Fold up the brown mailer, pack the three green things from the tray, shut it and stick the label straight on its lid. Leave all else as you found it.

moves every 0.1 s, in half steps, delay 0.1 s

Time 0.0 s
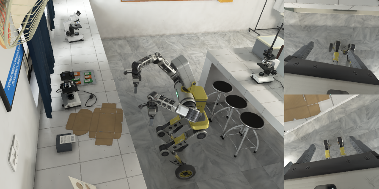C539 R502789626500600500492500600110e545747683 L533801551500600500492500600110e594747512

hold
R500496500 L500496500
R500488500e500488500 L500488500e500488500
R500474500e500474500 L500474500e500474500
R500464500e500462500 L500464500e500462500
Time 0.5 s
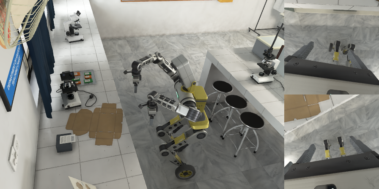C539 R502787626500600500492500600110e545746683 L533799551500600500492500600110e594746512

R500454500e500458498 L500454500e500458502
R500448500e502456496 L500448500e500456502
R500454500e500458498 L500452500e500458502
R500460500e500460500 L500460500e500458500
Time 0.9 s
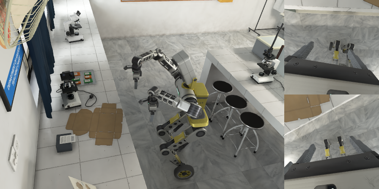C539 R502777626500600500492500600110e545737683 L533789551500600500492500600110e594737513

R500460500e500460500 L500462500e500458500
R500458500e500458500 L500460500e500458500
R500458500e500458500 L500458500e500458500
R500460500e500458500 L500458500e500460500
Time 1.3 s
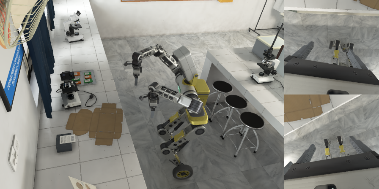C539 R502768626500600500492500600110e545728682 L533780551500600500492500600110e594728513

R500460500e500460500 L500460500e500460500
R500460500e500460500 L500460500e500460500
R500462500e500460500 L500462500e500460500
R500462500e500460500 L500462500e500460500
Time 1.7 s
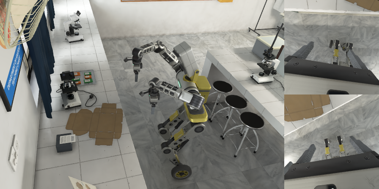C539 R502759626500600500492500600110e545720682 L533771551500600500492500600110e594719513

R500462500e500460500 L500462500e500460500
R500460500e500460500 L500460500e500460500
R500464500e498462502 L500464500e498462498
R500474500e496464504 L500474500e498466496
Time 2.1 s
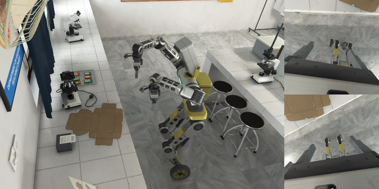C539 R502751626500600500492500600110e545711682 L533763551500600500492500600110e594711513

R500488500 Le498480498
R500498500 L500498500
hold
hold
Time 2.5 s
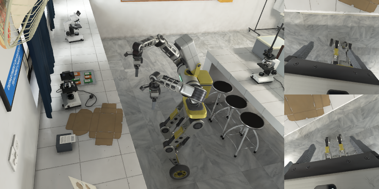C539 R502749626500600500492500600110e545706683 L533761551500600500492500600110e594706512

hold
R516510449469522487500
R529518400439544473500
R533506392430554461500
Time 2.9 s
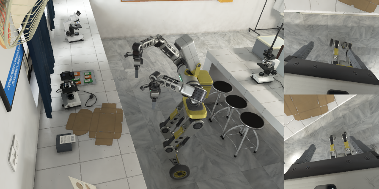C539 R505750619505599485503515599110e544707684 L533760551500600500492500600110e594706512

R531486402436554455500e484532537
R526472415444552453500
R518462427450550450500
R509456441453550444500
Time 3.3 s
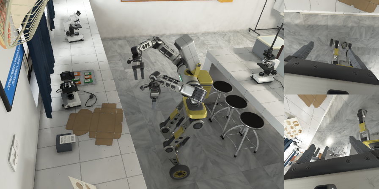C539 R510747599519577439549546574110e540715691 L533760551500600500492500600110e594706512

R502448452455550440500
R494444460457548436500
R487442471461546434500e497522528
R477446481463546430500e501520530
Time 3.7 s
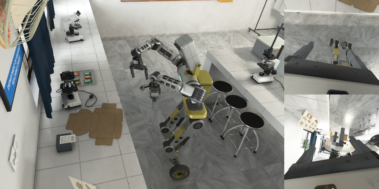C539 R510736589518543412589532534110e538721698 L533760551500600500492500600110e594706512

R468448492464544428500e501522530
R460454500464542424500e499526528
R452458508466540422500e501524528
R447470519466538420500e501524528
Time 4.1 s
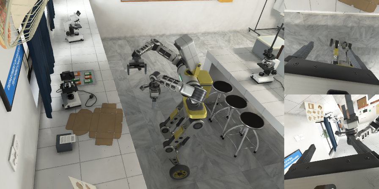C539 R503725588502512401598482500110e538726703 L533760551500600500492500600110e594706512

R443480527466538420500
R438492533468538417500
R438502539470536417500
R444514541470532423500
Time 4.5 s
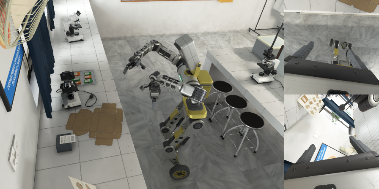C539 R490722594475494403567427487110e538731709 L533760551500600500492500600110e594706512

R448524543472530429500
R448538549472532425500
R453548554470534419500
R459562558470534417500
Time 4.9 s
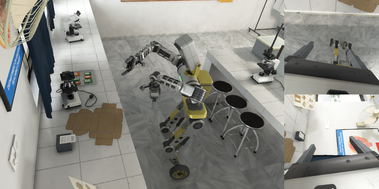C539 R479728604449496414513401497110e539736714 L533760551500600500492500600110e594706512

R467572562472536417500
R477584563474538417500
R489590563474538419500
R501596564476540421500
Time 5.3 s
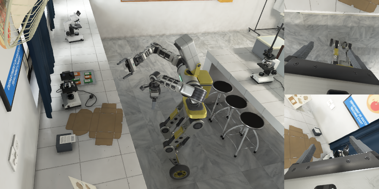C539 R473745617431518430455414523110e541743720 L533760551500600500492500600110e594706512

R515600563480542421500e515514523
R529602563482542423500e517506523
R541602564484544425500e517506521
R551598564488546426500e515504517
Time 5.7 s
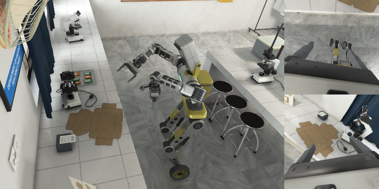C539 R477766631431549447428456553110e545746725 L533760551500600500492500600110e594706512

R559592561494548428500
R567584561498552428500
R573576562504556428500
R581562564511556429500
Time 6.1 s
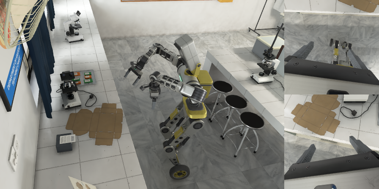C539 R491786645450580467440496580110e547747728 L533760551500600500492500600110e594706512

R589550564515558431500e500486498
R604538569523560433500
R606522569529556437500
R568510545520534459500
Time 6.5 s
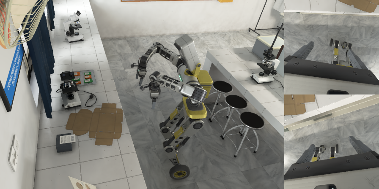C539 R512796659488599493482505598110e548746729 L533760551500600500492500600110e594706512

hold
hold
R498498498
hold
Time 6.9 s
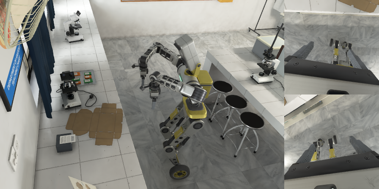C539 R517797663500600500492500600110e548745728 L533760551500600500492500600110e594706512

hold
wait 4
L500500496500498500500
L502500490500496502500
L503498482502494502500
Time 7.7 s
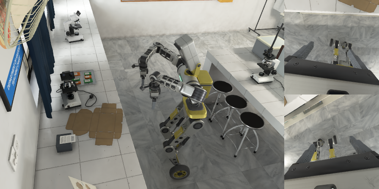C539 R517796663500600500492500600110e548745728 L533760550500600500491500600110e594706512

L505498474502490504500e522506491
L504498468502486504500e528504491
L506498464504484504500e529508487
L508500458504484504500e533514482
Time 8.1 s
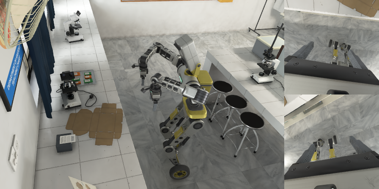C539 R517796663500600500492500600110e548745728 L533760545497600501484498599110e598707510

L512504453506482506500e537520480
L514506453508480506500e541524478
L516508451508478506500e541528478
L516514453510478504500e541534476
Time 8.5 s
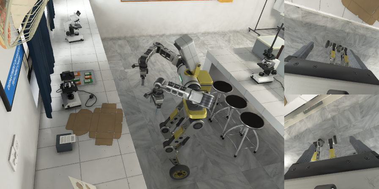C539 R517796663500600500492500600110e548745728 L536761536493600506471492595110e606712506

L518520457512478503500e539542476
L516526459514480503500e537548476
L514532467516482503500e533552476
L511538475518484503500e527558477
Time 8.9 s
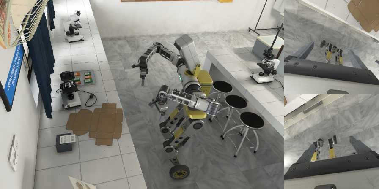C539 R517796663500600500492500600110e548745728 L539765526488598514457482588110e615721500

L509544486520486501500
L504546496520488501500e511564481
L496548508520492499500e501566482
L491550520520496499500e489566485
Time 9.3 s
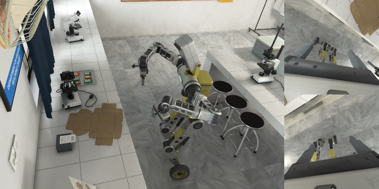C539 R517796663500600500492500600110e548745728 L541774522484595527448469579110e619734495

L487550531518500499500e483566487
L482546543516506499500e471562489
L479540553514510497500e458556494
L477536561512512495500e450552494
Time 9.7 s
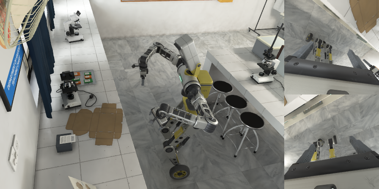C539 R517796663500600500492500600110e548745728 L538784529485590540448458574110e616748493

Re502496500 L475532567510514498500e446542501
L475526571506516498500e440530503
L477520571502518498500e436518505
L479518571498520498500e434510509
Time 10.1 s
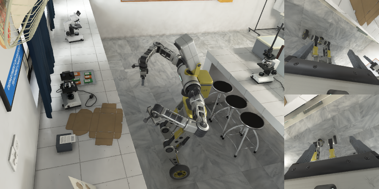C539 R517796663500600500492500600110e548745728 L533791543492587548455454576110e604758493

L483514567494522500500e433502513
L487512563490520500500e437494515
L489510557486520501500e437482517
L490508551484520501500e439472519
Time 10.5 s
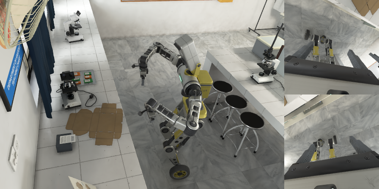C539 R517796663500600500492500600110e548745728 L529795558500590545467458584110e589758495

L492506540482518503500e445470521
Re500498500 L494504532482516503500e453466522
L495506524480514503500e459460522
L495504516478510503500e465458522
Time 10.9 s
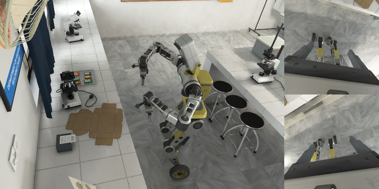C539 R517796663500600500492500600110e548745728 L527796567504595532480469593110e577752500

L494502510480510503500e471456521
L494502506480508505500e475460521
L494500500480506505500e479462521
L496500498482506503500e483466519
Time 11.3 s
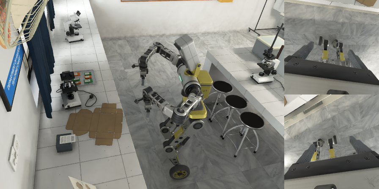C539 R517796663500600500492500600110e548745728 L526797570503599516487484598110e570743505

L496500496484504503500
L496500494486504503500e493472512
L498498494490502502500
L498498496492502502500
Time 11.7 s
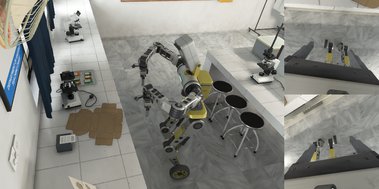C539 R517796663500600500492500600110e548745728 L525797569501600504491496600110e567736509

L498500496e498486506
L500500498498500500500e500488504
L500498500e500498500
hold
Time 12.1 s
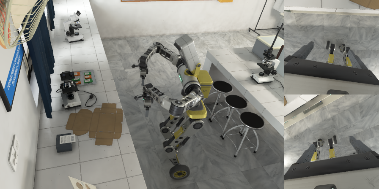C539 R517796663500600500492500600110e548745728 L525797568500600500492500600110e567733510

hold
hold
B500500502
B500500510
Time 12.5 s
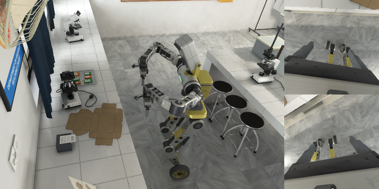C539 R517796663500600500491500600110e548745728 L525797568500600500492500600110e567734510

B500500522
R500500498 L500500498 B500500534
R500500496 B499500545
B499500555
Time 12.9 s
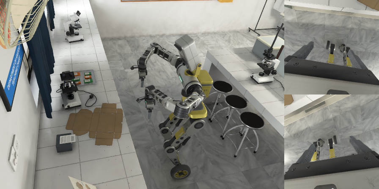C539 R514796655500600500484500599110e542745724 L529797561500600500484500599110e574734507

R500500498 L502500498 B499500563
B499500570
B499500575
B499500577
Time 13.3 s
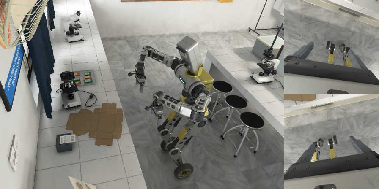C539 R511796634500600500465500594110e525745708 L544797545500600500465500594110e596734501

B499500577
B499500576
B499500573
B499500567
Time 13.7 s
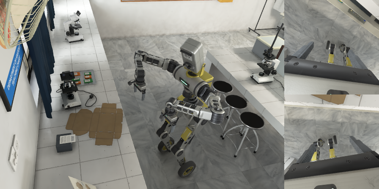C539 R512796608500600500444500583110e508745684 L564797530500600500444500583110e626734499

B499500559
B500500551
B500500541
B500500530
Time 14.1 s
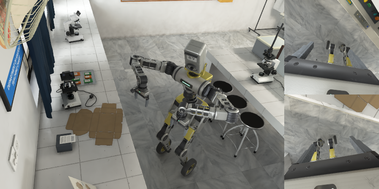C539 R516796590500600500431500572110e499745662 L582797522500600500431500572110e649734502

R498500502 L498500502 B500500517
B501500506
R498500502 B509500501
L498500500 B522500500
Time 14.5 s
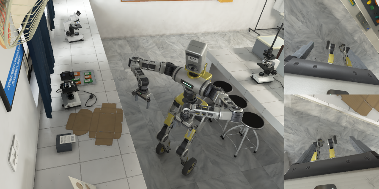C539 R517796586500600500428500569110e497745655 L586796520500600500428500569110e656734504

B536500500
B547500500
B556500501
B560500501
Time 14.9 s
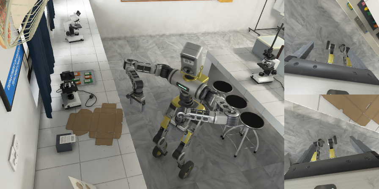C539 R506796574500600499428500569110e487745645 L574796508500600500428500569110e646734494

B562500501
B559500501
B554500501
B545500501
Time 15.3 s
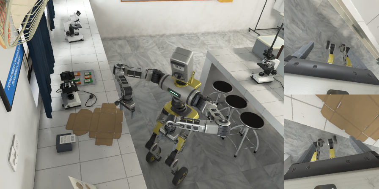C539 R487796554500600500427500569110e469745626 L556797489500600501428500569110e628734475

B534500501
B521500500
hold
B501500493
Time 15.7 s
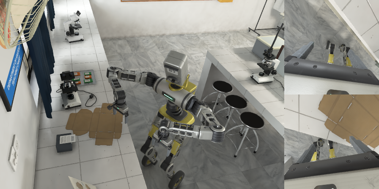C539 R478797545500600500427500569110e458745614 L547797479500600501427500569110e617734464

B500500482
B502500470
B503500458
R500500502 L498500500 B504500448
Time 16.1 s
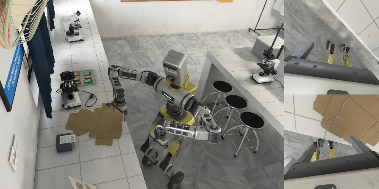C539 R476796551500600500432500573110e459745620 L540797482500600500432500573110e611734462

R500500502500502500500 B505500440
R498500502 B506499433
B506499427
L498500502 B506500423
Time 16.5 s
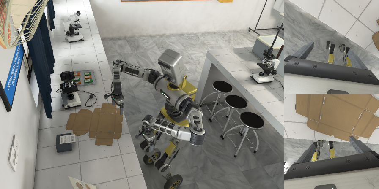C539 R470796571500600500448500585110e466745640 L520797490500600500447500585110e588734457

B505500422
B505500423
B505499426
B505499430
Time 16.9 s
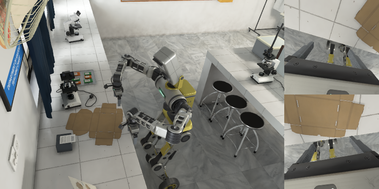C539 R468796595500600500469500595110e481745663 L498797505500600500468500595110e556734458

B505500436
B504500444
L502500498 B504500453
B503500464
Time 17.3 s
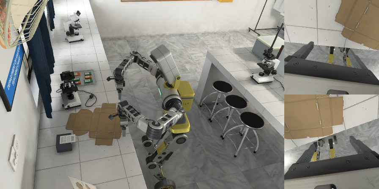C539 R471796614500600500487500599110e497745680 L484797520501600500486500599110e531734464

R500500498 B502500476
B501500488
R500500498 L502500498
hold
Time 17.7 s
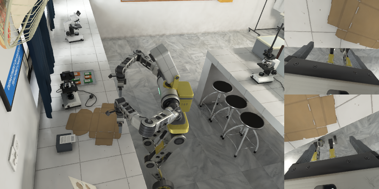C539 R473796621500600500493500600110e504745686 L480797526500600500493500600110e521734467

hold
R500500500
hold
hold
R500530490498502500460 L492530508502502500460
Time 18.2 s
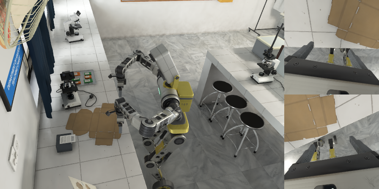C539 R473796620500600500493500600110e504745685 L480797526500600500492500600110e521734467

R499560480494502500460 L485558517506504500460
R497572478494502498460 L483572521506504500460
R497570478494504498474 L483570521506504502464
R499570476492504500500 L483568521508504502500
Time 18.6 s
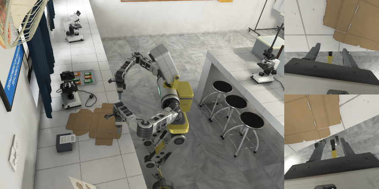C539 R472808616501600496495504600044e502750684 L477809529501600504495496600055e517738469

R499564478492504500500 L483564519508504502500e479526515
R499540486 L491540512
R500514496
hold
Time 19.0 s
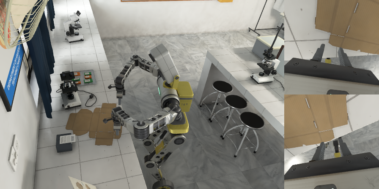C539 R472819613501600492497508600044e501756683 L474819533500600508497492600044e513744471

hold
L500500500
hold
R498522498 L500522502
R496560492e491520488 L498562506
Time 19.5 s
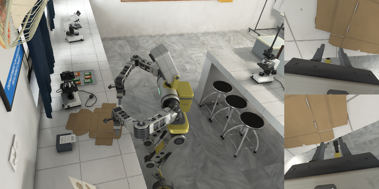C539 R472820613500600492497508600044e501756683 L474820533500600508497492600044e513744471

R498580490500498500500e489526485 L498580506
R498568492 L498568506
R500546496 L500548504
R500532498 L500532502
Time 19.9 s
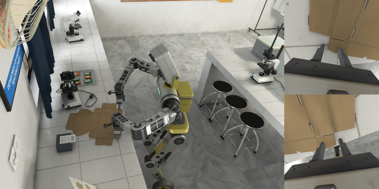C539 R471834611501600492496508600044e499761680 L474834534500600508497492600044e510750474

R500520498 L500518500
R500508500 L500510500500498500500
hold
hold
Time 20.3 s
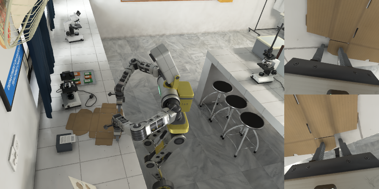C539 R471837611500600493496507600044e498763679 L474837534499600507497493600044e509752475

R498506494 L496506504502502500500
R497504488498502500500 L492504508
R497502482 L491504516
R499502476 L493502522
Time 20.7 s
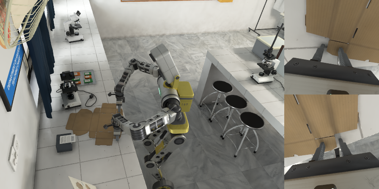C539 R471837610500600493497507600044e498763678 L474837535500600506497494600045e509752475

R499500480 L495502520
R499496484 L499498514
R499488486 L499488514
R501474484 L499476516
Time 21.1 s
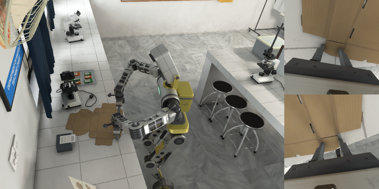C539 R471837608500600494498506600045e496763676 L473837536500600506497494600046e507752477

R503460478 L499462522
R503454470 L500454532e496476506
R502456458492498498500 L500454542510502500500e493476512
R502460450484498499500 L498458550516502501500
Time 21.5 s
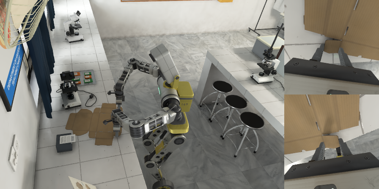C539 R471828606500600494498506600046e496760676 L473828539500600505497495600046e507749477

R501468446468498500500 L499470554530500501500
R503478446454498498500 L499480556546500500500
R504490450448500499500 L499490554552500501500
R504500450450500496500e525530529 L499502552552502501500
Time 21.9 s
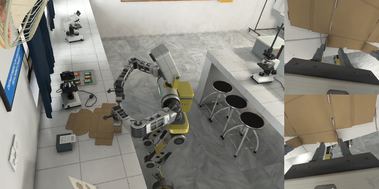C539 R471820596500596472497528596044e496760677 L473820549499596528497472596044e509748476

R503516448454498496500e521536521 L499518552548502500500
R503532448460498498500e514544507 L498532548540500500500
R504548460 L498548540522498501500
R500544466 L498542536506500502500
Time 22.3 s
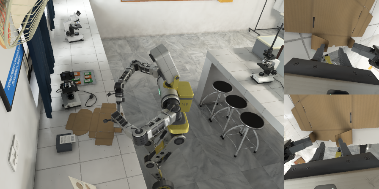C539 R472824585502583444497556583044e500767681 L472824560499583555498445583044e512758471

R501540482504502500500 L499540520496500500500
R500534494508502500500 L498534504492500500500
R500520500 L500520498
R500504504504500500521 L502504496496500500521
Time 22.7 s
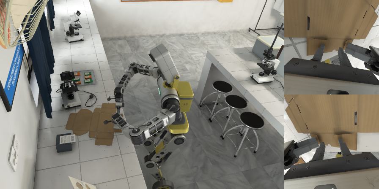C539 R472831581501585447498553585044e498771676 L472831563499585553498447585044e509762476

R499480516518500499500 L501480484482500499500e492464504
R498466540538500500500 L502464462464500498500e485438513
R499462552544500502500 L499464448456500498500e487436517
R493480566546500502500e483454487 L497482432452500498500e487448517
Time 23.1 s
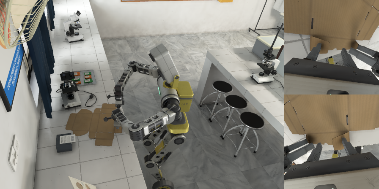C539 R471825586501592462497538592065e496766675 L472826559499592538498462592065e507755477

R461496562536500500500e485466483 L465496438464500498500e487472519
R428500550524500501480 L431502447478500499479e483488525
R429512556514500499500 L431512439486500499500
R441516569510500500500 L444514427490500500500
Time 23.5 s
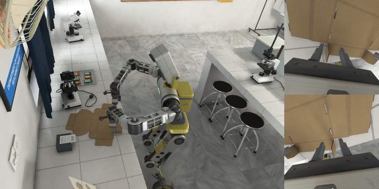C539 R462825599500599485497515599045e493759671 L463825545500599515498485599044e504748481

R452520580508500502500 L460518416492500500500
R458522586506500502500 L464522412494500500500
R460524590506500500500 L466526410494500500500
R464522584e517500523 L468522415e513510485
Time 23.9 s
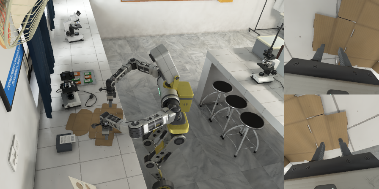C539 R452829617500600490497510599045e496760676 L454829527500600510498490599044e506751479

R478514551504500502500 L481514447496500500500
R491504518502500502500 L493504482
hold
L500500500
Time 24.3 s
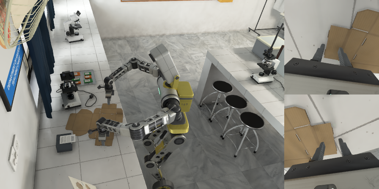C539 R448832626500600492497508600045e498760679 L450832518500600508498492600044e507752477

hold
hold
R502500498
hold
hold
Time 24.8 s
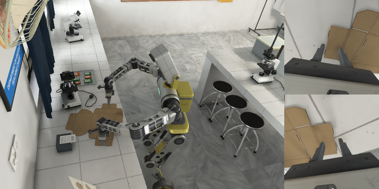C539 R448832626500600492497508600045e498760679 L450832518500600508498492600044e507752477

hold
R504516494 L500516498
R505530488500502500500 L500530498
R504530490 L500528500
R502520496 L500518502
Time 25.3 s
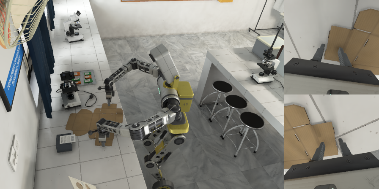C539 R448835624500600492498508600045e498762678 L450835517500600508498492600044e507754477

R502508496 L500508504
R502504492 L500504508
R501504484 L499504516502502500500
R501504476 L499502524
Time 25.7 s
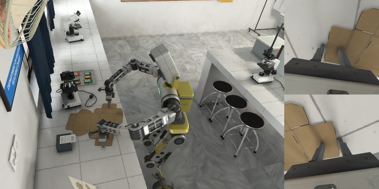C539 R449837624500600493498507600045e497763677 L450837518500600507497493600044e507755478

R501502478 L499502522
R501498480494500498500 L501498520504500500500
R501490480480498499500 L501490520518500501500
R501480480464498500500 L501480520536502500500
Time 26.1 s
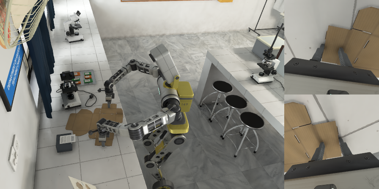C539 R449837622500600494499506600047e496763676 L450837520500600506498494600046e506755479

R503470480452498500500 L501470520548502502500
R503466478446498499500 L499466522554500501500
R501464476444498499500 L499464524556500501500e533522470
R501462474444498499500 L499464528556502501500
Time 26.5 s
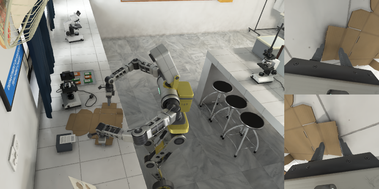C539 R449832622501594467499533594047e503765684 L450832520499594533498467594046e513758471

R500460464452500500500 L500460536548502502500
R502462454462500500500 L498462546538500502500
R503470438476498499500 L499472560524502501500
R503488432 L499488568512502499500
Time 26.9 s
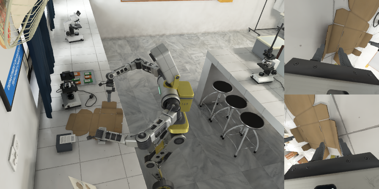C539 R449822618500580440499560580045e508767689 L450822524498580560498440580044e517761467

R502508428e475504475 L498508572
R503528434 L497528566500500500500e475506523
R501548448508500500500 L499548552490500498500
R502556462516500499500 L498550540484500499500
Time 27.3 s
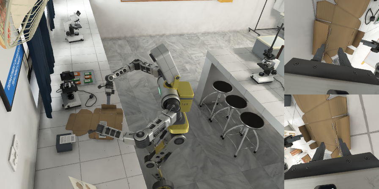C539 R449821604501577436498564577045e503768684 L450821537499577563499437577044e513762471

R501544478518500501500 L499542524484500501500
R502538490516500499500 L500538510486500501500
R500526498 L500526500
R500510504508500500500 L500508494492500500500
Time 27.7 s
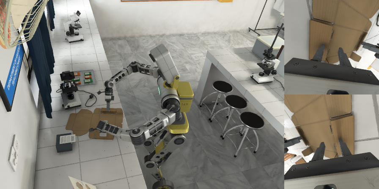C539 R449830598501584446498554584044e499769678 L450830543499584554499446584043e508763476

R501488518526500501500 L501486480474500499500
R500470534548500500500 L502472466452500496500
R498476544558500501500e483464481 L500478458442500499500e472430535
R498498546560500501500e470452457 L500498454438500499500
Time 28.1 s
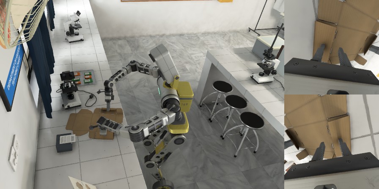C539 R449828602501593463498537593045e496764675 L450828540500593537499463593044e506756478

R498514546562500501500 L500512452438498499500
R496512544558500501460 L500514454444498499460
R499508528536500500460 L501508470464500500460
R498502510512500501470 L500502490486500501471
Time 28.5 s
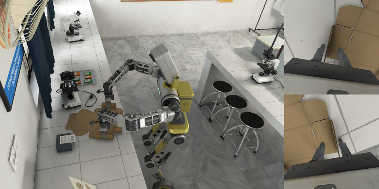C539 R449829612500600507498493600030e489756665 L450829530500600494498506600029e500747489

L500500498498500500500
L500500498
hold
R500500502502500500500
R500492498506500500500 L500492502496500498500
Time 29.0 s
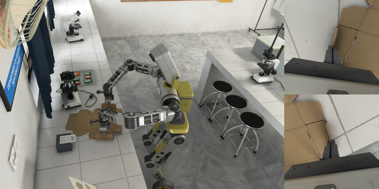C539 R449829613500599512498488599002e489756663 L450829529500599488498512599002e499746490

R502482494510500500500 L500482508490500498500
R501472486514500501500 L501470516484500499500
R501466478518498501500 L501466522482500501500
R501464470518498501500 L499464528484500499500
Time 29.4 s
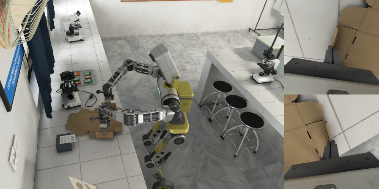C539 R449825612500597522499478597002e487754659 L450825530500597477498523597002e498744494

R502466466514500499500 L500466534486500499500
R501478474506498500500 L501478526
R499494488496498500540 L501494512504500500540
R500510496472500499540e510502542 L498512502528500501540
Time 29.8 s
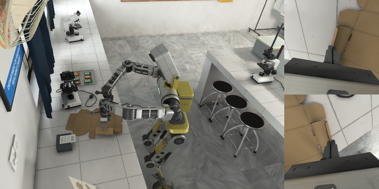C539 R449819607500595533498467595002e484751650 L450819534500595468498532595002e495741502

R496522498452500498540 L494522500548500502540e523518431
R468520504454500500540 L468520496546500500540
R438516503466500500540 L438514495534500500536
R416512504476500499540 L418514494524500501500
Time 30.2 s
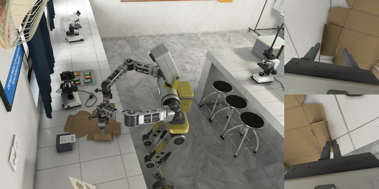C539 R444823607500600505498495600025e487753660 L445823534500600496498504600080e498744493

R412514500480500499540 L412514496518500501500
R429530489488500501500 L430532507512500501500
R453548478 L453548518
R477536481498500502500 L475536517
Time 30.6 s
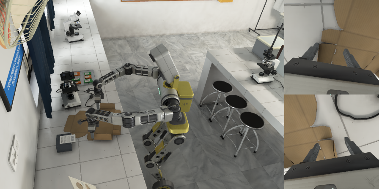C539 R428828606501600493498507600080e486760654 L429828534500600508498492600080e494755501

R494514494
hold
L500500500500500500500
hold
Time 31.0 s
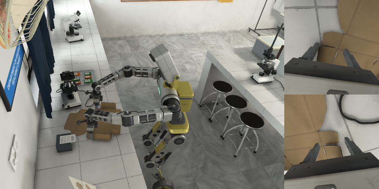C539 R426831605500600492498508600080e485763649 L427831536499600508498492600079e493759507

hold
hold
hold
R494516508500504500464 L493508488500502500465
R491532516500508500500 L485516479500504500500
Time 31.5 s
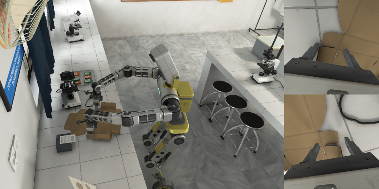C539 R426831605500600492498508600080e485763649 L427831536500600508498492600079e493759507

R493532510 L481522477500506500500
R496518502 L481520479500506500500
R500508498 L489518487
L496514498
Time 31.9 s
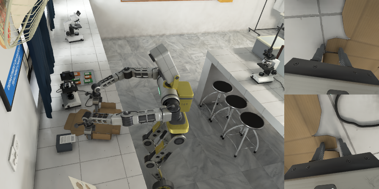C539 R425837607500600492502508600044e485766648 L424835531500600508502492600044e492764513

R500504496 L500510504
R500504492 L498504506
R501504486 L499504514
R501504480 L499502520
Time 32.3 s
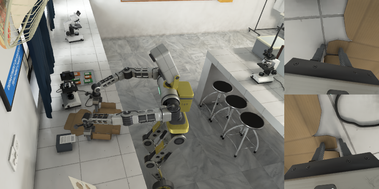C539 R425837607500600493502507600045e485766647 L423837531500600507502493600045e492765515

R501502480 L501500520
R501498482 L501498514
R501488484 L501488512
R501476484 L501476516
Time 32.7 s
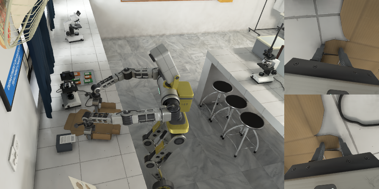C539 R425837605500600493502507600046e485766645 L423837533500600506502494600046e492765516

R501462478e494476494 L501462522
R501456470 L501456530
R502454458494498500500 L502456542508502500500
R502460450486498499500 L502462550514502499500e498476500
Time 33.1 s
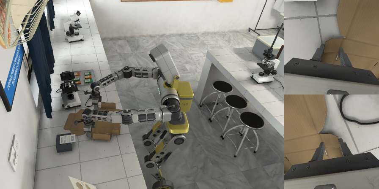C539 R424830603499600494503506600046e484762645 L423829535500600506502494600046e492761514

R503470444470498499500 L503470554530500499500e501484488
R501478446456500500500 L501478552544500498500
R500482452450500500500 L498480544550500500500
R500488452450500500500 L500486546550500500500
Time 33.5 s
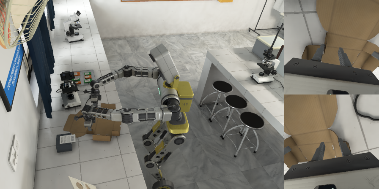C539 R424822593499597476502524597044e484761647 L423822545501597525502475597045e492758512

R500504452456500500500 L502502550544500500500
R500520450462500500500 L500520548536500500500
R500534456 L500536542520500499500
R498542466496500502500 L502544534504500500500
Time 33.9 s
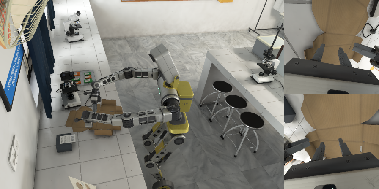C539 R424823583499584446502554584044e486769650 L424822555501584554502446584044e493765510

R499540480506500502500 L501540520496500500500
R500534496508500500500 L500534506492500500500
R500520502 L500520500
R500504504504500500521 L500502496494500500520
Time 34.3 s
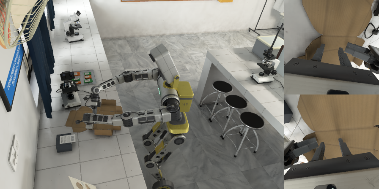C539 R424831578499584446502554584044e486773644 L424831560501584554502446584044e493769518

R501474514518500501500e490466500 L499474484482500501500
R501452530536500500500e488438499 L498454468466500502500
R501462554546500500500 L499462444456498500500
R503478564546500498500 L501478436452500500505
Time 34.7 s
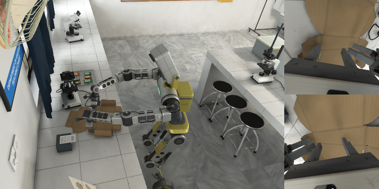C539 R424827581499591459502542591065e484767644 L424827556500591542502458591064e492764515

R508460544536500498500 L504462460462502500500e498452500
R519432511524494501540e496474498 L514440495476508501500e500442490
R544440500508476506540e502460536 L531456521492526506500e504456468
R566468501498458508533e511462568 L544490532504546508500e512480451
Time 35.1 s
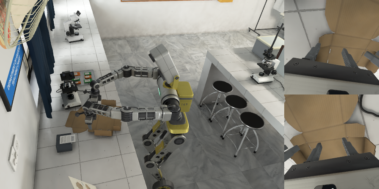C539 R426817590500599484500516599077e483758643 L425818548500599516505484599069e491754514

R571488509496448510500e516480571 L550512540510556509500e510494453
R565496509499442514500e517496563 L546516540511558511500e508502464
R559498511501442516500e517494553 L536516532511558513500
R559498513503442516500e519496551 L525518527511558515508
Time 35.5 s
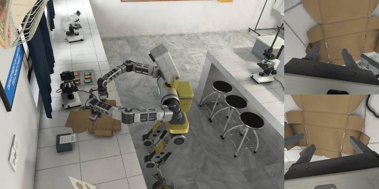C539 R440812591497599483464514592110e486753657 L435818556499598521542482589069e493751504

R559498513503442516500e518496545 L519518523511556517500
R561500513503442514500e520496545 L519520523509556518506
R559500515503442514500e520492539 L519522523509556518500
R557498515503442516500e522494541 L517520525511556517506
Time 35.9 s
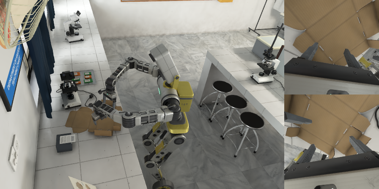C539 R453812594492598483427506568110e490752667 L440822561498596528577484561084e495754500

R557502513503442516500 L517522523511556517500
R551508510503446514500 L515520523511556517511
R536524508502462510500 L517522523511556517500
R520538507500478506500 L515518521509552518500
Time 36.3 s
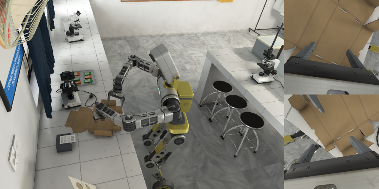C539 R465813597488597480405494531110e495752675 L443826567499593537597492523101e496760498

R506556504 L511512511505532512500
R498560502
R496540500
R498514500
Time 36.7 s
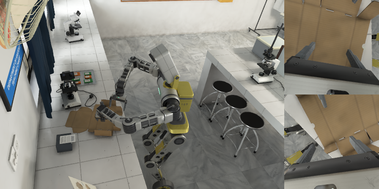C539 R467823598487597479403492521110e496757677 L446829569501591540600500498101e496764498

hold
hold
R500500500
R500494500 L500494502
R498460500 L500460502
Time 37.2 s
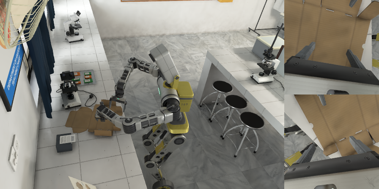C539 R467825598487597479403492522110e496758676 L446829569501591540600500498101e496764498

R492428502502504500460e498460504 L500428500500500500460e500458490
R475438511502522494460e498464498 L496424490500492498460e498452492
R455468518502542490460e496482492 L489442483498480494460e502474492
R441490523499554488467e493494488 L481468473494464490480e500474492
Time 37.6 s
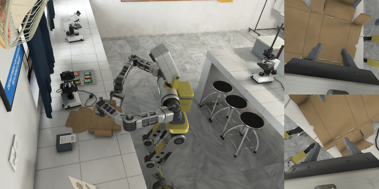C539 R463813599488597481406494533070e496752677 L445815568500592540600499503061e496757496

R435498527501560486500 L478490467491452486500e502476496
R433498527501562486500 L474496463491444486500e500478500
R433502527501560488500 L474502459489444487500
R433500527501560488500 L472500459489444487500
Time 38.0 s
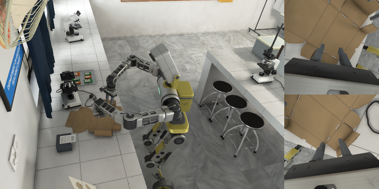C539 R449813605491599487429503570044e494751673 L440813561495594533592491539045e496752495

R433498529501560488500 L474498461491444486500
R433500527501560488500 L474500461491446486500
R433500527501560488500 L474500461489446487500
R433500527501560486500 L474500461489444485500e491488524
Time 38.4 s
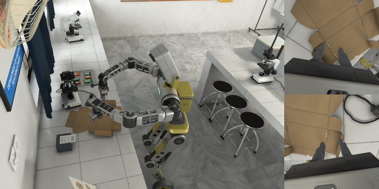C539 R435813611496600491467507594044e490752666 L434813552493597524567487573045e496750497

R437500527501556488500 L474500461489444485500
R461500516500536494500 L474498459489444487500
R486498507 L474500461491446486500
L474500461491446486500
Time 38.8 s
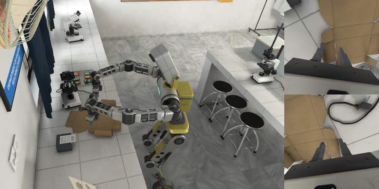C539 R424813615500600492500508600044e486754657 L428812544496599514530488595045e494748502

R500502500498498500500 L476504463493448488500
R498520500480498499500 L485518475514468491500
R498538502462500500500e516532541 L494536490536490496500
R500546506452500500500 L498544496546500500500
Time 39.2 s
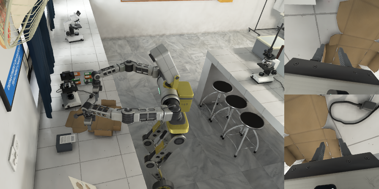C539 R424815615501598482500518598044e487755658 L424815537500598518500482598045e493752507

R500548500454500500500 L500546500546500502500
R500560492466500500500 L500560510534500502500
R499568482482500501500 L501568518520500501500
R501546486492500500500 L499546516
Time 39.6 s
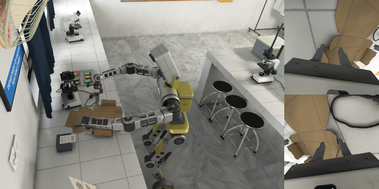C539 R424827614501589455500545589044e491766665 L425827538500589545500455589045e495763502

hold
R500498500 L500500502
hold
hold
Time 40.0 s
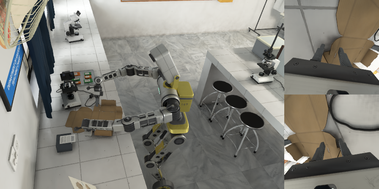C539 R425831613500588453500547588044e491770664 L424831540500588547500453588045e495767505

hold
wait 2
R500500490 L500500510
R499498480 L499496520
R499486476 L499486524e494486506
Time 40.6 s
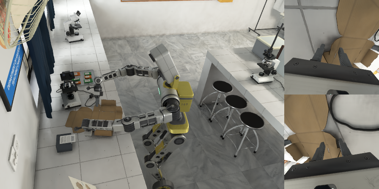C539 R424831612500588453500547588044e491770664 L424831541500588547500453588045e495767505

R501474474 L499474526
R500470468 L502470532
R500472458 L500472540
R500480450498500500500e493488480 L498480548504500500500
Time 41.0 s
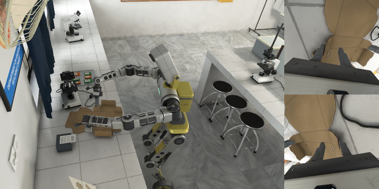C539 R424827607500588453500547588044e489768662 L424826547500588547500453588045e494764506

R501488446494500500500e491490478 L501490554506500500500
R501500446488500501500e495506480 L501502556512500499500
R499512446484500501500 L501510554516500499500
R500524452488500499500 L500522548512500499500
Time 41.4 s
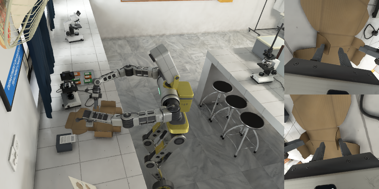C539 R424824595500586449500551586044e487767657 L424824558500586551500449586045e493764510

R500532458494500500500 L500530540
R501534470500500500500 L499532528500500502500
R501530484506500500500 L499528518494500500500
R500518492 L498518508
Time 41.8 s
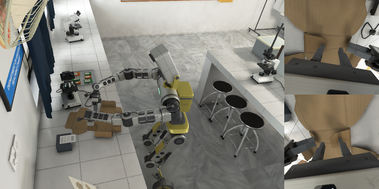C539 R424830587500583445500555583044e487771651 L424829566500583555500445583045e493768517

R500502500504500500521 L500504502496502500520
R499478514518500501500 L501482488484502501500
R500460536536500500500 L500460468466500500500
R499462554544500500500 L499464444454498500500
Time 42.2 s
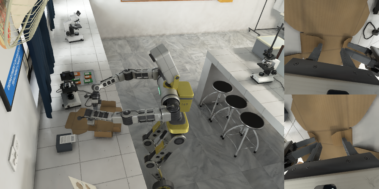C539 R425830587500588452500548588065e486769649 L425829567500587549501451587064e492767519

R501474562546500500500 L501476436452500500505
R506460544536500500500e494448496 L506462458464502500500e496450502
R519434513524494501540 L514440493478508501500
R544440502508476506540 L531454519492526506500
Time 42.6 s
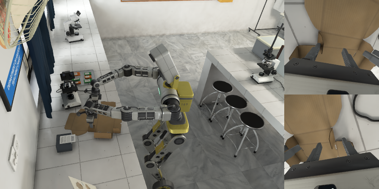C539 R425822597500598480500520598065e484758648 L425822556500598519501481598069e491757518

R566466503498458508536 L544490534504546508500
R569488509497448512500 L546512540508556510500
R563494509499444514500 L546516542509558512500
R561498513501442516500 L536518534511558513500e505504476
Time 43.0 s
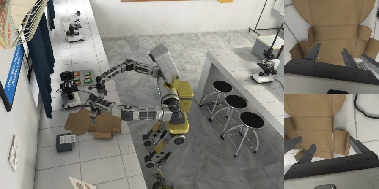C539 R437813598498599484473515595105e487753660 L433817562499598519530482594069e492751511

R559498515503440516500e525490551 L525518527511556515508
R559500515503440514500e522490543 L519518523509556518500
R559498513503442514500 L517518523509556518512
R559498513501444516500 L517520525511556517500
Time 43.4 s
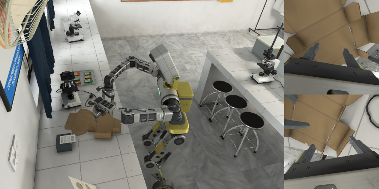C539 R450812601493598483433508574110e492751671 L439821568498597526568483571077e493753506

R559500515503444516500 L517522523511556517506
R555502515503442516500 L515520523511556519500
R549508514503444514500 L517520523509556520511
R537524510500460510500 L517522523509556518500
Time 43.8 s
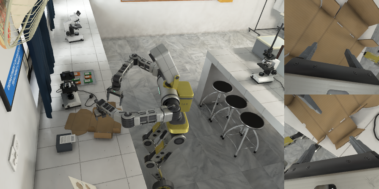C539 R462812604489598481408497539110e498751680 L443825573497594535593490535089e494758504

R520540505500478506500 L515520521509552516500e500520504
R506556502e500516500 L509512514506532510500
R496560502
R496540500 L500500500
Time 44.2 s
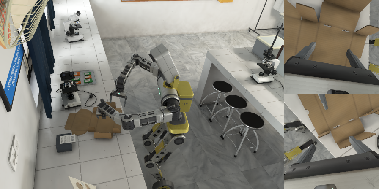C539 R467820606487597479402491519110e501755683 L446829578500591541600499501100e494763504

L500500500500500500500
hold
hold
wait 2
R500500502
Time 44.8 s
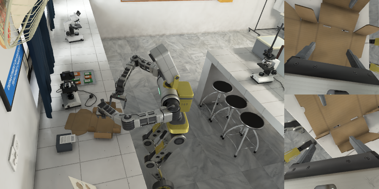C539 R467825606488597479402492520110e501757683 L446829578500591541600500500100e494763504

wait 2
R500500500
hold
R498500496 L500504498
R495504476 L502522490
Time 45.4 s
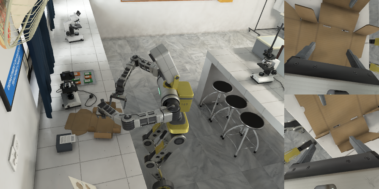C539 R467825606488597479402492520110e501757683 L446829578500591541600500500100e494763504

R490510458500498500500 L501542482
R486508467 L501546486
R483500489 L500538496
R480492501 L502524500
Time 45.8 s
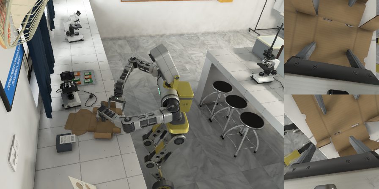C539 R465826600488597479402492519110e497758678 L446836575500591541600500500100e495767503

R472488501 L502524500498498500500
R460482500
R452478500
R442482501
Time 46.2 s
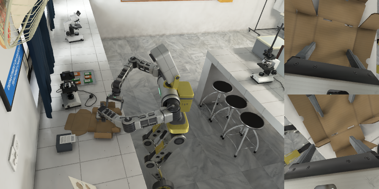C539 R460823600489597479402493518110e496757676 L446836575499591541600500502099e495767503

R436490501
R434504501
R438518503502502504500
R448530505e489508479
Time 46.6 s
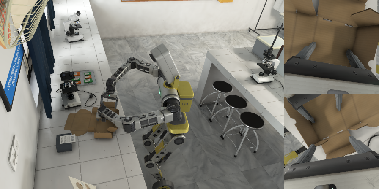C539 R448819599490597478402494518110e493756672 L446836575499591541600500502099e495767503

R460538504e489508479 L508518502
R478534505 L518488501
R494528506 L530450503498502500469
L532416502e504442466
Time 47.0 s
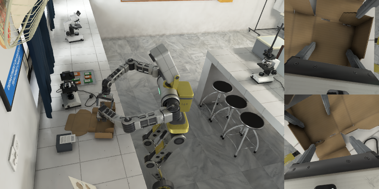C539 R441822599490597478402494519109e491757668 L448834575500591541600499501100e495766502

L536414502500500500460
R502518504 L548440508500500498466
L561470513500502498475
L553512511500502500500
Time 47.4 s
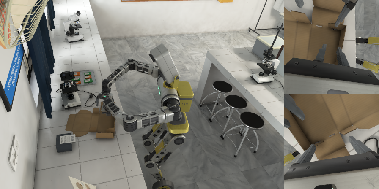C539 R441822600489597478402494519109e491757668 L458818576500591541600500501030e496756495

L534548508
L518578505e498530506
L506584504
L498554500
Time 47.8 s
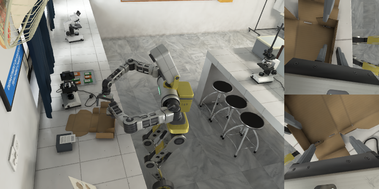C539 R441822599489597478402494519109e491757668 L465830578500591541600500500030e497758494

L498520500
hold
L500500500500500500470
hold
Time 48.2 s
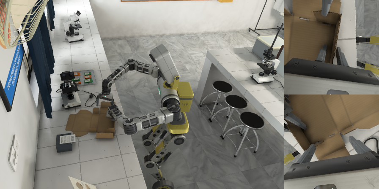C539 R441822599489597478402494519109e491758668 L464834578500591541600500500030e497762495

hold
hold
R500516504
R488500503 L498506500
R474482501 L498512500
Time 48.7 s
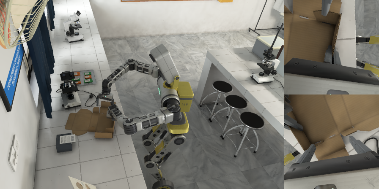C539 R441822600490597478402494519109e491758668 L465834578500591541600500500002e497762495

R454470492508500502500 L500514500
R447476483512498495500
R447496477516498493500
R455518476516500493500
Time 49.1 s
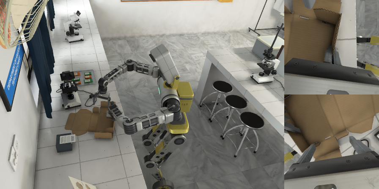C539 R433818598491598483402494518110e487756659 L464834578499591541600501501002e497762495

R473540485514500495500
R492552494e494518468
R500538500504500500500
R498514500
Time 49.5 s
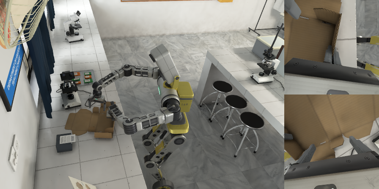C539 R428825595495600492402497517110e484759646 L464834578499591541600501501002e497762495

hold
hold
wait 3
R498504502
hold
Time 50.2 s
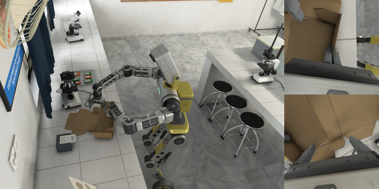C539 R428826595495600493402496517110e484759645 L464834578499591541600501501002e497762495

hold
hold
R508506502500498500500
R518510505
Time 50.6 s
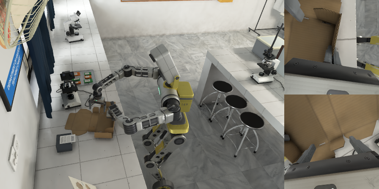C539 R428827595495600493402496517110e484759645 L464834578499591541600501501002e497762495

R520506505
R520496503500500496500
R522486501500500492500
R528482501499498488500
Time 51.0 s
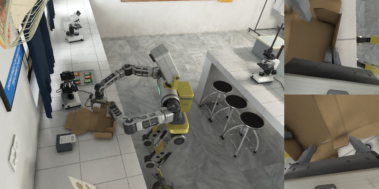C539 R432826596496600493401497517110e484759649 L464834578499591541600501501002e497762495

R532480500501496486500
R536480500501494484495
R538486506499486486500
R541496510499478488473
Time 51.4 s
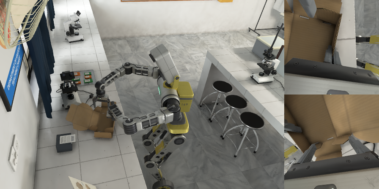C539 R438821596504600493401505513106e485757651 L465834578500591541600500499002e497762495

R539512510500478496500
R536530508500482504483e510502532
R532538506500490506500
R526540503500496502500
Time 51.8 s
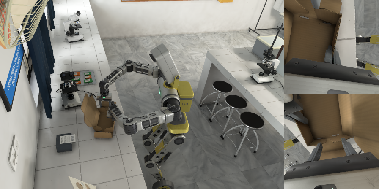C539 R444821598501600493400501499062e486755657 L465834578500591541600501499002e497762495

R516536503500498498500
L496514498500498498524
R498528504
hold
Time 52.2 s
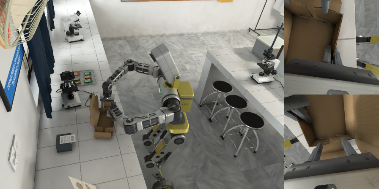C539 R447823598498600492400498498062e488756661 L465835578499591540600501500023e497762495

hold
L498498498
L497468484
L496434466
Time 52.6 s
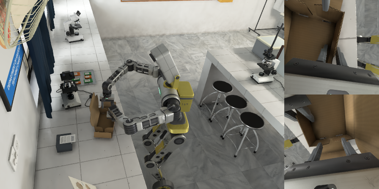C539 R447823598499600492400498498062e488756661 L465835577500591541600500500026e497763495

L494418458500498500500
L494424456498496498500
L490444458496482494500
L484464461492466490513e509464486
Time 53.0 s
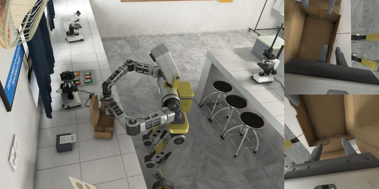C539 R447823598499600492400499498062e488756661 L464818568498592540600500504026e501755486

L480480461489452487500e506462494
L478488461487446485527e504468498
L478494459487444485500
L476494459487446485516
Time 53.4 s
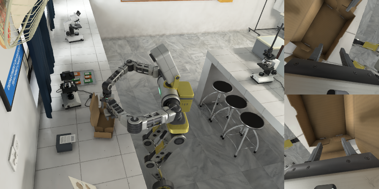C539 R447823598499600492400499498062e488756661 L460813560494595531592493539055e503748484

L474494459487446487500
L474492459487444487539
L476492461493444486500
L478494463501444486500e508490492
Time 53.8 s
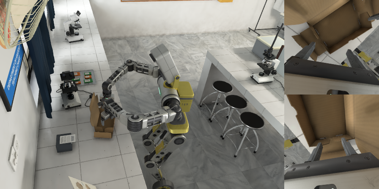C539 R447823598499600492400499498062e488756661 L456811551493598520567489573110e503744484

L476494465507444490500e511490485
L474494467512444491500
L476498469514444491500
L477502471514446491500
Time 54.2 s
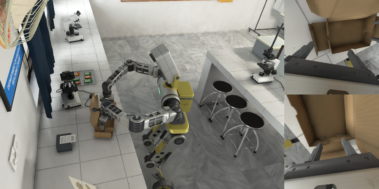C539 R447823598499600492400499498062e488756661 L451809543492597523530480593110e505742481

L471510475520454495500
L465520480530464501500
L459540486542476508500
L458552494547486516500
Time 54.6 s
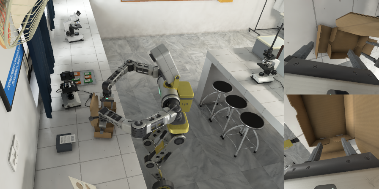C539 R447823598499600492400499498062e488756661 L445812538485591538499462592110e509747475

L470538497531494513500
L486514499
R498526504
hold
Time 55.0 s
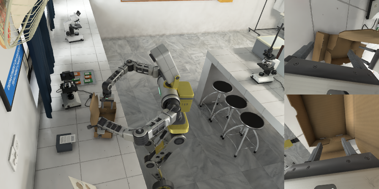C539 R447823598499600492400499498062e488756661 L441817538477582553499445584110e512757471

L498504500500500500500
hold
L498518502504500500500e500504500
L496542508512502499500
L497550518514504499500
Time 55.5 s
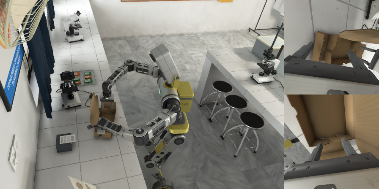C539 R447823598499600492400499498062e488756661 L441819538476581554499444583110e513757471

L497538524510502500500
L497512526
L499486528
L497470530
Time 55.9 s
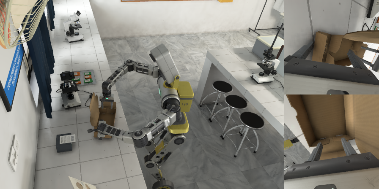C539 R447822598499600492400499498062e488756661 L441826541477577559500439579110e512763473

L498464534502500502500
L498468540502498502500
L498472546500498504500e487474513
L498480548498498502500
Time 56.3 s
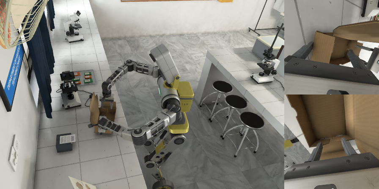C539 R447822598499600492400499498062e488756661 L441819547476577559500439579110e510759474

L498488544
L497500526500498504497
L498514500498492510500
L497520482497488514469
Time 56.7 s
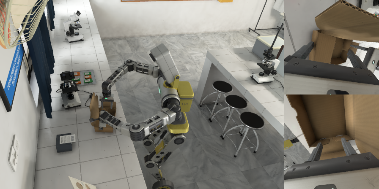C539 R447822598499600492400499498062e488756661 L441816555473577557501441580107e507756477

L499522476495488516500
L499518482489490517472
L499516488479490515500
L498510496473490515493e483466523
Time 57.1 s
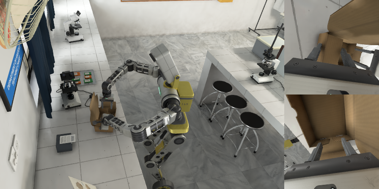C539 R447822598499600492400499498062e488756661 L441820550459576550501445584050e510753474

L498510498471492517500
L498510498469492518495
L498510498469494518500
L496510500469494518497
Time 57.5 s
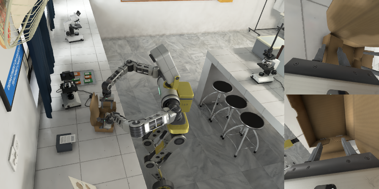C539 R447822598499600492400499498062e488756661 L441822550446579531501464593038e506749478

L496510500469494518500
L496514498469496518500
L498522496471498519500
Re500512498 L498526494477498517491e481516529
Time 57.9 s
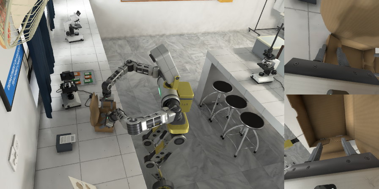C539 R447822598499600492400499498062e488756661 L441823549434575510501487599035e502751484

L498528492485498511500
L498530490488500505490
L497528484488500501500
L499534482484498497500
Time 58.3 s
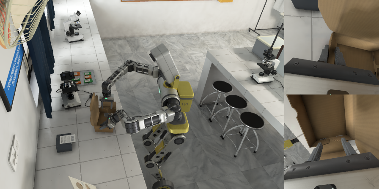C539 R447823598499600492400499498061e488756661 L441827548426568501501500600020e500754488

L499536482480498497497
L499530482480498497500
L497524480480498497504
L497518480480498497500
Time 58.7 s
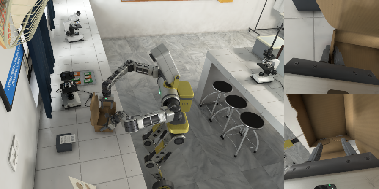C539 R447823598499600492400499498061e488756661 L441831547426567493501511599015e498755492

L497518478480498497500e491498520
Re498502496 L497522478484498497500e493500520
L497528480
L497534482
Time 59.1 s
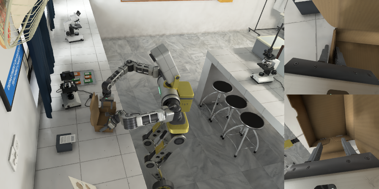C539 R447823598499600492400499498061e488756661 L441831546426566486501523597020e496754496

L497540482e502530498
L497544480e502538500
L497548480e504538496
L497548480e502534500
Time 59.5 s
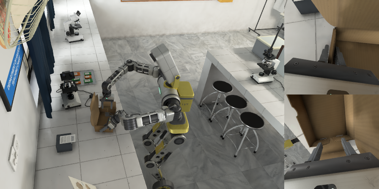C539 R447823598500600492400499498061e487756660 L441832546427566486502523597020e496756495

Le502530500
hold
hold
hold
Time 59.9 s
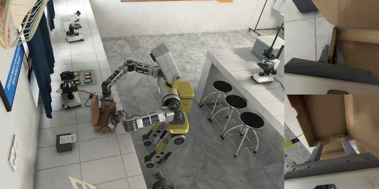C539 R447823598500600492400500498061e487756660 L441833546428568486502523597020e497758495

hold
R504500504502502498500 L495534486508496504500
R508476506502506498500 L496526492522496503500
R506464504498524500500 L494516496530498505500
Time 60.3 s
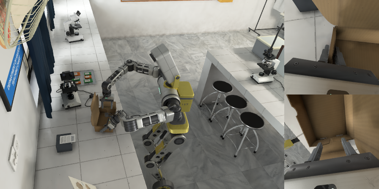C539 R448823599501600493400501499063e488756661 L441833546429569487502520598019e497758494

R504470504496544500511 L494508500530498507500
R502480506496554498500 L494508500520498507500
R502482504494556498512e507488516 L494510498506500506481
R502484506494556498500e509484518 L496512494500500504500
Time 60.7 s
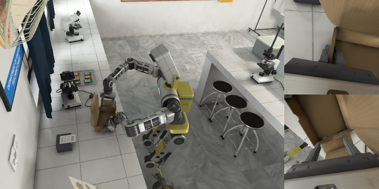C539 R449816600498600491404501526074e489753665 L441833547429570500500500600019e501760487

R502486506494556498512
R502486506494558496500
R500486508492558496512
R498490508490556496500
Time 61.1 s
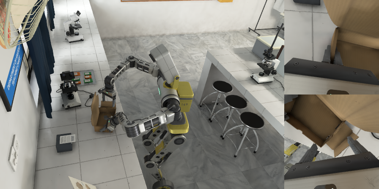C539 R450812601495599487423504564098e491750669 L441833547429570501501500600008e501760487

R496492508488554493500
R494494510488554491500
R493494510486554491500e513498521
R492496508484554491500e513500521
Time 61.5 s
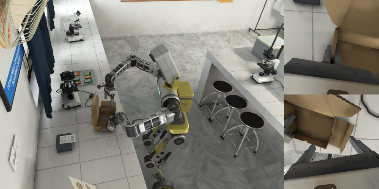C539 R450810603493598481456514589110e494751673 L441833547429570501501500600008e501760487

R490500508484554491500e515504523
R484510509478546495500e519514529 L498514498
R476522507468534502500
R466540504456522510500
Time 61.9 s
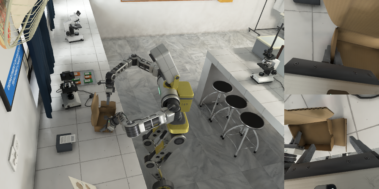C539 R448810605489595471493528596110e497752678 L441833547429570501501500600008e501759487

R460552504455512514500
R472536503471506511500
R488514501
R498502498498500502500
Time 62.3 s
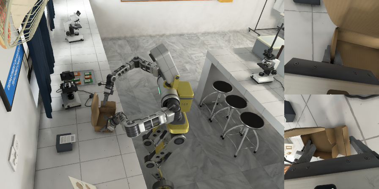C539 R441818606478582448501554584110e503761685 L441833547429570500501500600008e501759487

hold
hold
R498528498492500500500
R494552494486498499500
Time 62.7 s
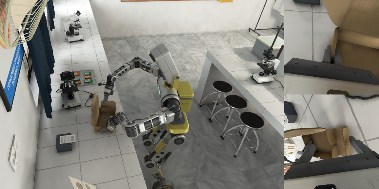C539 R441818606477582447500555584110e504762685 L441833547429570501501500600008e501759487

R493548488488500499500
R497522478492500500500
R499494476
R499474478
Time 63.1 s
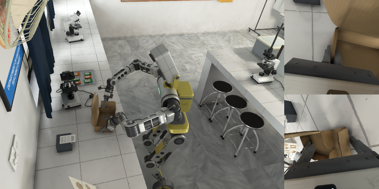C539 R440826603477577440500561579110e504768684 L441833547429570501501500600008e501759487

R501464470500500500500e488476493
R500466466500502502500
R500470460500502504500
R500476454502502504500
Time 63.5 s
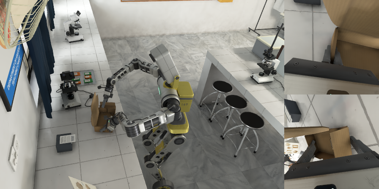C539 R440820599476577441500561579110e501764683 L441833546429570500500500600008e501760487

R500484454
R500492460500500502497
R501506486500504506500
R501516512503510512469
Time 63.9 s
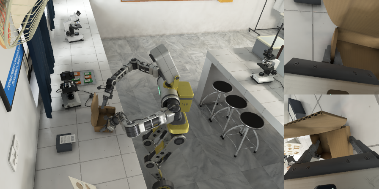C539 R440816590474578443500559580107e497762678 L441833546429570500500500600008e501759487

R499522524505512514500
R499518520507510516472
R499518516517510517500
R500512504525510519492
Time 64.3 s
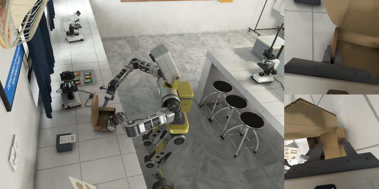C539 R440820594461577449500556583050e500762681 L441833546429570500500500600008e501760486

R498510502529510519500
R498508500529508517495
R500510502529508517500
R500510500531506517500e476494465
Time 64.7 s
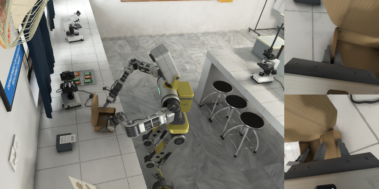C539 R440822595448579467499538592038e497762677 L441833546429570500500500600008e501759487

R500510500531504517500
R498510502531504519495
R498516504531504521500
R498522504527502519494
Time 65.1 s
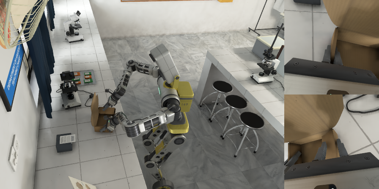C539 R440823595436576487499516599033e492762670 L441833546429570500500500600008e501759487

R498528506519502513500
R498530510512500507490
R499526514512500503500
R501532516514500499496
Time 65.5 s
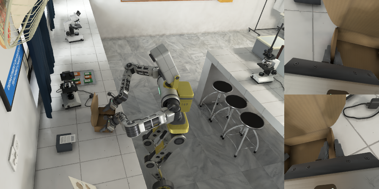C539 R440827597427568499500501600019e490765664 L441833546429571500500500600008e501759487

R501536518518502495500
R499538518520502495503e491500478
R499526518520502497500e491496478
R499518518520502497500e493498482
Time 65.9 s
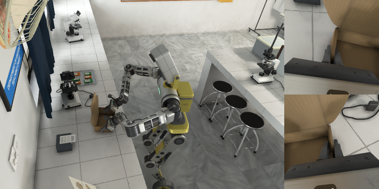C539 R440831598426567506500490600020e489766661 L440833547429570500500500600008e501759487

R499520520520502495500e495504484
R497522520520502497500
R497526520514502497500
R497530516
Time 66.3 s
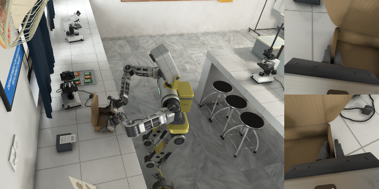C539 R440831599427566515500478597020e487766657 L440833547429570501500500600008e501760487

R497536516
R497540516
R497542516
R497544518
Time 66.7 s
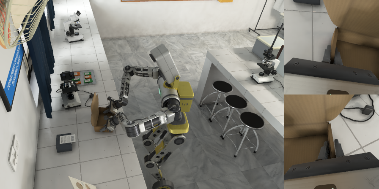C539 R440833599427567515499477597020e487766656 L440833547429570501500499600008e501760487

R497544518
hold
hold
R497534512492502504500
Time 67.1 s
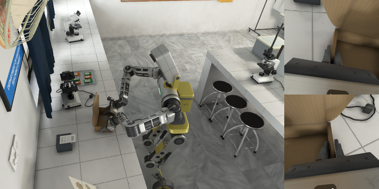C539 R440833599428568515499477597020e487767657 L441833547429570501500500600008e501760487

R496526506478502505500
R494516502470502505500
R494510500470502505500e516508535
R494510504480500507500
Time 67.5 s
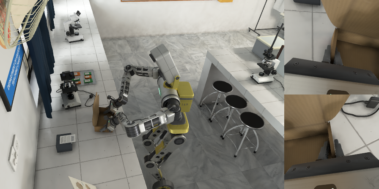C539 R441833598429570506500491600019e489768661 L441833547429570500500500600008e501760487

R494510506492498506481
hold
hold
hold
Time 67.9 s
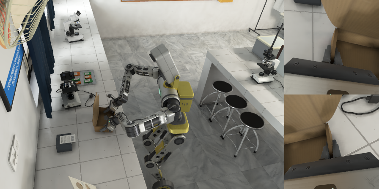C539 R440833598428570501501500600008e490767664 L441833547428570500500500600008e501760487

R498510502 L498510498
R498486502 L498486498e502490496
R498458502 L498458498e504468490
R498436502 L498436498e503458488
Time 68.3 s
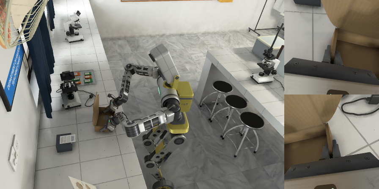C539 R440831598428569500500500600008e490767664 L440830547427569500500500600008e501759487

R500432502e502480508 L500434498e507458488
R498434502e500462510 L500434496e509458486
R498436502 L500434498e509458490
R498434502 L500434498e510458492
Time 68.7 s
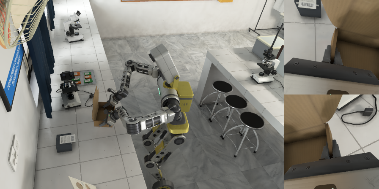C539 R440816598427569500500500600008e491760667 L440816546427568500500500600008e502750484

R498440502 L500440498e511462489
R498462502 L500462498
hold
hold
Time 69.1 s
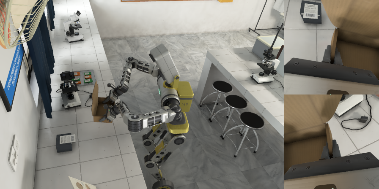C539 R440805598427569500500501600008e491753668 L441805546427568500500500600008e504743483

hold
B500500502
B500500506
B500500512
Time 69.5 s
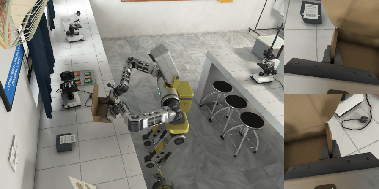C539 R440805598427569499500501600008e491753668 L441805546427568500499500600008e504743483

B500500518
B500500525
B500500531
L500502496 B500500537
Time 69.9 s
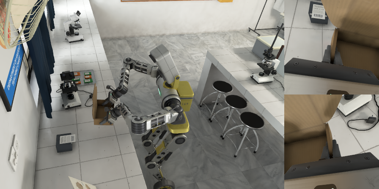C539 R439806589427569495493501600008e486753664 L443805538427568495493500600008e509743479

R500502500 B500500543
B501500548
B501500553
R498502502 B500500558
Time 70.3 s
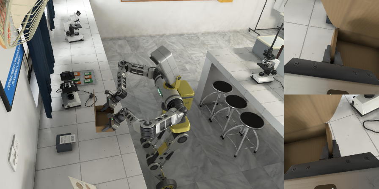C539 R439805571429569485480500598008e476753652 L450805520429568486480500598008e523743472

L502502498 B500500563
B500500568
B500500571
B500500574
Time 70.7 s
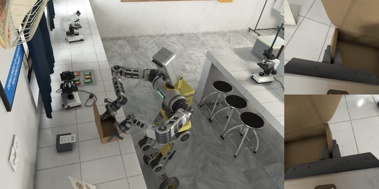C539 R443806545433569472461500592008e464753632 L464805497433568472461500592008e544743464

L502502498 B501500577
R498502500 B501500580
B501500582
B500500583
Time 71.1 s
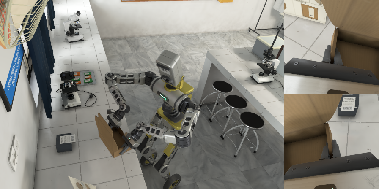C539 R455806515442569457441500581008e455753605 L486805473441568457441500580008e571743460

B500500584
B500500585
B501500586
B501500585
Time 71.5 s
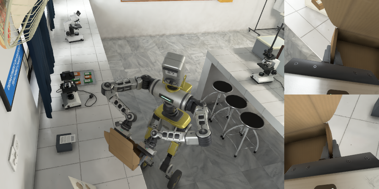C539 R475806487454569443422500563008e452753574 L516805455454568443422500563008e601743463

B500500584
B500500582
B500500581
B501500579
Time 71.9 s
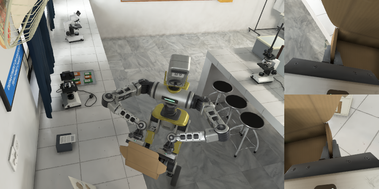C539 R502805465470569434409500541008e458753544 L549805444470568434409500541008e630743474

B501500576
B501500572
B500500569
B500500565
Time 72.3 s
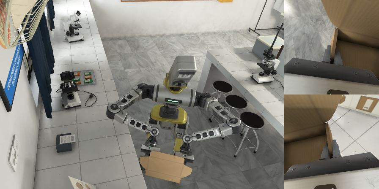C539 R529806451486569429402500520008e469753518 L580805442486568429402500520008e653743489

R496500500 B500500561
B500500556
L500502500 B500500551
B500500545
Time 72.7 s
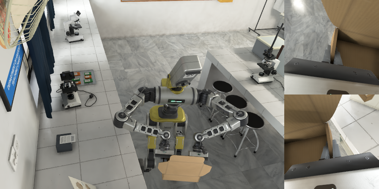C539 R553805446499569427400500502008e482753499 L604805445498568427400500502008e668743506

R496502498 L500502500 B501500540
B501500534
R496502498 L500502500 B500500528
B500500522
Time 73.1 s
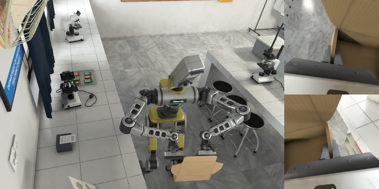C539 R568806444507569428400500490008e493753489 L620805449507568427400500490008e676743518

B500500515
R494502498 L500502498 B500500509
B499500503
B494500500
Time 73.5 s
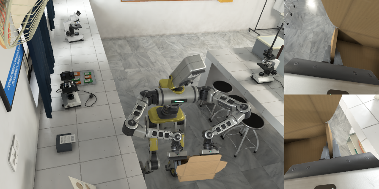C539 R573806444510569428401500486008e497753485 L625805451510568428401500486008e679743523

B486500498
B477500498
B469500497
B461500496
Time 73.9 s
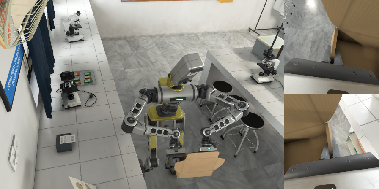C539 R571806451510569428401500487008e495753490 L622805458509569428401500487008e677743528

B453500496
B447501496
B442501495
L502502502 B437500494
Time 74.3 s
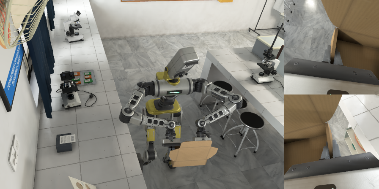C539 R565806471509569428401500488008e491753510 L617805478508568428401500488008e673743546

B433500494
B431500494
B430501493
B430501493
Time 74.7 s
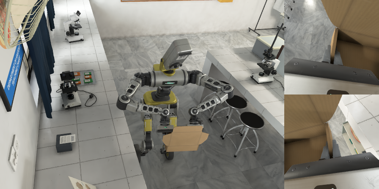C539 R557805500508569428401500490008e483753540 L609805506507568427401500490008e667743572

B431500494
B434500494
R498502498 B437500494
B441501494
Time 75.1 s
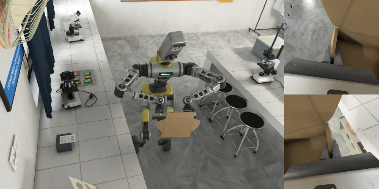C539 R550805530506569427400500492008e477753571 L601805534506568427400500492008e661743599

B446500495
B452500496
B459500496
B466500497
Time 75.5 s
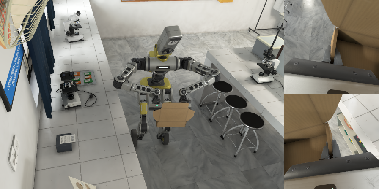C539 R545805552505568427400500493008e472753596 L596805556505568427400500493008e656743622

B474500498
B483500499
B492500499
B500500496
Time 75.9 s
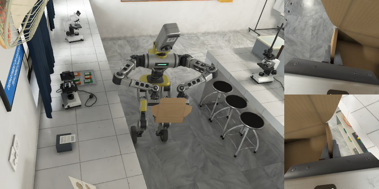C539 R542805562505568427400500494008e470753608 L594805566504568427400500494008e654743633

B504500489
B507500480
B510500470
R496502498 L500502498 B512500461
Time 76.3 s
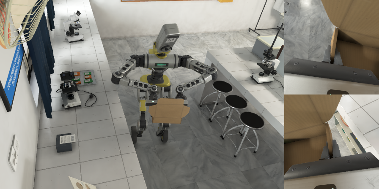C539 R537805561502569427400500498008e467753610 L589805562501568427400500498008e652743628

R494502498 B515499452
B518499444
L500502500 B520499437
B521499432
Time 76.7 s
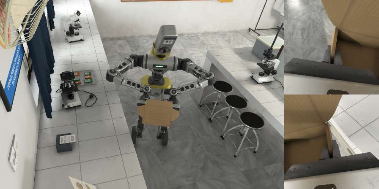C539 R517805558490569428401500514008e456753616 L568805551490568428401500514008e642743609

B523498427
B525498423
R496502500 L500502498 B526498421
B526498420
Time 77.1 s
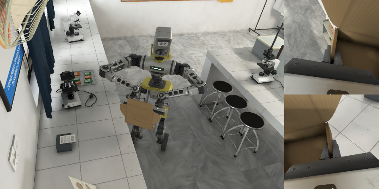C539 R487806559475569432406500535008e441753630 L535805541474568432406500535008e621743581

L502502500500502500500 B526498419
R498502500500500500500 B525498420
R498502500 B524498423
B523499426
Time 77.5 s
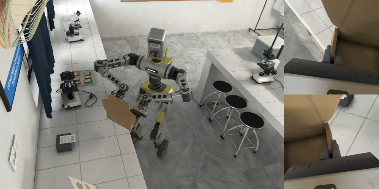C539 R455806568459569440418500557008e428753647 L498806539458568440418500557008e591743557

B522499431
B521499437
B519499443
B516499450
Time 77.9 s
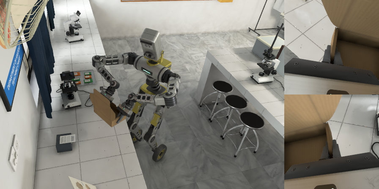C539 R432806581448569450431500572008e421753665 L468806544447568450431500572008e561743543

L502500498 B513499459
B510500468
R500500500 B507500477
L504502496500500500500 B504500487
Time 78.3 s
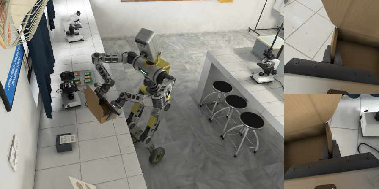C539 R419806591442569456440500580008e418753676 L451805549442568456440500580008e541743537

R500502498
L504502498
hold
hold
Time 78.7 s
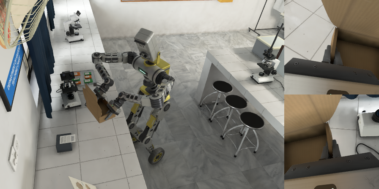C539 R418806591441569457441500581008e418753678 L449805550441568457441500581008e538743536

hold
R504512494500502500500 L502512492500502500500
R507526488500504500500 L501526482500504500500
R509540484500506500500 L501540478500506500500
R509548484500506500500 L501548478500506500500
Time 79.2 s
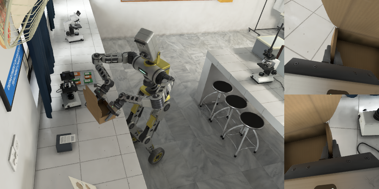C539 R419808590441569458442500581008e418755676 L449808548440568458442500582008e539745535

R509558484500504500500 L503558480500504500500
R509564484500504500500e512534467 L503564480500504500500e502532498
R509572486500506500500e514538467 L501572480500506500500e500534500
R509572486500506500500e517540469 L501572480500506500500e498538500
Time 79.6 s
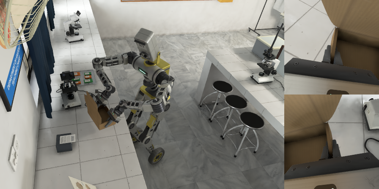C539 R421820586439569460445500584008e420762669 L450820543439568460445500584008e541752534

R506558492e513532479 L501558488
R502538498 L502536496
R502518502 L502518502
hold
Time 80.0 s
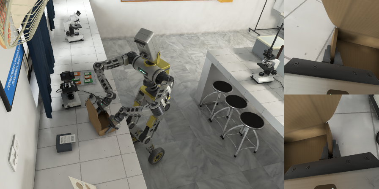C539 R422832584438569461447500585008e423769664 L450832540438568462447500585008e540758535

hold
R500508500
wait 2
R500502500500500500500 L500502500500500500500
hold
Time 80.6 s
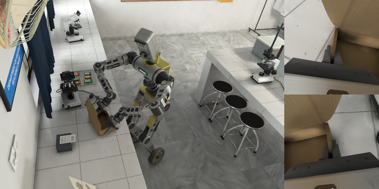C539 R422832584439569462447500585008e423769664 L450832541438569462447500585008e540758535

R500500500
hold
R500500500500500500500 L500500500500500500500
hold
hold
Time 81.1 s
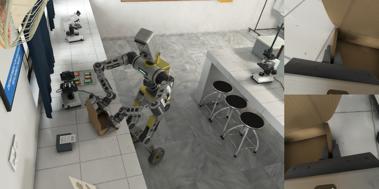C539 R422833584439570462447500585008e423769664 L450833541439570462447500585008e540758535

hold
R500500500500500500520 L500500500500500500520
hold
hold
hold
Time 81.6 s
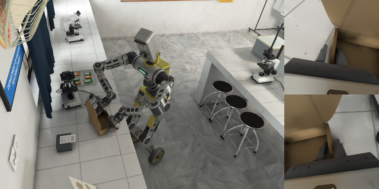C539 R422832584439570462447500585028e423769664 L450832541439570462447499585028e540758535

R502496502 L502496502
R519474513504500494500 L517478511504500494500
R533452524509500486500 L529456521507500486500
R538440530513500481500 L535444524509502484500
R532442534515502477513 L537446520511502481500
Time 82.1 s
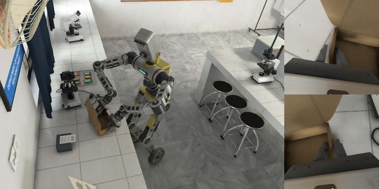C539 R426827587443574464447500585028e422766666 L453828543442574464447500585028e542753534

R516454541519504469500e487460531 L544452506509500484500e534448496
R499468552524506459500 L552460493507500488500e544460496
R483480559530506450500 L563474475e566478493
R473488563530508448500 L570484461e586490492
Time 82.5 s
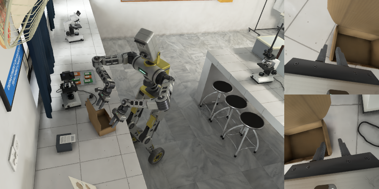C539 R430817596461589477449500586041e419758673 L463817545451582470448500585028e550743533

R471492567528508449500 L574488454
R472494575526506453500 L566490459
R468496588517506471500 L539494476
R465498598
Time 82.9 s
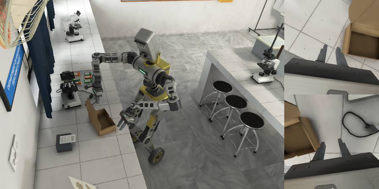C539 R424815611496600498454500589041e417756684 L478814536451582471448500586028e569742532

R465500604500504500500
R467502606500506502500
R467502604
R465502604502504500500
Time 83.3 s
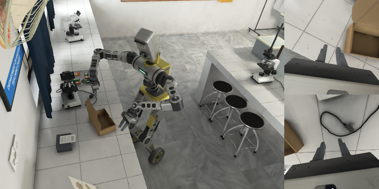C539 R416815633500600499457501590041e419757705 L479814535451582471448500586028e571743532

R465502604502504500500
R465502602500506500500
R463502598
R457502596500504500500
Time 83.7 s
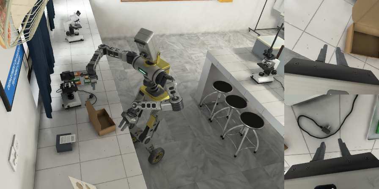C539 R409815656500600500460500592041e426756726 L479814535451582471448500585028e571743532

R450504591502504500500
R444506585502506500500
R440506577
R435506571500504500500
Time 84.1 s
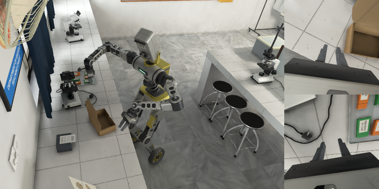C539 R399816675500600500463500593041e434755738 L479814535451582471448500585028e571743532

R431508567500504500500
R427510564500506500500
R423510560
R421510558502504502500
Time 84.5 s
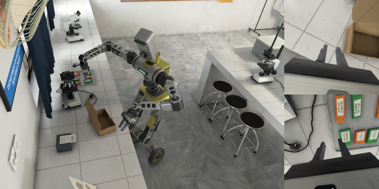C539 R384817691501600499467501594041e436755740 L479814535451582471448500585028e571743532

R421510560502504502500e477500475
R429510554500504502500e476498469 Le502508500
R455504530
L502502500
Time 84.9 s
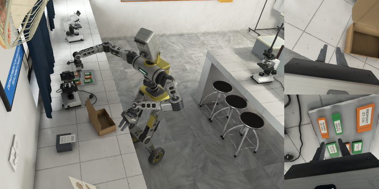C539 R367820703501600500469500595041e432756734 L479814535451582470448500585028e571743532

R500500500
hold
R494508500
R474530505500496500500
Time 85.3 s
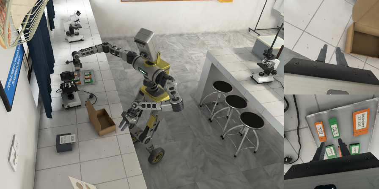C539 R366820704500600500469500595041e431756734 L480814535452582470448500585028e571744532

R458554510500490498500
R462558510
R476548505502494500500
R488538503
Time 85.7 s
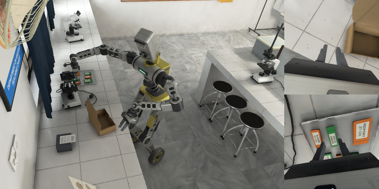C539 R359829706501600500465501594041e426759726 L479814535452582471448500585028e571744532

R496530500
R500516500
R500504500
hold
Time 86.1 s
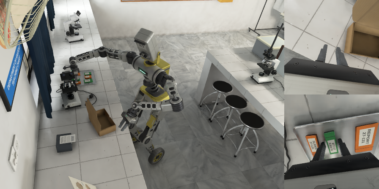C539 R357836706501600500464500593041e425762722 L479814535452582470448500585028e571744532

R500500500500500500497
hold
R500500500500500500497
hold
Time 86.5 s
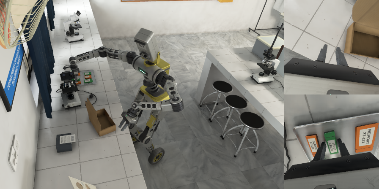C539 R357836706501600500464500593035e425762722 L480814535452582470448500585028e571744532

R500500500500500500497
hold
R500500500500500500497
hold
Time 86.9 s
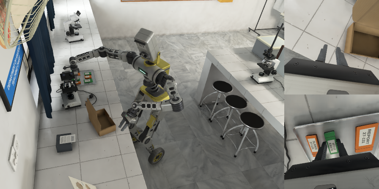C539 R357836706501600500464500593029e425762722 L480814535452582470448500585028e571744532

R500500500500500500497
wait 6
R502498502
hold
hold
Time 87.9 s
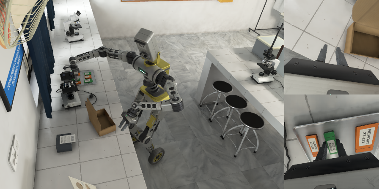C539 R358835706501600500464500593028e425762723 L479814535452582470448500585028e571744532

hold
R500472498
R506444494
R529440481
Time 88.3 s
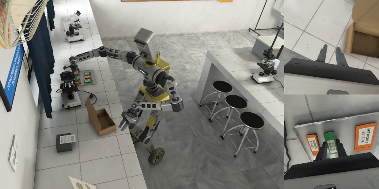C539 R358833706501600500464500593028e425761723 L479814535452582470448500585028e571744532

R552456465
R572470452500498500500
R583476444500496500500
R589478440498496500500
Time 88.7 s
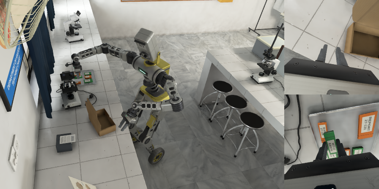C539 R368823700500600501463500593028e431757733 L479814535452582470448500585028e571744532

R589480440
R587482438500496498500
R581482432
R574486426500496498500
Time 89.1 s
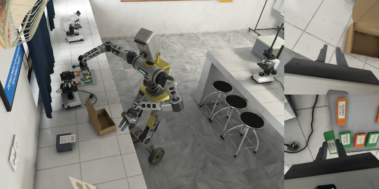C539 R387819687500600500461499592028e435755739 L480814535452582470448500585028e571744532

R568488423
R558490421498496498500e474498469
R550492419e468496460
R544496414500496500500e463500448
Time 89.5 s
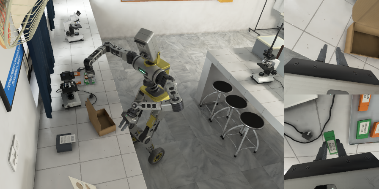C539 R401816670500600500458500591028e432755735 L480814535452582470448500585028e571743532

R540498410500496500500e461502436
R534498408500496500500e460498428
R529498406e464498420
R527500405500496500500
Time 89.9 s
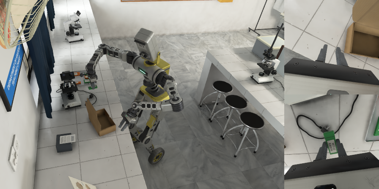C539 R410815651500600500456499590028e424755722 L479814535452582470448500585028e571744532

R527500403498496498500
R527500405498496500500
R529500404500496500500
R529500404500496500500
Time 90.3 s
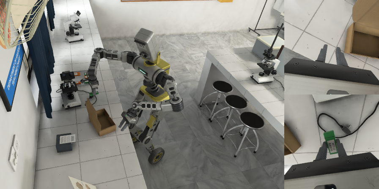C539 R416815630500600500454500589028e418756702 L479814535452582470448500585028e571744532

R529500404
R531498406498496500500e505498406
R536498408e512498409
R538498408e518496411
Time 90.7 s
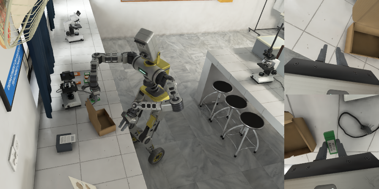C539 R422815610500600501451500587028e418757681 L479814535452582470448500585028e571744532

R540500410500498500500
R542500410
R544500410498498500500
R544500410
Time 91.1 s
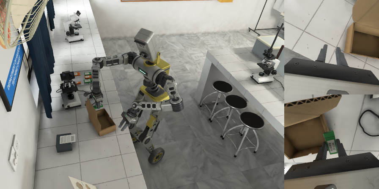C539 R431815590500600501450499587028e423757661 L479814535452582470448500585028e571744532

R544500412498498502500
R544500412
R544500412500498500500
R542502416
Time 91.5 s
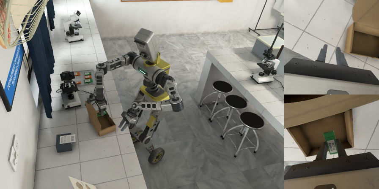C539 R440815570500600500449500586028e434758642 L479814535452582470448500585028e571744532

R538506420498498500500
R527530443
R514560467
R503578486
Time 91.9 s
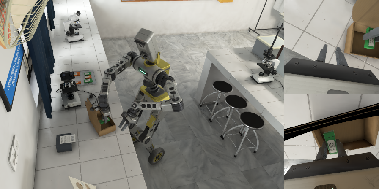C539 R449818554500600500448500585028e453759626 L480814535452582470448500585028e571744532

R500580496
R498562500
R498540500
R500520500
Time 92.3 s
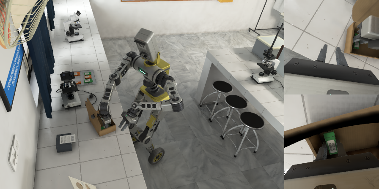C539 R449833553500600500448500586028e462767623 L479814535452582470448500585028e571744532

R500506500500498502507
hold
R498502500500500500500
hold
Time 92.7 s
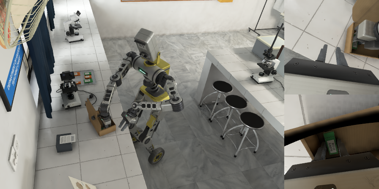C539 R449836553500600500447500585035e463768622 L479814535452582470448500585028e571744532

hold
hold
R502458498
R500418500e457454512
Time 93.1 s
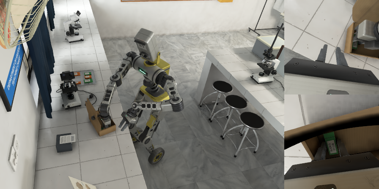C539 R449835553500600500448500585035e463769622 L480814535452582471448500585028e571744532

R494408508e447446519
R491426520
R478456545500502498500
R465482570500502498519
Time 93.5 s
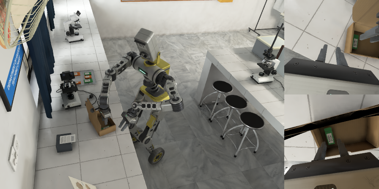C539 R448818555500600500448500585035e453759626 L480814535451582471448500585028e571744532

R458496586500502500500
R458500588502502500500
R458502588502504500500e434496583
R456502588e442496587
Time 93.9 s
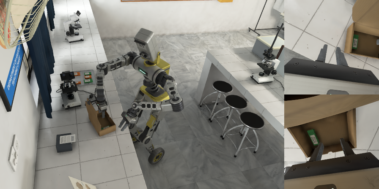C539 R439816574499600500449500586054e434758643 L480814535451582471448500585028e571744532

R456500588500502498500e450494585
R456500588500502498500
R458500588 L500500500
R460500588502502500500
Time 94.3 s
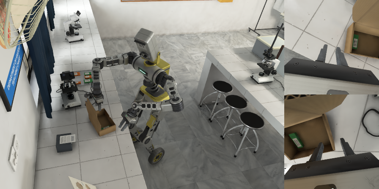C539 R429816593500600499451501587054e422757662 L480814535451582471448500585028e571744532

R462500590502504500500
R462500590
R464502592500504500500
R468504592500506500500e497492592
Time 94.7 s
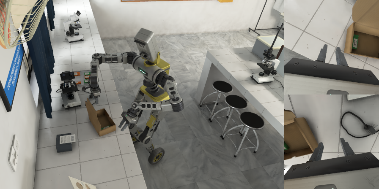C539 R421816612500600500453500588054e417758682 L479814535451582471448500585028e571744532

R470504592
R468502592502504500500
R469502594502504500500
R469502594502504500500
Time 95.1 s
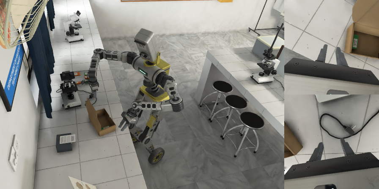C539 R415817633500600500456500590054e418757702 L479814535451582471448500585028e571744532

R468502592500504500500
R468502592500504500500
R469504594502504500500
R470504592502504500500
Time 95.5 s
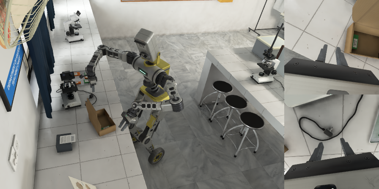C539 R408817653500600499459500591054e424757721 L479814535451582471448500585028e571744532

R468502592500506500500
R468502592
R469502594500504500500
R469502594502504500500
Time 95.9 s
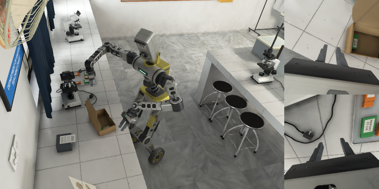C539 R401818673500600499462500592054e433756736 L479814535451582471448500585028e571744532

R468502592502506500500
R468504592
R470504592500504500500
R470502592500504500500
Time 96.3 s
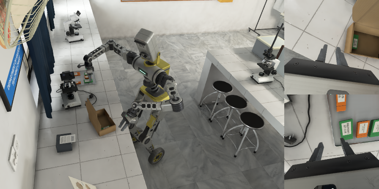C539 R395819693500600500465500594054e442755745 L479814535451582471448500585028e571744532

R469502594500504500500
R469502594500504500500
R468502592500506500500
R468502592e514504509 Le498500500
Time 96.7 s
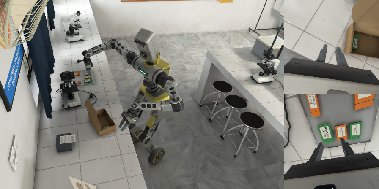C539 R388819714500600499468501595054e448753751 L479814535451582471448500585028e571744532

R468504592502504500500
R470504588502504500500
R481502557
R493500520500502502500
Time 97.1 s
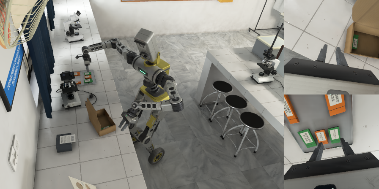C539 R382820733501600500471500596054e450754752 L479814535452582471448500585028e571744532

hold
hold
R500500500
hold
R500502500500488500527
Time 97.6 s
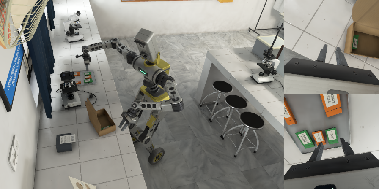C539 R381820733500600500471500596054e450754752 L479814535452582470448500585028e571744532

R500506500500464500500
R500510500500448500500
R500512500500442500500
R500510500500440500500
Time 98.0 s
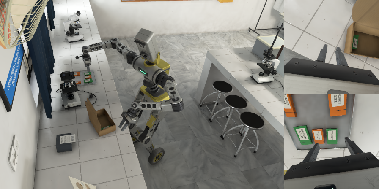C539 R381821734500600500450500587081e450754752 L479814535452582470448500585028e571744532

R500510500500440500500
R500510500500440500500
R500512500500440500500
R500512502500440500500
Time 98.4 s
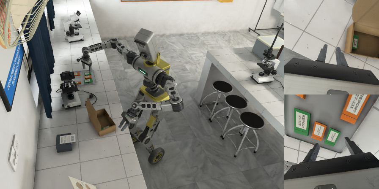C539 R381823733500600500418500557081e450753752 L479814535452582470448500585028e571744532

R500510502500442500500
R502510502500442500500
R500510500500440500500
R500510500500440500500
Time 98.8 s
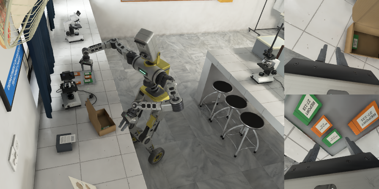C539 R381826734500600500401500516081e449753751 L479814535452582470448500585028e571744532

R500512500500440500500e500508500 Le498500500
R500510500500452502500
R500504500500476502500
hold
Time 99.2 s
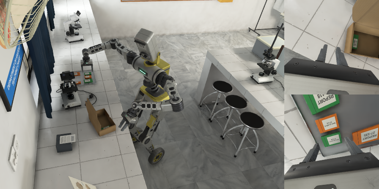C539 R381828734500600500403500474081e449754751 L479814535452582470448500585028e571744532

hold
R498500500500500500500
hold
hold
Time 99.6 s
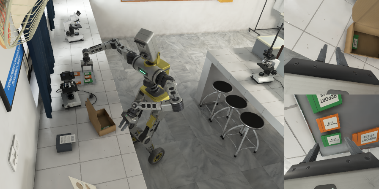C539 R381828734500600500404500471081e449754751 L479814535452582470448500585028e571744532

R500512500500500500497
R500526502
R500532502
R500530502
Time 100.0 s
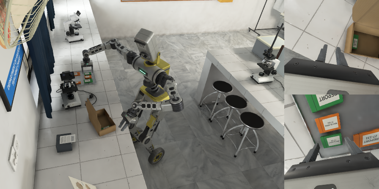C539 R381832734500600500404500471080e448754751 L479814535452582470448500585028e571744532

R500518502
hold
hold
R500500500500500500497
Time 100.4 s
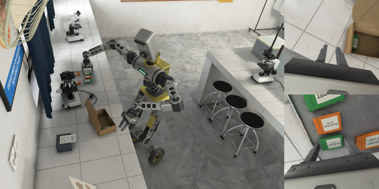C539 R381835734500600500404500471078e447755750 L479814535452582470448500585028e571744532

hold
R500500500500500500497
hold
R500500500500500500497
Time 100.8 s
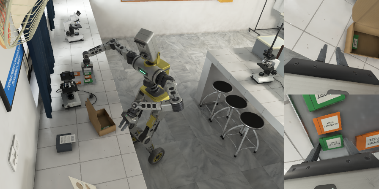C539 R381835734500600500404500471072e447755750 L479814535452582470448500585028e571744532

hold
R500500500500500500497
hold
R500500500500500500497
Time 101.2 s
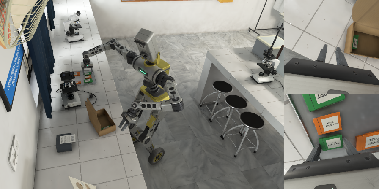C539 R381835734500600500404500471068e447755750 L479814535452582470448500585028e571744532

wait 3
R500470498
R502444492
R511446471
R519464445500498500500
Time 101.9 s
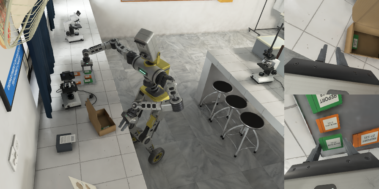C539 R382827733500600500404500471068e449754751 L479814535452582470448500585028e571744532

R524480423500496500500
R530488410500496498500
R531492404500496498500
R531494404500496500500
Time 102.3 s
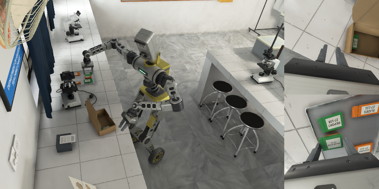C539 R387823716500600500405500469068e449754751 L479814535452582470448500585028e571744532

R531494404500494500500
R531492404
R529492404500496500500
R531492404500494500500
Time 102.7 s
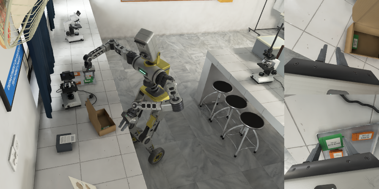C539 R394822695500600500406500466068e444754747 L479814535452582470448500585028e571744532

R531492404
R531492406498496498500e456502456
R531492406498496498500e455500450
R529492404498494500500e453498442
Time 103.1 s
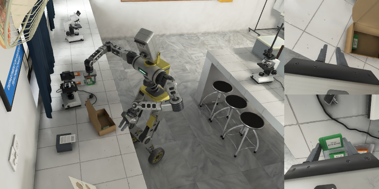C539 R401820675500600500407500463068e435756739 L479814535452582470448500585028e571744532

R529492404
R531490404500496500500
R531492406500496500500
R531494406500494500500
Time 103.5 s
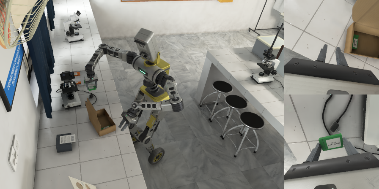C539 R407818654500600500409500459068e426756725 L479814535452582470448500585028e571744532

R531492406
R529492404498496500500
R529492404498496500500e480494411
R531492406500494500500
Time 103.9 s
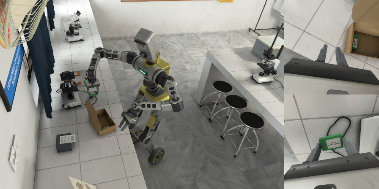C539 R414817633500600500410500456068e419756707 L479814535452582470448500585028e571744532

R531490406500494500500
R533494406
R533494406498496500500
R535496406
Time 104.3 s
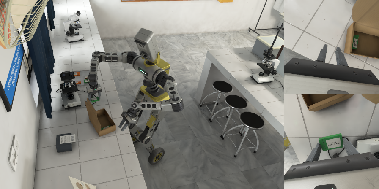C539 R421815613500600500411500454068e417756687 L479814535452582470448500585028e571744532

R540496408500496500500e518496409
R542498410500496500500e524492411
R544498410
R544500412498496500500
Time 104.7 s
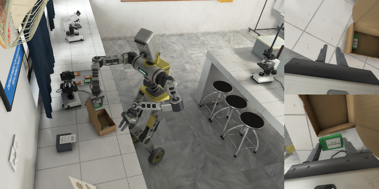C539 R429814593500600501413500451068e421755667 L479814535452582470448500585028e571744532

R544498412
R544500412500496500500
R544502412
R542510418
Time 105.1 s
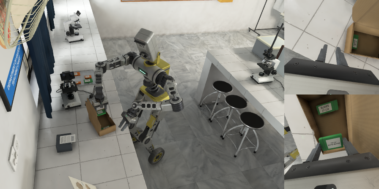C539 R439814573500600501414501449068e430756647 L479814535452582470448500585028e571744532

R529536442498498500500
R513566471e531528474
R502580490
R500578498
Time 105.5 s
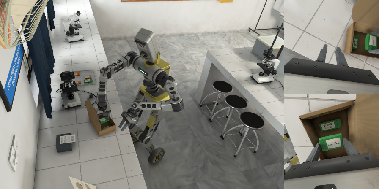C539 R444824563500600500415501448068e442761635 L479814535452582470448500585028e571744532

R500560500
R500536500
R500516500
R500504500500500502507
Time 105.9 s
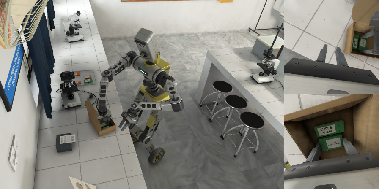C539 R444835563500600500415500448068e445767634 L479814535452582470448500585028e571744532

hold
hold
hold
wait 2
R498458500
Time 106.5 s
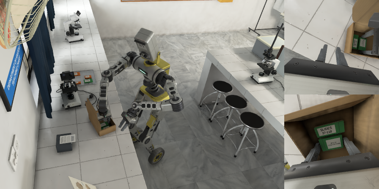C539 R444835563500600500415500448075e445767634 L479814535452582470448500585028e571744532

R498418502
R494410510500502500500
R489428525500506500500e465456530
R474458551500512498500
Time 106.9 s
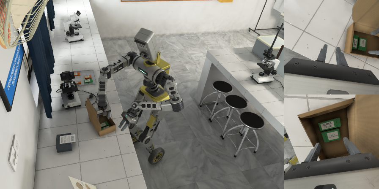C539 R444820564500600500414500449075e441761635 L480814535451582471448500585028e571744532

R462484578500518498486
R456498588500522500500
R456500588502522500500
R456500588502522500500e454492586
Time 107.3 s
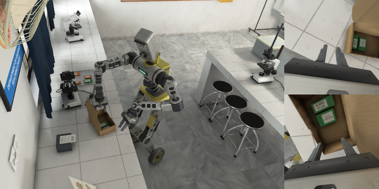C539 R436816581500600499408499461061e429757650 L479814535451582471448500585028e571744532

R456500588500522500500
R456500590500522500500
R458500590502522500500
R462502590502528498500
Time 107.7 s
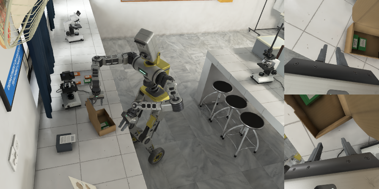C539 R426816600499600499403499477061e420756669 L479814535451582471448500585028e571744532

R464502592502534498500
R467502594502536500500e493492594
R469504594500536500500
R469504594500538500500
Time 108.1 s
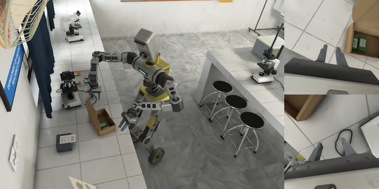C539 R419817620500600500400500502061e417756689 L479814535452582471448500585028e571744532

R469504594502538500500
R469502594502538500500
R469502594500536500500
R469504594500536500500e528492581
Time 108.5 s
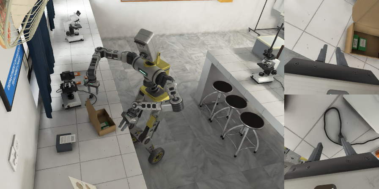C539 R412817641500600500405500530061e420756709 L479814535451582471448500585028e571744532

R469504594500538500500
R468504592500538500500
R469504594502536500500
R469502594502536500500
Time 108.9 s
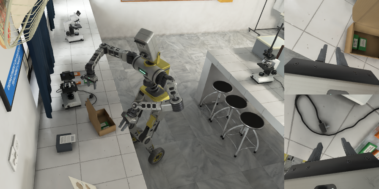C539 R405818661500600500417500555061e427755727 L480814535452582471448500585028e571744532

R469502594500538500500
R469504594500538500500
R469504594500538500500
R469504594500538500500
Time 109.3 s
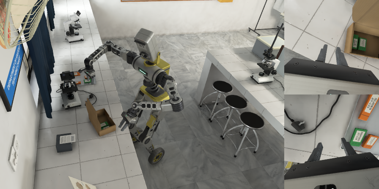C539 R399819681500600500436500576061e436755740 L479814535451582471448500585028e571744532

R468502592500536500500
R469502594502536500500
R470504588502534500500
R483502555500522500500
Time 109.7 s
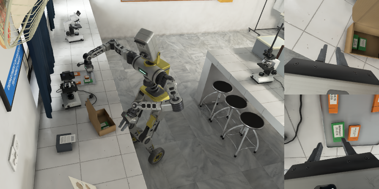C539 R392820702500600500459500591061e445754748 L479814535451582471448500585028e571744532

R495500518
hold
hold
hold
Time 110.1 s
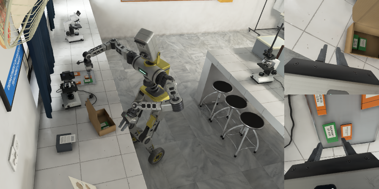C539 R390820706500600500465500594061e447754750 L479814535452582470448500585028e571744532

hold
R500538498500500500497
R500572498
R500568500
R500544502
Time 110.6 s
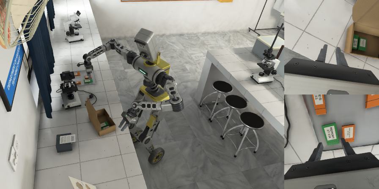C539 R390827706500600500465500594058e445754749 L480814535452582470448500585028e571744532

R500534500
R500530500
R500520500
hold
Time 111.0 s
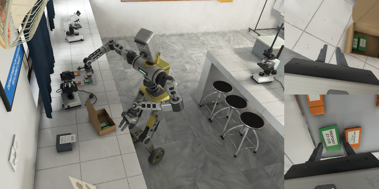C539 R390836706500600500465500594058e444755747 L479814535452582470448500585028e571744532

hold
hold
R500502500
R500502500500500500497
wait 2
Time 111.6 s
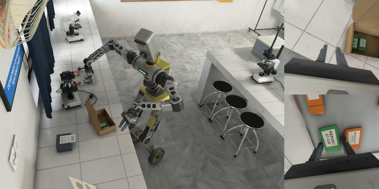C539 R390836706500600500465500594057e444755747 L480814535452582471448500585028e571744532

R500502500500500500497
hold
R500502500500500500497
hold
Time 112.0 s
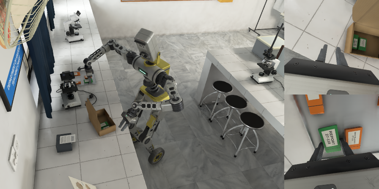C539 R390836706500600500465500594052e444755747 L480814535451582471448500585028e571744532

hold
hold
hold
R500472498
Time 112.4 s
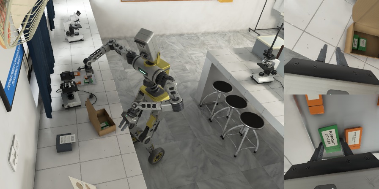C539 R390836706500600500465500594050e444755747 L480814535451582470448500585028e571744532

R502446492
R509444472
R517462445500498500500
R522478423500496500500
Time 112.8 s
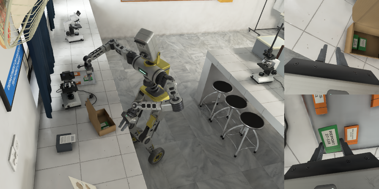C539 R391828703500600500465500594050e445754748 L480814535451582470448500585028e571744532

R528486411500496500500
R529490406500496500500
R529490406500496500500
R529490406500496498500e456502452
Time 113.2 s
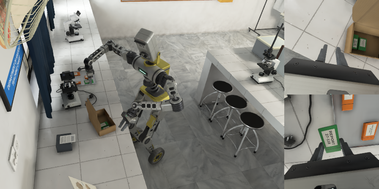C539 R397824685500600500462500593050e439755742 L479814535452582470448500585028e571744532

R529490406500496498500e455498446
R529490404500494500500e455498440
R529490406
R529488406498496500500
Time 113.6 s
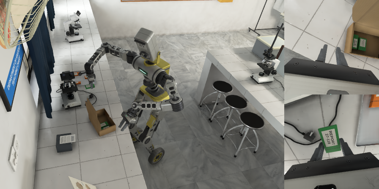C539 R403822665500600501459500591050e429756731 L479814535452582470448500585028e571744532

R529490406498496500500
R529490406500496500500
R529490406500494500500
R529490406e476494411
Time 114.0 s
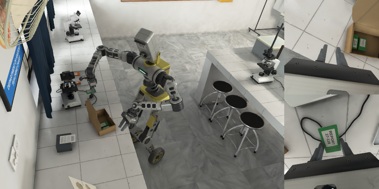C539 R409820644500600500457500590050e421757715 L479814535452582470448500585028e571744532

R529490406498496500500
R529488406498496500500
R531488406500496500500
R531490406500494500500
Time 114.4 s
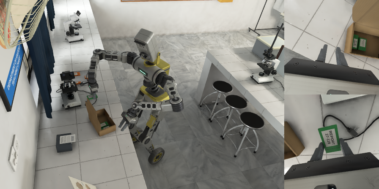C539 R416818624500600500453500589050e417756696 L479814535452582470448500585028e571744532

R531492406
R536496410498496500500
R540496410498496500500e520498409
R542498410500496500500e526494411
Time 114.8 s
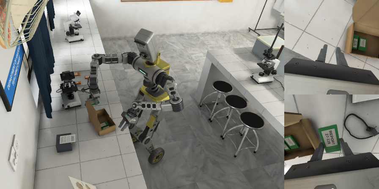C539 R423816604500600500451500587050e418756675 L479814535452582470448500585028e571744532

R542500412500496500500
R542504416498496500500
R540508420498496500500
R527536445
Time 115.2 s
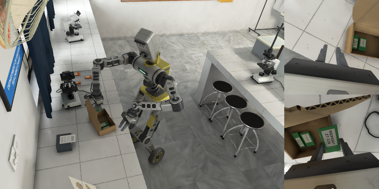C539 R432816585500600500448500585050e425756656 L479814535452582470448500585028e571744532

R515564471
R504580492
R500576498e510534492
R500556500
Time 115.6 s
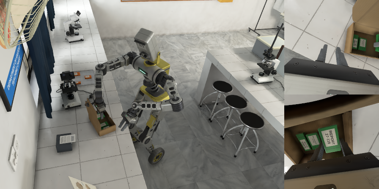C539 R436828577500600500447500585050e431763648 L479814535452582470448500585028e571744532

R500534500
R500516502
R500504500500500500506
R500500500
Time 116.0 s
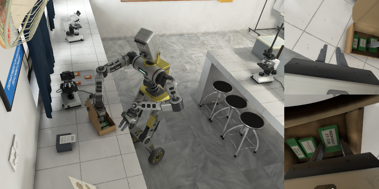C539 R436836577500600500447500585050e432767647 L479814535452582470448500585028e571744532

R500500500
hold
hold
R500462500 L478496497504524494517
R498422500 L456492496507550490500
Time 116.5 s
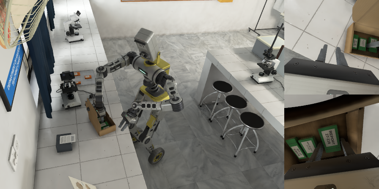C539 R436836577500600500447500585056e432767647 L479814535452583472450500586028e571744532

R496408502 L446488495507562488500
R494420510498496502500e485456515 L446490493507562488519
R483444525488480509500e468462548 L445486491506562490500
R472468539477462515489 L449486490506562494500
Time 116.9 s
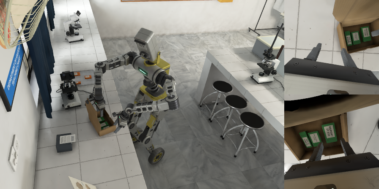C539 R435818578499600498445501583056e429759650 L467812533453588498491497600064e563740532

R466482552473454515500 L455484486504562506500
R465484554473454515500 L459482480501560518500
R465484554473454517500 L463480474497558524500
R465486552473454517519 L467480474497554524500
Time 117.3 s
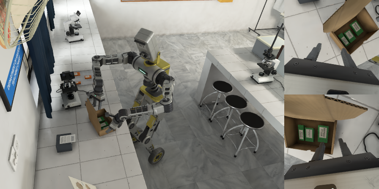C539 R428813589491597476420507560045e420756670 L458808530452585521536497593064e555747532

R464486542473452515500 L479488485499534516500
R463484528475452515500 L492496494498514508500
R463482512477450513500e501500566
R462482496479448511500
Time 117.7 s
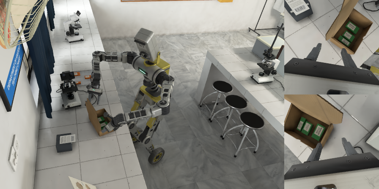C539 R420810597492588454404505526064e417757692 L454806527449580531555502584064e550753532

R461480486481448511500
R465482484483452511500
R477488489488470507500
R492496496494488502500
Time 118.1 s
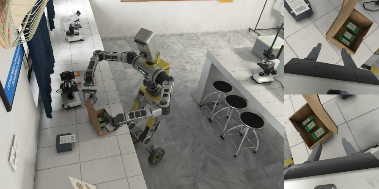C539 R412806594505581441400499490064e418758698 L454806527449580531555503584064e550753532

hold
hold
R503504484 L486504509
R504508468 L473510517e474496505
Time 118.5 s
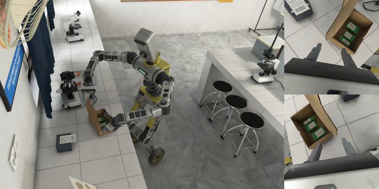C539 R412806594506580440401498488064e418759699 L454806527449580531555503584064e550753532

R506512462 L467512522500500498500
R506510464 L469510522
R503506478 L481508513
R500502492
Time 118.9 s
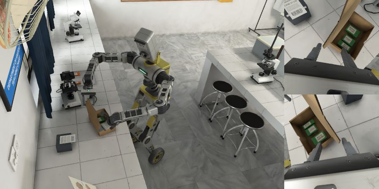C539 R413808586506580441401498488064e417760691 L447808531450581531555502584064e544752533

hold
R500500500500500502460 L500498502500500500460
R500500500500500500460 L500500500500500500460
R502500500500500500460 L500500500500500500460
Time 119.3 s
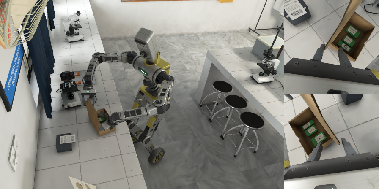C539 R413808586505580441401498488047e417760690 L447808531450581531555502584028e543753534

R500500500500500500469 L500500500500500500476
R500500500
L502500498
hold
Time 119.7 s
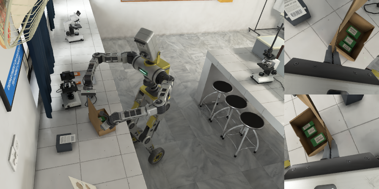C539 R413808586506580440401498488002e417760690 L447808532450581531555502584002e543753534

hold
R498500502500504500500 L502500498500496500500
R502500502500516502500 L504500502500482502500
R508500502498530502500 L506500506500470504500
R512502503498538504500 L508500508498464504500
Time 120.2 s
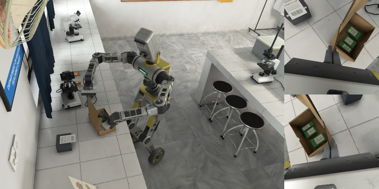C539 R413808586503580440400498492002e417760691 L447808532448580528551502586002e545752533

R512502503498538504500 L506500508498462504500e530470497
R510502502498538502500e500494492 L506502508500462504500e520460501
R510502500498538502500 L504502508500462504500e510458504
R510502498498538502500 L504502510500462504500e502456506
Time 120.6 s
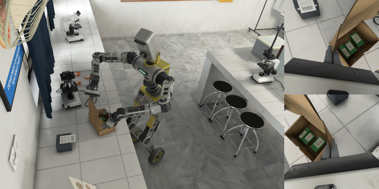C539 R416808586485578439402496519002e417759691 L448808534439579513526504596002e551746532

R510502498496538502500 L504502510500462504500e502470504
R510502498496538502500 L504502510500464504500e500486502
R512502497496536502500 L502502510500462506500
R510502496496536502500 L502502510500462506500
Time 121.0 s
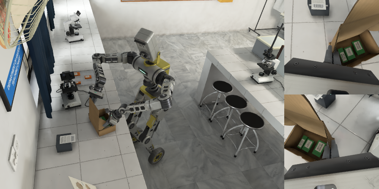C539 R419808585467576443411495545002e417760686 L449809537435576496499505600002e551740533

R510502496496538500500 L500502510500462506500
R510502496494538500500 L498502510500462506500
R510502496494536502500 L498502510500464506500
R510504496492536504500 L498504510500464510500
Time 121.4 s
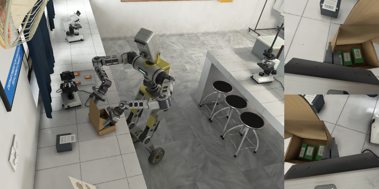C539 R421809584452573451427497568002e419763677 L449809540436573478471503596002e549742533

R510506496490534504500 L500506510499464512500e476516503
R510506496488534507500 L500506510499466514500
R510506496488532507500e518514455 L500506510497468514500
R510510500485520515500e515514469 L504510508491478520500
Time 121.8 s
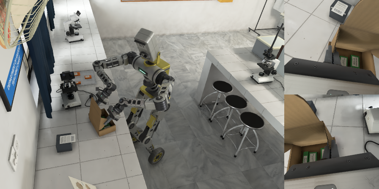C539 R423810583437567461447500585002e422768667 L449810542437568462448500585002e544746534

R510516506483506525500 L508514506483492527500
R512518509481500531500 L510518504479500529500
R510520509483498531500 L510518504479504529500
R508520510483494531500 L512518501477504527500
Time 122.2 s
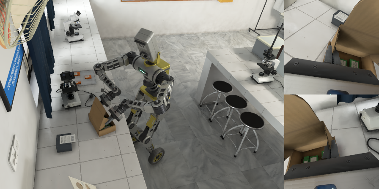C539 R425812584424550459454503589002e424772663 L450812544430551451441497581002e543755534

R508520510487494529500 L510516502479504525500e506540502
R504514506493496518500 L506510500487504515500
L502504498494500504500
hold
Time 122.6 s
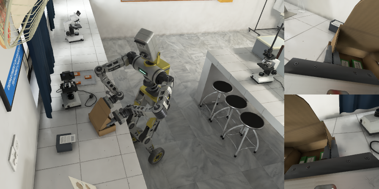C539 R427815585418530451450502586002e426776662 L452816545420530448445498584002e546764534

hold
R500500500500500500500
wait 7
R500500500500500500523
hold
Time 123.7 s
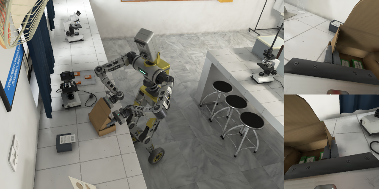C539 R427815585418530451449501586002e426776662 L452816545420531448445498584002e546764534

hold
L498500504
hold
R514496509
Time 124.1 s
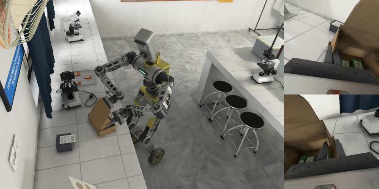C539 R427815585418530451449501586025e426776662 L453816544421531447444498583002e545764534

R539488524500500498525
R548480536502496498500
R538476544508488500500e487480517
R513470551520476501500 L500500500
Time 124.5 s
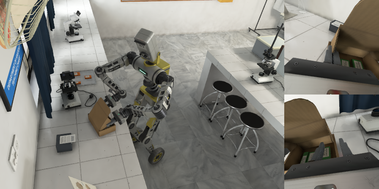C539 R434813589419531450448502585050e426777663 L452816544421531447444498583002e545764534

R489464559530462501530
R481462559536454500500
R482460549538452500500
R485464531538452498500e494410616 Le500500500
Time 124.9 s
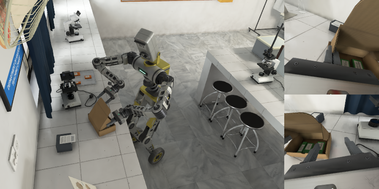C539 R434806601433542438428486568080e418763681 L452816544421531447444498583002e545764534

R491470516536452498500e507420594
R494472504536452498500e512430574
R496472500538450498500e517436551
R496472496538450500500e516436531
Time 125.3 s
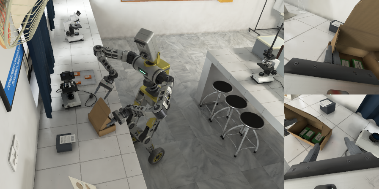C539 R431799606457560433410472533080e418746702 L452816544421531447444498583002e545764534

R496472496536450500500
R496474494536452498500
R496474492538452498500
R495474484538454498500
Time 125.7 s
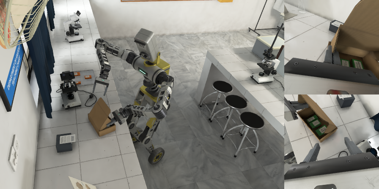C539 R430792605481578440405470490080e422734706 L452816544421531447444498583002e545764534

R493472476538460496500
R488470459538470494500
R483470435538482494500
R482474423536490494500
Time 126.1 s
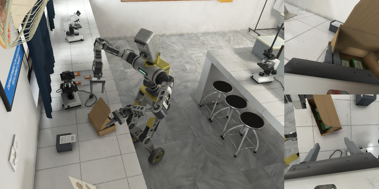C539 R428786600498592461412480456080e422727692 L452816544421531447444498583002e545764534

R482478425534494494500
R486484429530496495500
R501496432524498499500e546510384
R515510437518500503500e551510399
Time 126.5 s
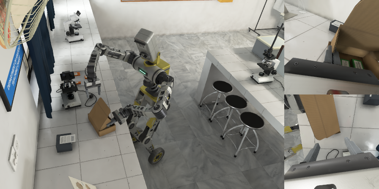C539 R424781584505599487415497448080e428726663 L452816544421531447444499583002e545764534

R527520445514500507500
R536526454510500507500
R537528472506502506500
R532532490502502504500
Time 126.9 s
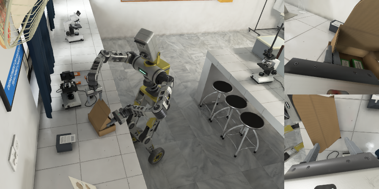C539 R430785571502600499415501447080e439729644 L452816544421531447444499583002e545764534

R528534507
R527540513500500502500
R521548511496500508500e489498515
R512550507491500514500e491490516
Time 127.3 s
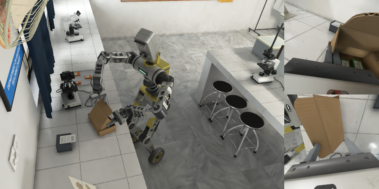C539 R436791572500600500415500447079e439730643 L453816544420529447444498583002e545765534

R500542500483500523500
R496536496483500525497
R502534500494500508500
R508532506504500494461
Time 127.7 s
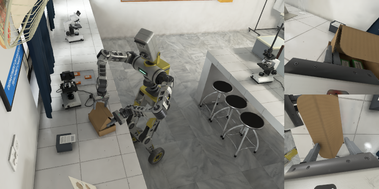C539 R437799572485599491416483448078e437727646 L453816544420529447444498583002e545765534

R502524504498500502500
R494512496487500519483
R492512496483500527500
R492510496481500529490e516468501
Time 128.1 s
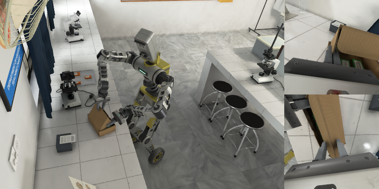C539 R438802572481597488417478449031e437728647 L453816544421530447444499583002e545764534

R490508494479500531490
R492508494481500527490
R494508496489500517500
hold
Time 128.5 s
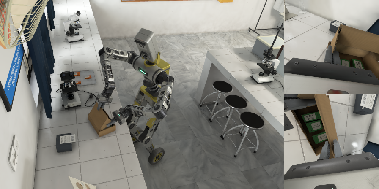C539 R436802571460588475425453454013e441721646 L453816544421530447444498583002e545764534

hold
L498498502500502500520
hold
L500500502
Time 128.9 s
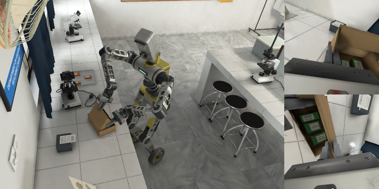C539 R436802571457586474427450454013e442720646 L452816544421530447444499583007e545764534

hold
hold
L514496509
L539486526500498500500
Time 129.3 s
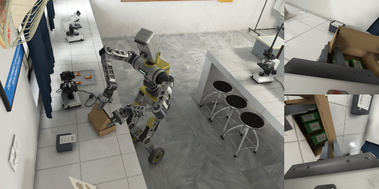C539 R436803571457587474427450454013e442720646 L452815545420530448445498583022e545764534

L556478535500496500500e520494495
R498508498500500498496 L560476535500496500500
R502516502502498496509 L560474507492504494500
R512528507502496496514 L561476471479514487500e593476487
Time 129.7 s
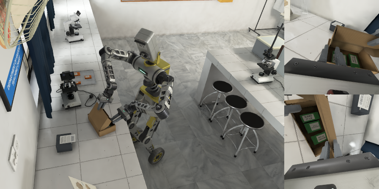C539 R436803571457587474427450454011e442720646 L463811551421530446443498582022e550763533

R519534513502496496500 L559474445471520483500e628474494
R523534517502498498507 L557474439469524481514e641480509
R521536515 L539476442467524482500e617482516
R521536515498500500506e490524496 L513482447467524482500e579490518
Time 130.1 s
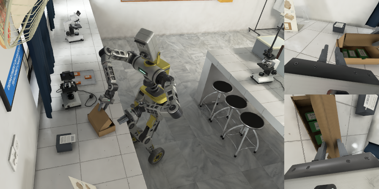C539 R439808573459587474427451452034e442721645 L476806542418530451456520587035e575758532

R517534513494500504500e490524494 L482490455467524480500
R515530511493500510500e501516488 L454498464465524478500
R510524509500500502500e502510492 L433502471465526478500
R506516508511500483500 L417506474465526480500
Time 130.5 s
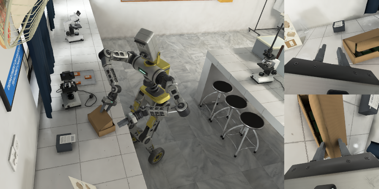C539 R443814576455584470430446454041e441725643 L473803532414531459477548585036e582755533

R502510504519500473500 L409506476465526480500
R502510504521500469500 L409508478465524478500
R502510502521500469497 L411508478465524480500
R502512504521500469500 L409508478467526480500
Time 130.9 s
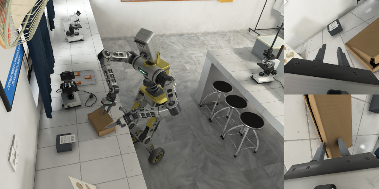C539 R445816577468593480423462449040e438728645 L455804527412535467502571571036e565750531

R504516504520500467500 L409508476467526478500
R504518506520500467500 L411506476465524478500
R504516504521500469503 L411508476465524480500
R502514504521500469504e501540484 L411508476465526480500
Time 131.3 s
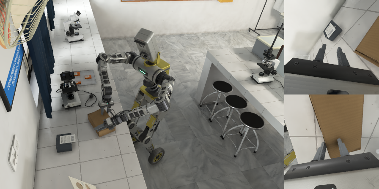C539 R445818577491599494417489445038e434737645 L435806522413541474526584548036e544745534

R500512502521500469500 L411508476465526478500
R500512502521500469468 L411508478465524478500
R496498504515500477500 L433506485475518485500
R490478506 L470504493490508494500
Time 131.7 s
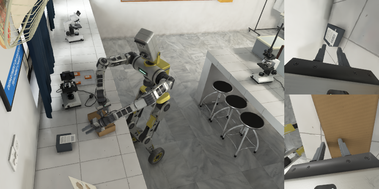C539 R446820577513599509417516446033e435746642 L415807517415549479546587517036e523745544

R476470507490502500500
R462484510474502503500 L504500500500498500500
R454498510466502506500 L500502500
R452502510462504506500e456486576
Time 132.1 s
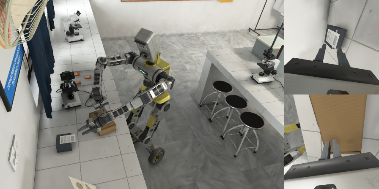C539 R441817579516599503418515445009e431744647 L411807517416550480549587512036e519746546

R458506508466504506500
R468514508474502503500
R482524505486500503500
R492528502
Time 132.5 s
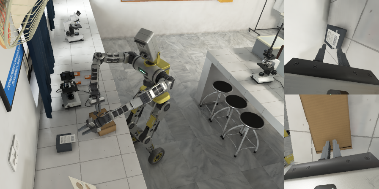C539 R432818581512597479416499445009e423743661 L411807517416550480549587512036e519746546

R498522500
hold
hold
hold
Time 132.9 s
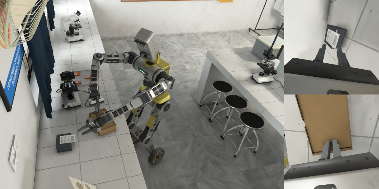C539 R431822581512597477416497445009e423745662 L411807517416550480549587512036e519746546

hold
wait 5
L486520501496500510500
Re500504498 L472540499495500520500e511606489
L470548491495498522500
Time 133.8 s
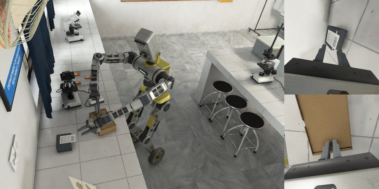C539 R431822581512597477416497445009e423746662 L409810517413546479545589510036e519750546

L469536483495496516500
L465526488496498510500
L468516492498500506500
L472508491498500504500
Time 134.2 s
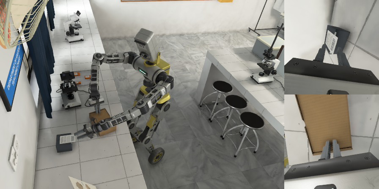C539 R431822581512597477416497445009e423746662 L402817515409536477535593509036e516772550

L476506493
L488508499
L498506500500498500500
hold
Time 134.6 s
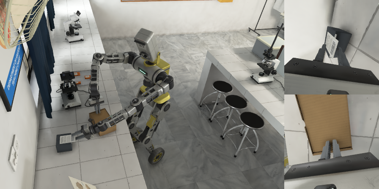C539 R431822581512597477416497445009e423746662 L398819514409534477534594508036e507777563

hold
hold
L500500498502500500464
hold
L498500500500500500500
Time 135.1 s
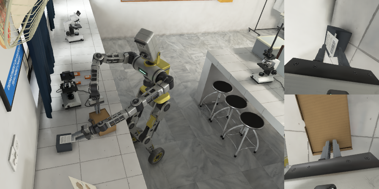C539 R431822581512597477416497445009e423746662 L399819514409535477533594509034e507777563

hold
hold
hold
L496478498
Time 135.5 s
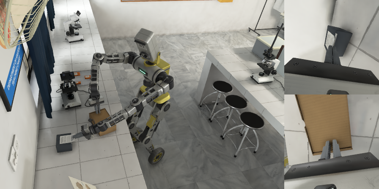C539 R431822581512597477416497445009e423746662 L398818514409534477533594508000e506777563

L494454498
L498440498
L504444502
L512438503
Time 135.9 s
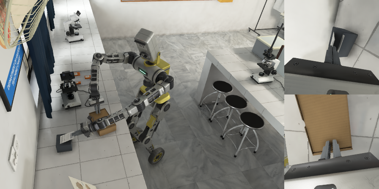C539 R431822581512597477416497445009e423746662 L398810514409534477533594508000e510770556

L521436513
L536452530500496500500
L545476554500494500500
L553496569500492500500
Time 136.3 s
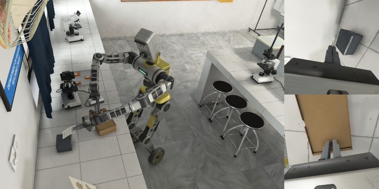C539 R431822581512597477416497445009e423746662 L403798517409534475533594509000e518753547

L556504577500490500500e537462480
L556508581500488498500e539490478
L556506583500488498500e527496485
L554506585500490500500e514492493
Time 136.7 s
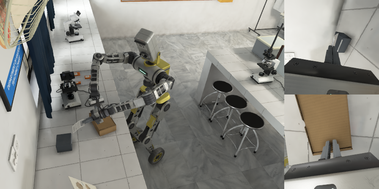C539 R431822581512597477416497445009e423746662 L415797533412534468532594512000e526744542

L554504585500490500500e506492498
L554504583500490500500e494496504
L554506583500490500500e488500507
L552506584500490500500e477504513
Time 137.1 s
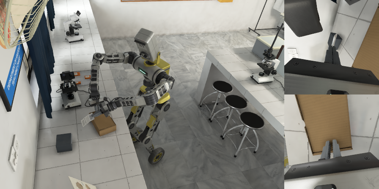C539 R431822581512597477416497445009e423746662 L428799550415535460531594514000e528742541

L554506585500490500500e469508518
L554504585500490500500e465512520
L550504578500490500500e461516524
L530504549
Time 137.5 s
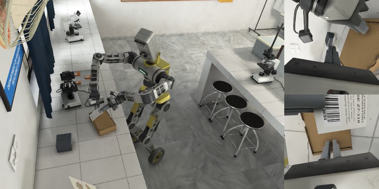C539 R431822581512597477416497445009e423746662 L441799567418534454530594517000e523743544

L507502520
hold
hold
hold
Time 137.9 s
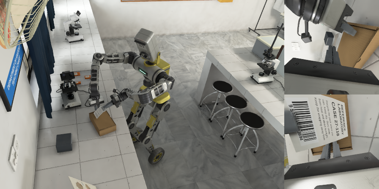C539 R431822581512597477416497445009e423746662 L445800574420535452530594517000e519744546

hold
hold
L498502500
hold
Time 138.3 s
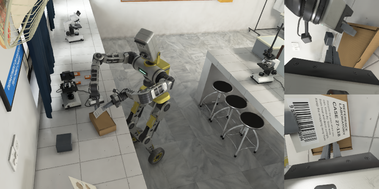C539 R431822581512597477416497445009e423746662 L444800574420535452530594517000e519744546

hold
hold
L500532498500498500500
L500560494
L500556496
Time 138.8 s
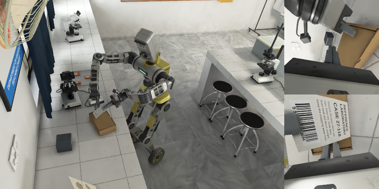C539 R431822581512597477416497445009e423746662 L444803574420535451530594518000e518746546

R500502498 L504538502
R499486482500502500500 L508532506e492518504
R500470462 L510534507e490522508
R503474440500504500500 L510536506498500504500e494530504
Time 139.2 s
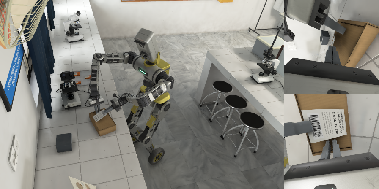C539 R431821580512597477416497446009e423745661 L445813574420535451530594518000e517754547

R504490426500506500500 L508536508498502506500e498542504
R503506434 L506522502498500504500e500532504
R502514454500502500500 L502506502
R503520476
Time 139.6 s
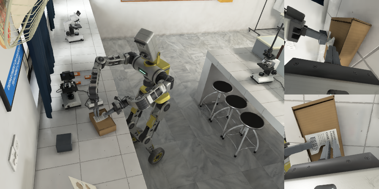C539 R432818566511597477414497448009e430747649 L447819575419532450527595517000e516760548

R503522488 L498498500500500500511
R502514496 L500498500
L502496500
R500506500 L512498507
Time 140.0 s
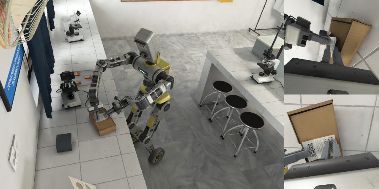C539 R432821563511597477414497449009e432751645 L447819575419531450527595516011e516760548

L521498513
L527500517
L526500509
L522498469506500492500e539488470
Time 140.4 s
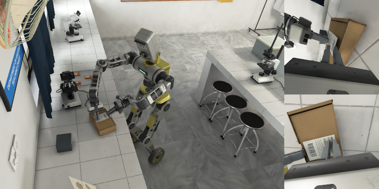C539 R432821563511597477414497449009e432751645 L451818577419531450527595516011e516761548

L518496425509500484500e579470442
L515492405511500479500e595456439
L515492405513500479500e600466449
L514496415513500483500e590474464
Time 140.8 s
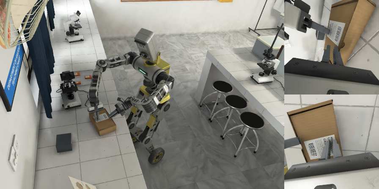C539 R432821563511597477414497449009e432751645 L455817565423542452536591521011e530756539

L513506429509500486500
L506516458
R502506502 L503526484502500496500
R514506507 L502520496
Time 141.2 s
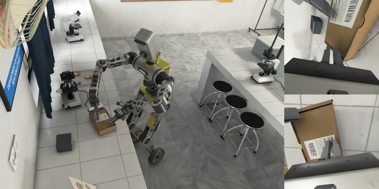C539 R432821563511597477414497449009e432751645 L458818550427552456545585527011e544752534

R527506517e493484512 L500512498
R535506520
R535506520
R535506520
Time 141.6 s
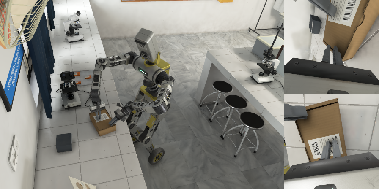C539 R436821565510597476414496449009e431748647 L458820550427552456545585527010e544753533

R535506520
R535506522
R535506520
R533506520
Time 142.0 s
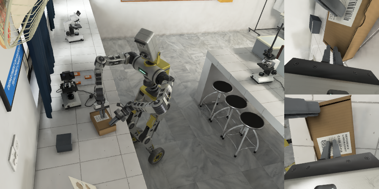C539 R444822570510597476414497449009e429745650 L458820550427552456545585527010e544753533

R531506519e498484508
R521506511
hold
hold
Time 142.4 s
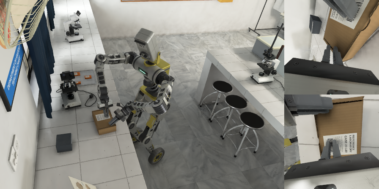C539 R449822573510597476414496449009e429742652 L458820550427552456545585527010e544753533

R496472510 L502480496
R487442523 L507452488
R466436542 L517440473
R453456562500500500540e473472571 L530452458500500500540e572480490
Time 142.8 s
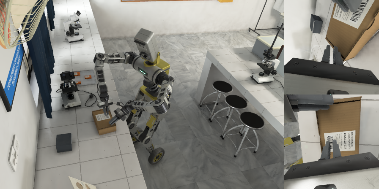C539 R448816576511597477414497449009e427739655 L459815549428553456546585528011e546750533

R445466571500500500540e474476579 L535460448500500500540e584488492
R446468573500500500540e478482583 L537460446500500500540
R446468573500500500540e482488583 L539460446500500500540
R446470573500500500540e486492583 L536464450500500500540e580502506
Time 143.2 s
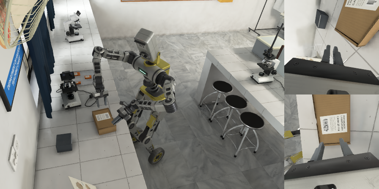C539 R438807590511597476414497449049e422734672 L466805539428553456546585528011e563746531

R448468573502500500536e492494582 L522478469500500500540
R451470568e496498574 L507494488500500500540
R468482542e498500546 L498500498498500500539
R489496515500500500500e501498514
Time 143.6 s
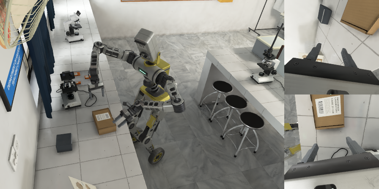C539 R426801606511597476414497449090e420733689 L471800532428553456546585528078e574746532

L502502500
hold
hold
hold
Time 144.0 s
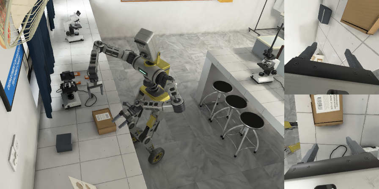C539 R425800608511597476414497449090e420733691 L471800532428553456546585527090e574746532

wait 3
L500500498
L502500498
hold
hold
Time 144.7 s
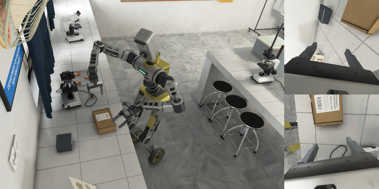C539 R425800608511597476414497449090e420733691 L471800531428553456546585527090e574746532

hold
R523514473500504500460
R547530444500508500460
R557538431500508502460
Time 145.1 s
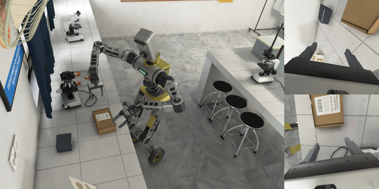C539 R428802604510597476413497451067e420733689 L471800532428553456546585527090e574746532

R557536433498508502460e512496423
R557536435498510502460
R555534433498510502487
R555536433498508502500
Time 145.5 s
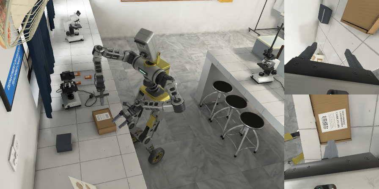C539 R441810589507597475410495457000e422733672 L471800532428553456546585527090e574746532

R553536437498508502500
R547534448498508500500e529510435
R534532460498506500500
R517532479
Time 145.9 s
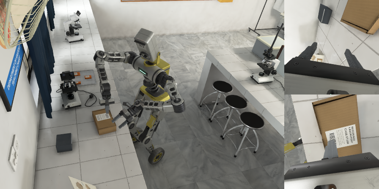C539 R451818577505597474408494462000e428736655 L471800531428553456546585527090e574746532

R506530494
R500516500
hold
R500504500
hold
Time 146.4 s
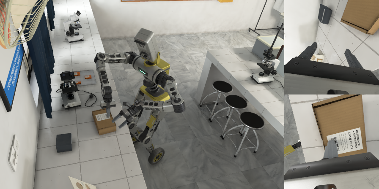C539 R453822575504596474407494463000e430739651 L471800532428553456546585527090e574746532

R500498502
R496472510
R489440523
R478438547
R469452570500500500540e476464575
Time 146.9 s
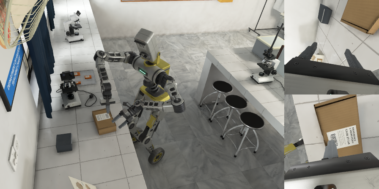C539 R451814578504596473407494463000e428735655 L471800531428553456546585527090e574746532

R464462580500500500540e476470585
R464462582502500500540e480476589
R464462582502500500540e485482593
R464462580500500500532e489488595
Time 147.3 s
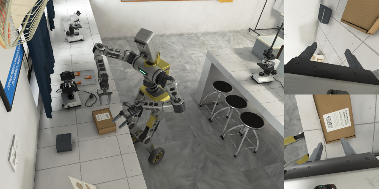C539 R444805595504596474407494463073e423729673 L471800531428553456546585527090e574746532

R464464580e495492596
R466466576
R480478547
hold
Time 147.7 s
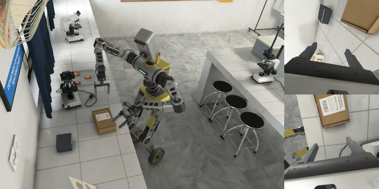C539 R436798612504596473407494463090e422727694 L471800532428553456546585527090e574746532

R500500500502500500500
hold
hold
hold
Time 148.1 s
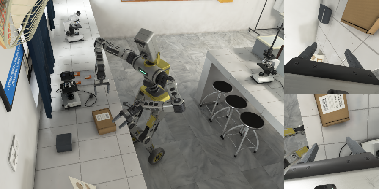C539 R436797613504596474407494463090e422727696 L471800531428553456546585527090e574746532

hold
hold
hold
hold
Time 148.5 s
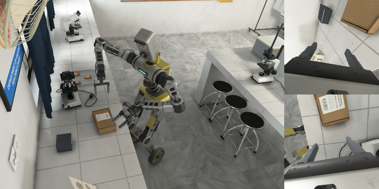C539 R436797613504596474407494463090e422727696 L471800531428553456546585527090e574746532

hold
hold
hold
hold
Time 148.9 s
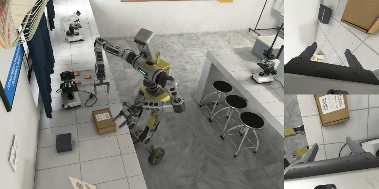C539 R436797613504596474407494463090e422727696 L471800531428553456546585527090e574746532

done
